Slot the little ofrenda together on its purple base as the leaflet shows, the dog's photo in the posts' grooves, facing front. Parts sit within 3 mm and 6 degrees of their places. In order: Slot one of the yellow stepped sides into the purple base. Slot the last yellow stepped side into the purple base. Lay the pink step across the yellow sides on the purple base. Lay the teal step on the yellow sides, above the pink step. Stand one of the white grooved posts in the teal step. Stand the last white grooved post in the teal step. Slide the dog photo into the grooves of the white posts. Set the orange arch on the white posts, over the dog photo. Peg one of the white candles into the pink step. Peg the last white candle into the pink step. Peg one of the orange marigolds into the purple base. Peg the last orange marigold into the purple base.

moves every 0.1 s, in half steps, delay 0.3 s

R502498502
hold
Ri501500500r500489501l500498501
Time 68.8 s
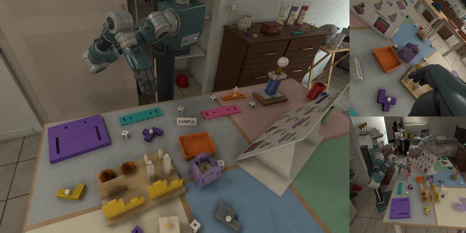C541 R474604415501600500567500426096t515488623i521606624m504606625r487607622l472604602e410611469

R500500502i502500500m501500500r500458494l502476507
Rm502500500r502436467l506446496
Rm502500500r503447447l507438468
Ri501500500r502475452l504460454
hold
Rl501500485
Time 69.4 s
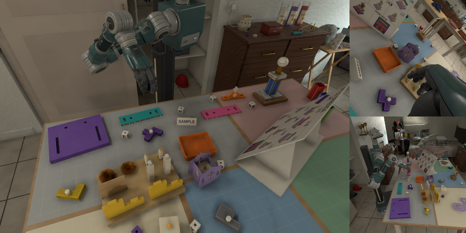C541 R474604415501600500567500426096t515488623i523605624m505606625r488552605l475565607e410611469

Rr500500498l501500497
Rr500500499l501500498
R504500500
R508502499502500498500l500500498
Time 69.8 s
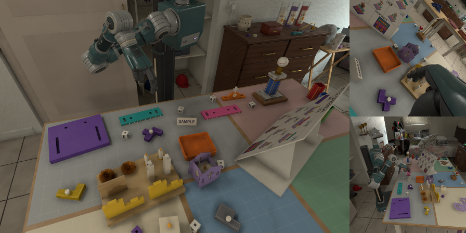C541 R474604415501600500567500426096t515488623i524605624m506606625r490540567l479539563e410611469

R512504497502498496500l500500498e506508496
R516506495504498494500e509512491
R519508491504498494500e511512489
R525508490506498494500e513512485
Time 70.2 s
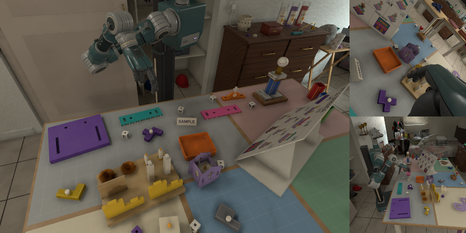C541 R476604414503600501568499426096t515488623i524605624m506606625r490540566l478539561e410611468

R529510490505496492500e515512485
R533512488507496489500e519514481
R537512485509496489500e521516479
R543512483509494489500e522514474
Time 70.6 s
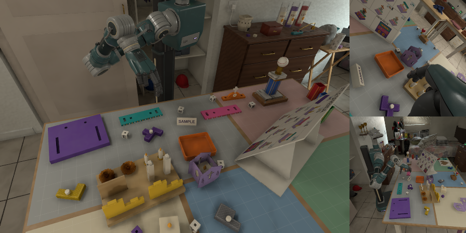C541 R480606412507600505569499427096t515488623i524605624m506606625r490540566l478539560e413613465

R547512483509494489500e524514474
R551514485509494489500e526516472
R555512484509494489500e530514470
R559512482509494489500e532512468
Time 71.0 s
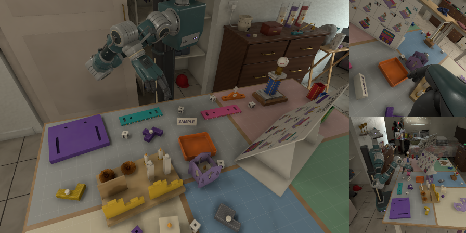C541 R490609408515598513572499430096t515488623i524605624m506606625r490540566l478539560e417615460

R563512482509494489500e534508466
R565512484509494491500e534506466
R565510486509494491500e536502464
R567508485510494493500e536498464
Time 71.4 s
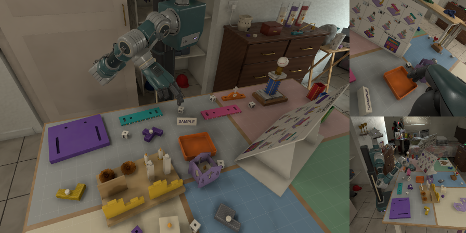C541 R500611405520596520574499433096t515488623i524605624m506606625r490540566l478539560e423617453

R567510485510494495500e538496463
R567508485508496497500e538490463
R565510486506496498500e536490466
R563508484506496500500e534480464
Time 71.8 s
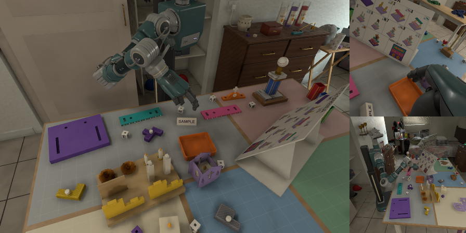C541 R514614402523593528577500436096t515488623i524605624m506606625r490540566l478539560e431616445

R559508484506498502500e532478466
R555508482504500504500e530474468
R549508483502502504500e526472472
R543508479502502506500e524466472
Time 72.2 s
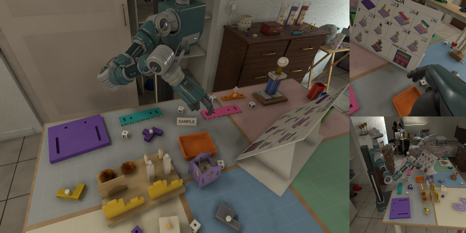C541 R528616397521592534579505438096t515488623i524605624m506606625r490540566l478539560e438612437

R537508477500504506500e522464474
R532508476501506508500e520464477
R526506474499508508500e515462481
R518506471497508508500e513462483
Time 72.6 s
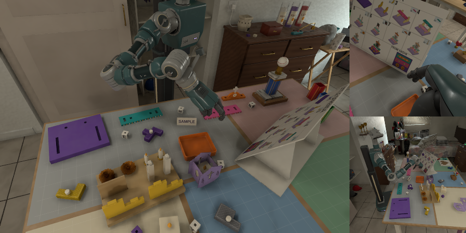C541 R536618392518592535577509437096t515488623i524605624m506606625r490540566l478539560e444605431

R512504467497508508500e511460485
R506504466497510508500e509460487
R500502464497512508500e507462489
R496502464495512508500e505464492
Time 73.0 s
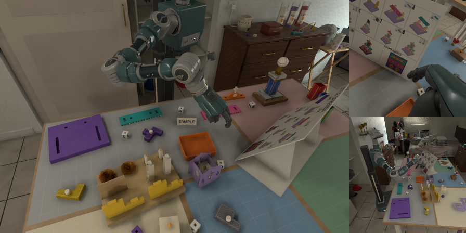C541 R539619386514593533573513433096t515488623i524605624m506606625r490540566l478539560e447597427

R492500464495512508500e504466494
R488498465495512508500e502466496
R484498465494512506500e502468496
R482496467494510506500e500472498
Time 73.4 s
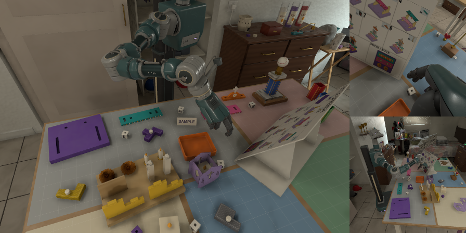C541 R538620378511595530567515427096t515488623i524605624m506606625r490540566l478539560e449590425

R480496469494510506500e500474498
R480496471494510504500e500476498
R480496473494510504500e498482500
R480496477496510504500e498486500
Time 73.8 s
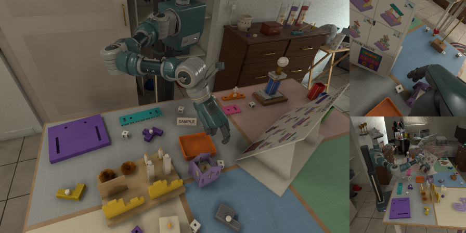C541 R535620371509596526560516422096t515488623i524605624m506606625r490540566l478539560e449583424

R483494481496508504500e498488500
R485496485496506502500
R489496491496504502500
R492498495498504502500
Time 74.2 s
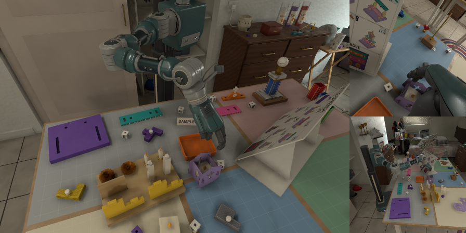C541 R531619365508597523554515417096t515488623i524605624m506606625r490540566l478539560e448580425

R496496498
hold
hold
hold
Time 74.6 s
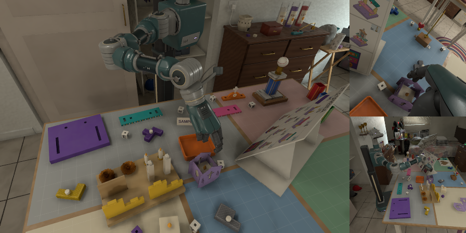C541 R529619363508597522552515416096t515488623i524605624m506606625r490540566l478539560e448579425

hold
hold
R500498506
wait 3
R502498500t500505501i500491501m500494500
R502500498498502500500t500511501i500486501m500489500
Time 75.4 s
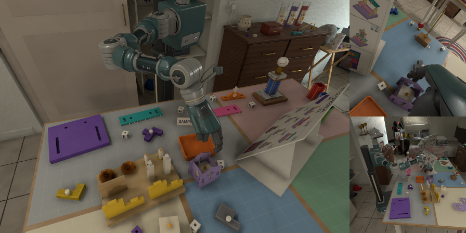C541 R529619363508597522552515416096t515488623i524605624m506606625r490540566l478539560e448579425

Rt500511501i500486501m500488500
Rt500513500i500489500m500488500
Rt500512500i500489500m500488500
Rt500513500i500489500m500488500
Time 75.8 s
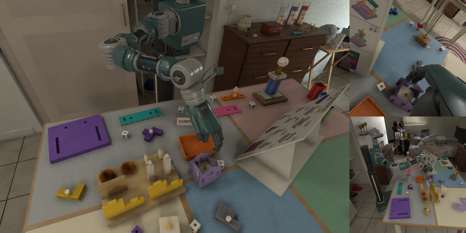C541 R529619363508597521551514415082t515497624i524592626m506597625r490540566l478539560e448580425

Rt500513500i500489500m500488500
R500496502t500512500i500488500m500488500
R500484502t500510500i500489500m500488500e500476500
R500464504t500509500i500494500m500490500e500456502
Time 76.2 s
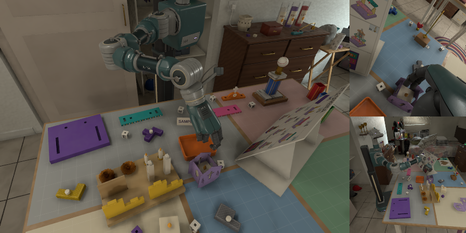C541 R529619363508598521551514415050t515514624i524578626m506581625r490540566l478539560e448580425

R500446504t500502500i500496500m500495500e500448500
R500444504t500503500m500497500e502452500
R500442502t500501500i500498500e504452498
R500448504t501512497i499493498m500493498r500500498l501500498e502452500
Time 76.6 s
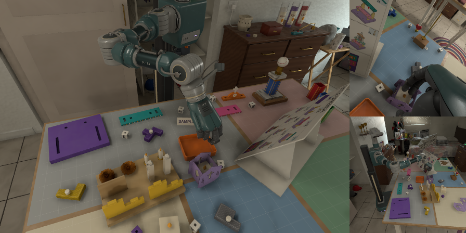C541 R529613363508598521551514415032t515522624i524569626m506570625r490540566l478539560e448573425

R500460504t500503500i500500499m500499500r500500499l501500499e500460500
Ri500502500e500472500
Rr500500501
hold
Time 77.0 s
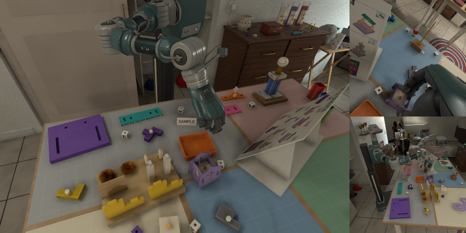C541 R529603363508598521551514415021t516529623i523564624m506565624r490540565l479539559e448563425

R500498502t500499500
hold
hold
E510512
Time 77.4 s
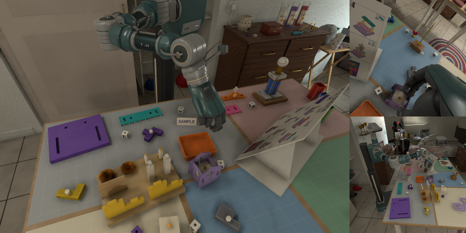C541 R529603362508597521551514415027t515526624i523568625m506568625r490540566l479539559e448561425

E527531
E542548
E542548
hold
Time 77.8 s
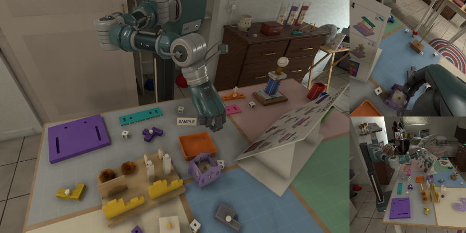C541 R529602362508598521551514415028t515525624i523568625m506568625r490540566l479539559e448561425

hold
hold
hold
R500498504
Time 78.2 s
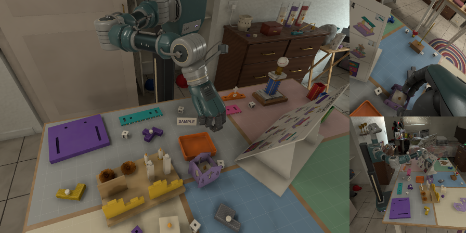C541 R529602362508598521551514415028t515525624i523568625m506568625r490540566l479539559e448561425

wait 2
B499499501
B496493502
B491485505
B486476508
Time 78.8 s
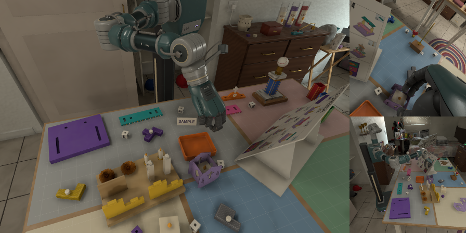C541 R529602363508598521551514415028t515525624i523568625m506568625r490540566l479539559e448561425

B482469511
B478462513
B475457515
B473453517
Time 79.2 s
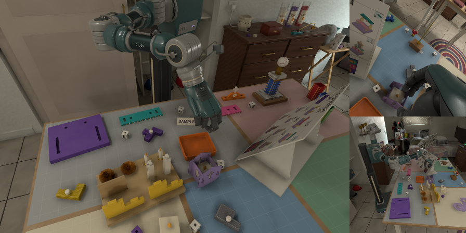C541 R523602361507598521553514416028t515525624i523568625m506568625r490540566l479539559e441561422

B472452517
B472451517
B473453516
B475455516
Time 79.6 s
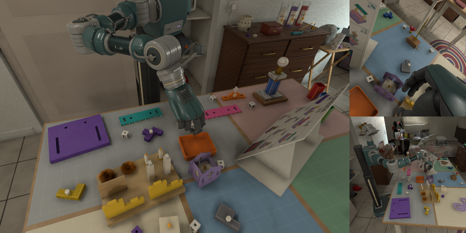C541 R508603357506597521557514419028t515525624i523568625m506568625r490540566l479539559e425561415

B477460514
B480465513
B483472510
B488480507
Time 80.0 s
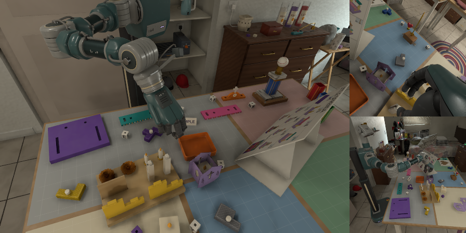C541 R496603353505597522561514422028t515525624i523568625m506568625r490540566l479539559e411561406

B493489504
hold
hold
hold
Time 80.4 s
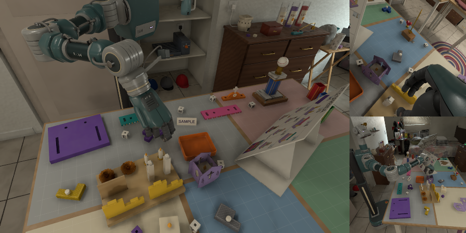C541 R491602351505597522562514423028t515525624i523568625m506568625r490540566l479539559e404561402

hold
hold
hold
hold
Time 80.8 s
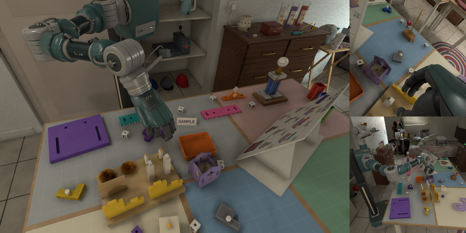C541 R492602352505598522562514423028t515525624i523568625m506568625r490540566l479539559e404561402

hold
R503508486496502501500
R506522468491506502500
R510540445487512503500
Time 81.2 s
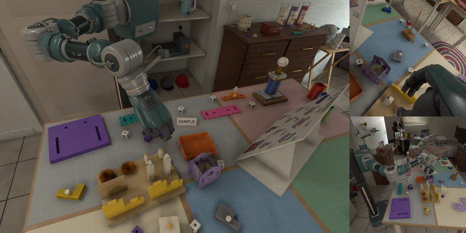C541 R492602352505598522562514423028t515525624i523568625m506568625r490540566l479539559e403561402

R513552431484516504500
R513562431480518505500
R512568443478520507500
R507562465480516507500
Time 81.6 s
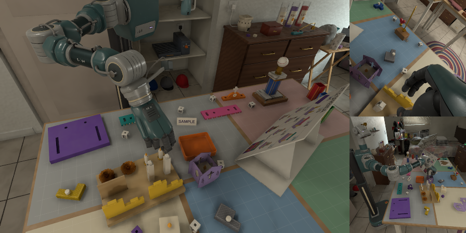C541 R494611339504599512555508417028t515525624i523568625m506568625r490540566l479539559e409563401

R503548486484510504500
R500526500
R499508504
hold
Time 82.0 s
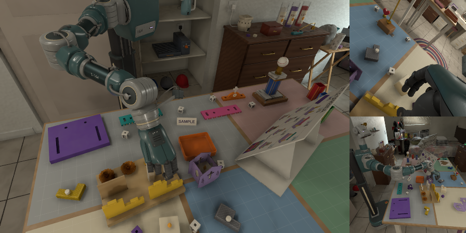C541 R495623332500600501547500412028t515525624i523568625m506568625r490540566l479539559e415567400

hold
R496512501500502500500
R490530500500504500500
R488552499500504502500e506510500
R490564500498504501500
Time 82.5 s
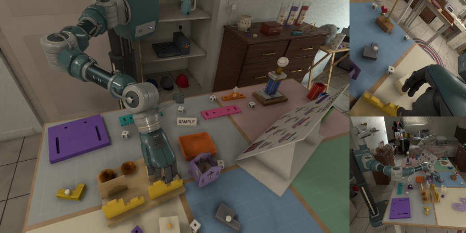C541 R495624331500600500546500411028t515525624i523568625m506568625r490540566l479539559e415568400

R496560501498502500500
R499550504
R501536504
R501528504
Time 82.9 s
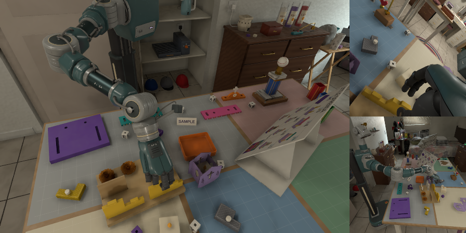C541 R493635331500600499544500410028t515525624i523568625m506568625r490540566l479539559e415571400

R499514504
hold
R499496504500500500500
Rt500503500i500497500m500497500
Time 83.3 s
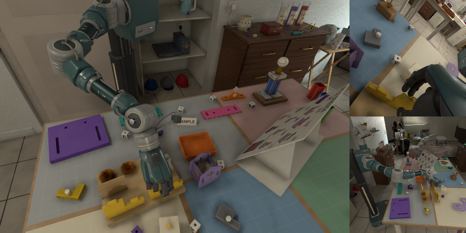C541 R493642331500600500544500410028t515525624i523568625m506568625r490540566l479539559e417573401

Rt500505500i500495500m500495500
R500498502m500495500
Rt500504500i500495500m500495500
Rt500504500i500495500m500495500
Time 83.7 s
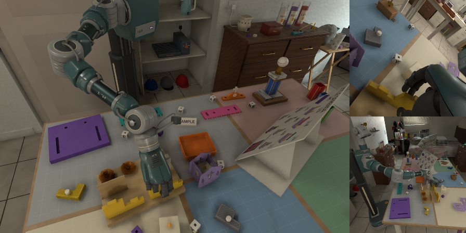C541 R493643331500600500544500410023t515527624i523566625m506565625r490540566l479539559e417573401

Rt500504500i500495500m500495500
Rt500504500i500495500m500495500
Rt500504500i500495500m500495500
Rt500504500i500495500m500495500
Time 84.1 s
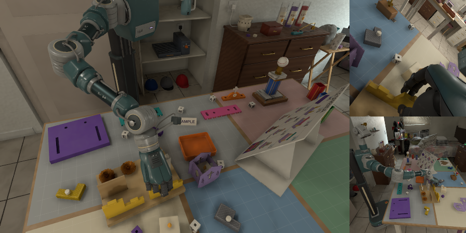C541 R493643331500600500544500410014t515532624i523561625m506560626r490540566l479539559e417573400

Rt500499500i500494500m500499500
Rt500502499i500499499m500498499
Rt501510497i499497498m500496497r500500499l500500499
Rt502519494i498495497m500492496r500500497l500500497
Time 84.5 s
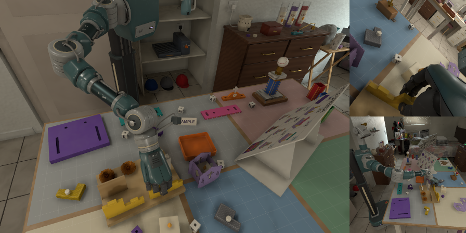C541 R493642331500600500544500410007t515534625i524555626m506555626r490540566l479539559e417573400

Rt502521493i498492497m500491496
Ri498491497m499491496r500500497
Rm499490495r500500497l501501498
Rl501501498
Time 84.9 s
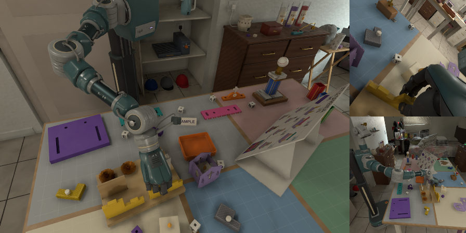C541 R493643331500600500544500410004t516536624i523555625m507555625r490540564l479539557e417573400

Rr500500497l501501498
Rr500501497l500500498
R499494504
R499476504500498500500r500501497l500500498
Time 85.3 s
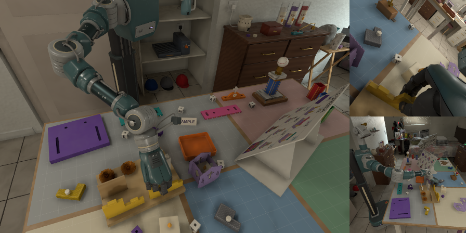C541 R493643331500600500544500410004t515536624i523555625m507555625r490540561l479540555e417573401

R499452504500496500500
R497420505500484500500
R494400507500470500500r500501499l500501499
R485388511500462500500
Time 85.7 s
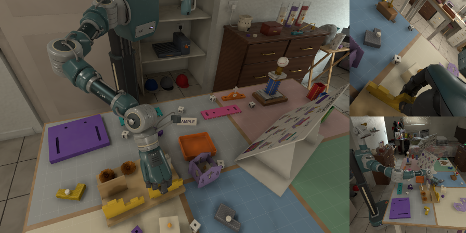C541 R493638330500600500545500411004t516536624i523555626m507555625r490541557l479540552e415572400

R477392517502460500500e466464504
R460400527502460500500r499501499l500501499e454470511
R443414537500460500500
R428440550500460500500
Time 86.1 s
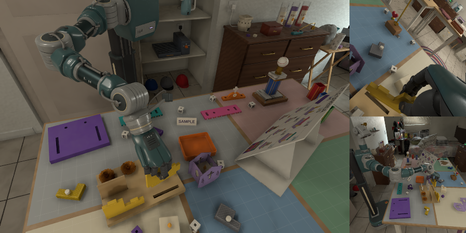C541 R490618332500600500565500424004t516536624i523555626m507555625r490542557l478541552e409566401

R421462561501460502500
R419482570501460502500
R418494574502460500500
R415504578502460500500
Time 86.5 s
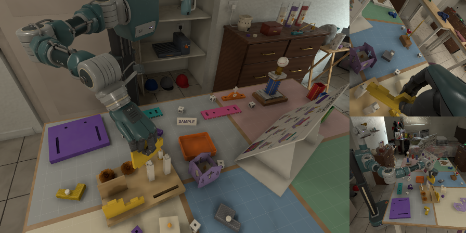C541 R477605341500600500583500445004t516536624i523555626m507555625r489542556l478542551e393563406

R414510580501460502500
R416518580501460502500
R419524579502460500500
R420530579502460500500
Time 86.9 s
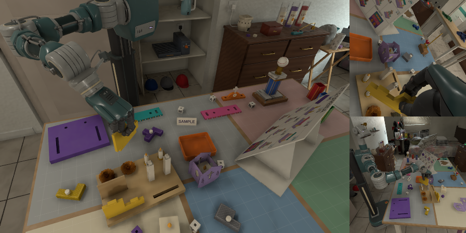C541 R460604356499600499595501470004t516536624i523555626m507555625r489542556l478542551e376563415

R423536578501460502500
R425544578501460502500
R427550577501460502500
R432558574501460502500
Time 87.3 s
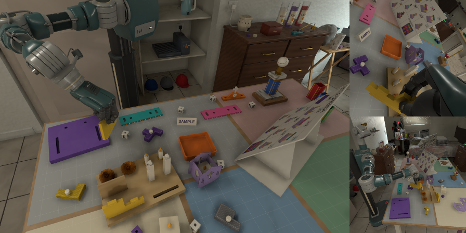C541 R444610371499600499600501497004t516536624i523555626m507555625r489542556l478542551e363561427

R438564567502460500500e470516538
R446570559502460500500e481518526
R457572547500462500500e491514512
R473566533500470502500
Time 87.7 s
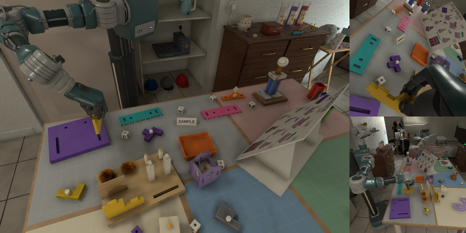C541 R430621386499600499597502525004t516536624i523555626m507555625r489542556l478542551e355561437

R487552517500480502500
R496528507500490500500
R500510502500496500500
hold
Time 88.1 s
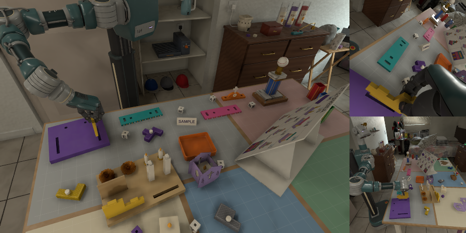C541 R424636393499600498589502546004t516536624i523555626m507555625r489542556l478542551e354562438

hold
hold
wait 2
R502498500
hold
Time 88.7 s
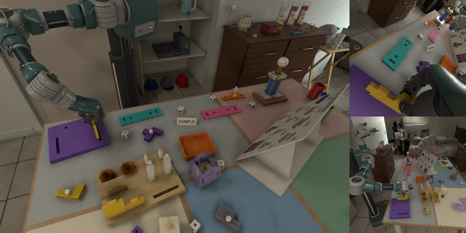C541 R424636393499600498588502547004t516536624i523555626m507555625r489542556l478542551e355562438

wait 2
R503500505500500498500
R505502505501500494500
R503506505501502494500
R501508502
R501510502
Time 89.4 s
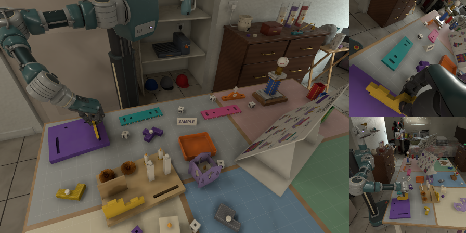C541 R424636393500600499588501547004t516536624i523555626m507555625r489542556l478542551e355563437

R501510502
R501508502
R501506502
R501506504
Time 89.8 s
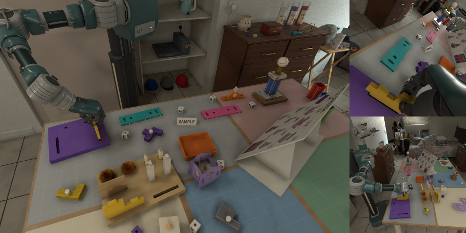C541 R424638393502600499589499546004t516536624i523555626m507555625r489542556l478542551e355563437

R501508502502500500500
R502510500504498501500
R502510499
R502510500503500503500
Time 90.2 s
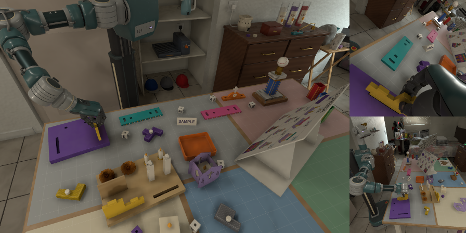C541 R425640393502600500589499546004t516536624i523555626m507555625r489542556l478542551e355563437

R501512502
R499512504
R500512502
R500510500500500500500
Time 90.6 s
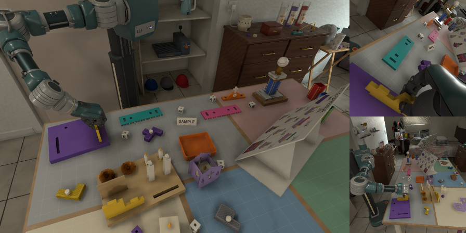C541 R425642393500600502589499546004t515536624i523555625m507555625r489542556l478542551e357563434

hold
R502500500
hold
hold
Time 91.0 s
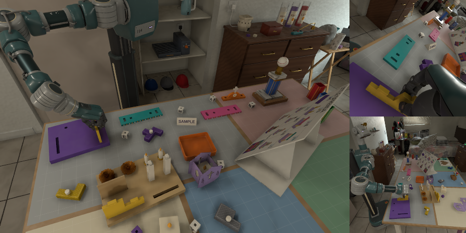C541 R425643393500600502589499546004t516536624i523555625m507555625r489542556l478542551e357563434

hold
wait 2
Rt501520492i499490496r500501500
R501502502t502524490i498488495m499489494
R501506502
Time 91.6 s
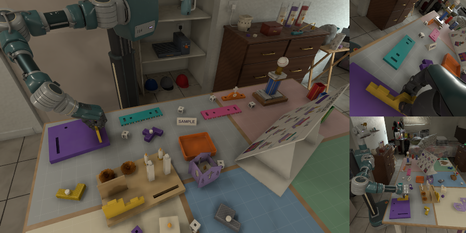C541 R425643393500600502589499546003t516536624i524555625m507554625r490543556l478542551e357563434

R501508502
hold
R500508500
hold
R501510502
R501510502
hold
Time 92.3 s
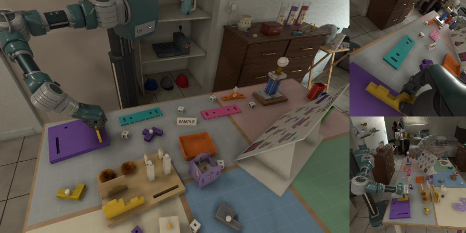C541 R425643393500600502589499546003t516536624i523554625m508554624r490543556l478542551e357563434

hold
R500508500
Rt501518493i498491497m498492497
R500508500t500506498i499497499m499497499
R500506500t500499500i500501500m500501500
R500504500t500499500i500501500
Rt500498500i500502500m501502500
R501496502t500498500i500502500m500502500
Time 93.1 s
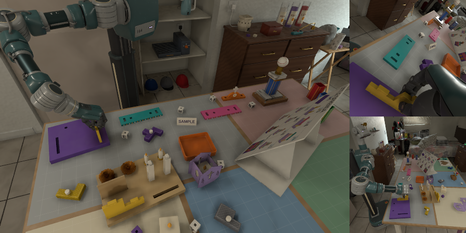C541 R425643393500600502589499546005t516535624i523555626m507555625r490543556l478542551e358563434

R501490502t500495500i500507500m500507500r500499501l500499501
R501472502t500492500i500510500m499510500r500500503
R501452502500502500500t500494500r500499504l501498505
R502428500500510500500t499497500r500498507l501499503
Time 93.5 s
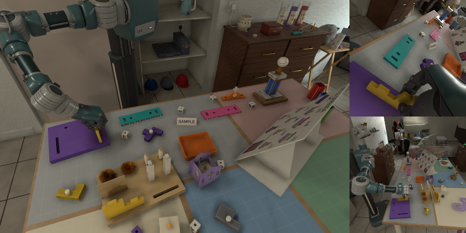C541 R425643393500600502589499546011t516532624i523559626m508558625r490543556l478542551e357563434

R505416495500520500500m499502501r500499504l501499506
R512418484500530500500t499499500i500502500m499502501r500501503
R521428472500536500500t500499500i500501500r500500502l501499504
R532440456500540500500m500501500r500500502l500500502
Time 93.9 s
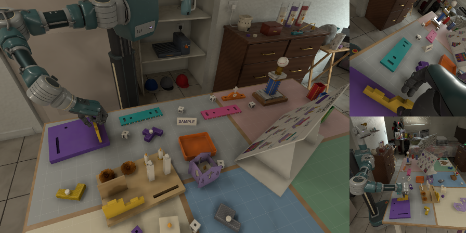C541 R425631392500600502592499540025t515526624i523567626m507567625r490541562l478540555e354562438

R541448444500542500500
R547454434500542500500r500499501l500500501
R551460428498540500500r500499501
R550466424498540501500
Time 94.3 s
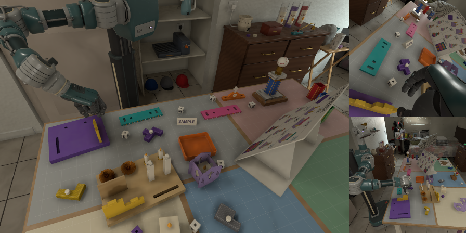C541 R431618384501600503599499514027t515526624i523568626m507568626r490541565l478539559e355561437

R548472421498542501500
R548478417498542500500
R544484414498542500500
R543490412498540500500
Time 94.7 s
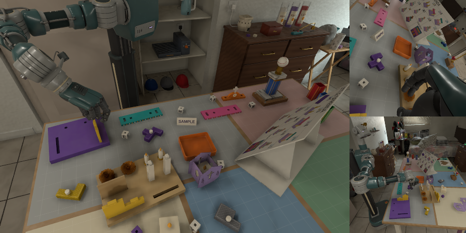C541 R439611370501600502599499489028t515526624i523568626m507568626r490540566l478539560e362561428

R541494411498540500500
R541498411500542502500
R538502413500542502500
R535508416498542501500
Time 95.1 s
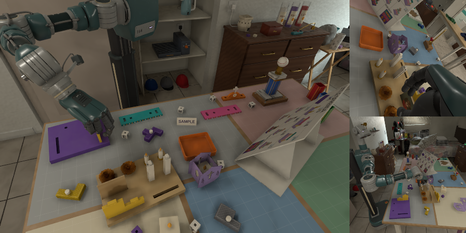C541 R449608349502600502591499458028t515526624i523568626m507568626r490540566l478539560e372563418

R532516419498540501500e565504461
R530524423498540501500e569504464
R529532427498542501500e572506467
R524546438498542501500e564510475
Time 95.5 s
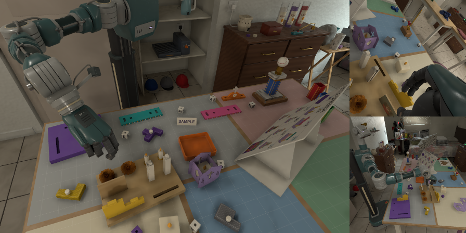C541 R456609333502600502577500436028t515526624i523568626m507568626r490540566l478539560e386565409

R518552451498538501500
R509550471498530501500
R503542488498522501500
R498526500498512500500
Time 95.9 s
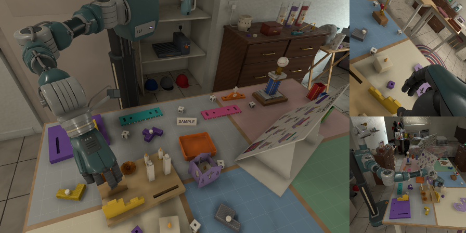C541 R462617319502600501556500417028t515526624i523568626m507568626r490540566l478539560e399566404

hold
hold
hold
R501498504500500502500
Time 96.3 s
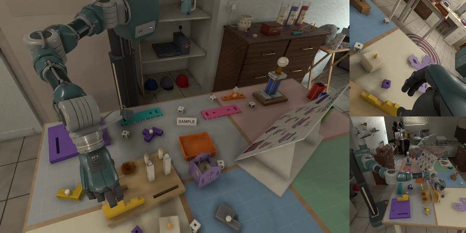C541 R463624315502600501544500410028t515526624i523568626m507568626r490540566l478539560e401568403

hold
R501506504
R501520502500500502500
R501538502
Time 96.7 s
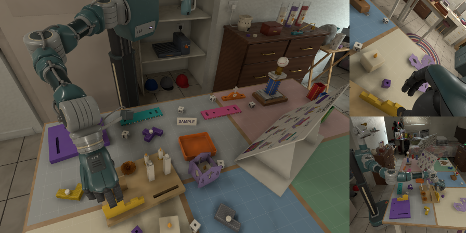C541 R463624315501600500544500410028t515526624i523568626m507568626r490540566l478539560e401568403

R501556502500500502500
R499562504
R500554506
R499538506
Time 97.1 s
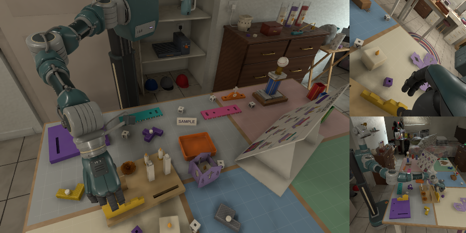C541 R463632315500600500544500410028t515526624i523568626m507568626r490540566l478539560e403570403

R501528504
R501518504
hold
hold
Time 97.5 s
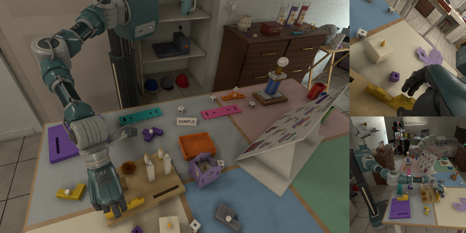C541 R463642315500600500544500410028t515526624i523568626m507568626r490540566l478539560e405573403

hold
R499498504t500505500i500494500m500494500
hold
Rt500505500i500494500m500494500
Rt500504500i500494500m500494500
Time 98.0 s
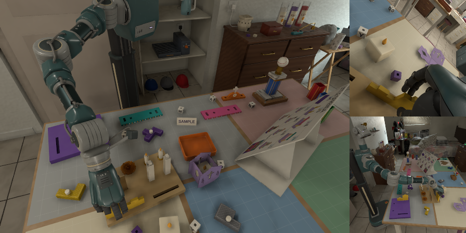C541 R463642315500600500544500410023t515528624i523566626m507566626r490540566l478539560e405574403

Rt500504500i500494500m500494500
Rt500504500i500494500m500494500
Rt500504500i500494500m500494500
Rt500504500i500494500m500494500
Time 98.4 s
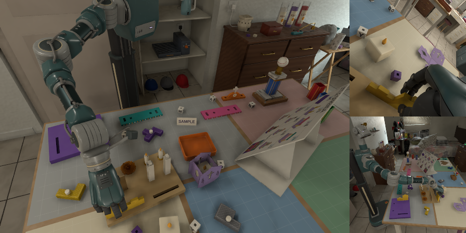C541 R463642315500600500544500410010t515533624i524558626m507558626r490540566l478539560e405574403

Rt500501499i500498499m500498499
Rt501509497i499496498m499497498r500500499l501500499
Rt502517494i498494497m499494496r500500497l501500497
Rt502521492i498491496m499492495
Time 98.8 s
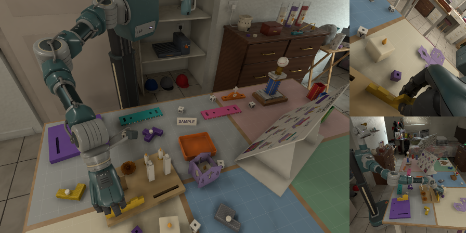C541 R463642315500600500544500410007t515533625i524554626m507555626r490540566l478539560e405574403

Rt502519493r500500497
Rt502519493i498490496m499491495r500500497l501500497
Rm499491496
Rr500500497
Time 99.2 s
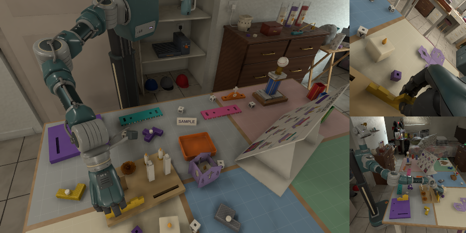C541 R463642315500600500544500410004t515536624i524555625m506555625r490540563l479539557e405574403

Rr500501497l500500498
hold
hold
R499496506r500501498l500501498
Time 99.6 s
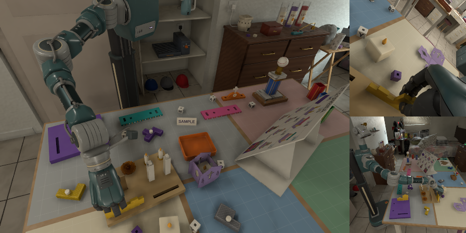C541 R463642315500600500544500410004t515536624i524554625m506555625r490540559l479539554e405574403

hold
hold
R499496504r499501499l500501499
hold
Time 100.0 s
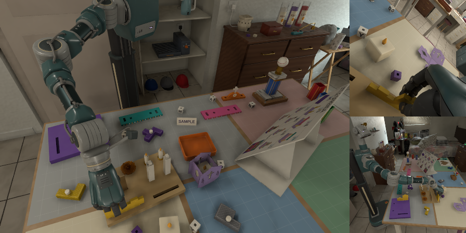C541 R463642315500600500544500410004t515536624i524554625m506555625r490542557l478540552e405574403

R499492504
R499476506
R499454506500496500500
R494428509500484500500
R486410515500470500500
R471402524500464500500
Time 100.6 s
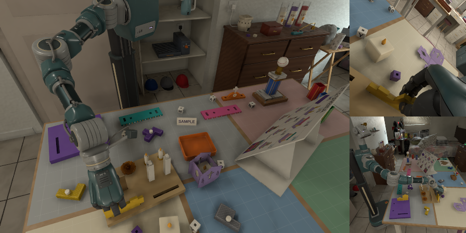C541 R462640315500600500544500410004t515536624i524554625m506555625r490542556l478541551e403572403

R459406533500462500500
R444414544502460500500
R434426550502460500500
R426440556502462500500
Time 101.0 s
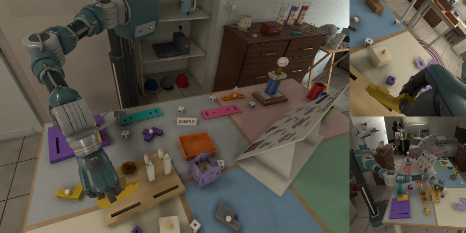C541 R459622318500600500561500421004t515536624i524554625m506555625r490542556l478541551e395568405

R421456561502462500500
R414470563501460502500
R412484565501460502500
R411494566502460500500
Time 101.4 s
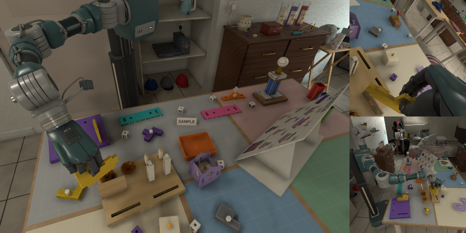C541 R443608330499600500582501443004t515536624i524554625m506555625r490542556l478541551e381564412

R410506570502462500500
R412514571502462500500
R416522572504462501500
R422530571502460500500
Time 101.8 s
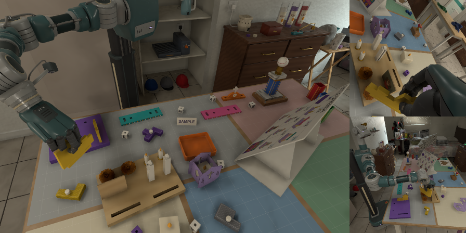C541 R427606341498600500594501465004t515536624i524554625m506555625r490542556l478541551e368561422

R425536570501460502500e466512539
R429542571501462502500e468518539
R431546569502462500500
R436552568502460500500
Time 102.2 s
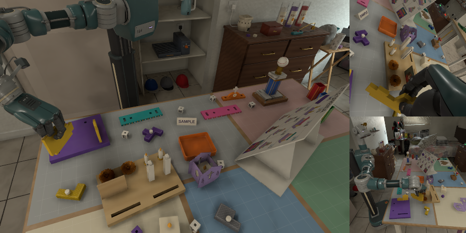C541 R409612357498600499600502495004t515536624i524554625m506555625r490542556l478541551e359560432

R441558564501460502500
R450564553501462502500
R460570544501464502500
R474562529500472500500
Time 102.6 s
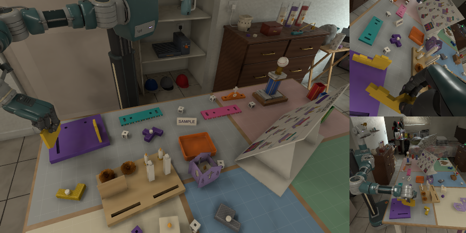C541 R397621369498600499598502519004t515536624i524554625m506555625r490542556l478541551e354561439

R488548516500480500500
R496526507
R501510502500496502500
hold
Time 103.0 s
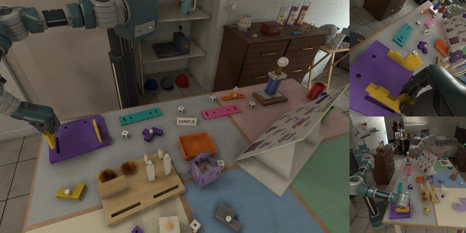C541 R389634376498600498591503541004t515536624i524554625m506555625r490542556l478541551e354562439

hold
hold
R501498502
Rt501519494i498489496r500501499l500501500
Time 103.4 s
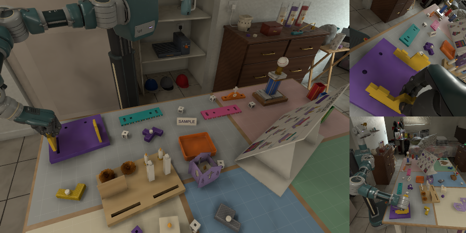C541 R389636376497600498590504543004t515536624i524554625m506555625r490542556l478541551e354562438

R504500501
hold
hold
hold
R500498502500500498500
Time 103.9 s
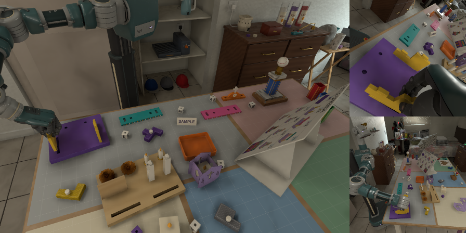C541 R389636376497600498590504543004t515536624i524554626m506555625r490543556l478542551e355562438

R500500502500504494500
R500504502498508491500
R500506502
R501508502499502498500
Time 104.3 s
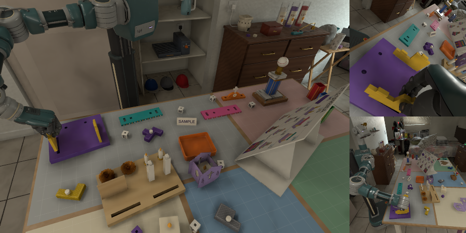C541 R389637376499600498591501542004t514536625i524554626m506555626r490543556l478542551e355562438

R501508502
R501508502
R501506502
R503506503
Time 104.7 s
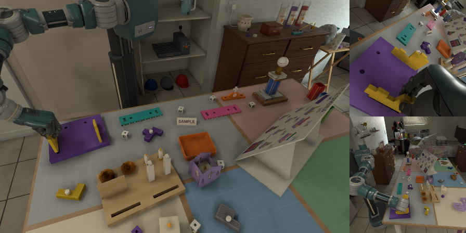C541 R389638376501600497592500540004t514536625i524554626m506555626r490543556l478542551e354562439

R503506503502500500500
R504508501504500501500t503519492
R502510500503500503500
R500512502503500503500
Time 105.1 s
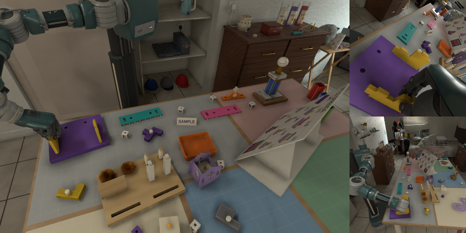C541 R390640376501600498592500540004t514536624i524554625m506555626r490543556l478542551e355563438

R499514504
R499516504
R497516505
R496514507
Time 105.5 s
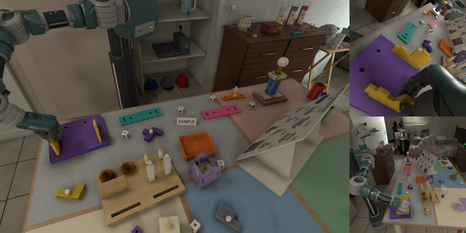C541 R390642375500600500592500540004t514536624i524554625m506555625r490543556l478542551e356563436

R501498502500500500500
Rt505519493i497489495
hold
hold
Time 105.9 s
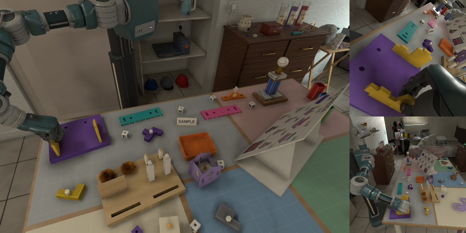C541 R390642375500600500592500540004t513535624i524553625m506555625r490543556l478542551e356563435

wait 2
Rt504522492i497490496m500490495
R500502502t504524491i497489495m500489494
R500508502m499488494
R500512502
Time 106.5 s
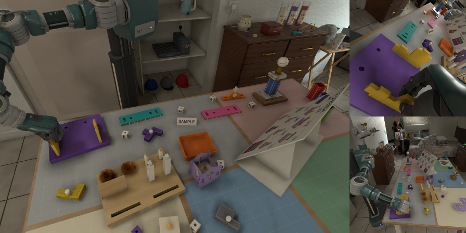C541 R390642375500600500592500540004t514535624i524553625m506554625r490543556l478542551e356563435

R500512502
hold
R501510502
hold
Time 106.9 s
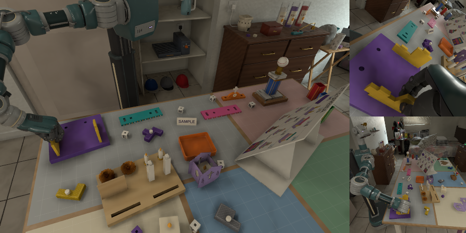C541 R390643375501600500592500540003t513536624i525553625m505554625r490543556l478542551e357563435

hold
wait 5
R502496500
R502492500
R501486502
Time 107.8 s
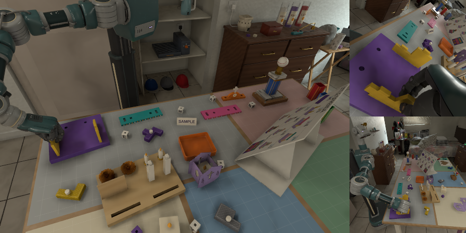C541 R390643375501600500592500540003t513535624i525553625m505554625r490543556l478542551e357563435

R501480502
R503474505
R503476503
R501484502
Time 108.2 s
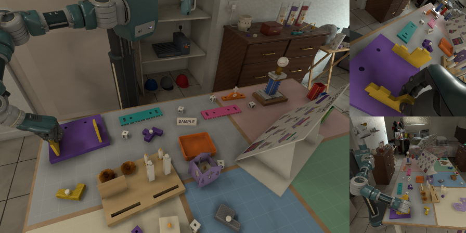C541 R390641375500600500592500540003t514535624i525553625m505554625r490543556l478542551e356563436

hold
hold
hold
R501500502498500500500
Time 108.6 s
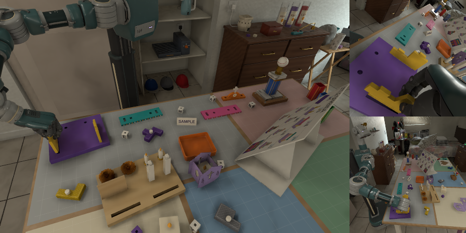C541 R390638375500600500592500540003t514535624i525553625m505554625r490543556l478542551e355562437

R498502508487498493500
R495504513479498484500
R493506513481498487500
R496508507
R502508500
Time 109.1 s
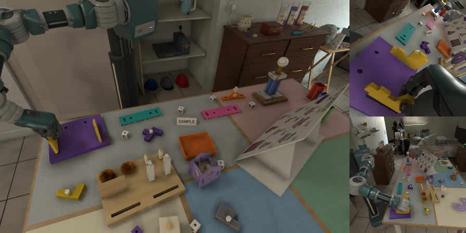C541 R390639376505600492591498541003t514535624i525553625m505554625r490543556l478542551e353563440

R504506501
R503506503
R503506505
R501508502502500500500
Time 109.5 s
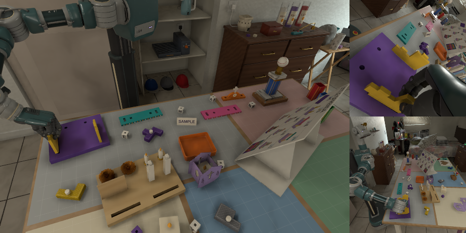C541 R389640376508599488591498542003t514535624i525553625m505554625r490543556l478542551e352563442

R502510500504500501500
R502512499506500501500
R502516499
R502516500503500503500
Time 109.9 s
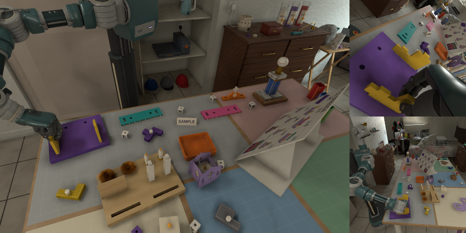C541 R390641376508599489591497542003t514535624i525553625m505554625r490543556l478542551e353563441

R501514504
R501514502
R502512500
R502500500
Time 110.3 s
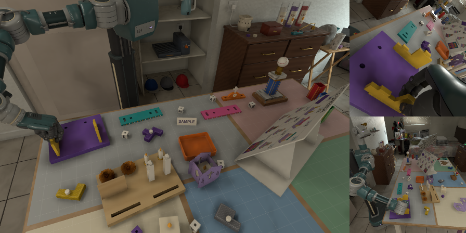C541 R390644376507599492591497541003t514535624i525553625m505554625r490543556l478542551e354564439

hold
R502500500
hold
hold
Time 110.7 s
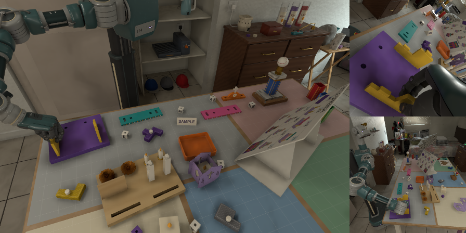C541 R390644376506599492591497541003t514535624i525553625m505554625r490543556l478542551e354564439

hold
hold
R501504502
R501506502
R501508502
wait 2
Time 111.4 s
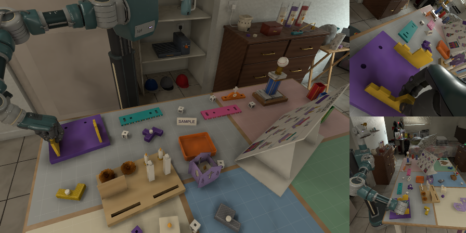C541 R390644376507599492591497541003t514535624i525553625m505554625r490543556l478542551e354564439

R500510502
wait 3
R501504502t502513496i498495498m500494497
R501506502t500499500i500499500m500499500
Ri500501500m500501500
R501504502t500499500i500502500m500502500
R501498502t500499500i500502500m500502500
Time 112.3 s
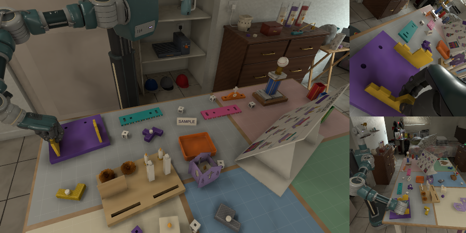C541 R390644376507599492591497541005t513534624i524553625m505554625r490543556l478542551e354564439

R501492502t500498500i500503500m500503500
R501474502t501492500i500510500m500509500r500498504l501498502
R505454503i500511500m500510500l500499503
R522436510500508500500t502496500i499509500m501508500r500498507l501498506
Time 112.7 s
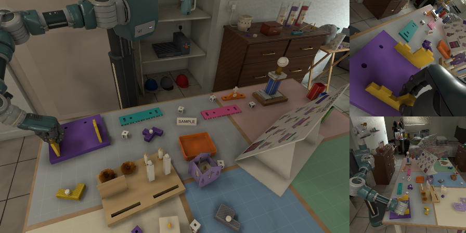C541 R390644376506599492591498541009t513532624i525556625m505557625r490543556l478542551e354564439

R547432518500516500500t501501500i499502500m501502500r500499505l501499504
R578450528500524500500t501497500i499505500m501505500r500500504l501500502
R601472533502528500500t500491500i500510500m500510500r500500502l500500502
R613486536502530500500t500485500i500516500m500516500r500500502
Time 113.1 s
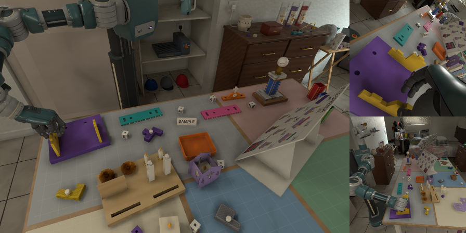C541 R396632378506599491594498535024t515527624i524566625m506566625r490540563l478540557e351561444

R613490536502532500500t500482500i500518500m500518500r500500502
R612490538502532500500t500485500i500515500m500515500r500500502l501500501
R612492538502532500500t500490500l501500501
R612494538502530500500
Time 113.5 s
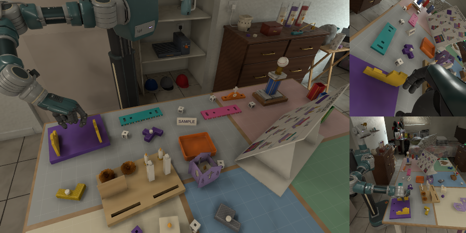C541 R415629384503600492599498517053t515513625i524581625m506581625r490540565l478540558e350558447

R613496536500532500500
R613496536500532498500
R614494539502532499500
R612496538502532499500
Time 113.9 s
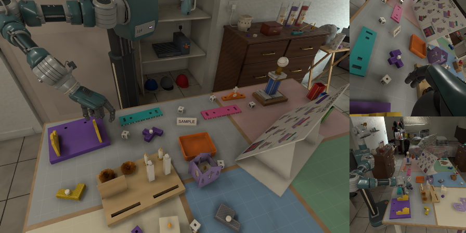C541 R437628391500600493600499495072t515503625i524590625m506590625r490540566l479540559e353554441

R612496538502532499500
R613496536500532498500
R613496536500532498500
R613496536500532498500
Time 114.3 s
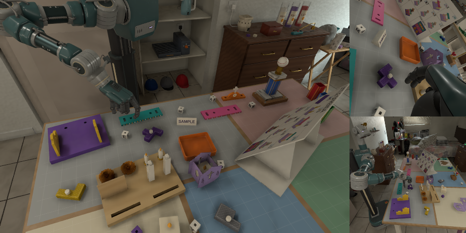C541 R460627399499600495597499474072t515503625i524590625m506590625r490540566l479540559e362556429

R613496536500532498500
R612494538500532498500e623552430
R612496540500532498500
R610496540500530498500
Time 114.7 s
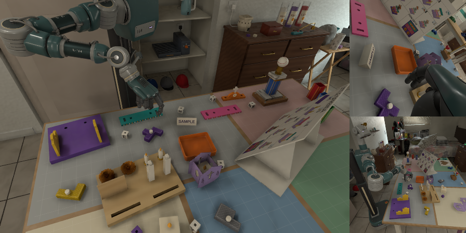C541 R486627407499600496587499452072t515503625i524590625m506590625r490540566l479540559e380568413

R609498542502530499500
R609496542502530499500
R611498544502530499500
R608500546500530498500e649524506
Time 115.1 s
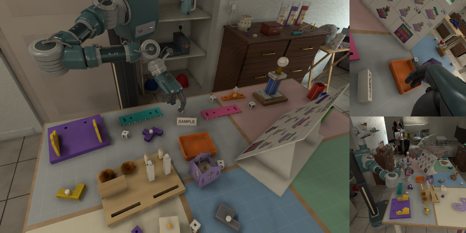C541 R508626414498600498575500434072t515503625i524590625m506590625r490540566l479540559e409577402

R608502547500530498500e644518517
R605506551500528498500e639518531
R602510554500526498500e630518541
R599518558500524498500
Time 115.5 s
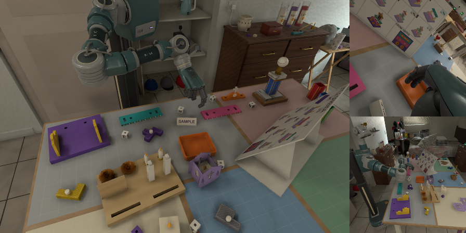C541 R531626423499600499559500420072t515503625i524590625m506590625r490540566l479540559e440583403

R597526559500524498500
R588540559500524498500
R575550554500522498500
R550552539500518498500
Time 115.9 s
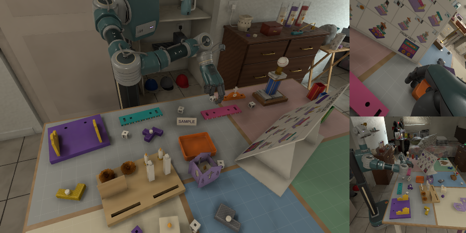C541 R551631434499600500544500410072t515503625i524590625m506590625r490540566l479540559e465587413

R528546521500514498500e533518535
R508526508500510498500
R501508502500504500500
hold
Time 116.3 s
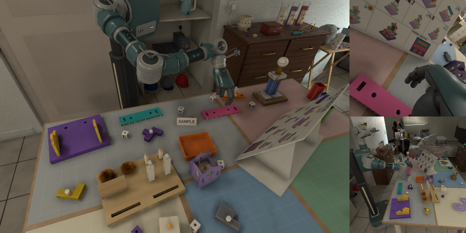C541 R561641441500600500533500406072t515503625i524590625m506590625r490540566l479540559e478593424

hold
R502522500498500500500
R505546497498502500500
R505568497
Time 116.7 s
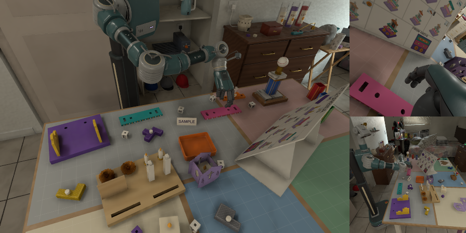C541 R561641440500600501532500405072t515503625i524590625m506590625r490540566l479540559e479593425

R502568499
R500558502
R500540502
R500520502
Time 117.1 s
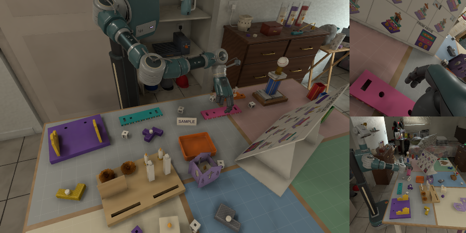C541 R561654439500600500531500405072t515503625i524590625m506590625r490540566l479540559e478598428

hold
hold
Rt500504500i500494500m500495500
hold
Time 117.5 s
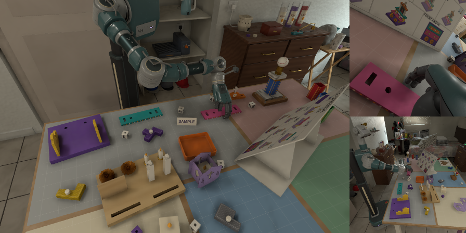C541 R561658439500600500531500405072t515503625i524590625m506590625r490540566l479540559e478601429

Rt500504500i500494500
Rt500504500i500495500m500495500
Rt500504500i500495500m500495500
Rt500504500i500495500m500495500
Rt500505500i500495500m500495500
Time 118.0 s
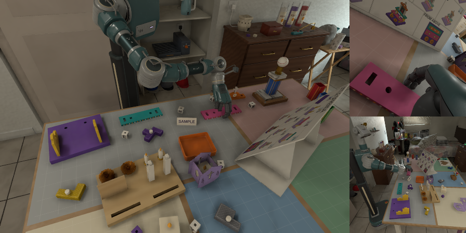C541 R561658439500600500531500405063t515506624i524583625m506585625r490540566l479540559e478601429

Ri500495500m500495500
Rt501500500i500500501m500495500
Ri500501500m500499500
Rt501509500i499496500m500497500r500500499
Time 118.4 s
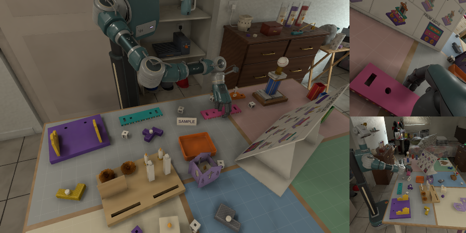C541 R561658439500600500531500405055t515509624i524579625m506579625r490540566l479540559e478601429

Rt500520498i499492498m500494498r500500497l500500498
Rt501526496i499488498m500490497
Rr500500497l501500497
Rt501525496i499487498m500488497r500500497
Rl501501498
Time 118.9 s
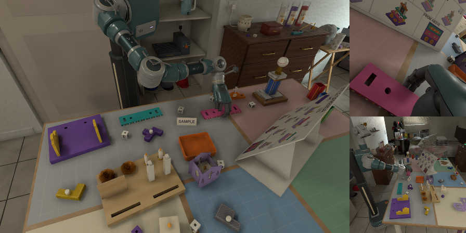C541 R561658439500600500531500405052t515510624i523578625m506578625r490541564l479540558e478601429

Rr500500497l500500498
hold
Rr500501497l500500498
R499490504e503490495
R499472504500496500500
R495444503498488500500r500501498l500501498
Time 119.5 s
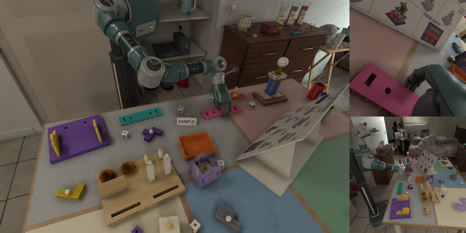C541 R561658439500600500531500405052t515511624i524577625m507577625r490540560l479540554e478601429

R487420503500476500500
R478406505500466498500e468456453
R468400504500462500500r500501499l500501499e462446447
R459400506498462500500
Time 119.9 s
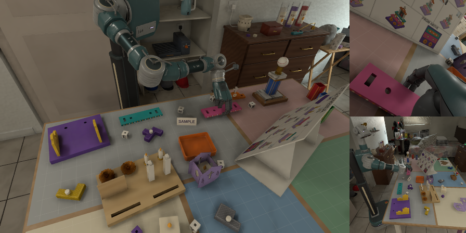C541 R560649440500600500539500408051t515511624i524577625m507578625r490542557l478541552e476596424

R453406507500462500500
R449424508500462500500
R448444503500464500500
R452466502500468500500
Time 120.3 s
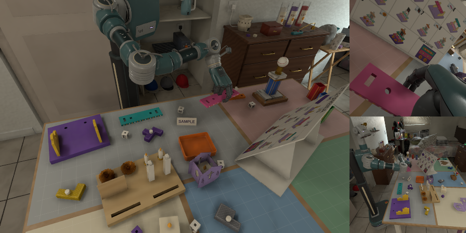C541 R554631440501600499559499419051t515511624i524577625m507578625r490543556l478542551e467586414

R463482501500476500500
R477492502500486500500
hold
hold
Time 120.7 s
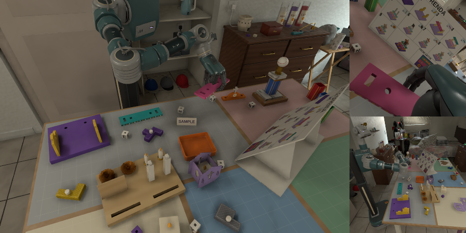C541 R543621441502600500578499437051t515511624i524577625m507578625r490543556l478542551e456582407

R500500502
hold
E508500
E532500
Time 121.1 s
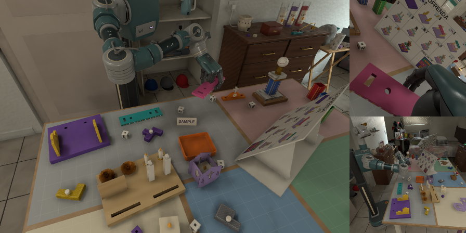C541 R542621441502600500579499439051t515511624i524577625m507578625r490543556l478542551e454582407

E566500
E596500
E609500
E601500
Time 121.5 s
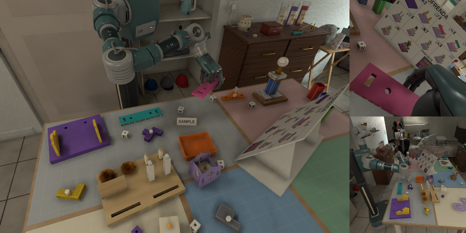C541 R542621441502600500579499439051t515511624i524577625m507578625r490543556l478542551e454582407

E573500
hold
hold
hold
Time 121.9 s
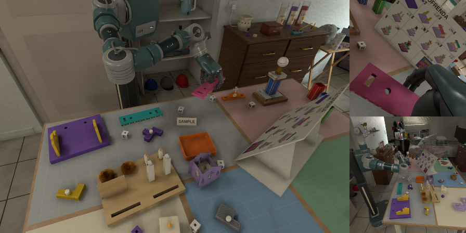C541 R542621441502600500579499439051t515511624i524577625m507578625r490543556l478542551e454582407

hold
hold
hold
hold
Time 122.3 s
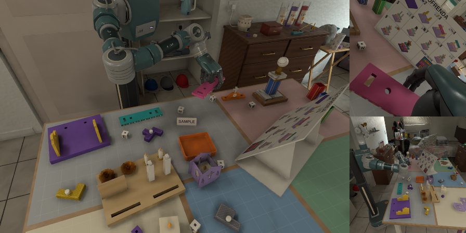C541 R542621441502600500579499439051t515511624i524577625m507578625r490543556l478542551e454582407

B500500497
B500500490
B500500479
B500500469
B500500459
B500500451
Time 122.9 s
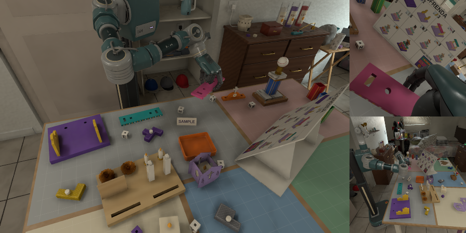C541 R539621438502600500578499437051t515511624i524577625m507578625r490543556l478542551e451582406

B500500443
B499500436
B499500429
B499500423
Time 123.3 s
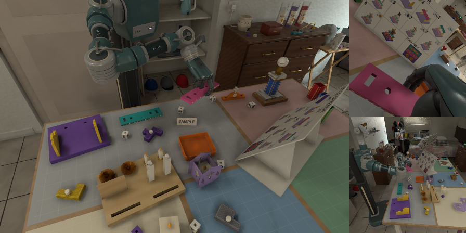C541 R527621426502600500569499427051t515511624i524577625m507578625r490543556l478542551e435582406

B500500419
B500500416
B500500414
B499500413
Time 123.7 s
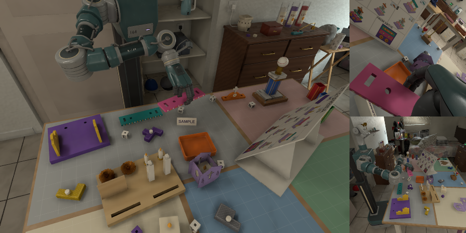C541 R504621410502600500552499414051t515511624i524577625m507578625r490543556l478542551e410582410

B499500414
B499500415
B500500418
B500500422
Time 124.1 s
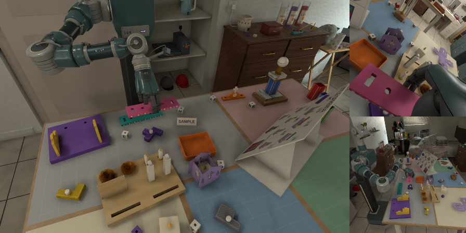C541 R473621399501600499529499404051t515511624i524577625m507578625r490543556l478542551e383582421

B500500428
B500500433
B500500440
B499500448
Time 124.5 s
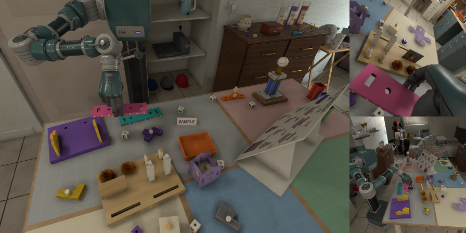C541 R444621395501600499507499400051t515511624i524577625m507578625r490543556l478542551e361582437

B499500457
B500500466
B500500476
B500500486
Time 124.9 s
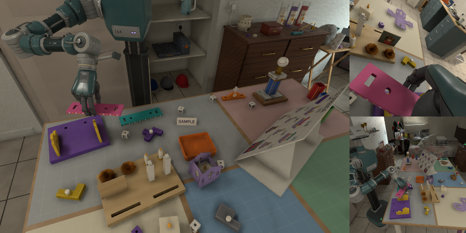C541 R422621396501600499491499400051t515511624i524577625m507578625r490543556l478542551e348582451

hold
hold
hold
hold
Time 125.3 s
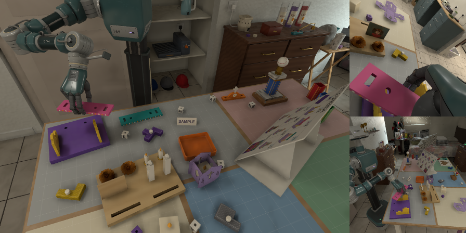C541 R418621397501600499487499401051t515511624i524577625m507578625r490543556l478542551e345582455

Rt503525496i499487498m499488497
hold
hold
R492500510500494500500
R477500517500486500500
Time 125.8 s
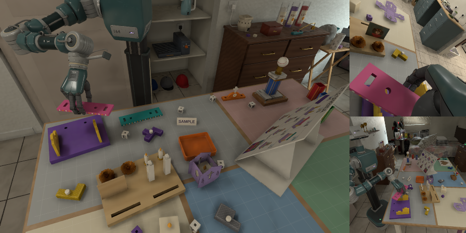C541 R418621397501600499487499401051t515511624i524577625m506577625r490543556l478542551e345582455

R458504530500476500500
R444508535500470500500
R443516527500466500500t501525496
R451524511500464500500
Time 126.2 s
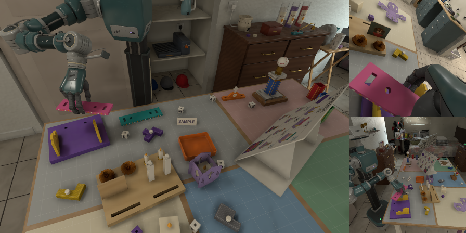C541 R415621399501600499494499400051t516511624i524577625m506577625r490543556l478542551e339582460

R468536493500464502500
R479546480500464502500
R491554471500466500500
R497558470500468500500e504510499
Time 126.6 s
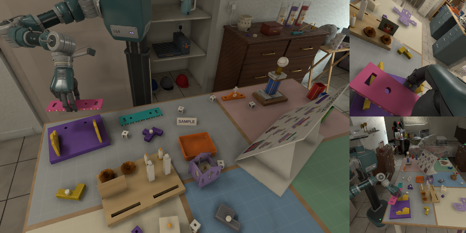C541 R404625403501600499518499402051t516511624i524577625m506577625r490543556l478542551e328582473

R501554477500476500500
R501542487500484500500
R502526498500492500500t500525496
hold
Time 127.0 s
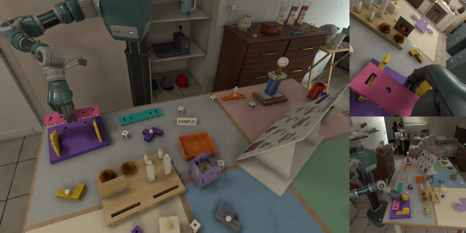C541 R401636397501600500540499408051t516511624i524577625m506577625r490543556l478542551e329584474

hold
hold
hold
hold
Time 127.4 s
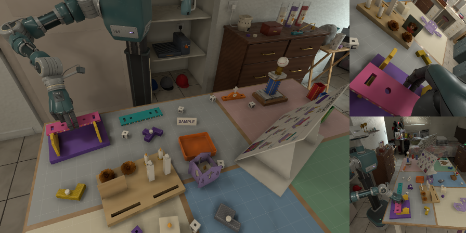C541 R401641396501600500545499411051t514511624i524577625m506577625r490543556l478542551e329585474

R503498497
R505500493
R506500490
R506502490
R506502492500500502500
R503504497
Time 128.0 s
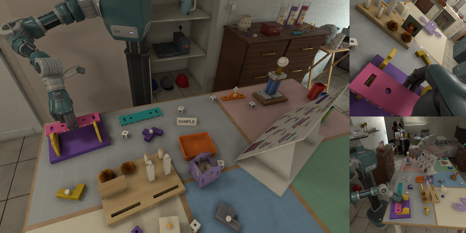C541 R402641394501600500545499410051t514511624i524577625m506577625r490543556l478542551e330586473

R502504502
R500506502
R502506500
R502508498
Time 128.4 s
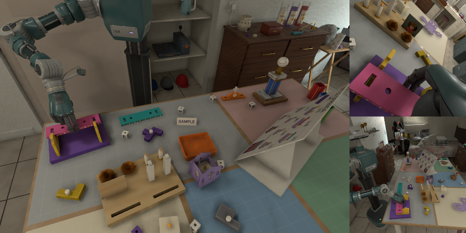C541 R402642394501600500545500411051t514511624i524577625m506577625r490543556l478542551e331586471

R502510500
R503510503
R503512503
R503516503
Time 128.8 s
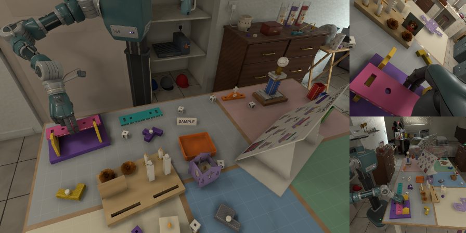C541 R402643393501600500545500410051t514511624i524577625m506577625r490543556l478542551e331587471

R501518504
R501518504
R502496502
hold
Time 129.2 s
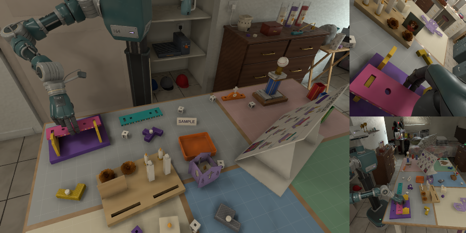C541 R402644393501600499545499410051t514511624i524577625m506577625r490543556l478542551e331587471

hold
hold
hold
Rt503525496i499488498m499489498
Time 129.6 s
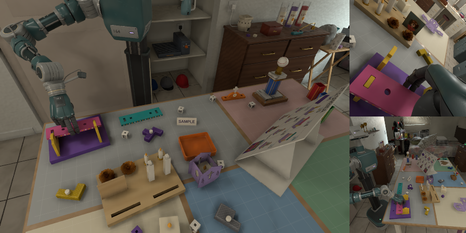C541 R402644393501600500545500410051t514511624i524577625m506577625r490543556l478542551e331587471

R503498503
R503498505500502500500
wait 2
R502500502
R502504502
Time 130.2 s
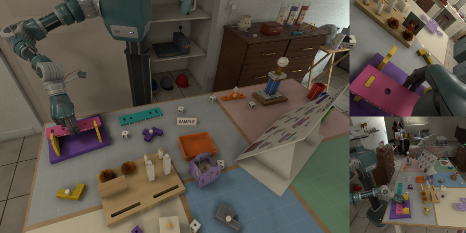C541 R402644394501600500544500410051t514511624i524577625m505577625r490543556l478542551e331587472

R502506502
R502508502
R502512502
R500514502
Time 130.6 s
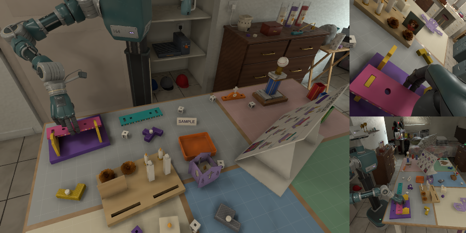C541 R402644394501600500544500410051t514511624i524577625m505577625r490543556l478542551e331588472

R502508502
hold
R503508503
hold
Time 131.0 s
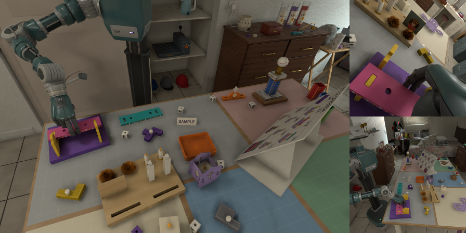C541 R402646393501600500544499410051t514511624i524577625m505577625r490543556l478542551e331588472

hold
R503506503t501513499i500494499m500495499
R503504503t501500500i500499500m500499500
Rt500499500i500501500m500501500
R503502503t500499500i500502500m500502500
R501498504t500499500i500502500m500502500
R501490504t500498500i500503500m500503500
R502474502t500493500i500510500m500510500r500499502l500499503
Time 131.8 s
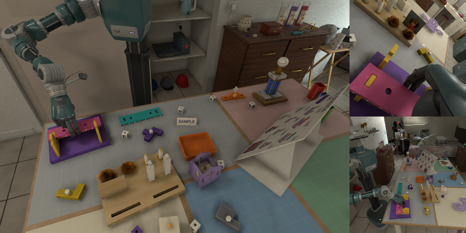C541 R402646393501600500544500410055t514508624i524578625m505579625r490543556l478542551e332589472

R505456503t501496500r500498506
R519436512500502500500t501499500i500506500m501506500l501498506
R539426526t501500500i500502500m501502500r500499503l500499503
R563430541i500502500m501502500r500500502l500500503
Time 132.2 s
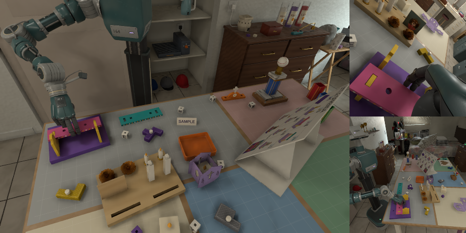C541 R402643394501600500544500410065t514505624i524585625m505585625r490542557l478541552e331587472

R579444550r500500502l500500502e520484469
R589460556500502500500m500501500e526490463
R591472557r500500502
R593488559r500500502l501500501
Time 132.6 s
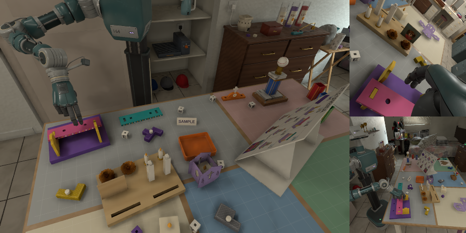C541 R411630400501600500543500410071t515504624i524589625m506590625r490541562l478540557e333583468

R595498558
R597510558r500500502
R599518555500502500500l500499501
R596526552e580532455
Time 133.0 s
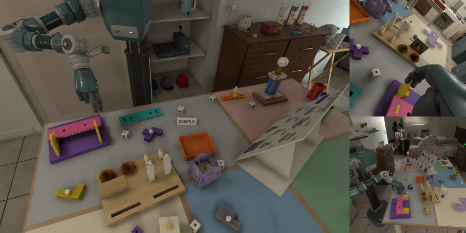C541 R429625411501600500542500409072t515503624i524590625m506590625r490540565l479540558e342585458

R594530550e579528459
R589540547
R579548541
R556548530
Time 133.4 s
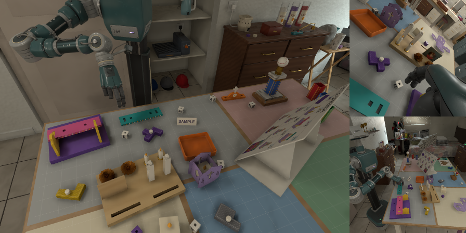C541 R451630423501600500541500409072t515503624i524590625m506590625r490540566l479539559e358591449

R531542518
R512526508
hold
hold
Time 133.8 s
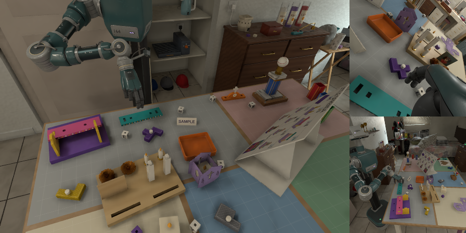C541 R462638429500600500541500409072t515503624i524590625m506590625r490540566l479539559e369598447

hold
hold
hold
R500500502
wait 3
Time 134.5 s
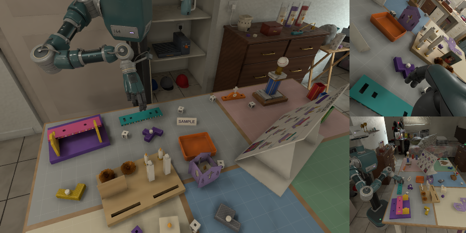C541 R463641429500600500541500409072t515503624i524590625m506590625r490540566l479539559e369599447

R502514500
R503532497500502500500
R503552495
R505562497498502502500e505524511
R504560499e503522512
R504548501e502518510
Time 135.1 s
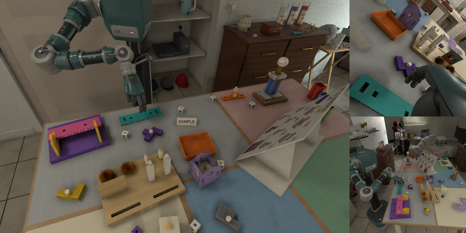C541 R463646428501600500541500409072t515503624i524590625m506590625r490540566l479539559e369602449

R500536502
R500526502
R500514502
hold
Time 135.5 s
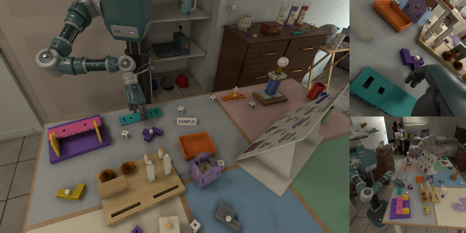C541 R463657428499600500540500408072t515503624i524590625m506590625r490540566l479539559e370606451

hold
Rt500504500i500497500m500497500
Rt500506500i500495500m500495500
Rt500506500i500494500
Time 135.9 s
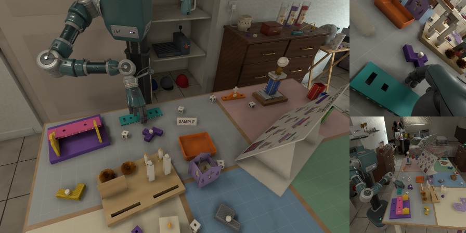C541 R463658428500600500540500408071t515504624i524590625m506590625r490540566l479539559e370607451

Rt500506500i500495500m500495500
Rt500505500i500495500m500495500
Rt500505500i500495500m500495500
Rt500505500i500495500m500495500
Rt500505500i500495500m500495500
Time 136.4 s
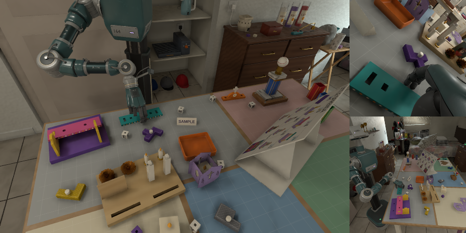C541 R463658428500600500540500408058t515510624i524582625m506583625r490540566l479539559e370607451

Rt500500501i499500500m500495500
Rt500506500i499498500m500498500r500500499
Rt501515499i499494500m500495499r500500497l500501498
Rt501524497i499489499m500491498l501500497
R502502502t502525496i499489498m500490497r500500497
Rt502525496i499487498m499488497r500500497l501501498
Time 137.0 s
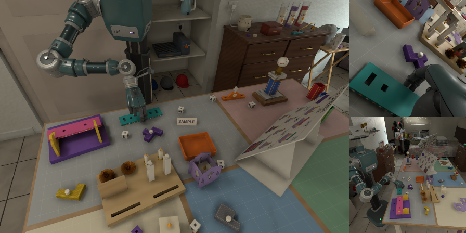C541 R463658428500600500540500408054t515511625i523580625m506580626r490540566l479539559e370607451

Rl501500498
Rr500500497l500500498
R502502502l500500498
R502498502r499500497l500500498
R500480500
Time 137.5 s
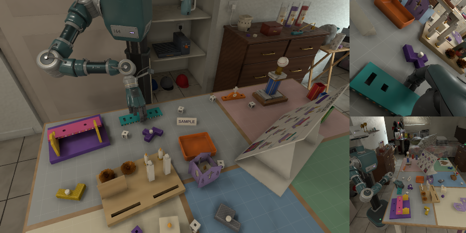C541 R463658428499600500540500408052t515512625i523579625m506579625r491540560l479540555e370607451

R495458497r500501497l500501498
R477432487e473460488
R457418475e455444490
R440412462e439434495
R433418460t501525495r499501499l500501499
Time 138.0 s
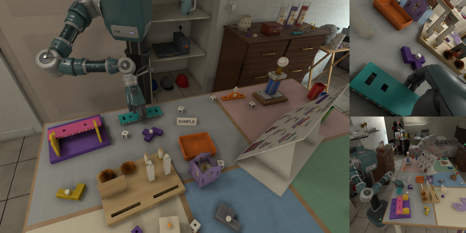C541 R461651427500600500540500408052t515512625i523579625m506579625r490541557l479541552e368603450

R430426452500498500500
R428432447
R426442437500496502500
R427454431
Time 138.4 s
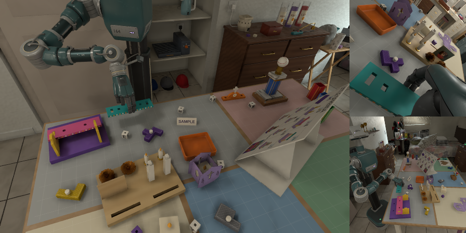C541 R448634419500600499541500409051t515513624i523579625m506579625r490542556l478542551e355591451

R427466424498496500500
R425476423498496500500e461470525
R422488419e468476522
R422500419e475482518
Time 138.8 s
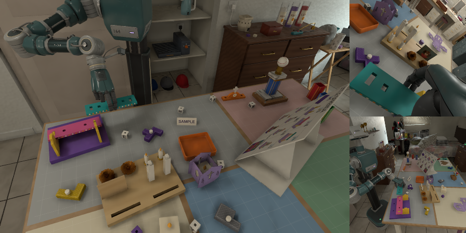C541 R434625407499600500542500409051t515513624i523579625m506579625r490542556l478542551e344582456

R425516423500498500500e483500516
R431524432e492506510
R450534452498498502500e495512507
R471534472
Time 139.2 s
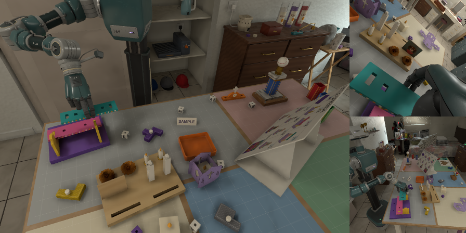C541 R418623390500600499544499410051t515513624i523579625m506579625r490542556l478542551e339579459

R491524490
R500508498
hold
hold
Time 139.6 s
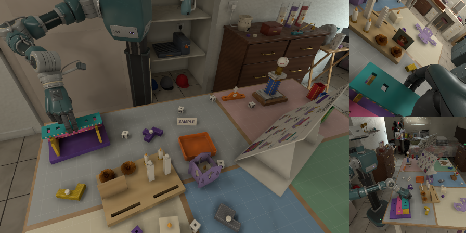C541 R409630380499600499545499411051t515513624i523579625m506579625r490542556l478542551e339581460

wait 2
R503502505499500496500
R502504508499500494500
R501504506
R503504503
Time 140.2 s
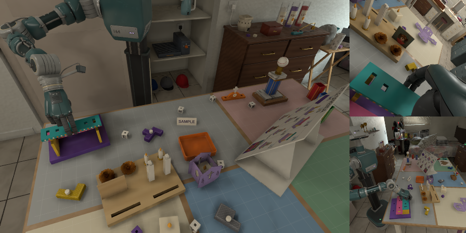C541 R409631380500600498545499411051t515513624i523579625m506579625r490542556l478542551e338581461

R504506501
R502506502
R502506500
R500508498
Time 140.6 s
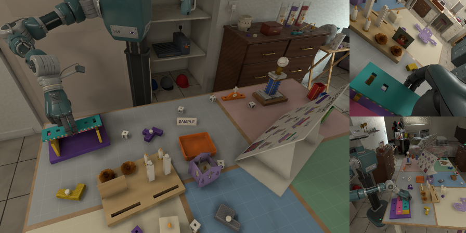C541 R409632381502600498545497411051t515513624i523579625m506579625r490542556l478542551e338582461

R502510500t500525496i500488499r500501499
R502510502
R502510502
R500512502
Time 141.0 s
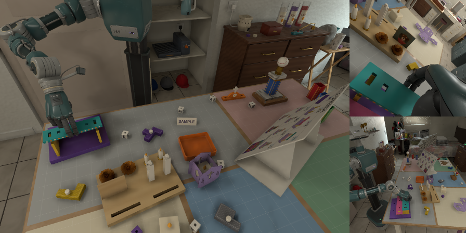C541 R408634381502600498545498411051t515513624i523579625m506579625r490542556l478542551e338583461

R500510502
R500506502
hold
R502506502
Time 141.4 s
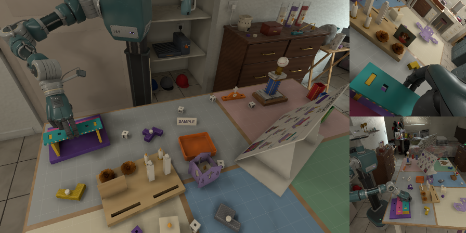C541 R408635381502600498545497411051t514513624i524579626m506579625r490543556l478542551e338584462

hold
Rt503531493i499485497m500486496r500501500
R502510502t504536491i498482496m500483495
R503512503
R501514504
hold
R501514504502500500500
R501516504
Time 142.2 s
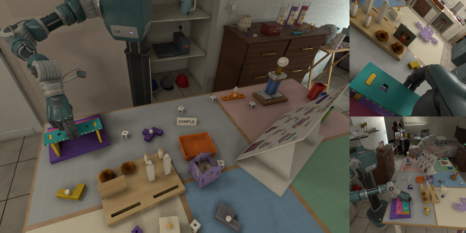C541 R408636380502600498545497411051t514513624i523578625m506579625r490543556l478542551e338584461

hold
R503516503
hold
hold
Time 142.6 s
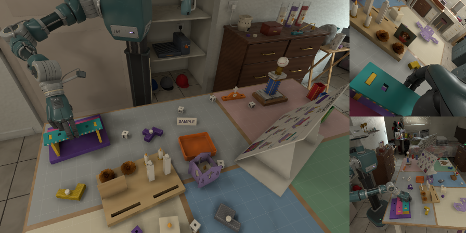C541 R408636380502600498545497411051t514512624i523578625m506578625r490543556l478542551e338585461

R502506502t502524496i499489499m500489498
R501512504t500506500i500497500m500497500
Rt500499500i500501500m500501500
R501510506t500499500i500502500m500502500
R501502504t500499500i500502500m500502500
R503492503t500498500i500502500m500502500
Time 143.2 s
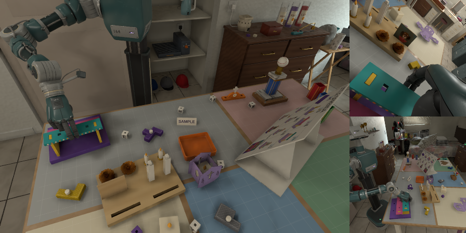C541 R408637380502600498545498411054t514511624i523579625m506579625r490543556l478542551e339585461

R503476503t500494500i500507500m500507500r500499502l500499501
R502458502i500508500m500508500r500496504l501497503
R504450499t501496500i500506500m500506500r500499505l501498505
R506454499t501499500r500499503l500499503
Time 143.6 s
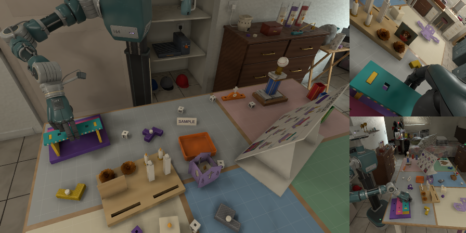C541 R408635381502600499545498411063t514507624i523584625m506584625r490543557l478541551e338585462

R506470501r500501505l500500502
Rt500501500l500500502
hold
Rr500500502
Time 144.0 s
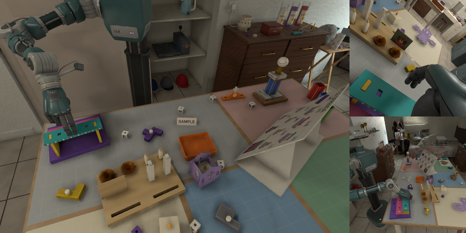C541 R409627380502600499545498411069t515504624i523588625m507588625r490541562l478539555e338581461

Rl500500501
Rt500498500i499503500m499495499
Rt500493501i497508501m498475490l501500501
Rt500487500i494514500m499461472r500499501l501500501
Rt500486498i493514498m500463458l501500501
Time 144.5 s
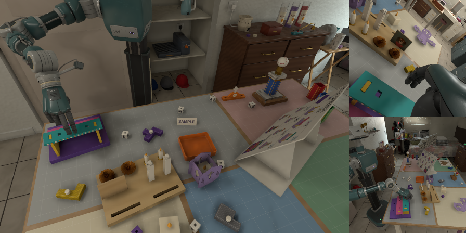C541 R409627380502600499545498411069t515504624i523590625m506586624r490541565l478539558e338581461

Rt500490498m502479464l500500502
hold
Rm500498493l500500501
Rm500500494
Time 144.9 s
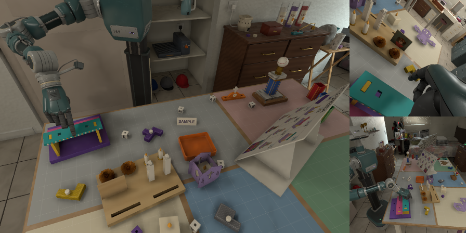C541 R409627380502600499545498411070t515490624i516605624m506545585r490540566l479539559e338581461

hold
Rm500500497 B500503500
B502513500
B505529500
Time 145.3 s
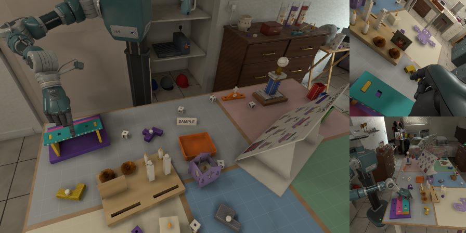C541 R409627380502600499545498411072t515488623i516606624m506544575r490540566l479539560e338581461

B507545499
B508556499
B509560500
R499498502 B509557500
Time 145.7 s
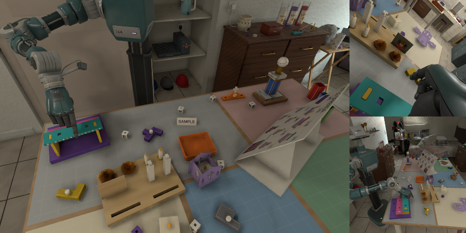C541 R417627377502600499545498411072t515488623i516606624m506544575r490540566l479539560e348581457

B507548499
B505535499
B503518499
hold
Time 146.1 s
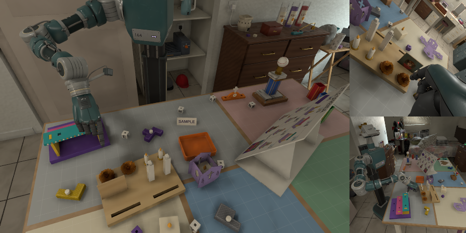C541 R441627369501600499545498411072t515488623i516606624m506544575r490540566l479539560e369581450

hold
hold
hold
hold
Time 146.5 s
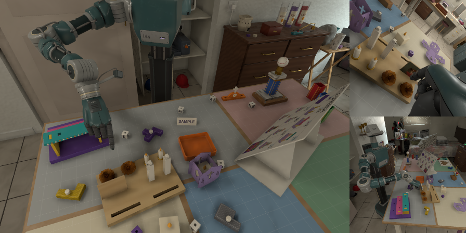C541 R444627368502600499545498411072t515488623i516606624m506544575r490540566l479539560e373581449

hold
hold
hold
R504498501i499496501
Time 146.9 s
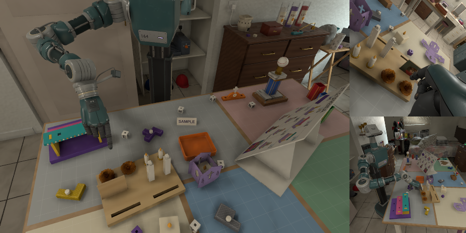C541 R444627368502600499545498411072t515488623i516606624m506544575r490540566l479539560e374581449

R519492492t500505501i499489501
R535484482t500511501i500484501
R556474468t500511501i500486501
R574468458500500502500t500513500i500487500
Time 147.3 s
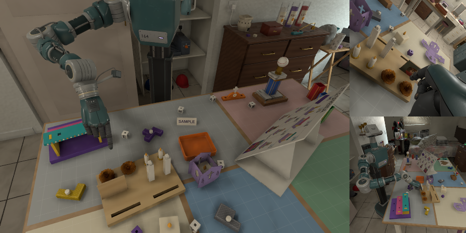C541 R445627367502600499545498411068t515489623i515601625m506544575r490540566l479539560e374581448

R585464450t500512500i500487500
R589464449t500512500i500489500
R587468449500500500500t500512500i500490500e584478448
R589476449t500511500i500495500e590476453
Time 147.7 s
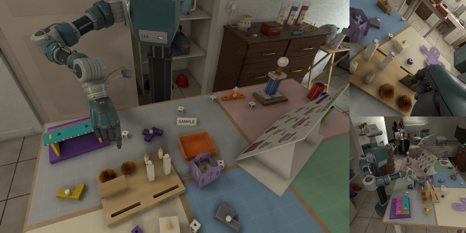C541 R461620358501600499545499411041t515506624i515580625m506544575r490540566l479539560e386579437

R587494451t500510500i500496500
R582514456500500500500t501505500i501491499m500500499r500500499l500500499
R557528470t500499500i500498500m501500500r499500500l501500500
R530532487t500499500i500499500r499500500l501500500
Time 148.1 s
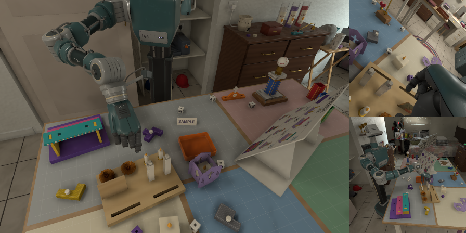C541 R476616348501600500545499411026t515518624i515574625m506543574r490540566l479539560e405575427

R508524498t499502500i499503500m500500501r500500501
Rt500503500
hold
hold
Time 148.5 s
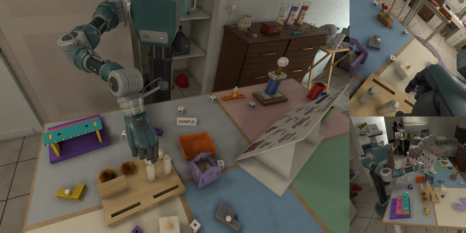C541 R484622344501600500545499411023t515520624i515572625m507543574r490540566l479539560e414577425

R500520500500500502500
R500540500
R500558500500502502500
R500560502
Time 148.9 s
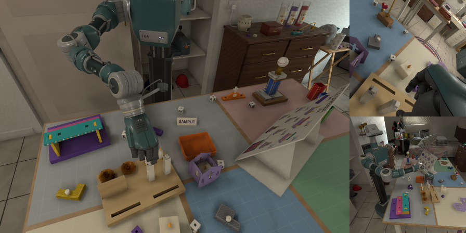C541 R483625344500600500545500411022t515521624i515572625m506543575r490540566l479539560e414578425

R500552502
R503536503
R503518503
hold
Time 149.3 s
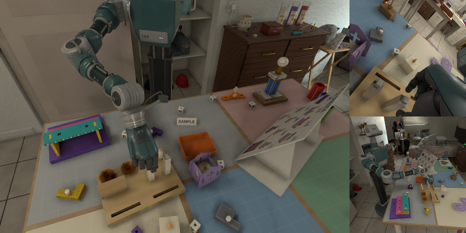C541 R483635343500600500544500410022t515521624i515572625m506543575r490540566l479539560e416584426

hold
Rt500503500i500498500
Rt500505500i500496500
Rt500505500
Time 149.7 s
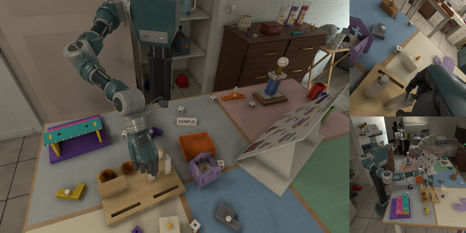C541 R483638343500600500544500410022t515521624i515572625m506543575r490540566l479539560e416585426

Rt500505500i500496500
Rt500504500i500496500
Rt500504500i500496500
Rt500504500i500496500
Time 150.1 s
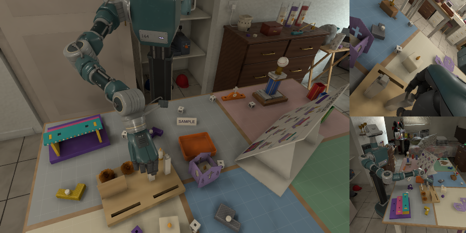C541 R483637343500600500544500410014t515527624i515568625m506543575r490540566l479539560e416585426

Rt500504500i500496500
Rt500504500i500496500
Rt499505500i500496500
Rt500501500i500499500
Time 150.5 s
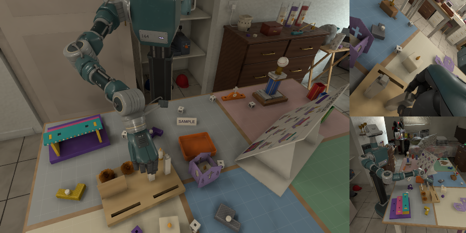C541 R483637343500600500544500410007t515531625i515564625m506543575r490540566l479539560e416585426

Rt501506498i501494498m500500499r500500499l500500499
Rt501512496i502488496m500500497r500500497l500500497
Rt502517494i503484494
Rm500500497r500500497
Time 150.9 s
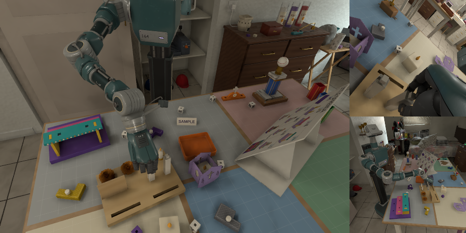C541 R483637343500600500544500410005t515533625i515562625m506543574r490540566l479539559e416585426

Ri502484494m500500497r500500497l501500497
Ri502484495m500500497r500500497
Rm500500497r500500497
Rm500500497r500500497l500500498
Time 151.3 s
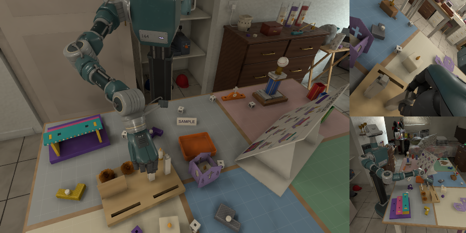C541 R483637343500600500544500410004t515534624i516561625m506544571r490540563l479539556e416585426

R502496501
R500478502m500500497r500501497l500501498
R495454505e490472494
R475430514m500500497
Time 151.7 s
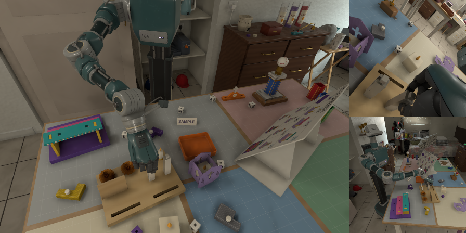C541 R483637343500600500544500410004t515534624i516561625m506544567r490540559l479539553e416585426

R450418524r499501499l500501499
R430420535
R417430542500498500500m500501498r500501499
R411444549
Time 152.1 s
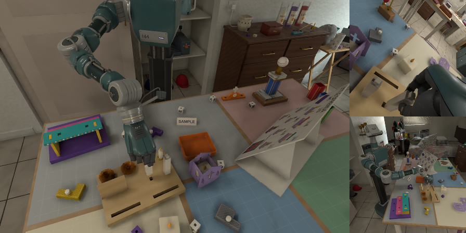C541 R478625346500600500544500410004t515534624i516561625m507544564r490541557l479540552e409579427

R407450552e408480546
R408460556r499501499l500501499e411480551
R407468559500498500500e413484559
R406476563
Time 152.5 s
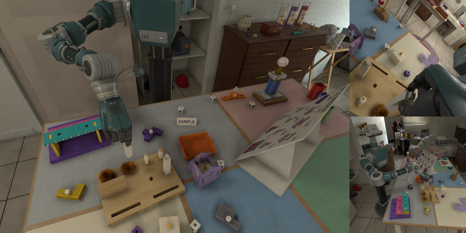C541 R460613355500600499545499410004t515534624i516561625m507545562r490542557l479541551e390574434

R406480565500498500500
R407488569500496500500
R410496572
R417506575501496498500
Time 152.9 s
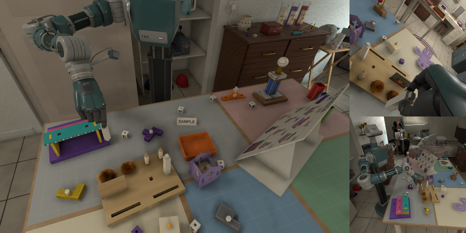C541 R438607369501600498546498411004t515534624i516561625m507545562r490542556l478542551e372572448

R426516571501496498500
R446526551500496500500
R468532532
R491524514
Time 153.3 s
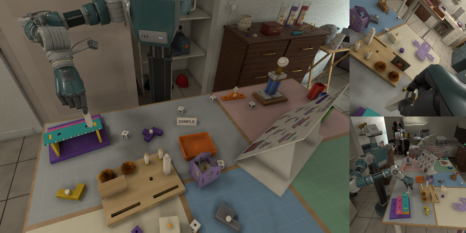C541 R423608382502600498548498412004t515534624i516561625m507545562r490542556l478542551e359573467

R499510504
hold
hold
R503498503
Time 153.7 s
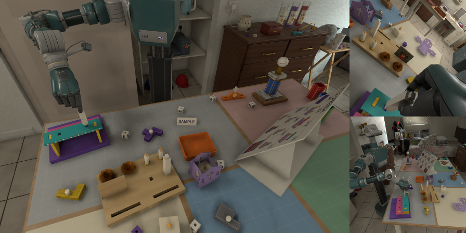C541 R419613386502600498549498413004t515534624i516561625m507545562r490542556l478542551e356574472

R501502506498508499500
R502504510494514499500e493498516
R502506510e493494514
R503504505e496496507
R502504500
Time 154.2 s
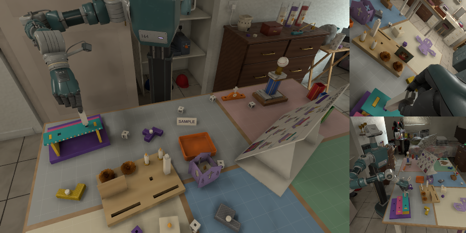C541 R419614386502600497544496411004t515534624i516561625m507545562r490542556l478542551e356574474

R504506499
R502508500
R502508500
R502508501
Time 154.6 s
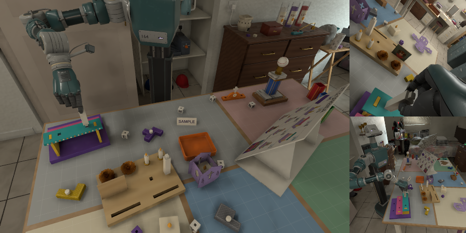C541 R419614387502600496543495410004t515534624i516561625m507545562r490542556l478542551e355574474

R503510503
R503512503
R502514501
R502514501
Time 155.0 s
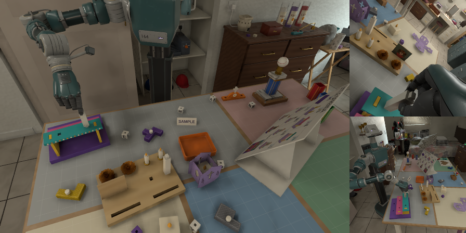C541 R419617387502600496543495410004t515534624i516561625m507545562r490542556l478542551e355575474

hold
hold
R502508501t502519493i503481493r500501500
Ri503480492
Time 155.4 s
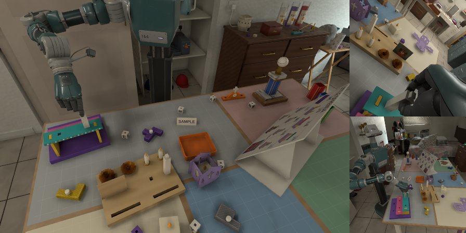C541 R419618387502600495543495410004t515534624i516561625m507545562r490543556l478542551e355575474

R502510501t502520492
hold
R503512503
Rt502520493
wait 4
R502504501500500500500t501513496i502487496
R502508501t500503499i500497499
R501508504502500500500t500499500i500501500
R501506504t500499500i500502500
Rt500498500i500502500
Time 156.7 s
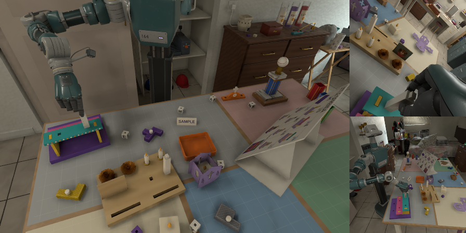C541 R419618386502600495543494410005t515533624i515561625m507545562r490543556l478542551e355576474

R503492503t500498500i500502500
R503474503t500492500i500507500m500500502r500499502l500499501
R506452501m500499507r501497503l501497503
R517428494m500499509r500498506l500499504
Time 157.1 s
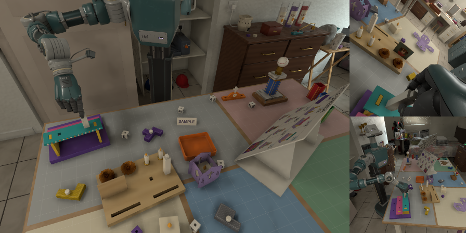C541 R419619387502600496543495410008t515531624i515564625m507545562r490543556l478542551e355576475

R536418486502500501500i500501500m500499508r500499504l500499503
R565434471t500497500i499502500m500500505r500500503l500499506
R591462458r500500502e546484415
R606486451502500501500i500502500m500500502r500500502
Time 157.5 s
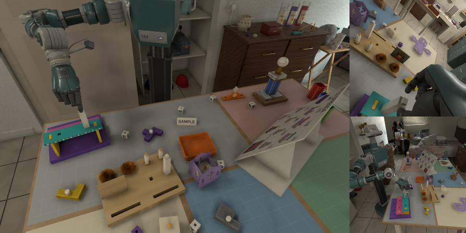C541 R421606385502600496543496410018t515524624i515570625m507543571r490540561l478540554e357572470

R608498452r500500502l501500502
R608508454r500500502
R607514455500498500500r500500502
R606518453502498500500r500500502
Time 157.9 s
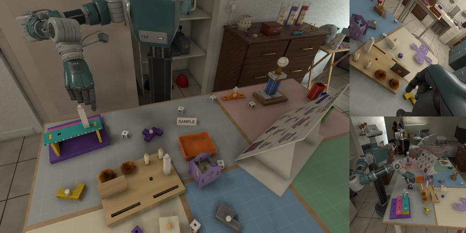C541 R441602376501600498543498410021t515522624i515572625m507543574r490540563l478539559e369570452

R604524453e584504435
R605528455e585504443
R603530456e591508448
R603534456500500500500e598514453
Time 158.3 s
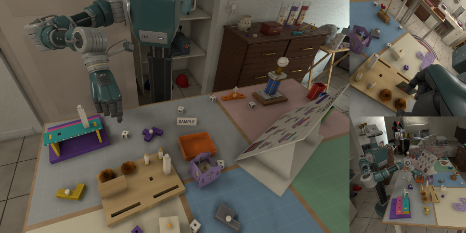C541 R464606365501600500544500410021t515522624i515573625m507543574r490540566l479539560e385571437

R603538456e600516460
R597544459500500500500e601516466
R588550465
R562550475
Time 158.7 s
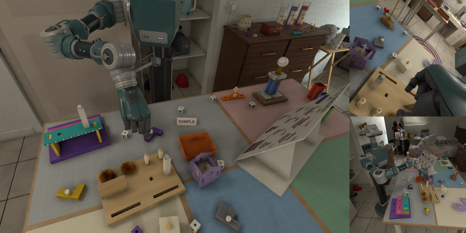C541 R485613355501600501544500410021t515522624i515573625m507543574r490540566l479539560e405573427

R536544486
R511526495
R502510501500500500500
R500498502
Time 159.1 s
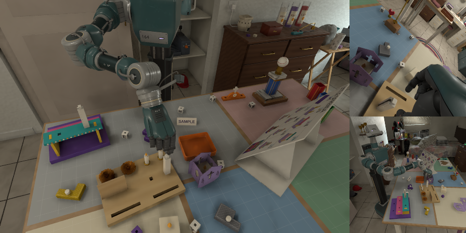C541 R496623350501600501544500410021t515522624i515573625m507543574r490540566l479539560e419577424

hold
hold
R502518501498500500500
R502540501
R500558502499500502500
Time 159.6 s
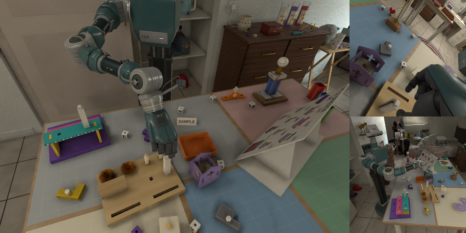C541 R496623350501600501544501410021t515522624i515573625m507543574r490540566l479539560e420577424

R500558502
R503548503
R503534503
R500518502
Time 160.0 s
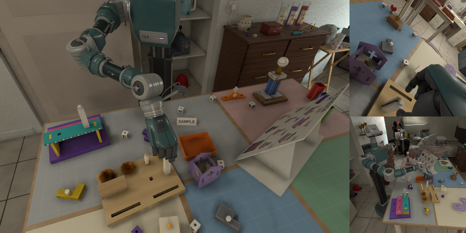C541 R496633350500600500544500410021t515522624i515573625m507543574r490540566l479539560e421583425

hold
hold
Rt501502500i500498500
Rt501504500i500496500
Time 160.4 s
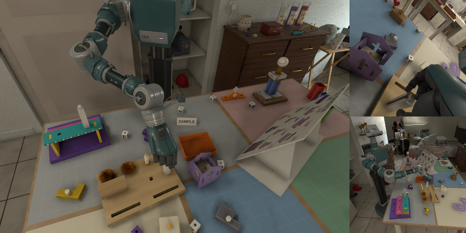C541 R496638350500600500544500410021t515522624i515573625m507543574r490540566l479539560e422585425

Rt500504500
Ri500496500
Rt500503500i500496500
Ri500496500
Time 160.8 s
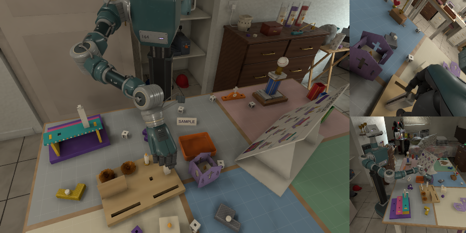C541 R496638350500600500544500410018t515524624i515570625m507543574r490540566l479539560e422585425

Rt500503500i500496500
Rt500503500i500496500
Rt500503500i500496500
Rt500503500i500495500
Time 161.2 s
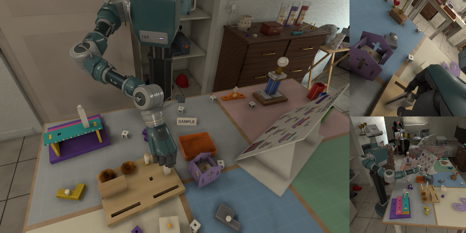C541 R496638350500600500544500410012t515527624i515565625m507543574r490540566l479539560e422585425

Rt500503500i500495500
Rt500503500i501495500
Rt500503499i501496499
Rt501510497i502491496m500500498r500500498l500500498
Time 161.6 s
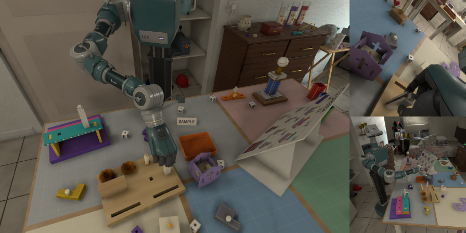C541 R496638350500600500544500410007t515530624i515561626m507543574r490540566l479539560e422585425

Rt501516495i502485494m500500497r500500497l501500497
Rt501517495i502485494
Rm500500497r500500497l501501497
Rm500500497r500500497
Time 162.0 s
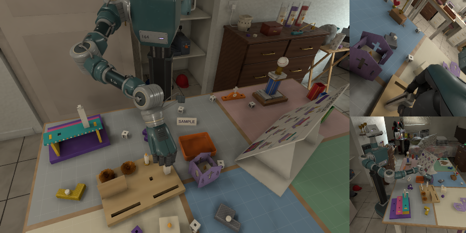C541 R496638350500600500544500410006t515531624i516559625m507543573r490540565l479539559e422585425

Rt502516495m500500497l500500497
Rm500500497r500500497l500500498
hold
R502494501m500500497r500501497l500501498
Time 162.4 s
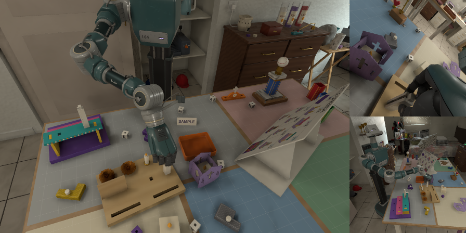C541 R496638350500600500544500410005t515532624i516559625m507544569r490540561l479540555e422585425

R500476502e497482497
R495454503m500500497l500501498
R471432507500498500500r499501498
R445420509
R421422512m500501498r499501499l500501499
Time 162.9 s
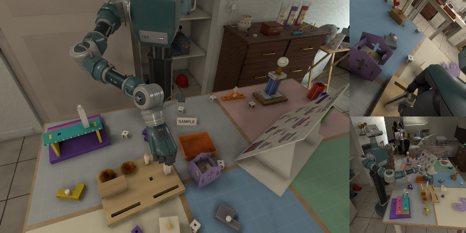C541 R496633350500600500544500410005t515532624i516559625m507544565r490541557l479540552e420582425

R409432517
R401446523e414474526
R398454528e410478535
R395466533502498500500e411484541
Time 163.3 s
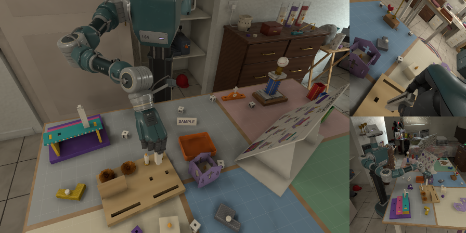C541 R484620352500600500545500411005t515532624i516559625m507544563r490542556l478541551e407576427

R395472535
R393476535
R393480535500498502500
R391486536
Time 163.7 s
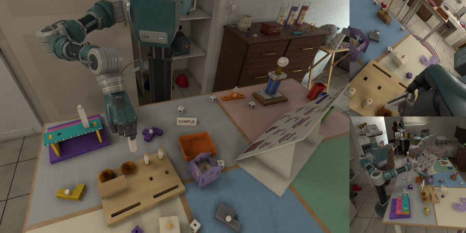C541 R463611357500600500546500411005t515532624i516559625m507545563r490542556l478542551e388573435

R393488533502498500500
R390492532502498500500e439494563
R390496532e442492567
R390500532
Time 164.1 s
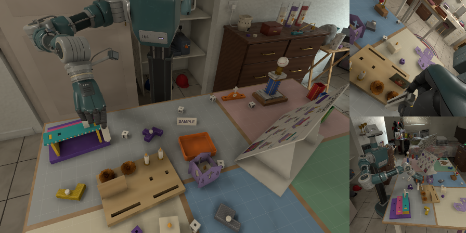C541 R440608364500600500546500411005t515532624i516559625m507545563r490542556l478542551e373573448

R392504531
R394510529
R400518527
R424526520
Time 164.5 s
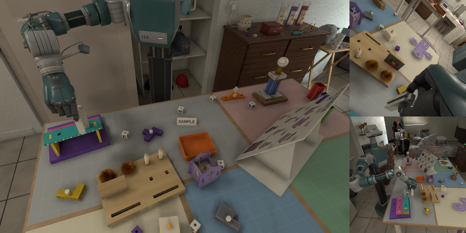C541 R417607371501600500547500412005t515532624i516559625m507545563r490542556l478542551e361572462

R456530512
R485520506
hold
R502498501
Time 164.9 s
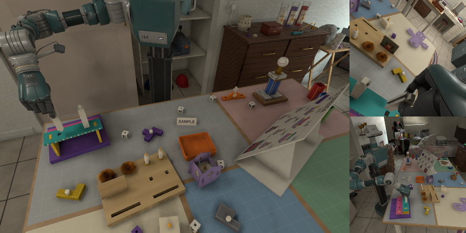C541 R399611375501600500547500412005t515532624i516559625m507545563r490542556l478542551e357574471

hold
hold
R504498501500504502500
R504498501499508502500
R506500501499506502500
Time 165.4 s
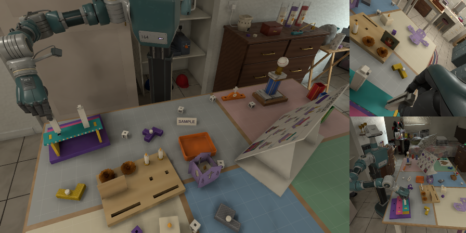C541 R398613375501600501547500412005t515532624i516559625m507545563r490542556l478542551e356574472

R503504503
R502506501
R502506501
R502506500
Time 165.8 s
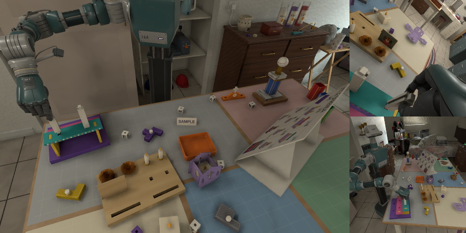C541 R398614375499600500544500410005t515532624i516559625m507545563r490542556l478542551e356574472

R502508500
R502510501
R503510503
R503512503e500498500
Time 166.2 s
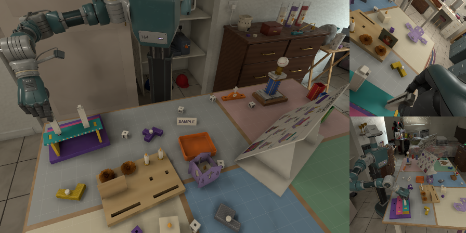C541 R398615375499600500544501410005t515532624i516559625m507545563r490542556l478542551e356575472

R502514501
R502514501
R502512501
hold
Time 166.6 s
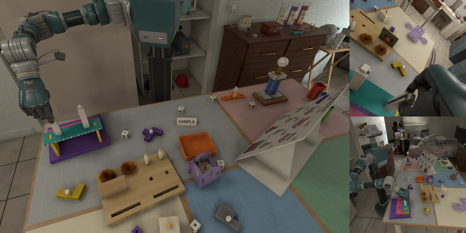C541 R398617375499600500544500410005t515532624i516559625m507545563r490542556l478542551e356575472

Rt503516495r500501500
hold
R503506503t502518494i503482493
R503508503t502519493i504481492
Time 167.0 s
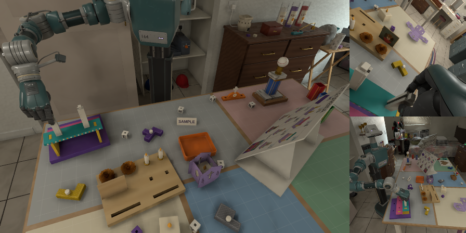C541 R398618375499600500544500410005t515532624i516559625m507545563r490543556l478542551e356575472

R503510503
hold
R503510503
R503512503i500481492
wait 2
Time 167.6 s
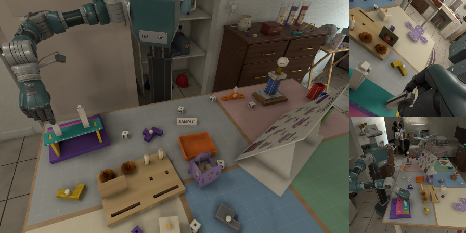C541 R398618375499600500544500410005t516532623i519559625m507545563r490543556l478542551e356575472

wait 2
R503504503t501513497i502487496
R503508503t500503499i500497499
Rt500499500i500501500
R503506503t500499500i500501500
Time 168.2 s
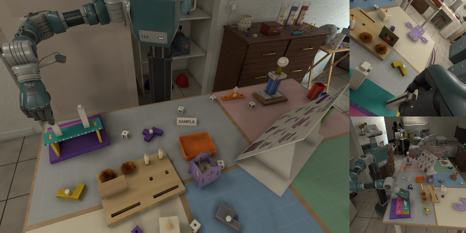C541 R398618375499600500544500410005t515531624i516559625m507545562r490543556l478542551e356575472

Rt500498500i500501500
R503492503t500498500i500502500
R503476503t501493500i500508500m500500502r500499502l500499501
R504456501t501495500i500509500m500499507r500499504l501497503
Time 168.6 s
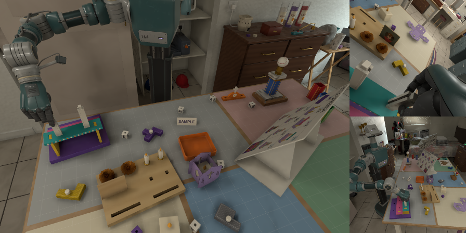C541 R398619375499600500544501410009t514529624i516561625m507545562r490543556l478542551e356575472

R508432498m499499506l501498505
R513420493i499503500m499500506r500499507l500499503
R522432487m499500506r500499505l500500502
R527460483500500498500m500500505r500499505l500500502
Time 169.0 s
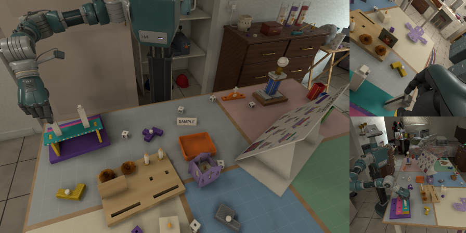C541 R398612375499600500544500410018t515524624i516570625m507544568r490542559l479539554e357573471

R520484487r500500502
Rr500500502
Rm500500501l501500502
hold
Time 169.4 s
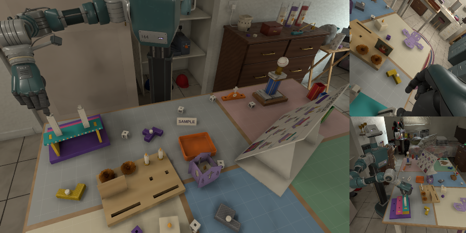C541 R402602372500600500544500410018t515524624i515571625m506543573r490541565l478539557e359570466

hold
Rl500500501
Rt500498501i500501501m500500501l500500501
Rt500491502i501510502m499501512
Rt500479502i503521502m498513533
Rt500470499i506529499m498542547
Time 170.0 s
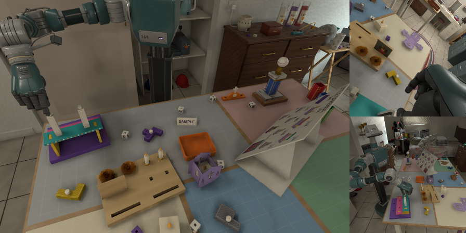C541 R402602372500600500544500410018t515524624i515571625m506543574r490541566l479539559e359570466

Rt500472497i505523497m500555539
Ri506515497m502550519
Rm502528503
Rm501512499
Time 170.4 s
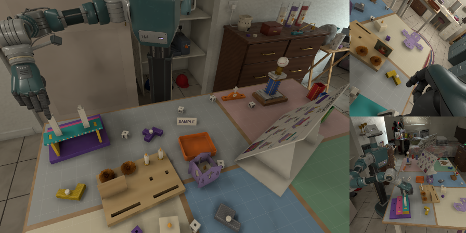C541 R402602372500600500544500410066t515500625i519596627m504565616r490541566l479539559e359570466

hold
R504498501t500506502i500498501m500498500
R515494492498500500500t500513501i500493501m500492500
R528490479496500501500t500516501i500489501m500488500
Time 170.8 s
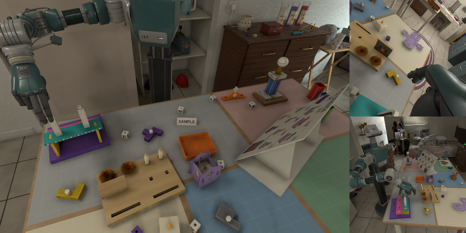C541 R402602372500600500544500410096t515488623i523606624m506605625r490541566l479539559e359570466

R551494462494500499500i500488500m500488500
R568500447t500510500i500489500m500488500e536500444
R582510438498500499500t500512500i500488500m500488500e548496431
R586514437t500513500i500488500m500488500e556500430
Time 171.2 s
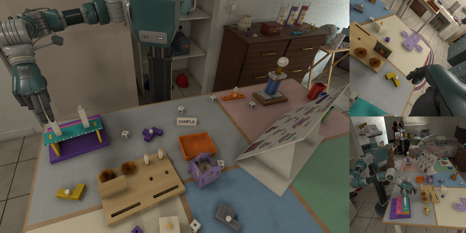C541 R405601369500600498544498410080t515502624i523597626m506596625r490541566l479539559e361571462

R587524441498500499500t500511500i500489500m500488500
R585526441t500510500i500488500m500488500
R583536444t500509500i500488500m500488500
R583538442498500500500t500499500i500499500m500499500
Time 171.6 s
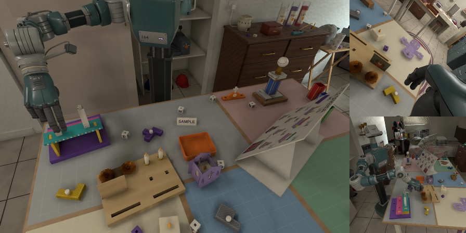C541 R421603356501600497544497410052t515515624i523582625m506581625r490541566l479539559e372571448

R581542444t501506499i500497499m500497499r500500499l500500499
R580544445496500499500t500501500i500496500m500497500l501500500
R576548447t500504500i500495500e580516457
R569552451t500502500i500496500l500500501
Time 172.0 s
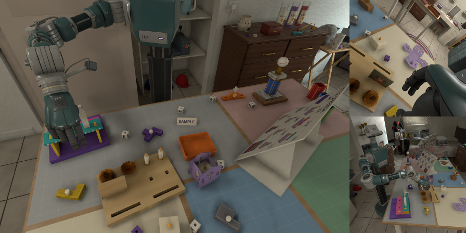C541 R438611344502600496544496410036t515521624i523573626m506572625r490541566l479539559e387574436

R551548464t501508499i500498499m500497499l500500499
R532544480498500499500t500500501i500499500m501500500l500500501
R513526493t500503500i500498500m500498500l501500500
Rt499497501i500500501m500501501r500500501l500500501
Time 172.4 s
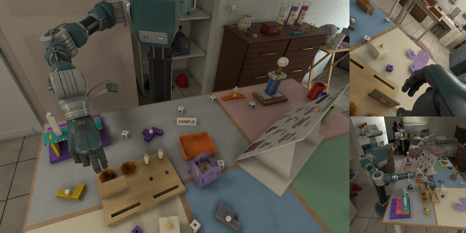C541 R453622332502600495544495410026t515526624i523567625m506567625r490540566l479539559e403577429

Rt500499500
Rm500501500
hold
hold
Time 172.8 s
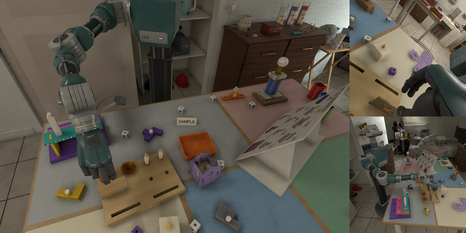C541 R455626331503600494544494410024t515527625i523566625m506566625r490540566l479539560e404579428

hold
R503498503
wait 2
R504522501505500503500
R504546499510500506500
R506566501510500506500
R502570501505500503500
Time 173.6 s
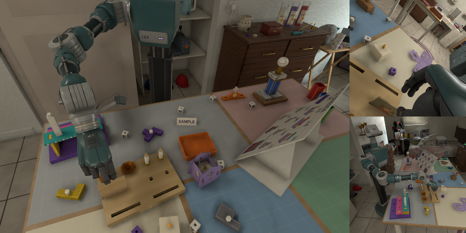C541 R455627331502600495544495410026t515526625i523567626m506567625r490540566l478539560e405580428

R501560504
R500540502500500500500
R502516501
hold
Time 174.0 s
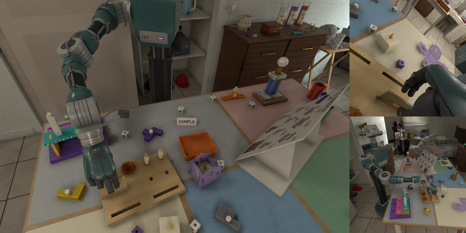C541 R455640330500600500544500410026t515526625i523567626m506567625r490540566l478539560e411585427

hold
Rt500506500i500494500m500495500
hold
Rt500506500i500494500m500495500
Rt500505500i500493500m500495500
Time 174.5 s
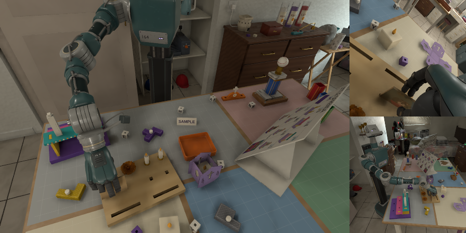C541 R455642330500600500544500410024t515527625i523566626m506566625r490540566l478539560e412586427

R503500503t500505500i500494500m500495500
Rt500505500i500493500m500495500
Rt500505500i500493500m500495500
Rt500505500m500495500
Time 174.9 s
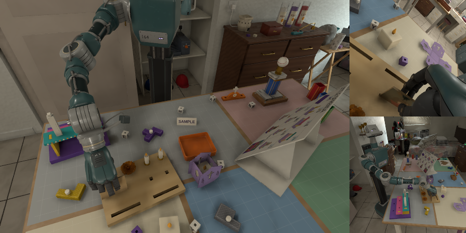C541 R455642330500600500544500410009t515534625i523557626m506560625r490540566l478539560e412586427

Rt500501500i500497499m500495500
Rt500505498i499495498m500499499
Rt501512496i498492497m500497498r500500498l501500498
Rt502519492i498490496m500495496r500500497l501500497
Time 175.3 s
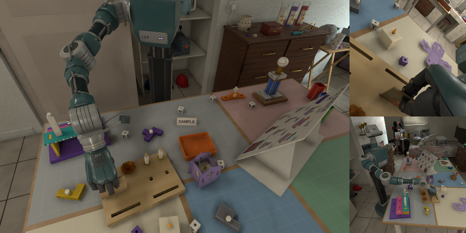C541 R455642330500600500544500410002t515537625i524553627m506554626r490540566l478539560e412586427

Rt502521492i497488496m499493496
Rr500500497l501500497
Rt501519493r500500497
Ri496488495l501500498
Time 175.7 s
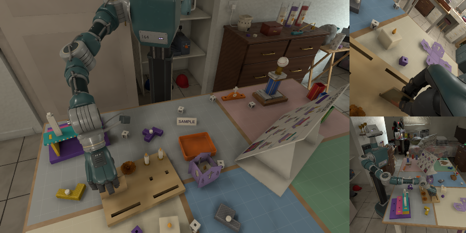C541 R455643330500600500544500410000t516539624i525553626m507553625r490540564l479539558e412586427

Rm500494497r500500497l500500498
hold
Rr500501497l500500498
R499498504
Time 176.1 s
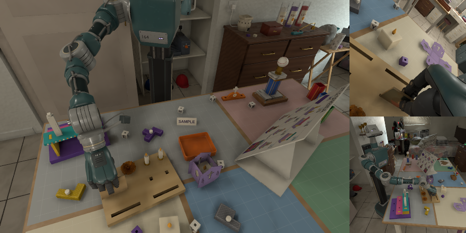C541 R455643330500600500544500410000t515539625i523552626m505553624r490540561l479539555e412586427

Rt502519492r500501497l500501498
hold
hold
R501476504r499501499l500501499
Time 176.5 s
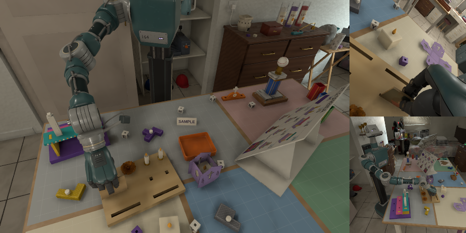C541 R455643330500600500544500410000t515539624i523552626m506553624r490541558l479539553e411586428

R499450506e487472497
R488420517498500500500
R473406535
R457404553498500499500
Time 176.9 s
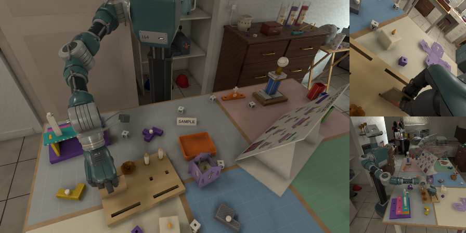C541 R455638331500600500544500410000t515539624i523552626m506553624r490542556l478541551e410584427

R447410564498498499500
R442418569498498499500e408466546
R442420569e417470550
R443422571498500499500e422468553
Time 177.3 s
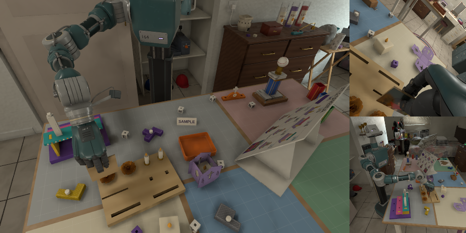C541 R446620340501600498544498410000t515539624i523552626m506554625r490542556l478541551e393577433

R441422571e429470556
R439424572
R436426570500498500500
R435432573
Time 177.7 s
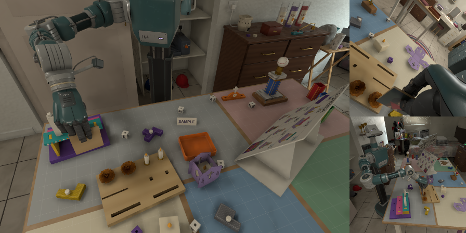C541 R434604354501600495544495411000t515539624i523552626m506554625r490542556l478541551e376570444

R432440577500500500500
R431460582
R432482579500500500500
R448510559
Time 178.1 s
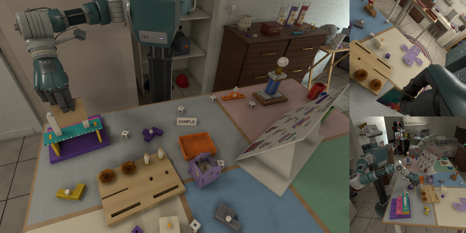C541 R419590370502600494545494411000t515539624i523552626m506554625r490542556l478541551e364566458

R469524536
R491522514
R501510504
hold
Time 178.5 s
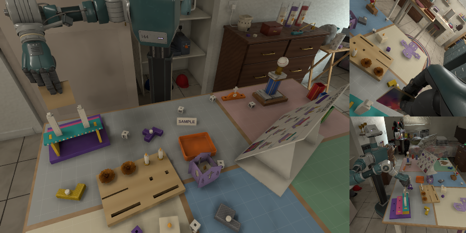C541 R409592381502600494545494411000t515539624i523552626m506554625r490542556l478541551e356567471

hold
R502506501500504498500
R502512501500508498500
R502516501500508500500
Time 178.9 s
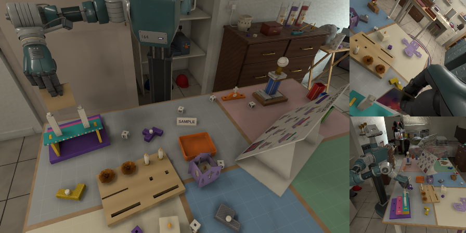C541 R409592381502600495545495411000t515539624i523552626m506554625r490542556l478541551e356568472

R502512501500508500500
R502508501
hold
hold
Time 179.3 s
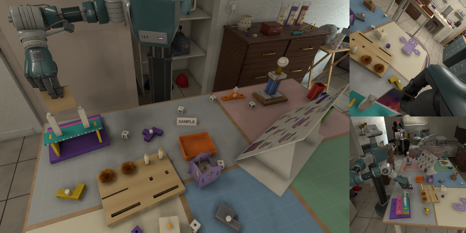C541 R409595381502600495540494409000t515539624i523552626m506554625r490542556l478541551e355569473

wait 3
R504498501t503519493i498488495m500494497r500501499l500501500
hold
R504498501
hold
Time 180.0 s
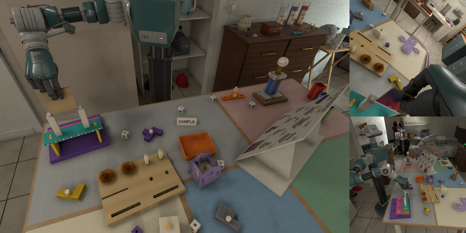C541 R409596381502600495539494408000t515539624i523552626m506554625r490542556l478541551e355569473

hold
R502500501499514502500
R503502503495524505500e499490502
R503504503495520505500
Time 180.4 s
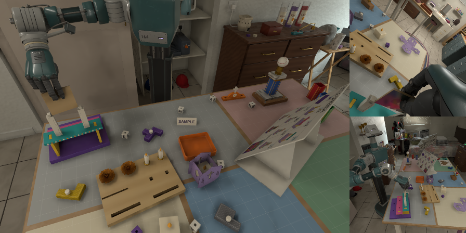C541 R409596381502600495539494408000t515539624i525551626m507555625r490543556l478542551e356569473

R503506503t504519493m499492497
R502508501
R502510501
R502510501
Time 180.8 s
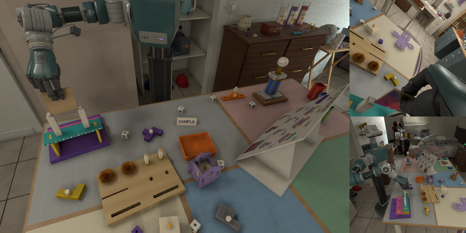C541 R409596381499600492528493404000t515539624i525551626m507555625r490543556l478542551e355568473

R504510501
hold
R502504501
hold
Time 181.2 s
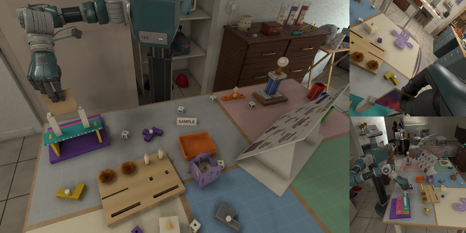C541 R409598381499600492528493404000t515539624i525551626m506554626r490543556l478542551e355568473

hold
R502520501t505519492e499496504
R502538501e499506506
R501550504e498512509
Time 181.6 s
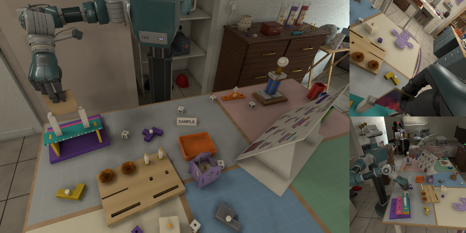C541 R409599381499600492528493404000t515539624i525551626m506554625r490543556l478542551e355568473

R501556504
R500558502
R502556501
R503550503
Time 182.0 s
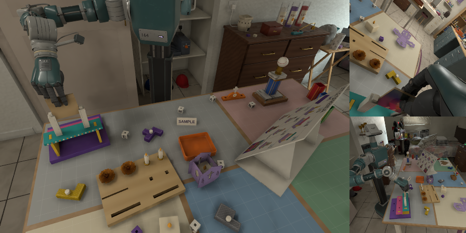C541 R409606381499600492528493404000t516539624i525551626m506554625r490543556l478542551e355570474

R503544503
R503536503
R503528503t505519493i495488495m499491495
R503522503
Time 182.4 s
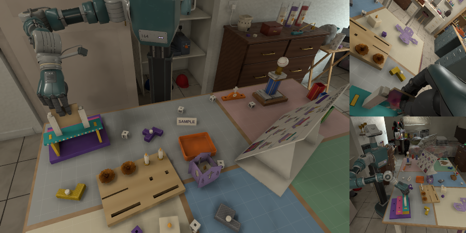C541 R409615381499600492528493404000t515539624i525551626m506555626r490543556l478542551e355573475

R502520501
R500514502
R500512502
hold
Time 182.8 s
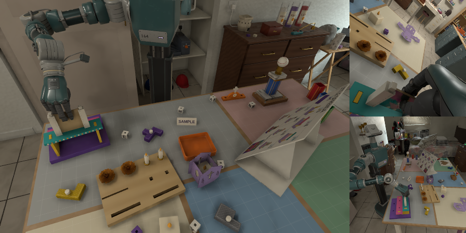C541 R410619381499600492528492404000t515539624i523551626m506554625r490543556l478542551e355575475

hold
Rt503510497i499494498m500496498
R501508504t500501500i501500500m500499500
R501506504t500499500i500501500m500501500
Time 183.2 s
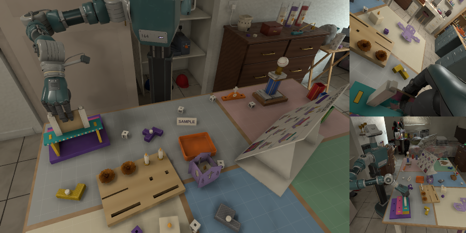C541 R409620381499600492528492404000t515539624i523551626m506554625r490543556l478542551e355575475

Rt500499500i499502500m500502500
R502498501t500498500i499502500m500502500
R502492501t500498500i500503500m500503500
R502476501t501492499i500511499m500508500r500499504l501498502
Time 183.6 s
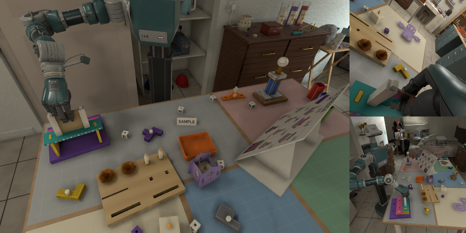C541 R409621381499600492528493404003t514537625i523553626m506556625r490543556l478542551e355575475

R503458503t501492500i500512500m500508500l500499502
R507430504502500501500t500494500i500510500r500498507l501498506
R518414508t500499500i501502500m500501500l500500504
R546422520504502499500t500496500i501504500m500504500r500500504l501499502e506470480
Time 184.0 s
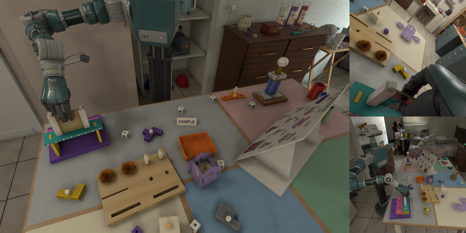C541 R409615381499600492528493404019t515530624i523563626m506564625r490542559l478541553e355574475

R572446535506502499500r500500502l500500502e510472473
R591474540r500500502
R597498539504502499500r500500502
R596518535504502499500r500500502l501500502
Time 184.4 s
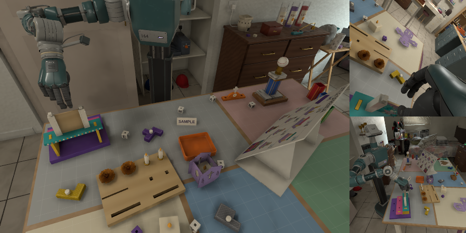C541 R417602385499600495527495404025t515527624i524567626m506567625r490541564l478540556e356568471

R590526533
R572524526
R550518521
R525510513
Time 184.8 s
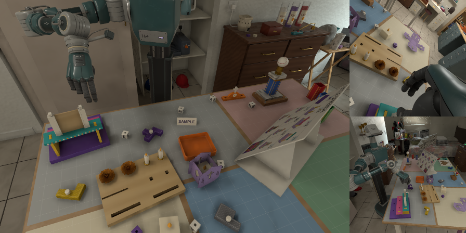C541 R436604392499600498527498404028t515525624i524569626m506568625r490541566l479540559e361569462

hold
hold
hold
hold
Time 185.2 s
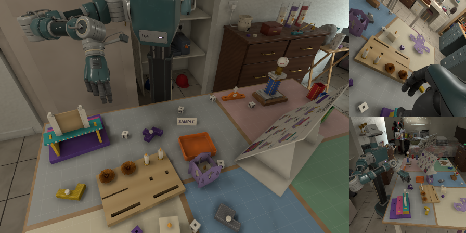C541 R442607395499600498527498404028t515525624i524569626m506568625r490541566l479540559e364571459

hold
B497504500
B491510500
B483518500
B476525500
R507498504 B470531500
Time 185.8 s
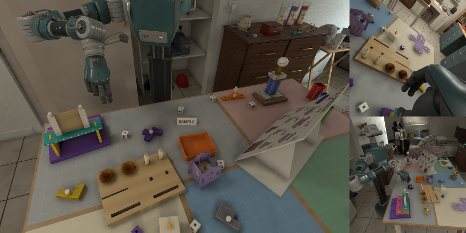C541 R443607395500600498526498404028t515525624i524569626m506568625r490541566l479540559e365571460

B465537500
B461542500
B457547500
B454550500
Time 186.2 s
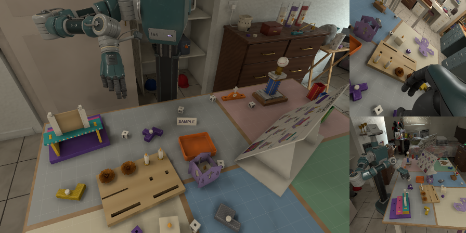C541 R458607405500600498527498404028t515525624i524569626m506568625r490541566l479540559e379571468

B451553500
B450554500
B449554500
B450552500
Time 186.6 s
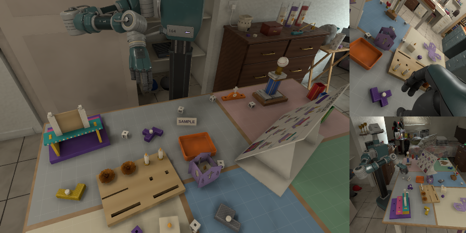C541 R484607421500600498527498404028t515525624i524569626m506568625r490541566l479540559e402571483

B452551500
B456548500
B459544500
B463539500
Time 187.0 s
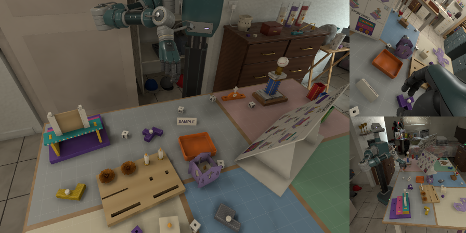C541 R506607435499600498527498404028t515525624i524569626m506568625r490541566l479540559e427571499

B468534500
B474528500
B480521500
B487514500
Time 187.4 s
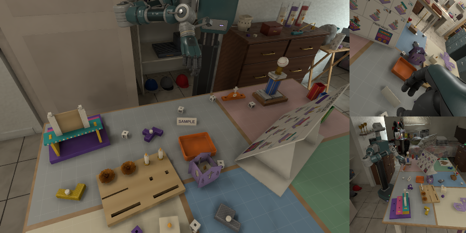C541 R525607448499600498527498404028t515525624i524569626m506568625r490541566l479540559e446571512

B494507500
hold
hold
hold
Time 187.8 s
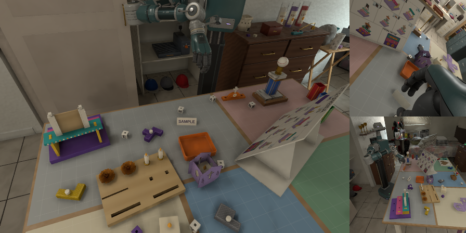C541 R532607452499600498527498404028t515525624i524569626m506568625r490541566l479540559e454571517

hold
hold
hold
hold
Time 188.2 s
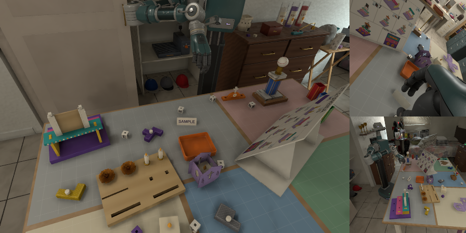C541 R532607452500600498527498404028t515525624i524569626m506568625r490541566l479540559e453571516

hold
R520506508
R540512515502500500500
R569524523
R584530528
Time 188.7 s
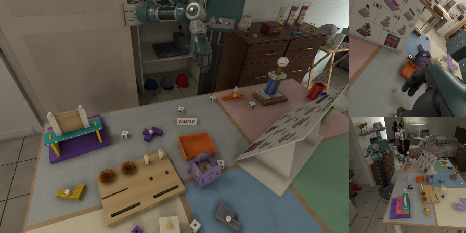C541 R532607452500600498527498404028t515525624i524569626m506568625r490541566l479540559e454571516

R596536531
R598534533500502500500e564522440
R599536537502502500500e570522441
R597538537
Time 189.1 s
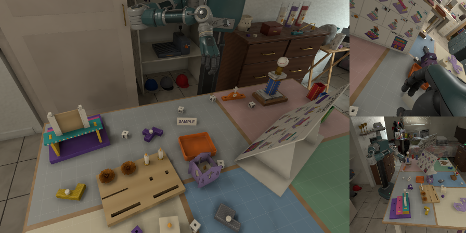C541 R546612457500600499527499404028t515525624i524569626m506568625r490541566l479540559e463575506

R593544540
R589548539
R583554538
R572556535
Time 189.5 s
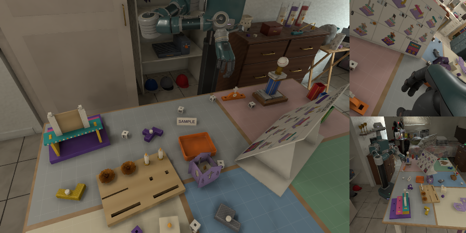C541 R565620464500600500526500403028t515525624i524569626m506568625r490541566l479540559e479581494

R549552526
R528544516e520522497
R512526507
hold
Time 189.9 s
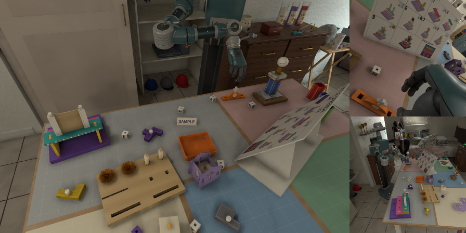C541 R582632471499600500526500403028t515525624i524569626m506568625r490541566l479540559e493590489

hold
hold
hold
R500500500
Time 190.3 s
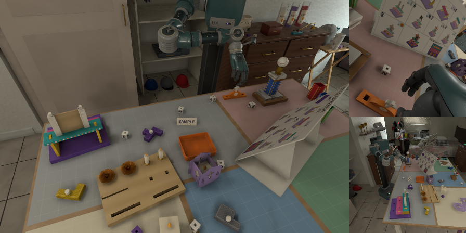C541 R583635472499600500526500403028t515525624i524569626m506568625r490541566l479540559e494591489

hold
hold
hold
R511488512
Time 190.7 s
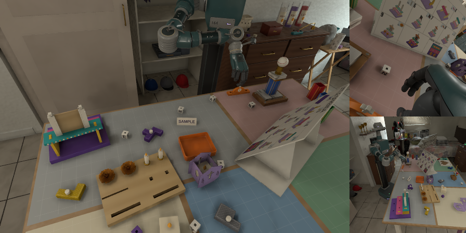C541 R583635472500600500526500403028t515525624i524569626m506568625r490541566l479540559e494591489

R520474526
R539464546501498498500
R551468562
R557490569502496500500
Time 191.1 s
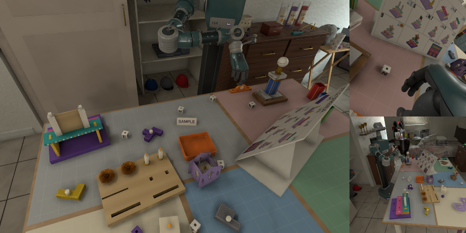C541 R584633474500600500526500403028t515525624i524569626m506568625r490541566l479540559e496590488

R555516567502492500500e562518492
R539534546e539520499
R520536524500496498500
R506524509
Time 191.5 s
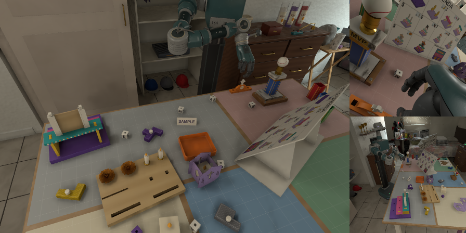C541 R596632488501600501530501405028t515525624i524569626m506568625r490541566l479540559e508592486

hold
hold
hold
R500516502500500502500
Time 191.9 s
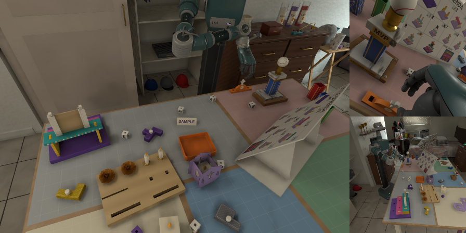C541 R597636489502600501531500405028t515525624i524569626m506568625r490541566l479540559e511595486

R500534502
R502556501499500502500
R502564501
R502564501e496522511
R500552500
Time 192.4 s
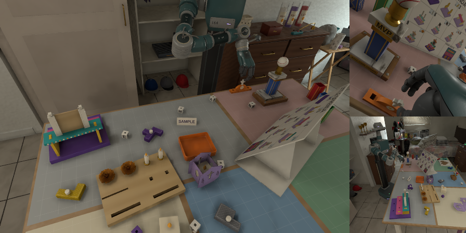C541 R597642489500600501531501405028t515525624i524569626m506568625r490541566l479540559e510598488

R500538502
R500528502500502500500
R502514501
hold
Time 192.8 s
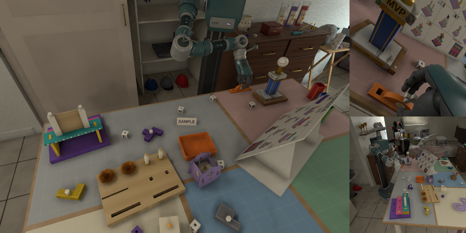C541 R597654489500600500531500405028t515525624i524569626m506568625r490541566l479540559e509602490

R502500501
Rt500505500i500493500m500495500
hold
Rt500505500i500493500m500495500
Rt500505500i500493499m500495500
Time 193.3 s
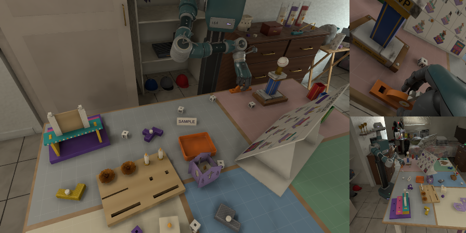C541 R597655489500600500530500405027t515526624i524568626m506568625r490541566l479540559e510603490

Rt500504500i500493500m500495500
Rt500504500i500494500m500495500
Rt500505500i499494500m500495500
Rt500500499i499500499m500495500
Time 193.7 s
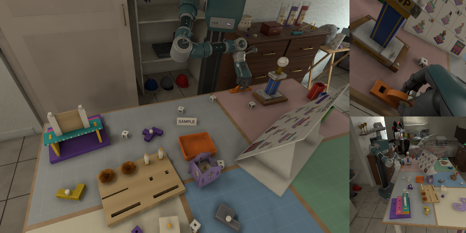C541 R597655489500600500530500405012t515532624i524558626m506561625r490541566l479540559e510603490

Rm500495500
Rt500507498i499494498m500498499
Rt501516496i499491498m500497497r500500497l500500498
Rt502522494i498488497m499494496
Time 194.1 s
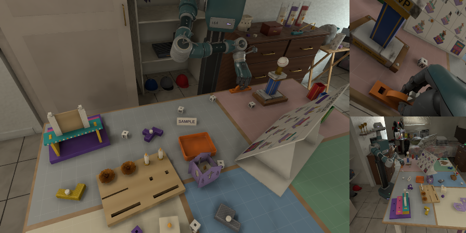C541 R597655489500600500530500405010t515531624i523557625m506556626r490541566l479540559e510603490

Rt502522493m499493496r500500497l501500497
Rt502520493i497488495m499492496r500500497
Rr500500497l501501498
Rl500500498
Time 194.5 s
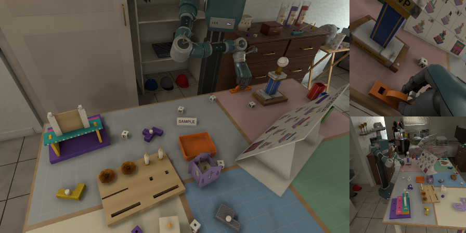C541 R597655489500600500530500405007t515534625i524555626m506557625r490541563l479540557e510603490

Rr500500497l500500498
R500488500
R496470499r500501497l500501498
R482448492500498500500
R458432479500496500500e450452489
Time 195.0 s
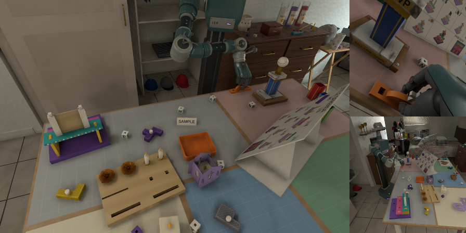C541 R597654489500600500530500405007t514534624i524555626m506557625r490540560l479540554e510603490

R435426468498496500500t503519493r500501498l500501498e422438493
R423426462498494500500e406436503
R421430461500494500500e399438515
R418432457500494500500e400440527
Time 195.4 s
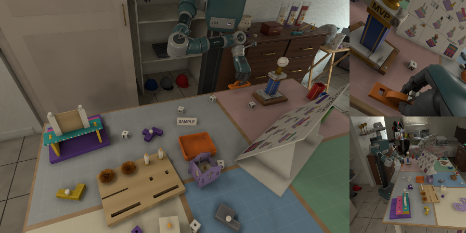C541 R587640484500600500532500405007t514534624i524555626m506557625r490542557l478541552e501595489

R418436457500496500500e399438536
R418438457500494500500
R418440455
R418440455498496500500
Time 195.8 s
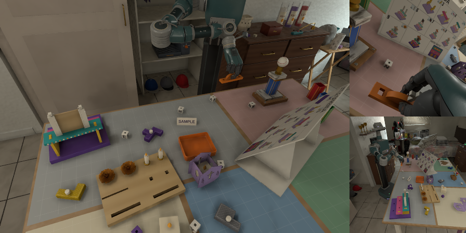C541 R570626476501600500536500407007t514534624i524555626m506557625r490542556l478542551e480582493

R417442454498496500500
R415442452500496500500
R414446450t504519493i497487495r499501499
R414448450500498500500
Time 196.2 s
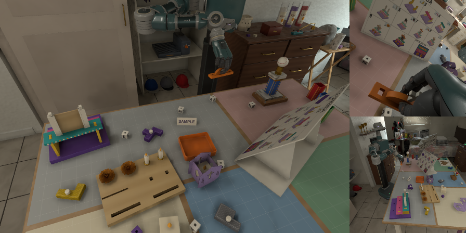C541 R555616467501600499538499408007t514534624i524555626m506557625r490542556l478542551e463573505

R416450450
R414452450500498500500e466472549
R413454451
R411456451498498500500
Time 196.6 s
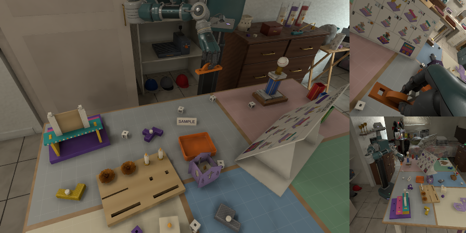C541 R535604456502600499540499408007t515534624i524555626m506556625r489543556l478542551e453567516

R411460451
R409464453
R421470461
R440478473
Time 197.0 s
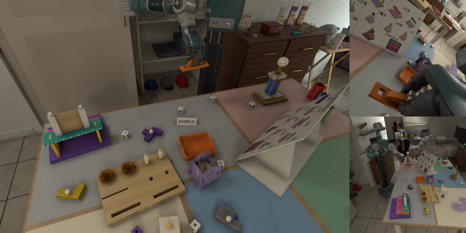C541 R517595445502600499541498409007t515534624i524555626m506556625r489543556l478542551e448563524

R465488483
R486496493500500502500
R498498500
hold
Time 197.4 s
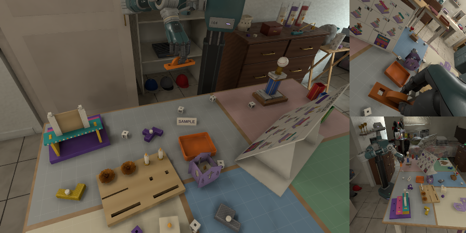C541 R506592440502600499541498409007t515534624i524555626m506556625r489543556l478542551e447562527

Rt504519494i497486494m500493497
hold
B501499500
B504496500
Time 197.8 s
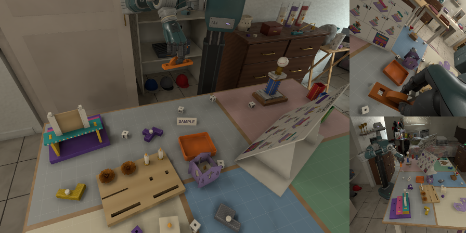C541 R505591440502600499541498409007t515534624i524555626m506556625r489543556l478542551e447562527

B511490500
B519482500
B527474500
B534467500
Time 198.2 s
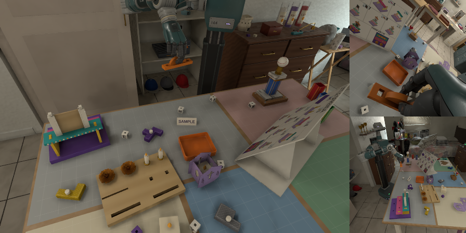C541 R504591439502600499541498409007t515533625i525554626m506556625r489543556l478542551e445562526

Rt505520493i496486494 B540462500
B545458500
R506498501500498500500 B549454500
B552452500
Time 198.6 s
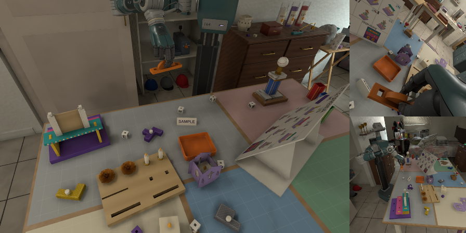C541 R486592426502600499541498409007t515533625i525554626m506556625r489543556l478542551e431562515

R502498501 B553450500
B552451500
B550452500
B548455500
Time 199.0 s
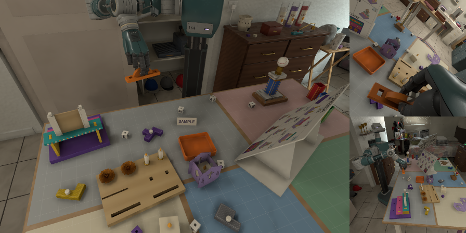C541 R466592411502600499542498409007t515533625i525554626m506556625r489543556l478542551e408562498

B544458500
R505498503 B539463500
B533469500
B526476500
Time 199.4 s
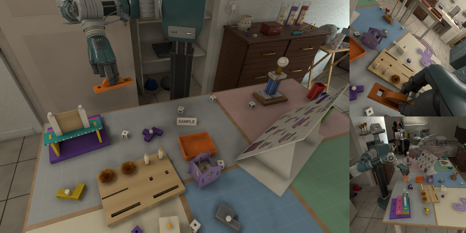C541 R444591395502600499542498409007t515533625i525554626m506556625r489543556l478542551e386562482

Rt506520493 B518483500
B510490500
hold
hold
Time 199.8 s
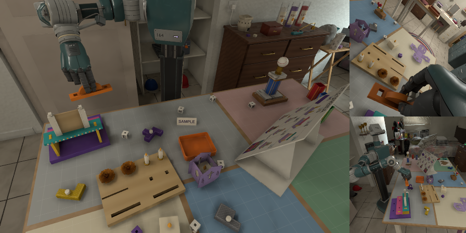C541 R431592385502600499542498409007t515533625i525554626m506556625r489543556l478542551e373562473

hold
hold
hold
hold
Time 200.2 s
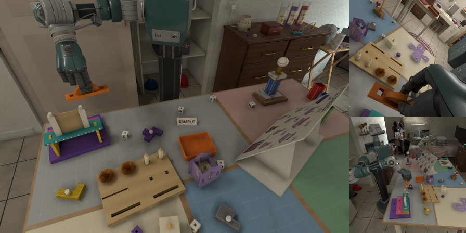C541 R431591385502600499542498409007t516533625i525554626m506556625r489543556l478542551e372562472

hold
hold
R489490496m500494497
R471482488
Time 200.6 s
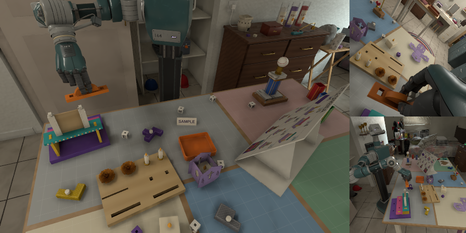C541 R430592385502600499542498409007t516533625i525554626m506556625r489543556l478542551e372562472

R448476479
R433478475
R424496474
R431518477
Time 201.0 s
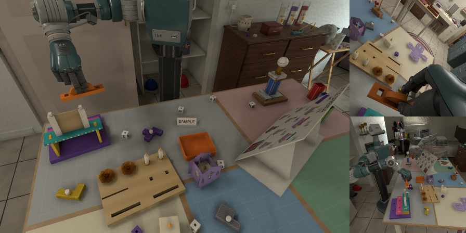C541 R423588382502600499542498409007t516533625i525554626m507556625r489543556l478542551e372562473

R456532486
R480532494500500500500
R496522501
Ri495485494m499495498
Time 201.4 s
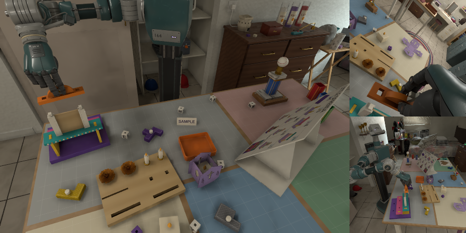C541 R411591378502600499542498409007t516533625i525554626m507556625r489543556l478542551e371564474

hold
hold
hold
hold
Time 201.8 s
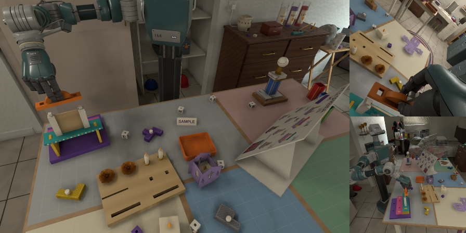C541 R410594377502600499542498409007t516533625i524554626m507556625r489543556l478542551e371565474

R505498503
hold
hold
hold
R501516512501502498500
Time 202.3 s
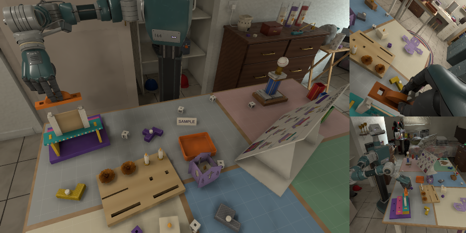C541 R410594378502600499542498409007t516533625i524554626m507556625r489543556l478542551e371565474

R498534519501504498500
R498544519501504498500
R501538512e495510513
R503524505e497502507
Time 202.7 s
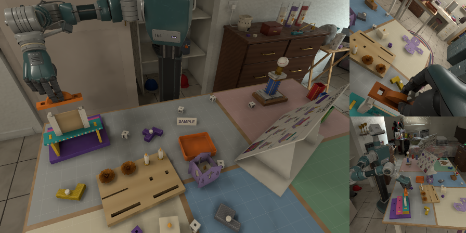C541 R409598380503600500540498408007t516533625i524554626m507556625r489543556l478542551e370566476

R503510503
hold
hold
hold
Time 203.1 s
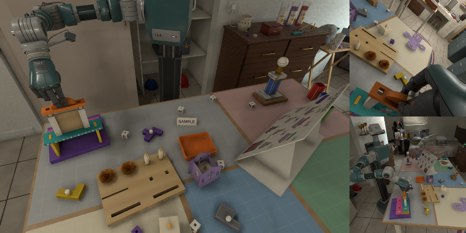C541 R409603381504600500540498408007t516533625i524554626m507556625r489543556l478542551e370567478

hold
R504498499
R504500499
R502504500
R502506501
R502508501
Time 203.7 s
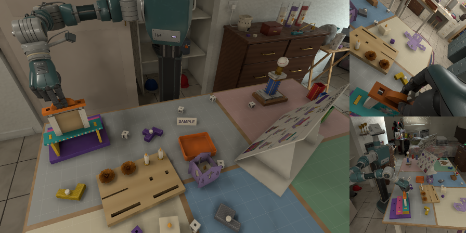C541 R409603380504600500540498408007t516533625i524554626m507556625r489543556l478542551e370567478

R502508501
R502510501
R502512501
R502512501500498500500
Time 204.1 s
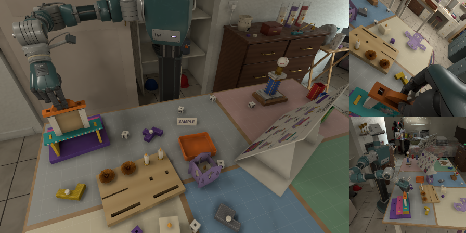C541 R409605380504600500540498408007t516533625i524554626m507556625r489543556l478542551e370568478

R502510501
R505508503
R505508503502498500500
hold
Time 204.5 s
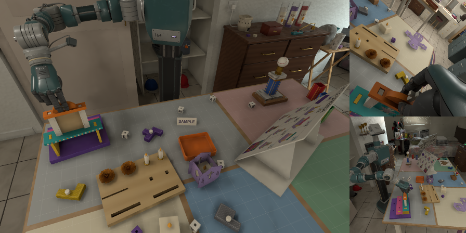C541 R409607380504600500540498409007t516533625i524554626m507556625r489543556l478542551e370568478

hold
Rt501522492i498488495m499492496
R503510503t502527489i497486494m499489494
R503512503t503528488
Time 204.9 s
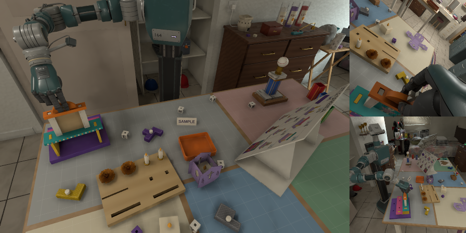C541 R409607380504600500541498409007t515533625i524554626m507556625r489543556l478542551e370569478

R503514503
hold
R505514503
R503516503
R503516503
R503516503
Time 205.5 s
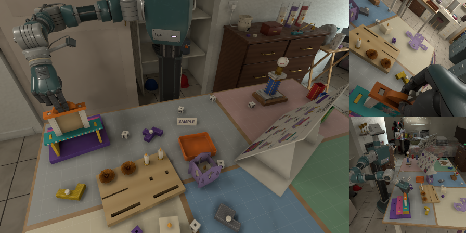C541 R409607380505600500541498409006t515534624i524555626m507556625r489543556l478542551e370569478

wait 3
Rt502521492i498489495m499492496
Rt501507498i499496499m499497499
R503514505t500499500i500501500m500501500
R503512505t500499500i499502500
R501510504t500499500i500502500m501502500
R501506504t501499500i500504500m500503500
R501502504t501495500i500509500m500506500r500499501l500499501
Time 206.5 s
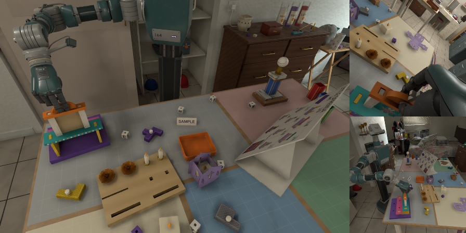C541 R409607380505600500541498409010t514531624i523555626m507557625r489543556l478542551e370569478

R503482503t501491500i501515500m500509501r500499502
R503456503t501490500i500516500m499509501r500498506l501498505
R505420503t500496500i500506500r500499505l501499504
R513404501499498502500t500501500l501498504
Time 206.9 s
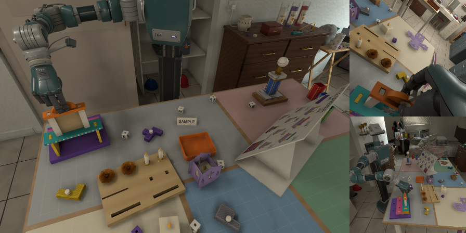C541 R409607380505600501541499409020t515528624i523563626m507562625r490542557l478541551e370569478

R544416494497486505500t500502500i500498500m500502500r500500502l501499504
R581450485496474507500r500500502l500500504
R606488479494468510500e528494444
R612514480492468510500r500500502e529500446
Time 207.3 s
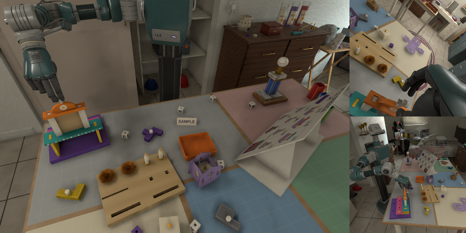C541 R412590380503600500544498410030t515524624i523569625m506568625r490541562l479539556e371564475

R611532484492468508500r500500502e531510450
R610542489492470508500e532516452
R608548489489470507500r500500502
R607552492489470507500
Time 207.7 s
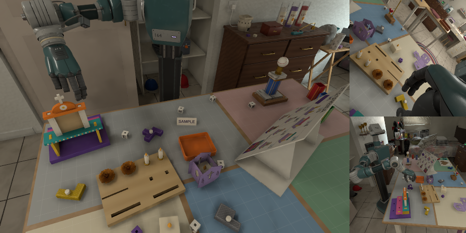C541 R433591375497600495563498423030t515524624i524569625m506570626r490541564l478539559e377564463

R603556491491470506500
R603558491491472506500
R601560491491472504500
R598562489489472505500
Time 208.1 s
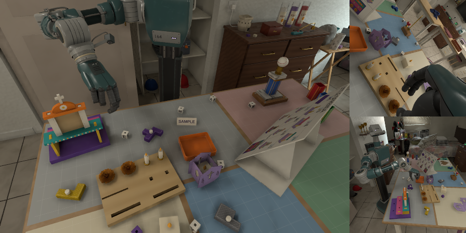C541 R457603372494599487580497440030t515524624i524569625m506570626r490541566l478540559e385568453

R596566488488472503500e553534461
R593568487488472503500e557534462
R585572484490472502500e560540466
R574576485490472502500e555544473
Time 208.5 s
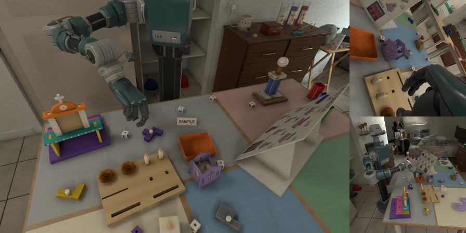C541 R477616369494597478590496457030t515524624i524569625m506570626r490541566l478540559e396575444

R551568490490478502500
R528554498492484502500
R511528502496492499500
hold
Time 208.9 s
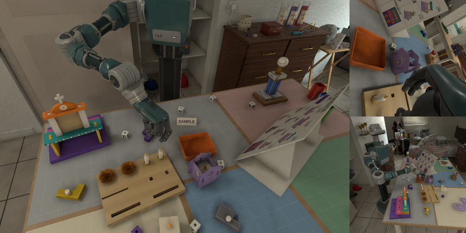C541 R489630366497596472596496473030t515524624i524569625m506570626r490541566l478540559e406583438

hold
R500514502500498500500
R501530504
R501552506
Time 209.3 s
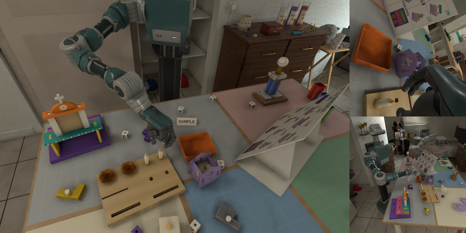C541 R490633366498596470597495476030t515524624i524569625m506570626r490541566l478540559e407585439

R503560503
R503560503
R502546501
R503534503
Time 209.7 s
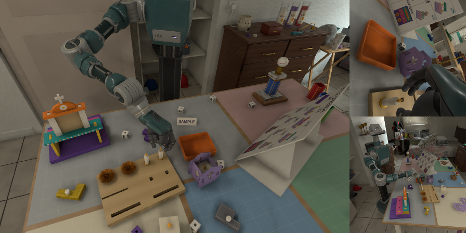C541 R490644366498596471597495477030t515524624i524569625m506570626r490541566l478540559e408590440

R503526503
R502514501
hold
hold
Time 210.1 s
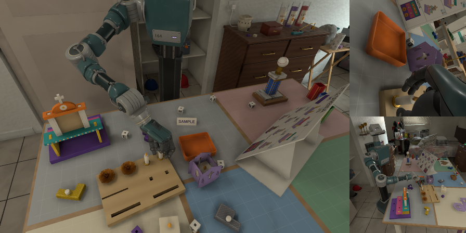C541 R490650366498596471597495477030t515524624i524569625m506570626r490541566l478540559e410594441

Rt500503500i500497500m500497500
Rt500505500i500495500m500495500
Ri500495500m500495500
Rt500504500i500495500m500494500
Rt499504500i500495500m500494500
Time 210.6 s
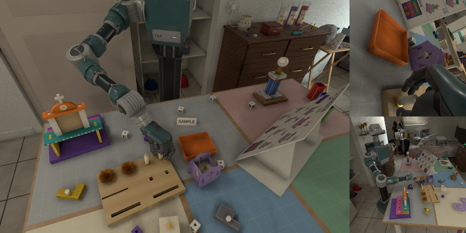C541 R490651366498596471597495477024t515527624i524566626m506566626r490541566l478540559e410594441

Rt499504500i500495500m500494500
Rt500504500i500494500m500494500
Rt500504500i500494500m500494500
Rt501500500i500496500m500494500
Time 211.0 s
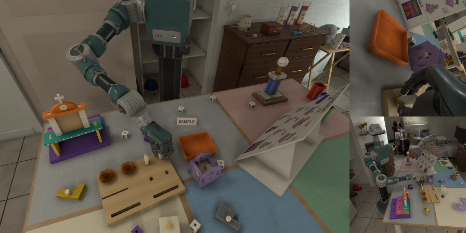C541 R490651366498596471597495477014t515531624i524561626m506560626r490541566l478540559e410594441

Rt500504499i500498499m500498499
Rt501511496i499496498m500496497r500500498l501500498
Rt502518494i498493497m499494496r500500497
Rt502519494i498492497m499493496l501500497
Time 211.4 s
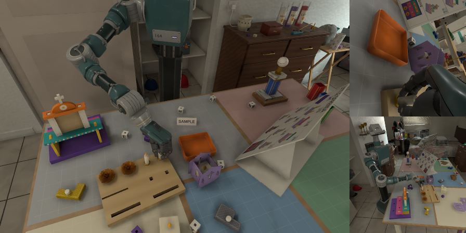C541 R490651366498596471597495477010t515531625i524557626m506556626r490541566l478540559e410594441

Ri498491496m499492496r500500497
Rr500500497l501500498
Rl501500498
Ri498490497r500500497l500500498
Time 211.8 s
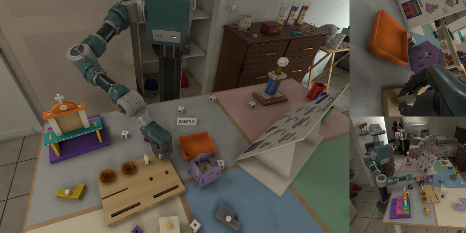C541 R490651366498596471597495477007t515534624i524558625m506556625r490540563l479540556e410594441

R502496501
R501478504r500501497l500500498
R496456507e485472497
R480434521r500501497l500501498
R464422539500498502500
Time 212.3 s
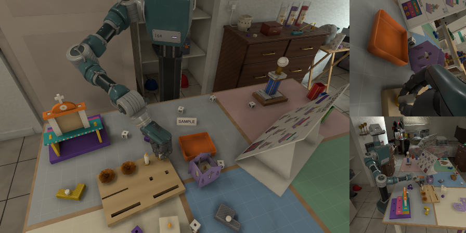C541 R490651366498596471597495477007t515535624i524558626m506556625r490540560l479540554e409594441

R449420553
R442424561t501516495r500501499l500501499
R434434562502496500500
R426442562502494500500
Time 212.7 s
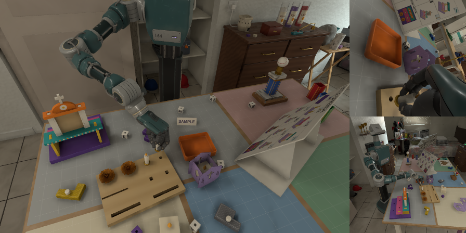C541 R483635373498595470597495478007t515535624i524558626m506556625r490541557l478541552e399586444

R418458562502490500500
R412470562500486502500e433478575
R405484559500480502500e439482580
R402494556502478501500
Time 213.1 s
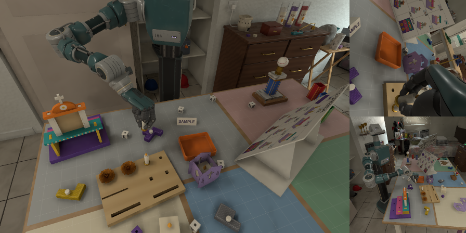C541 R468623385500596470598495482007t514535624i524558626m506556625r490542556l478541551e385581456

R399506552502476500500
R399512550502476500500
R398516546502474500500
R396518540500474502500
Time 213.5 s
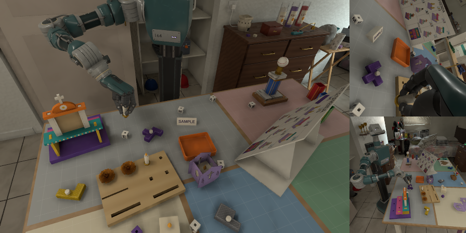C541 R451621396502596471600495494007t514535624i524558626m506556625r490542556l478541551e373578473

R395522533500474502500e483494549
R396526520500474502500e490494529
R410536492502476501500
R426544466502480501500
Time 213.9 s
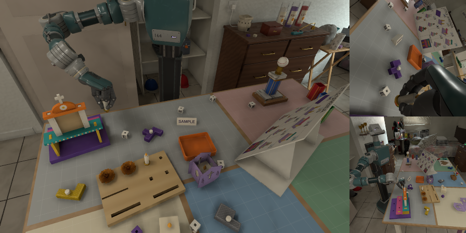C541 R430625404508595471599495511007t514535624i524558626m506556625r490542556l478541551e368578486

R458546461500486502500
R483540471500492502500t502516494i498489496m500494497r500501499
R499524488500496502500
R501508498
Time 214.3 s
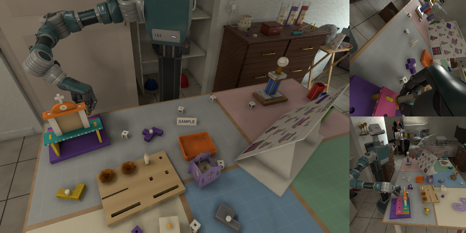C541 R411633401512596474596495527007t514535624i524558626m506556625r490542556l478541551e370580482

hold
hold
hold
R500498498511500502500
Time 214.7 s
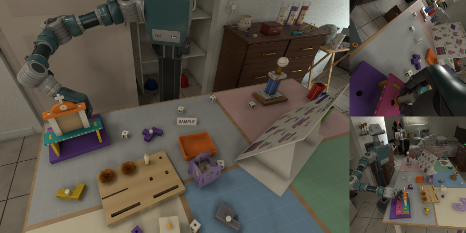C541 R411637399512596474596496529007t514535624i524558626m506556625r490543556l478541551e371582480

R497498497521500503500
R497500497517500502500
R500504500
R501506504
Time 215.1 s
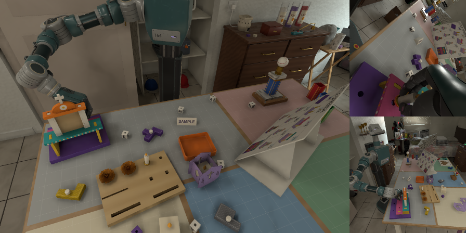C541 R410637399511597481596494529007t514535624i524558626m506556625r490543556l478541551e372582476

R505506503
R506506499
R507508496
R504510499
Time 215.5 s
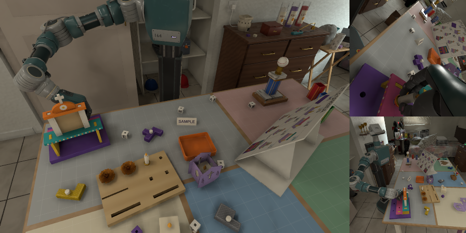C541 R410638399511598484596494529007t514535624i524557626m506556625r490543556l478541551e373582475

R503510503
R501510504
R502512501
R502512500
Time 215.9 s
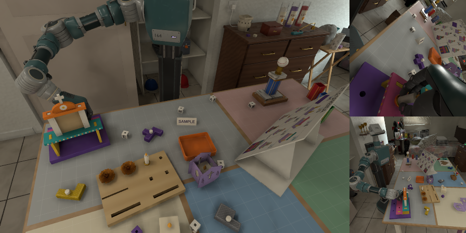C541 R411640398511598484596494529007t514535624i524557626m506556625r490543556l478541551e374583475

hold
R502506501
hold
R502498501
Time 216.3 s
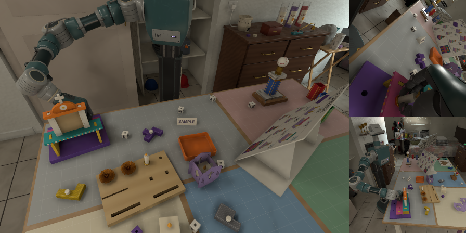C541 R410641398511598483596494529007t514535624i524557626m506556625r490543556l478541551e374584474

hold
R502500501
hold
hold
hold
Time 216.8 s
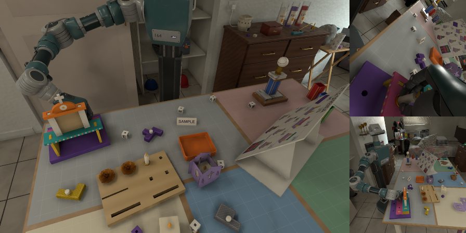C541 R411641398511598483596494529007t514534624i524557625m507555625r490543556l478541551e374584475

Ri498491496m500492496
R504502501
R502506501
R502506501
R502506501
R502508501
hold
R502508501
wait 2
R502504501t502511497i499494498m499495498
R502506501t500503500i500499500m500499500
Rt500499500i500501500m500501500
Rt500499500i500502500m500502500
R503502503t500498500i500502500m500503500
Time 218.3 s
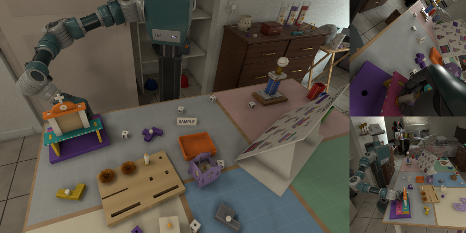C541 R411641398511598483596494529007t514534624i524558625m506555625r490543556l478541551e374584474

R501496504t500498500i500502500m500503500
R500478508t501493500i500508500m500509500r500499502l500499501
R497454513t501493500i499508500m500509500r500497503l500499504
R493424522500502500500t501496500i499506500r500498506l500499503
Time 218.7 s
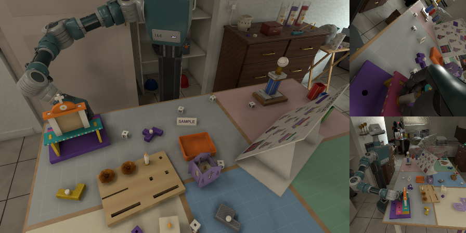C541 R411642398511598484596494529012t514532624i525560625m506558625r490543556l478541551e374584475

R494404526500506500500i499501500m500503501r500499504l501499505
R515398527498516500500t500499500i500502500m500503501r500500503
R542408523498526500500r500500502l500500503e480464538
R577432513498530499500t500498500m500502500r500500502l500500502e488474521
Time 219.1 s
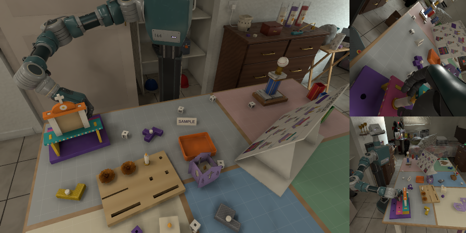C541 R409629402511598483596494527026t515526624i524567625m506567625r490540561l478540555e371579479

R600460497498532499500r500500502e498486500
R610486477498534499500r500500502
R607498457496536499500r500500502l501500501
R599506442496536499500r500500502
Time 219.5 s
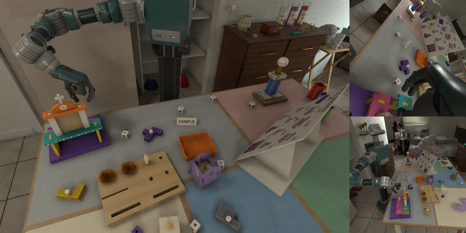C541 R419615405508598480599494511029t515525624i524569625m506569625r490540563l478540558e368574484

R593510433496536501500
R590516426496538501500l500499501
R587518424496538501500e544504424
R587522424494536501500e550500423
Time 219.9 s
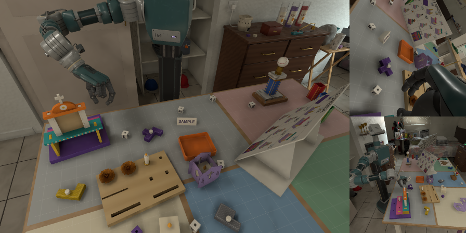C541 R440615395503597478599494486030t515524624i524569625m506569625r490540565l479540559e373576473

R585522425494536501500e558506423
R585526425496536501500e566510423
R584530427496536501500e575516425
R580540430497536503500
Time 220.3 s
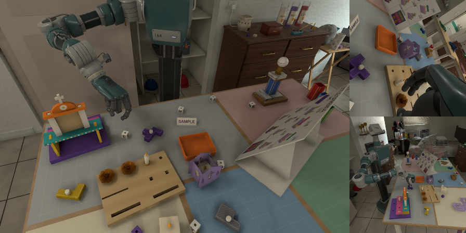C541 R457619380496597476592494462030t515524624i524569625m506569625r490540566l479539560e383577457

R572550438497534503500
R550552458497528503500
R528546477497520503500
R508530492
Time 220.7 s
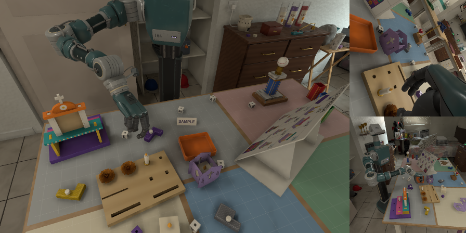C541 R473625365489597476580494440030t515524624i524569625m506569625r490540566l479539560e399580443

hold
hold
hold
hold
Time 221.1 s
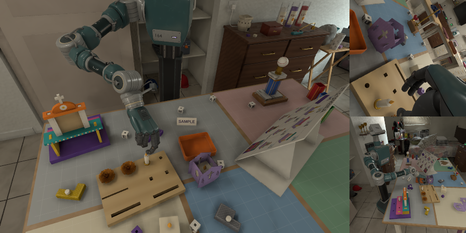C541 R478633360485596476573494432030t515524624i524569625m506569625r490540566l479539560e404584440

hold
hold
R502502501
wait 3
R503512503
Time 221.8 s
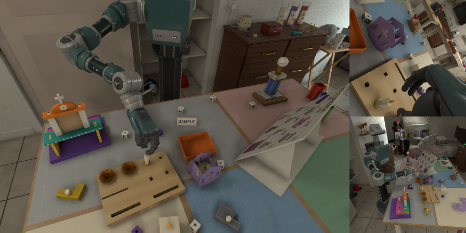C541 R478633360485596476573494432030t515524624i524569625m507569625r490540566l479539560e404584440

R503530503499500502500
R503552503
R502560501
R502558501
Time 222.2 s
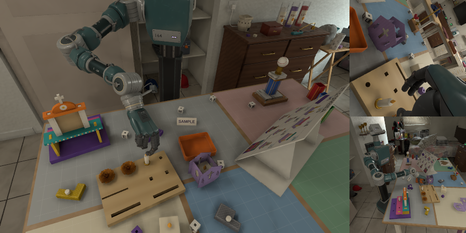C541 R478636360485596476573495432030t515524624i524569625m506569625r490540566l479539560e404586441

R502546501e509518502
R503536503
R503526503
hold
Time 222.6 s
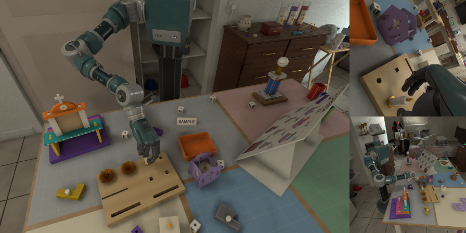C541 R478647360484596476573495432030t515524624i524569625m506569625r490540566l479539560e406591442

hold
hold
Rt500505500i500495500m500495500
hold
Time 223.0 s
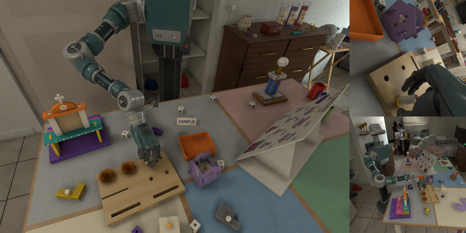C541 R478651360484596476573495432030t515524624i524569625m506569625r490540566l479539560e407593442

R502500501i500495500m500495500
Rt500504500i500495500m500495500
Rt500504500i500495500m500495500
Ri500495500m500495500
Rt500504500i500495500m500495500
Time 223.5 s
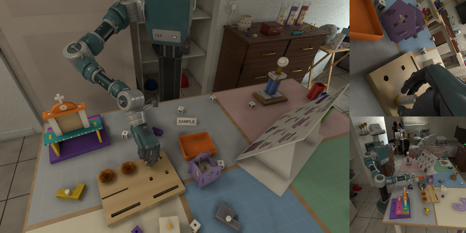C541 R478651360484596476573495432019t515529624i524563625m506564625r490540566l479539560e407593442

Rt500504500i500495500m500495500
Rt500499500i500494500m500497500
Rt500503499i499498499m500498499
Rt501510497i499496498m499496497r500500498l500501498
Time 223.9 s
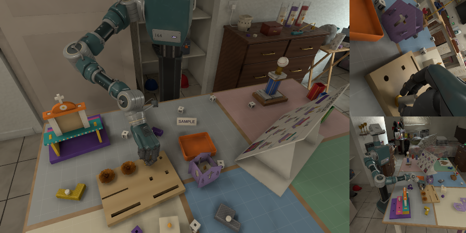C541 R478651360484596476573495432011t515532625i524558626m507558626r490540566l479539560e407593442

Rt502517494i498495497m499494496r500500497l501500497
Rt502514496i499496498m500495498
Ri499495498m500495498r500500497l501501497
Rt501511497i499493498r500500497l501501497
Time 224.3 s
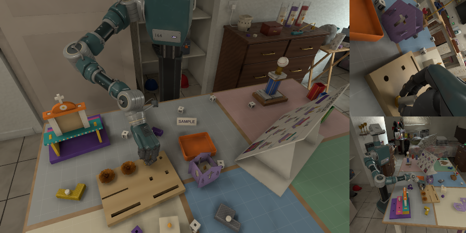C541 R478651360484596476573495432008t515533624i524557625m506557625r490540564l479539558e407593442

Rm499493497
Rr500500497l500500498
R500486502t501512496l500500498
R499464502498496500500r500501497l500500498
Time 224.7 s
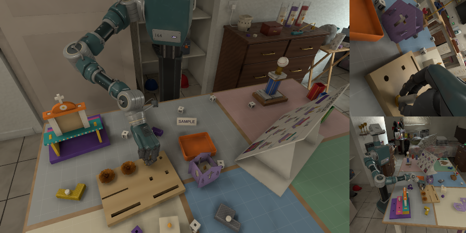C541 R478651360484596476573495432008t515534624i524557625m506557625r491540560l479540555e407593442

R489438515498490500500t500513496l500501498
R471422535500482500500i498493497
R451414554500478500500t500514495i498492497r499501499l500501499
R442418567500478500500t501516495i498491497m500493497r499501499l500501499
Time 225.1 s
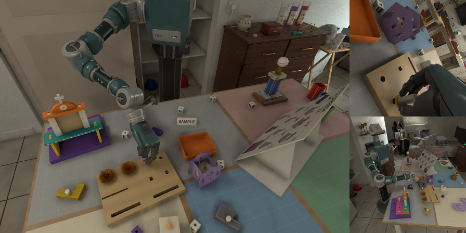C541 R476643362485595474576494435008t515534624i524557626m506557625r491541557l479540552e404590442

R435428573502478501500e419448560
R431436574502478501500r500501499
R423444573502476500500r500501499
R416454573502476500500
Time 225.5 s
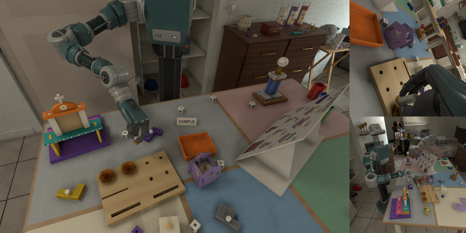C541 R466628373489595472584494446007t515535624i524557626m506557625r490542557l478542551e388580452

R410462570502474500500
R405472569502472500500
R400480566502472500500
R398488563502472500500
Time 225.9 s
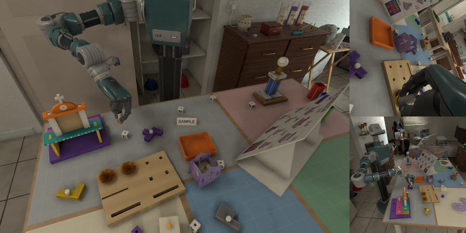C541 R447618389495595471593494463007t515535624i524557626m506557625r490543556l478542551e375574469

R394494557502472501500
R391500552502470501500e480490572
R387508543502468500500e486490557
R384516531502464500500e493496532
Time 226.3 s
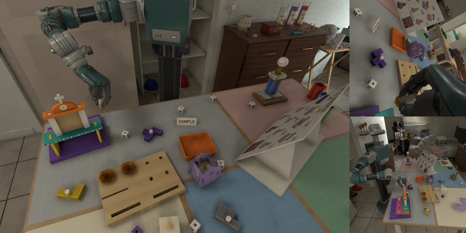C541 R426615402500596471598494482007t515535624i524557626m506557625r490543556l478542551e367572488

R390530505502462500500
R405542471502462500500
R425558442502464500500
R443568425500468502500
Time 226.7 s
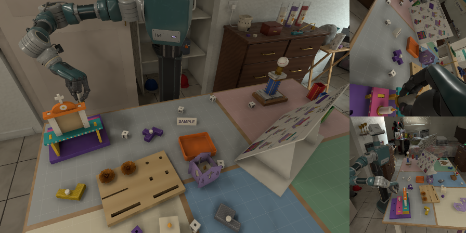C541 R406618406507596471600494503007t515535624i524557626m506557625r490543556l478542551e365571495

R466568434500476502500
R483558455500484502500
R495540479500490502500
R500518492
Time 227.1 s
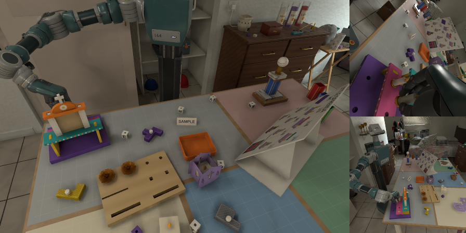C541 R393632392514596474596493526007t515535624i524557626m506557625r490543556l478542551e372578476

R502506500
R502500501
Ri497491496
R502500501504502501500
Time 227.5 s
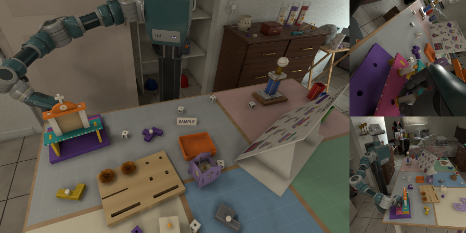C541 R392636390514596474595494529007t515535624i524557626m506557625r490543556l478542551e375580470

R500500500511502502500
R500502500513500501500
R502504501
R505504503502500501500
R505504503
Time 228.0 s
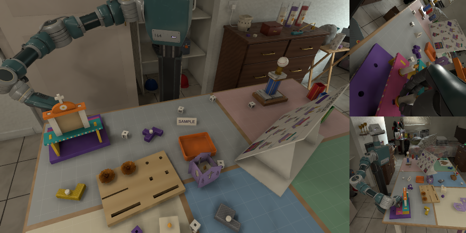C541 R392636390514597479596493528007t514535624i523557625m506557625r490543556l478542551e377580467

R504504501
R506508499e506498488
R506508499
R504508501
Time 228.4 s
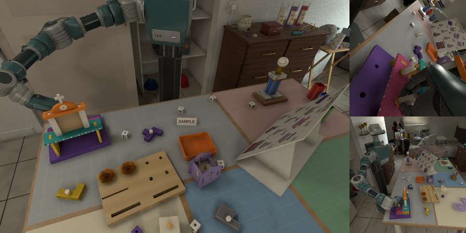C541 R392638390513597481596493528007t514535624i523557625m506557625r490543556l478542551e377581467

R503510503
R502512501
R502512501
R502510501
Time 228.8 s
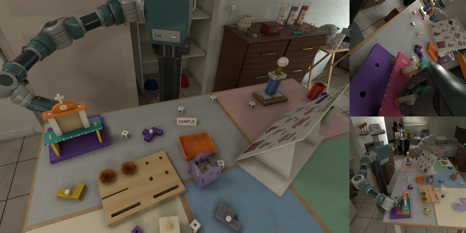C541 R392639390513597481596493528007t514535624i523557625m506557625r490543556l478542551e378581466

hold
hold
Rt501509497i499495498m500496498
Rt500501500i500499500m500499500
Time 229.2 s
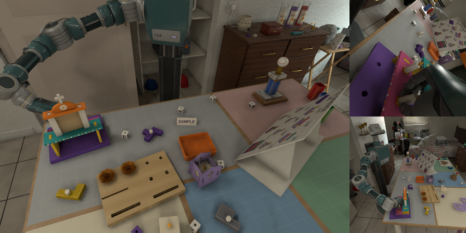C541 R392641390513597481596493528007t514535624i523557625m506557625r490543556l478542551e378581466

R502502501t500499500i500501500m500501500
Rt500498500i500502500m500502500
R500500502t500498500i500502500m500502500
R501494504t500498500i500502500m500503500
R500476508t501493500i500508500m500509500r500498502l500499501
R497454515t501495500i500508500r500498506l500499503
R495426522500502500500t501496500i500506500r500500505l500499503
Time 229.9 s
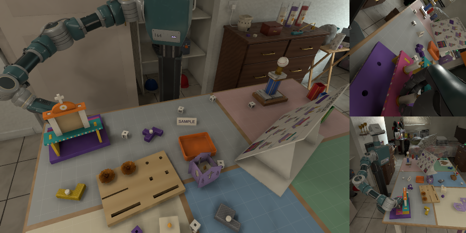C541 R392641389513597481596493528013t514532624i524560626m506559625r490543556l478542551e378581466

R499408529500506500500m501501500r500499504l501498506
R522410542498514500500t500494500i500505500m501505500r500500502l500499503e463462562
R553424551498522500500t500489500i500511500m500511500r500500502l500500503
R580444553498528500500t500484500i500516500m500516500r500500502l500500502
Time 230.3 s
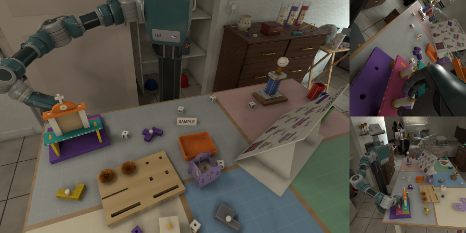C541 R391631392513597481596493527026t515527624i524567626m506568625r490541561l478541554e374577472

R596460543498530500500i500512500r500500502
R607476520498532499500r500500502
R613486498498532499500r500500502l501500501
R609498475498532499500e507500476
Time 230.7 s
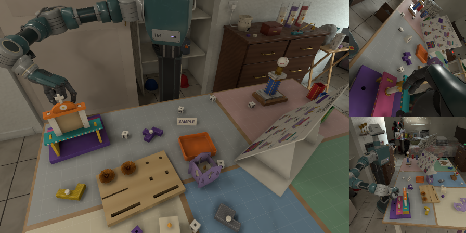C541 R404616403508597477599494509054t515513624i524582626m506582625r490541564l478539558e367571487

R605506457498532500500e514500454
R597514440498532500500e520502438
R589518432498532500500e527506430
R579524424496532501500
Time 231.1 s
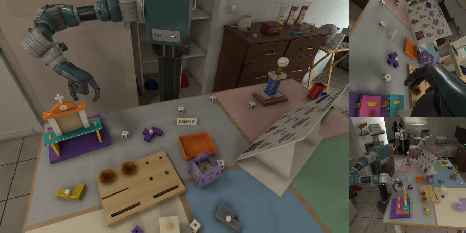C541 R423615400503597475599494490059t515510624i524584626m506584625r490541565l479539559e368571484

R573528417496534501500
R568532414496534501500
R566534411496532501500
R561536410499532502500
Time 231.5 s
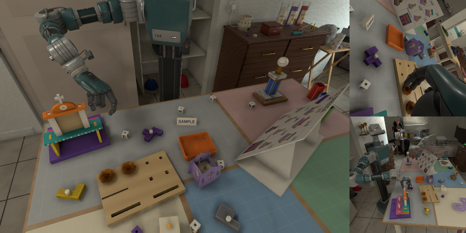C541 R442620383496597474593494465059t515510624i524584626m506584625r490541566l479539559e375572469

R559540410499532502500
R556544415497532503500
R550548423497530503500e572518438
R536546444499524502500
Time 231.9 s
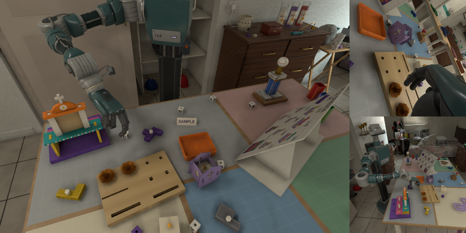C541 R453626367491596475585495448059t515510624i524584626m506584625r490541566l479539559e387575452

R522538464499516502500
R509526486
R501510496498504500500
hold
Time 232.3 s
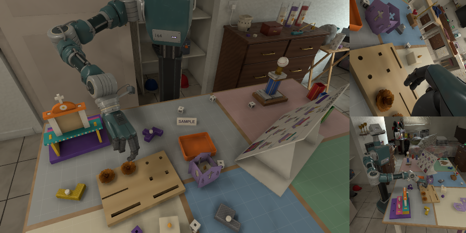C541 R462635354485596477574495433059t515510624i524584626m506584625r490541566l479539559e399579442

hold
R502518501500500502500
R504540501
R505558503
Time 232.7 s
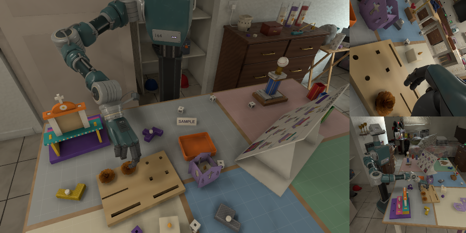C541 R462637352485596476572495431059t515510624i524584626m506584625r490541566l479539559e400580442

R502558501
R501550504
R502534501
R502516501
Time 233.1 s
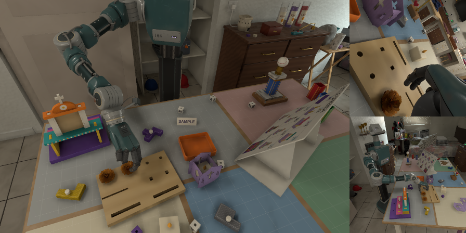C541 R462647352484596477572495431059t515510624i524584626m506584625r490541566l479539559e402585442

hold
R503500503
Rt500504500i500497500m500497500
Rt500506500i500495500m500495500
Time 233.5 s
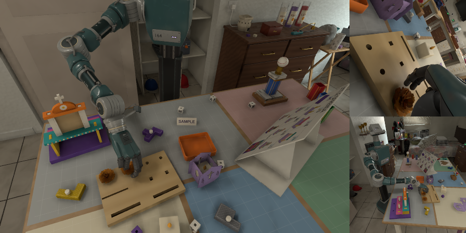C541 R462652352484596476572495431059t515510624i524584626m506584625r490541566l479539559e403587442

Rt500506500m500495500
Rt500505500i500495500m500495500
Rt500504500i500495500m500495500
Rt500504500i500495500m500495500
Ri500494500m500495500
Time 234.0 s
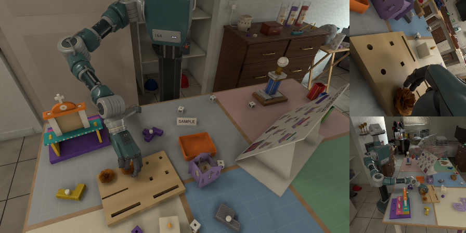C541 R462652352484596476572495431049t515515624i524579626m506579625r490541566l479539559e403587442

Rt500499500i500494500m500499500
Rt500502500i500498500m500499500
Rt501511499i499497499m500496499r500500499l500500499
Rt502519496i499494498m500492497r500500497l500500497
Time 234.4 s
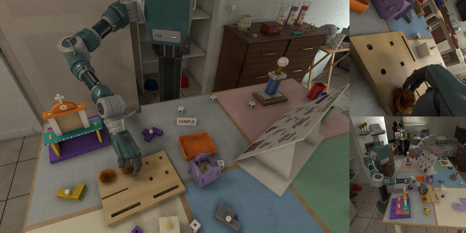C541 R462652352484596476572495431042t515517624i524574626m506575626r490541566l479539559e403587442

Rt502520496i499492498m500491497
Rt501519496i499489498m500490497r500500497
Rr500500497l501501498
Rl501501498
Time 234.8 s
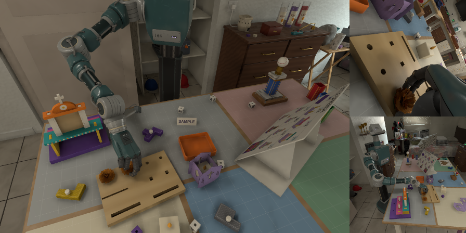C541 R462652352484596476572495431040t515519624i524573625m506574625r490541564l479539557e403587442

Ri499490498r500500497l501501498
Rl500500498
R500496502r500501497l500500498
R500478502498498500500
R497456507498494500500l500501498
R488434527500484500500r499501498e462458515
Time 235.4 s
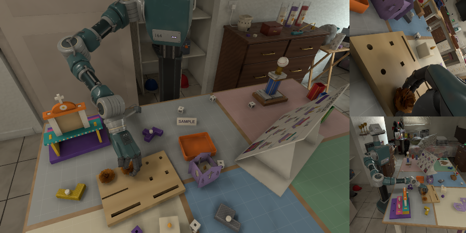C541 R462652352484596476572495431039t515519624i524573625m507574625r490541559l479540553e403587442

R475422551500476500500
R463422570500472502500
R457432582502470501500
R454442587502468500500
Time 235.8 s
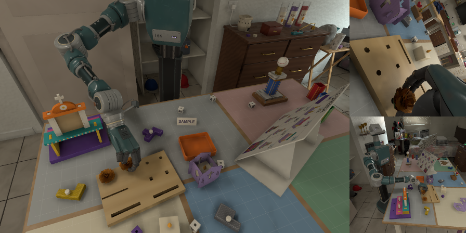C541 R461642355486596475577495437039t515519624i524573625m507574625r490542557l479541552e395580446

R451450589500468500500
R446460593500470500500
R442470596502472501500
R440482596502472501500
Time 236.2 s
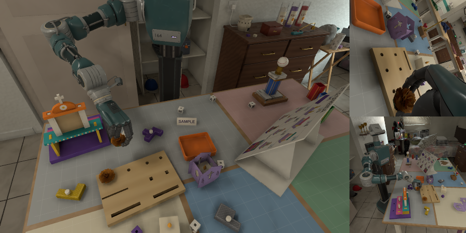C541 R452629371491596472589495454039t515519624i524573625m507574625r490542556l478541551e381575459

R440490596502472500500
R433500593502470500500
R428508589502470500500e468490592
R422520580502468500500
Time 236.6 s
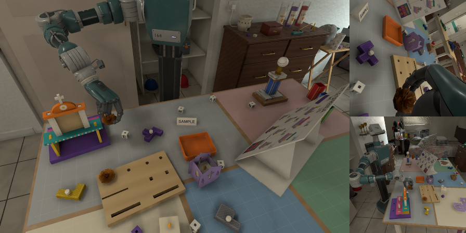C541 R440624390496595470596496473039t515519624i524573625m507574625r490542556l478541551e371573477

R417530568502468501500
R411544551502466501500
R410556535500466500500
R417570521500464500500
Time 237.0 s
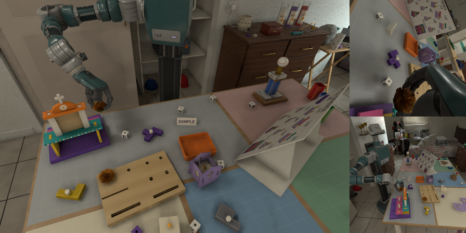C541 R423627409503596471600495496039t515519624i524573625m507574625r490542556l478541551e365572494

R431574512500466502500
R457566502500472502500
R483550498500482502500
R498528499500490502500
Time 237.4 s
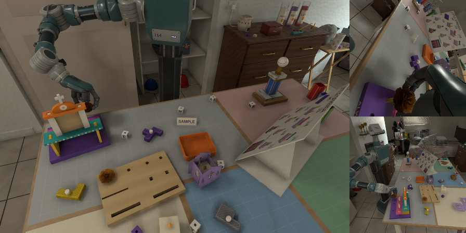C541 R406640414510595472598496520039t515519624i524573625m507574625r490542556l478541551e365575496

hold
hold
R502498501
hold
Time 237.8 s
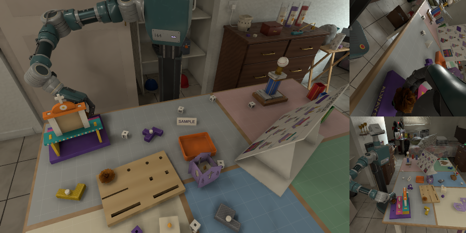C541 R403647413512596473596496529039t515519624i524573625m507574625r490542556l478541551e367578492

hold
R502498500
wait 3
R502498500
R501500498501500498500e501494494
R501504498e502496489
R501506498e502502491
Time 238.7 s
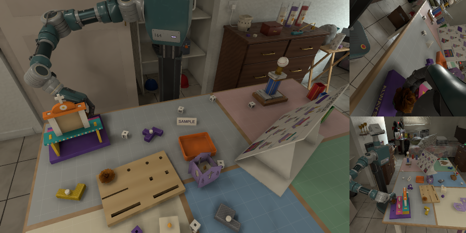C541 R403647413512596473596496529039t515519624i524573625m507574625r490542556l478541551e367578492

R502506501
R502504501
R502506501
R506508499
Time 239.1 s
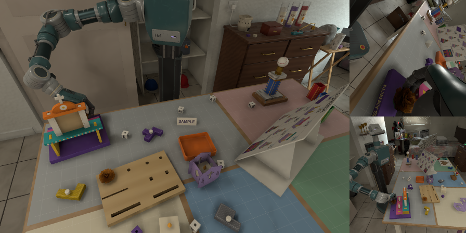C541 R403648412513596474596495529039t515519624i524573625m507574625r490542556l478541551e367578490

R506510499
R504510501
R501510504
R500510502
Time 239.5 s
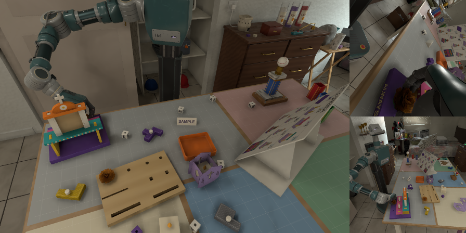C541 R404649412513596474596495529039t515519624i524573625m507574625r490542556l478541551e367579490

R502510501
R502506501
R502504501t502519496m499491498r500501499l500501499
hold
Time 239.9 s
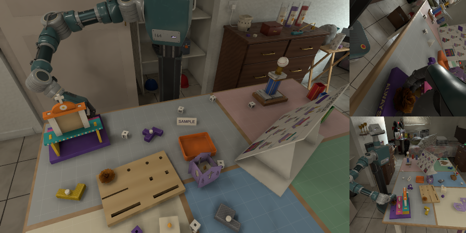C541 R403652412513596474596495529039t515519624i524573625m507574625r490542556l478541551e368580490

hold
Rt501510498i500495499m500495499
R502502501t500499500i500499500m501500500r500499501l500499501
Ri500501500m501501500
R502500501t500499500i500502500m500502500
R502498501t500498500i500502500m500502500
R500494502t500497500i500503500m500503500
R499476506t500492500i500508500m500507500r500499502l501500501
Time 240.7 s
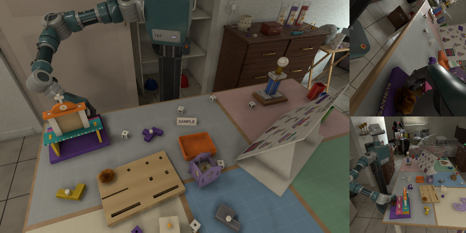C541 R403652412513596474596495529043t514517624i524574625m507576625r490542556l478541551e368580489

R497454513500502500500t500494500r500499506l500500503
R500430518500512500500l501499503
R508416517500522500500t501500500l501497504
R527414508500532500500t501499500i500501500m500501500r500500502l501498504
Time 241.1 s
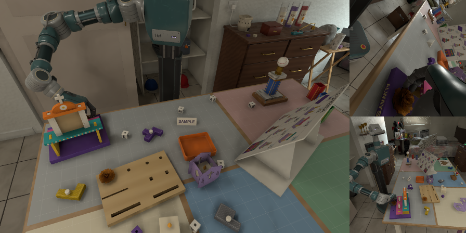C541 R403646413513596474596495528057t514511624i524582625m507582625r490540560l478541553e367578491

R548422495500538500500r500500502l500499504
R570434484500540500500r500500502
R582440475498540500500r500500502l500500502e499484496
R588446465498540500500r500500502e502484475
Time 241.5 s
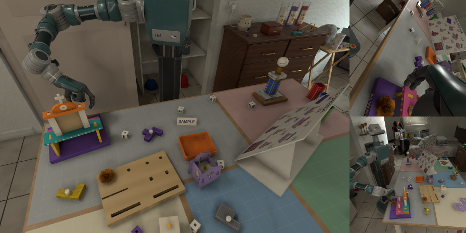C541 R407632415507596472600495508058t515510624i524583625m507583625r490540563l479539557e364572500

R589452457500540500500e505494460
R582462448500540498500e511498442
R574470438500540498500
R563478426500542498500
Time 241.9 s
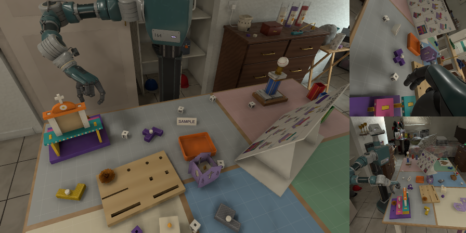C541 R426620406498596471597495477059t515510624i524583625m507583625r490540566l478539559e365569495

R556486415500542498500
R548494407500540500500
R541500402500540500500
R532508400498542500500
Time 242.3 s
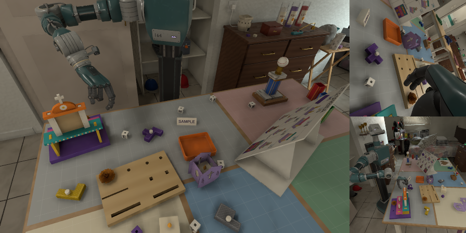C541 R436616393492596473589495454059t515510624i524583625m507583625r490540566l478539559e369569479

R528516399498542500500e554506416
R522524400498542500500e558508421
R517532404500540500500
R509542407500540500500
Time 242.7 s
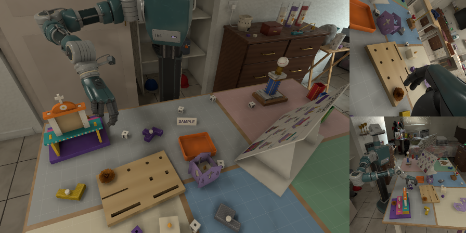C541 R443617372484596476572495431059t515510624i524583625m507584625r490540566l478539559e379571461

R504550413500542500500
R503558425498542500500
R503562442498538500500
R500556463499530502500
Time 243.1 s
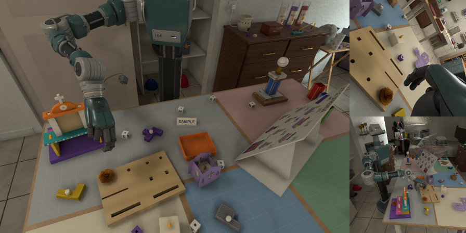C541 R445625353479596482551495414059t515510624i524583625m507584625r490540566l478539559e392574447

R498544482500522502500
R497526497500514500500
R499510502500506500500
hold
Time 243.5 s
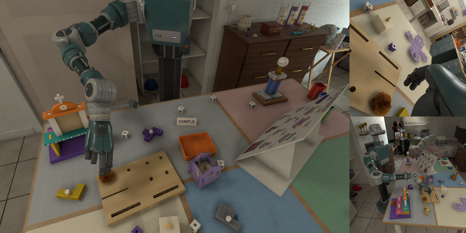C541 R446635343475596486531494405059t515510624i524583625m507584625r490540566l478539559e402580440

hold
R502500501
hold
hold
R503500503
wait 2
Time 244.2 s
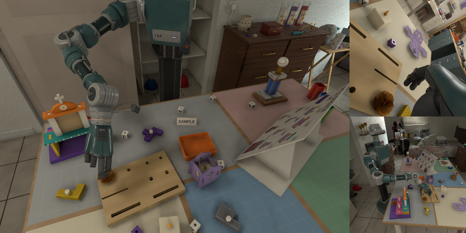C541 R445637344474596487529494404059t515510624i524583625m507584625r490540566l478539559e403581440

hold
R502520501e507506496
R502540501e511514495
R504558501500500502500
R504560501
R505550503
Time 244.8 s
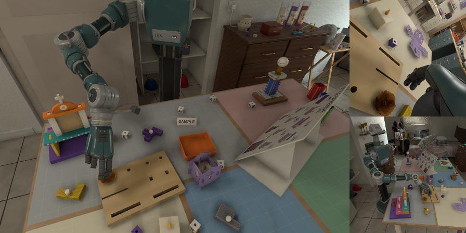C541 R445641344474596487529495404059t515510624i524583625m507584625r490540566l478539559e403582440

R501534504
R500516502
hold
hold
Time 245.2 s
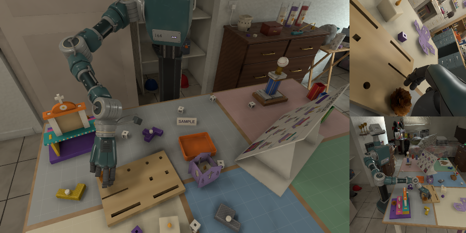C541 R446652344474596487529495404059t515510624i524583625m507584625r490540566l478539559e406587440

Rt500504500i500497500m500497500
Rt500506500i500495500m500495500
hold
Rt500505500i500495500m500495500
Rt500504500i500495500m500495500
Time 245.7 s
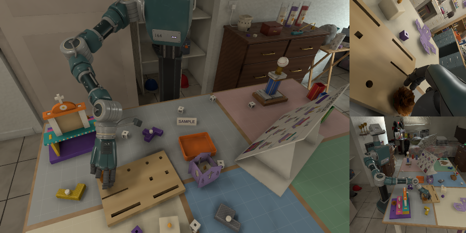C541 R445652344474596487529495404054t515512624i524581625m507581625r490540566l478539559e406588440

Rt500504500i500495500m500495500
Rt500499500i500495500m500495500
Ri500499500m500495500
Rm500495500
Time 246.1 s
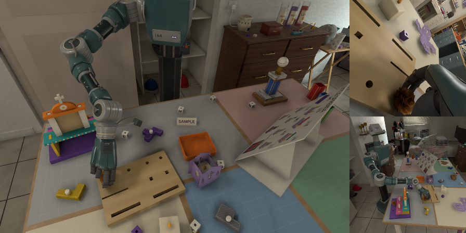C541 R445652344474596487529495404044t515517624i524576626m507575625r490540566l478539559e406588440

Rm500495500
Rt500508499i499496499m500497499
Rt501515498i499492499m500495498r500500497l501501498
Rt501521496i499489498m499492496
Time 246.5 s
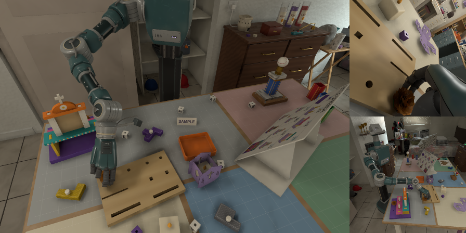C541 R445652343474596487529495404043t515514624i524574626m507571626r490540566l478539559e406588440

Rr500500497l501501497
Rt501517497i499491498m500491497r500500497l501500497
Rt501513498i499493499m500493498
Rr500500497l500500498
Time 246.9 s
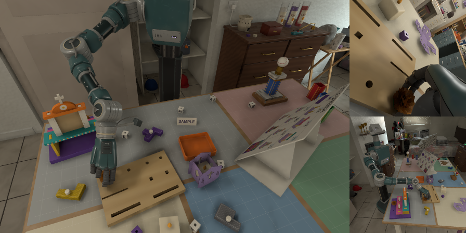C541 R445652344474596487529495404039t515517624i524572625m506571625r490540563l479540557e406588440

R503496503500498500500r500500497l500500498
R503478503500496500500l500500498
R501456504500494500500r500501497l500501498
R499428515500482500500
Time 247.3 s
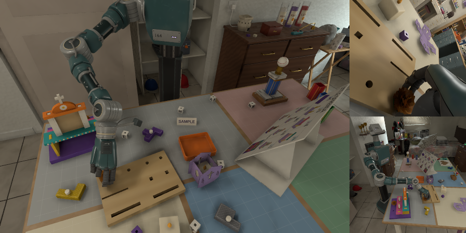C541 R446652344474596487529495404040t515517624i524572625m506571625r490540560l479540554e406588440

R499412529500470500500e451450520
R497410550500464500500t500515498i499492498m500492498r500501499l500501499e438446533
R498422570500462500500t500517498
R496438589500462500500t500519497i499490498m500491497r499501499l500501499
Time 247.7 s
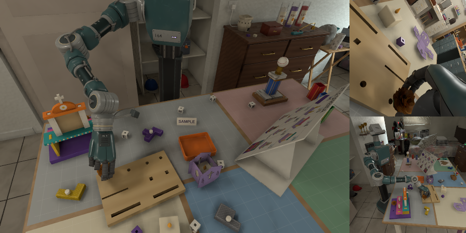C541 R445637347476596483543495410040t515517624i524572625m506571625r490541557l479541552e399581443

R494448600500464500500t501520496m500491497r499501499
R490458605502466501500
R484466608502466501500t502520496
R478474608502466500500
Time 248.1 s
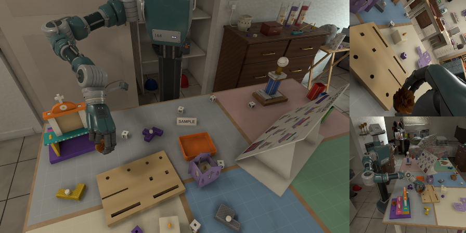C541 R444626362480595477562494422039t514517624i524572625m506571625r490542556l478542551e385574454

R470480610502466500500e442480596
R463486607502466500500e449482600
R457490607502466500500e457488605
R447496601502466500500e463488607
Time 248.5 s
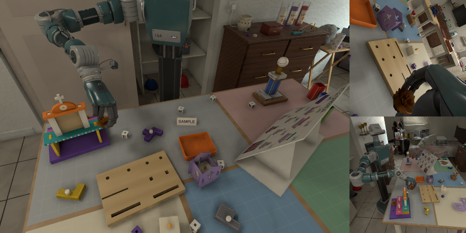C541 R440620384486595473579495439039t515517624i524572625m507571625r490542556l478542551e373570471

R440500594502464500500
R426504581502462500500
R415512567502462500500
R403520543502462500500
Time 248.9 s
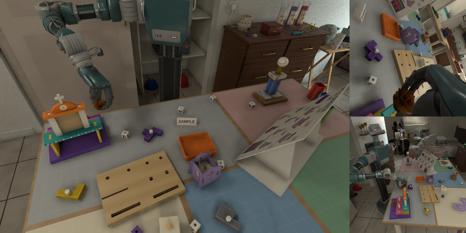C541 R428618406494595470592494462039t515517624i524572625m507571625r490542556l478542551e365567493

R397526524502462500500
R394530502502464500500
R395534490500466502500
R405546479500466502500
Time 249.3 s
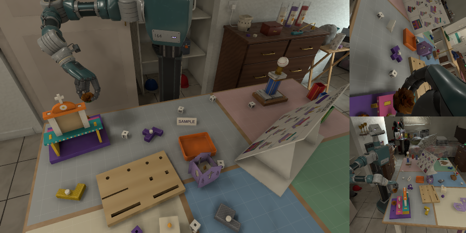C541 R411622413501595470599494484039t515517624i524572625m507571625r490542556l478542551e364568505

R416560474500464502500e511522432
R438576471500464500500e517526422
R459584473500466502500
R483576479500474502500
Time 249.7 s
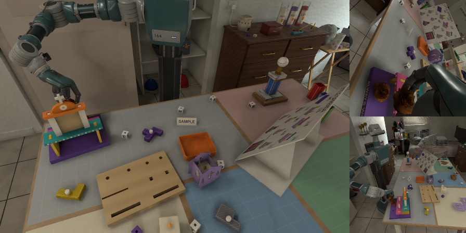C541 R391631410508595471599494509039t515517624i524572625m507571625r490542556l478542551e365571497

R497554486499482502500
R503526493
R502508500t503514498i499493499m499493499
hold
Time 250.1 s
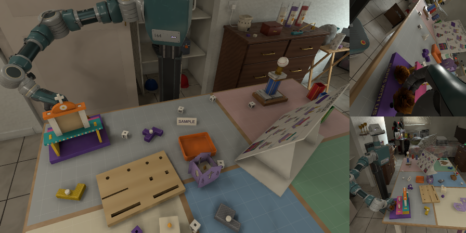C541 R385646405514595473596494527039t515517624i524572625m507571625r490542556l478542551e369577484

Rt502514498m500493498
hold
hold
R502496501500498500500
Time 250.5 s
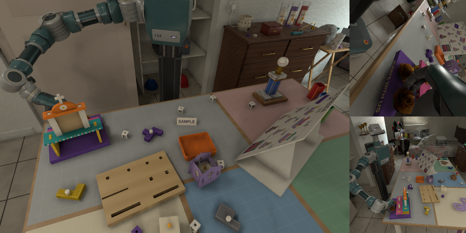C541 R385647404513595473596495528040t516517624i524572626m506571626r490542556l478542551e369578483

hold
hold
hold
R504498499
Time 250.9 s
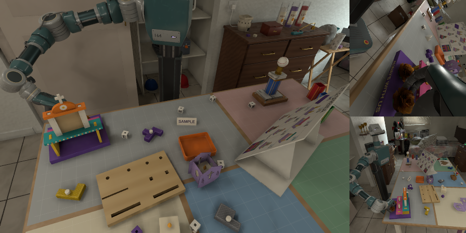C541 R385647404514595473596495529040t516517625i524572626m507571625r490542556l478542551e369578483

R505500497500502500500t499514497
R507502494
R505504497
R504504499
R502504501
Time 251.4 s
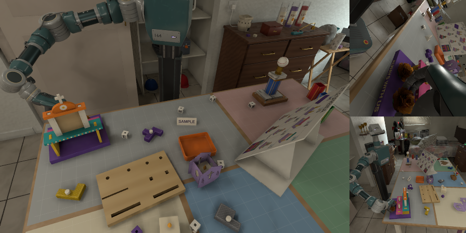C541 R386647404513595473596495528040t515517624i524572626m507571625r490542556l478542551e370578482

R504506501
R506506499
R506508499
R502510501
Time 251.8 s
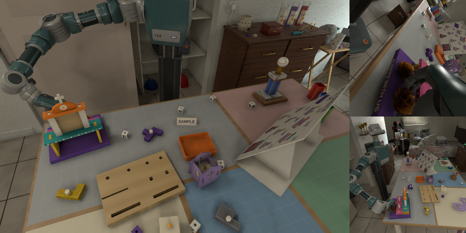C541 R386649403513595473596495528040t515516624i524572626m507571625r490542556l478542551e370579481

R501512504
R501516504t502517498
R502498501t503519497i499492498m499492498
hold
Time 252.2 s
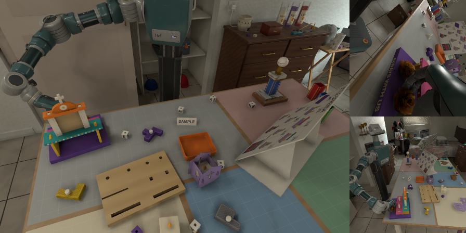C541 R386650403514595472596495528040t514516624i524572625m507571625r490542556l478542551e370580481

hold
Rt502518497i498491498
hold
hold
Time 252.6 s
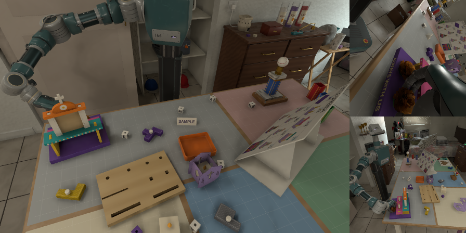C541 R386649403513595473596495528039t515517624i524572625m506571625r490542556l478542551e370580481

R503502503t501521496i499490498m500490497
R503504503
R502506501
R502508501t502521496
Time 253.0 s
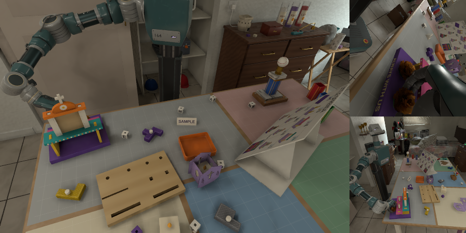C541 R386649403513595473596495528039t515517624i523572625m506571625r490542556l478542551e370580481

hold
R502508501
hold
R502510501
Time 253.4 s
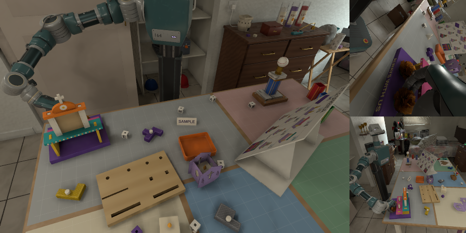C541 R386650403513595472596495528039t514517624i524572625m506570625r490542556l478542551e370580481

hold
hold
R502508501
hold
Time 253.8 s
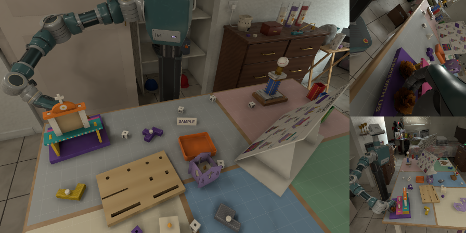C541 R386650403514595472596495528039t514517624i524572625m506570625r490542556l478542551e370580481

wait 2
R502510501
R502508501
R502506501
R500504502
hold
R505502503
R505500503
hold
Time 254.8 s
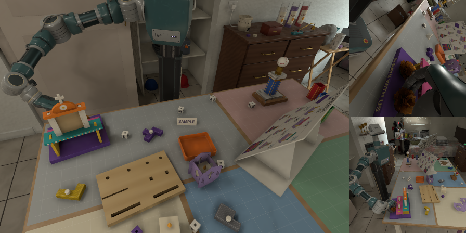C541 R386650403514595473596495528039t514517624i524572625m506570625r490542556l478542551e370580481

R504498499
hold
R504498499
R502496500t502519497i499491498m500491497
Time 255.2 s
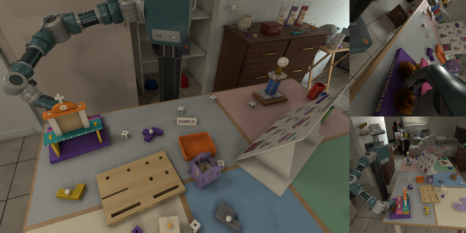C541 R386649403513595473596495528039t514517624i524571625m506570625r490542556l478542551e370580481

R500500500t501517497i499492498m500492497
R500502500t501515498i499493499m500493498
R502504501
R502506501t501517497i499492499m500492498
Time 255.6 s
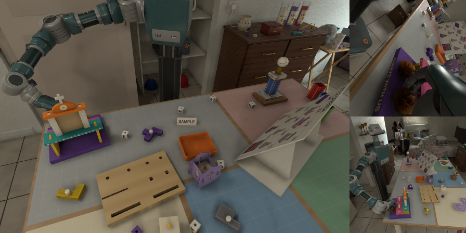C541 R386649403513595473596495528039t515517624i524571625m506570625r490542556l478542551e370580481

R500506502t501519496i499491498m500491497
R501506504t502521496i499490498
R501504504m500490497
R499502502
R499502502
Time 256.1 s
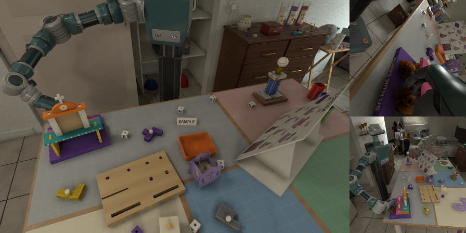C541 R386650403514595472596495528039t514517624i524571625m506571625r490542556l478542551e370580481

R499500506
hold
R499500506
R501498506
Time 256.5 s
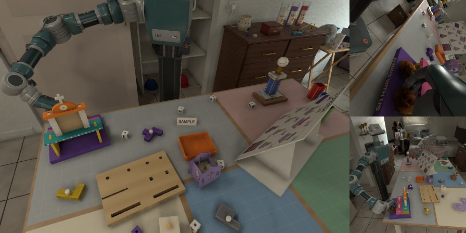C541 R386649403514595473596494529039t514517624i524571625m506571625r490542556l478542551e370580481

R503498505
R504500501t502518497i499492498m500492497
R504504501t502515498i499493499m500493498
R502506501
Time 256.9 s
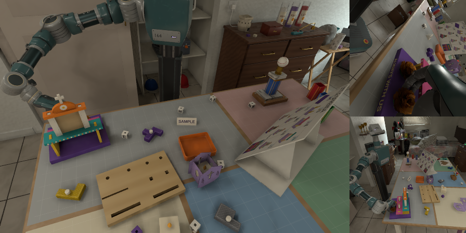C541 R386650404513595473596495528039t514517624i524571625m506571625r490542556l478542551e370580482

R502506501
R502504501
R502506501
R502508501
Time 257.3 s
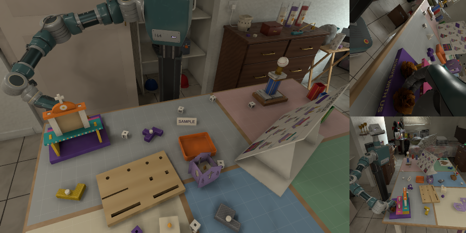C541 R386651404513595473596495528040t514517624i524572626m506571625r490542556l478542551e370580482

R502510501
R503510503502500500500t502516497i499492498
Rt502518497i499491498m500491497
R501510504t503520496i499490498m500490497
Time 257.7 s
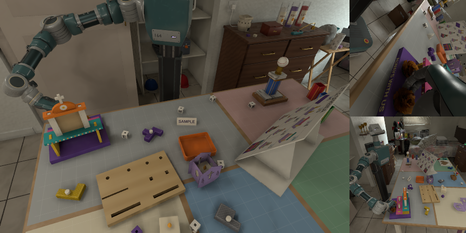C541 R386652403513595473596495528040t514517624i524572626m506571625r490542556l478542551e370581481

Rt503521496
R503510503502500501500
Rt504521496
R503508503
R501508504502500501500
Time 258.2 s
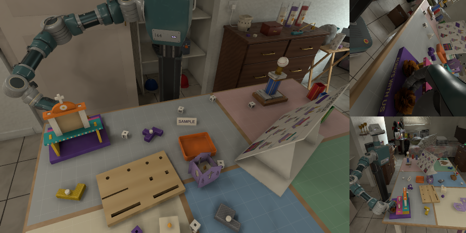C541 R386652403514595473596494528039t513517624i524571625m506571625r490542556l478542551e371581481

R502500501500500500500
hold
hold
hold
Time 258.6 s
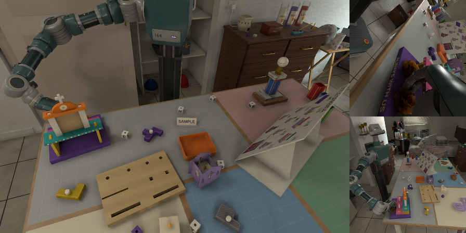C541 R386652403513596474596495528039t514517624i524571625m506571625r490542556l478542551e371581480

hold
Rt502512499i499494499m500494499
R502500501t500501500i500499500m500499500
Rt500499500i500501500m500501500
Rt500499500i500502500m500502500
Rt500499500i500502500m500502500
Rt500498500i500503500m500503500
Rt501492500i500510500m500510500r500498502l500499501
Rr500498506l501498505
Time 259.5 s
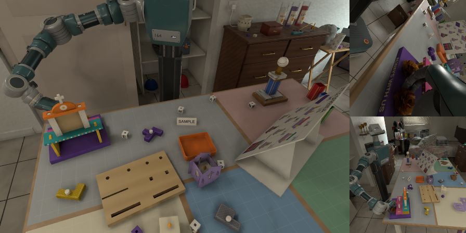C541 R386652403513596474596494528044t514515624i525574626m506573626r490542556l478542551e371581480

Rt501492500i499507500r500500505l500499503
Rr500500504l501498505
Rr500500502l500499504
Rr500500502l501499504
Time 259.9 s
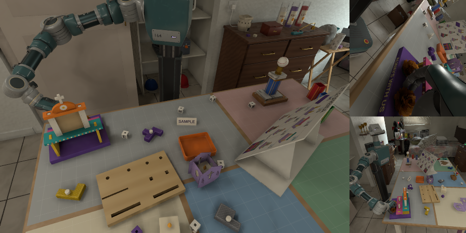C541 R386652403513596474596494528060t515508624i524583626m506582626r490541561l478540555e371581480

Rr500500502
R502496501t501500500r500500502
R501488504t501501500r500500502
R498472509t500502500
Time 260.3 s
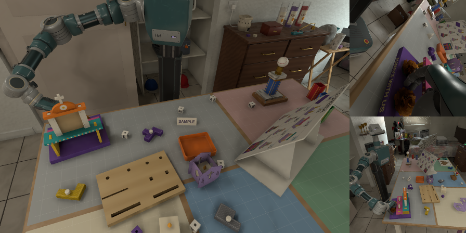C541 R386652403513596474596494528063t515505624i524583626m506583626r490541563l479539559e371581481

R495452515t500504500r500500501
R491432525t500504500r500499501
R481418525
R467412516
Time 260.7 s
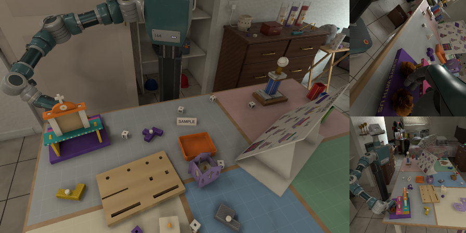C541 R385647405513596474596494528061t515507624i524583626m506583626r490541565l479539559e369579483

R451416499
R438428482t499501500e508478463
R431438469e517478443
R430444465
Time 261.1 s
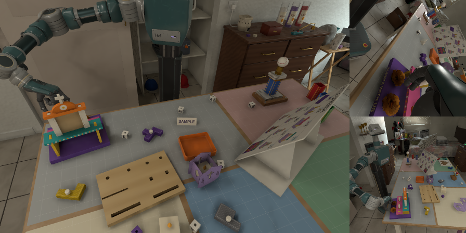C541 R377629407514595473596494528058t516510624i524583626m506583626r490540566l479539559e367574487

R437452469
R454462478
R473476488
R491490496
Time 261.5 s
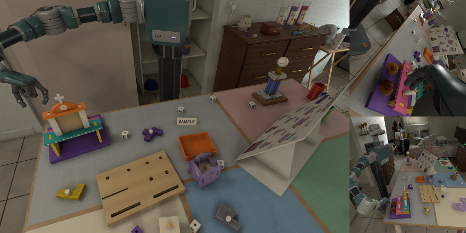C541 R363618400514595473596494528058t515510624i524583626m506583626r490540566l479539559e371570474

hold
hold
hold
hold
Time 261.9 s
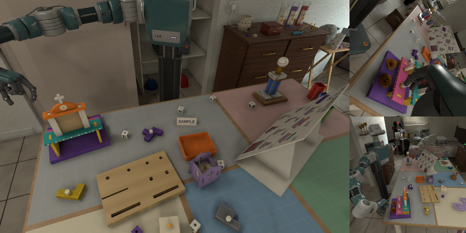C541 R360616399513595473596494528058t515510624i524583626m506583626r490540566l479539559e374568468

hold
R505500505
hold
hold
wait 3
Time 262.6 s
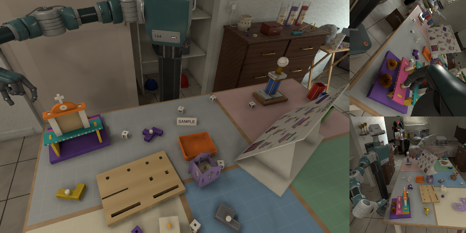C541 R360616399513595473596494528058t515510624i524583626m506583626r490540566l479539559e374568469

hold
hold
hold
hold
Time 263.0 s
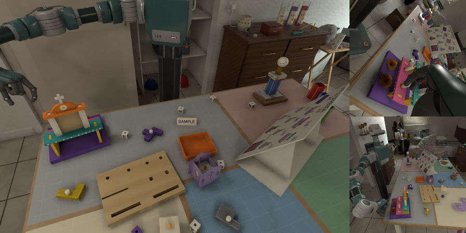C541 R360616399513595473596494528058t515510624i524583626m506583626r490540566l479539559e374568469

hold
hold
hold
hold
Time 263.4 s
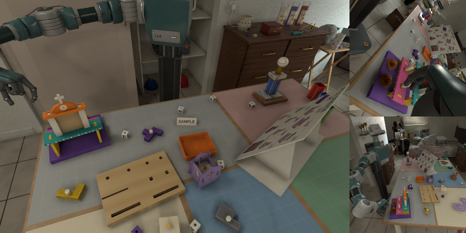C541 R360616399513595473596494528058t515510624i524583626m506583626r490540566l479539559e374568469

done
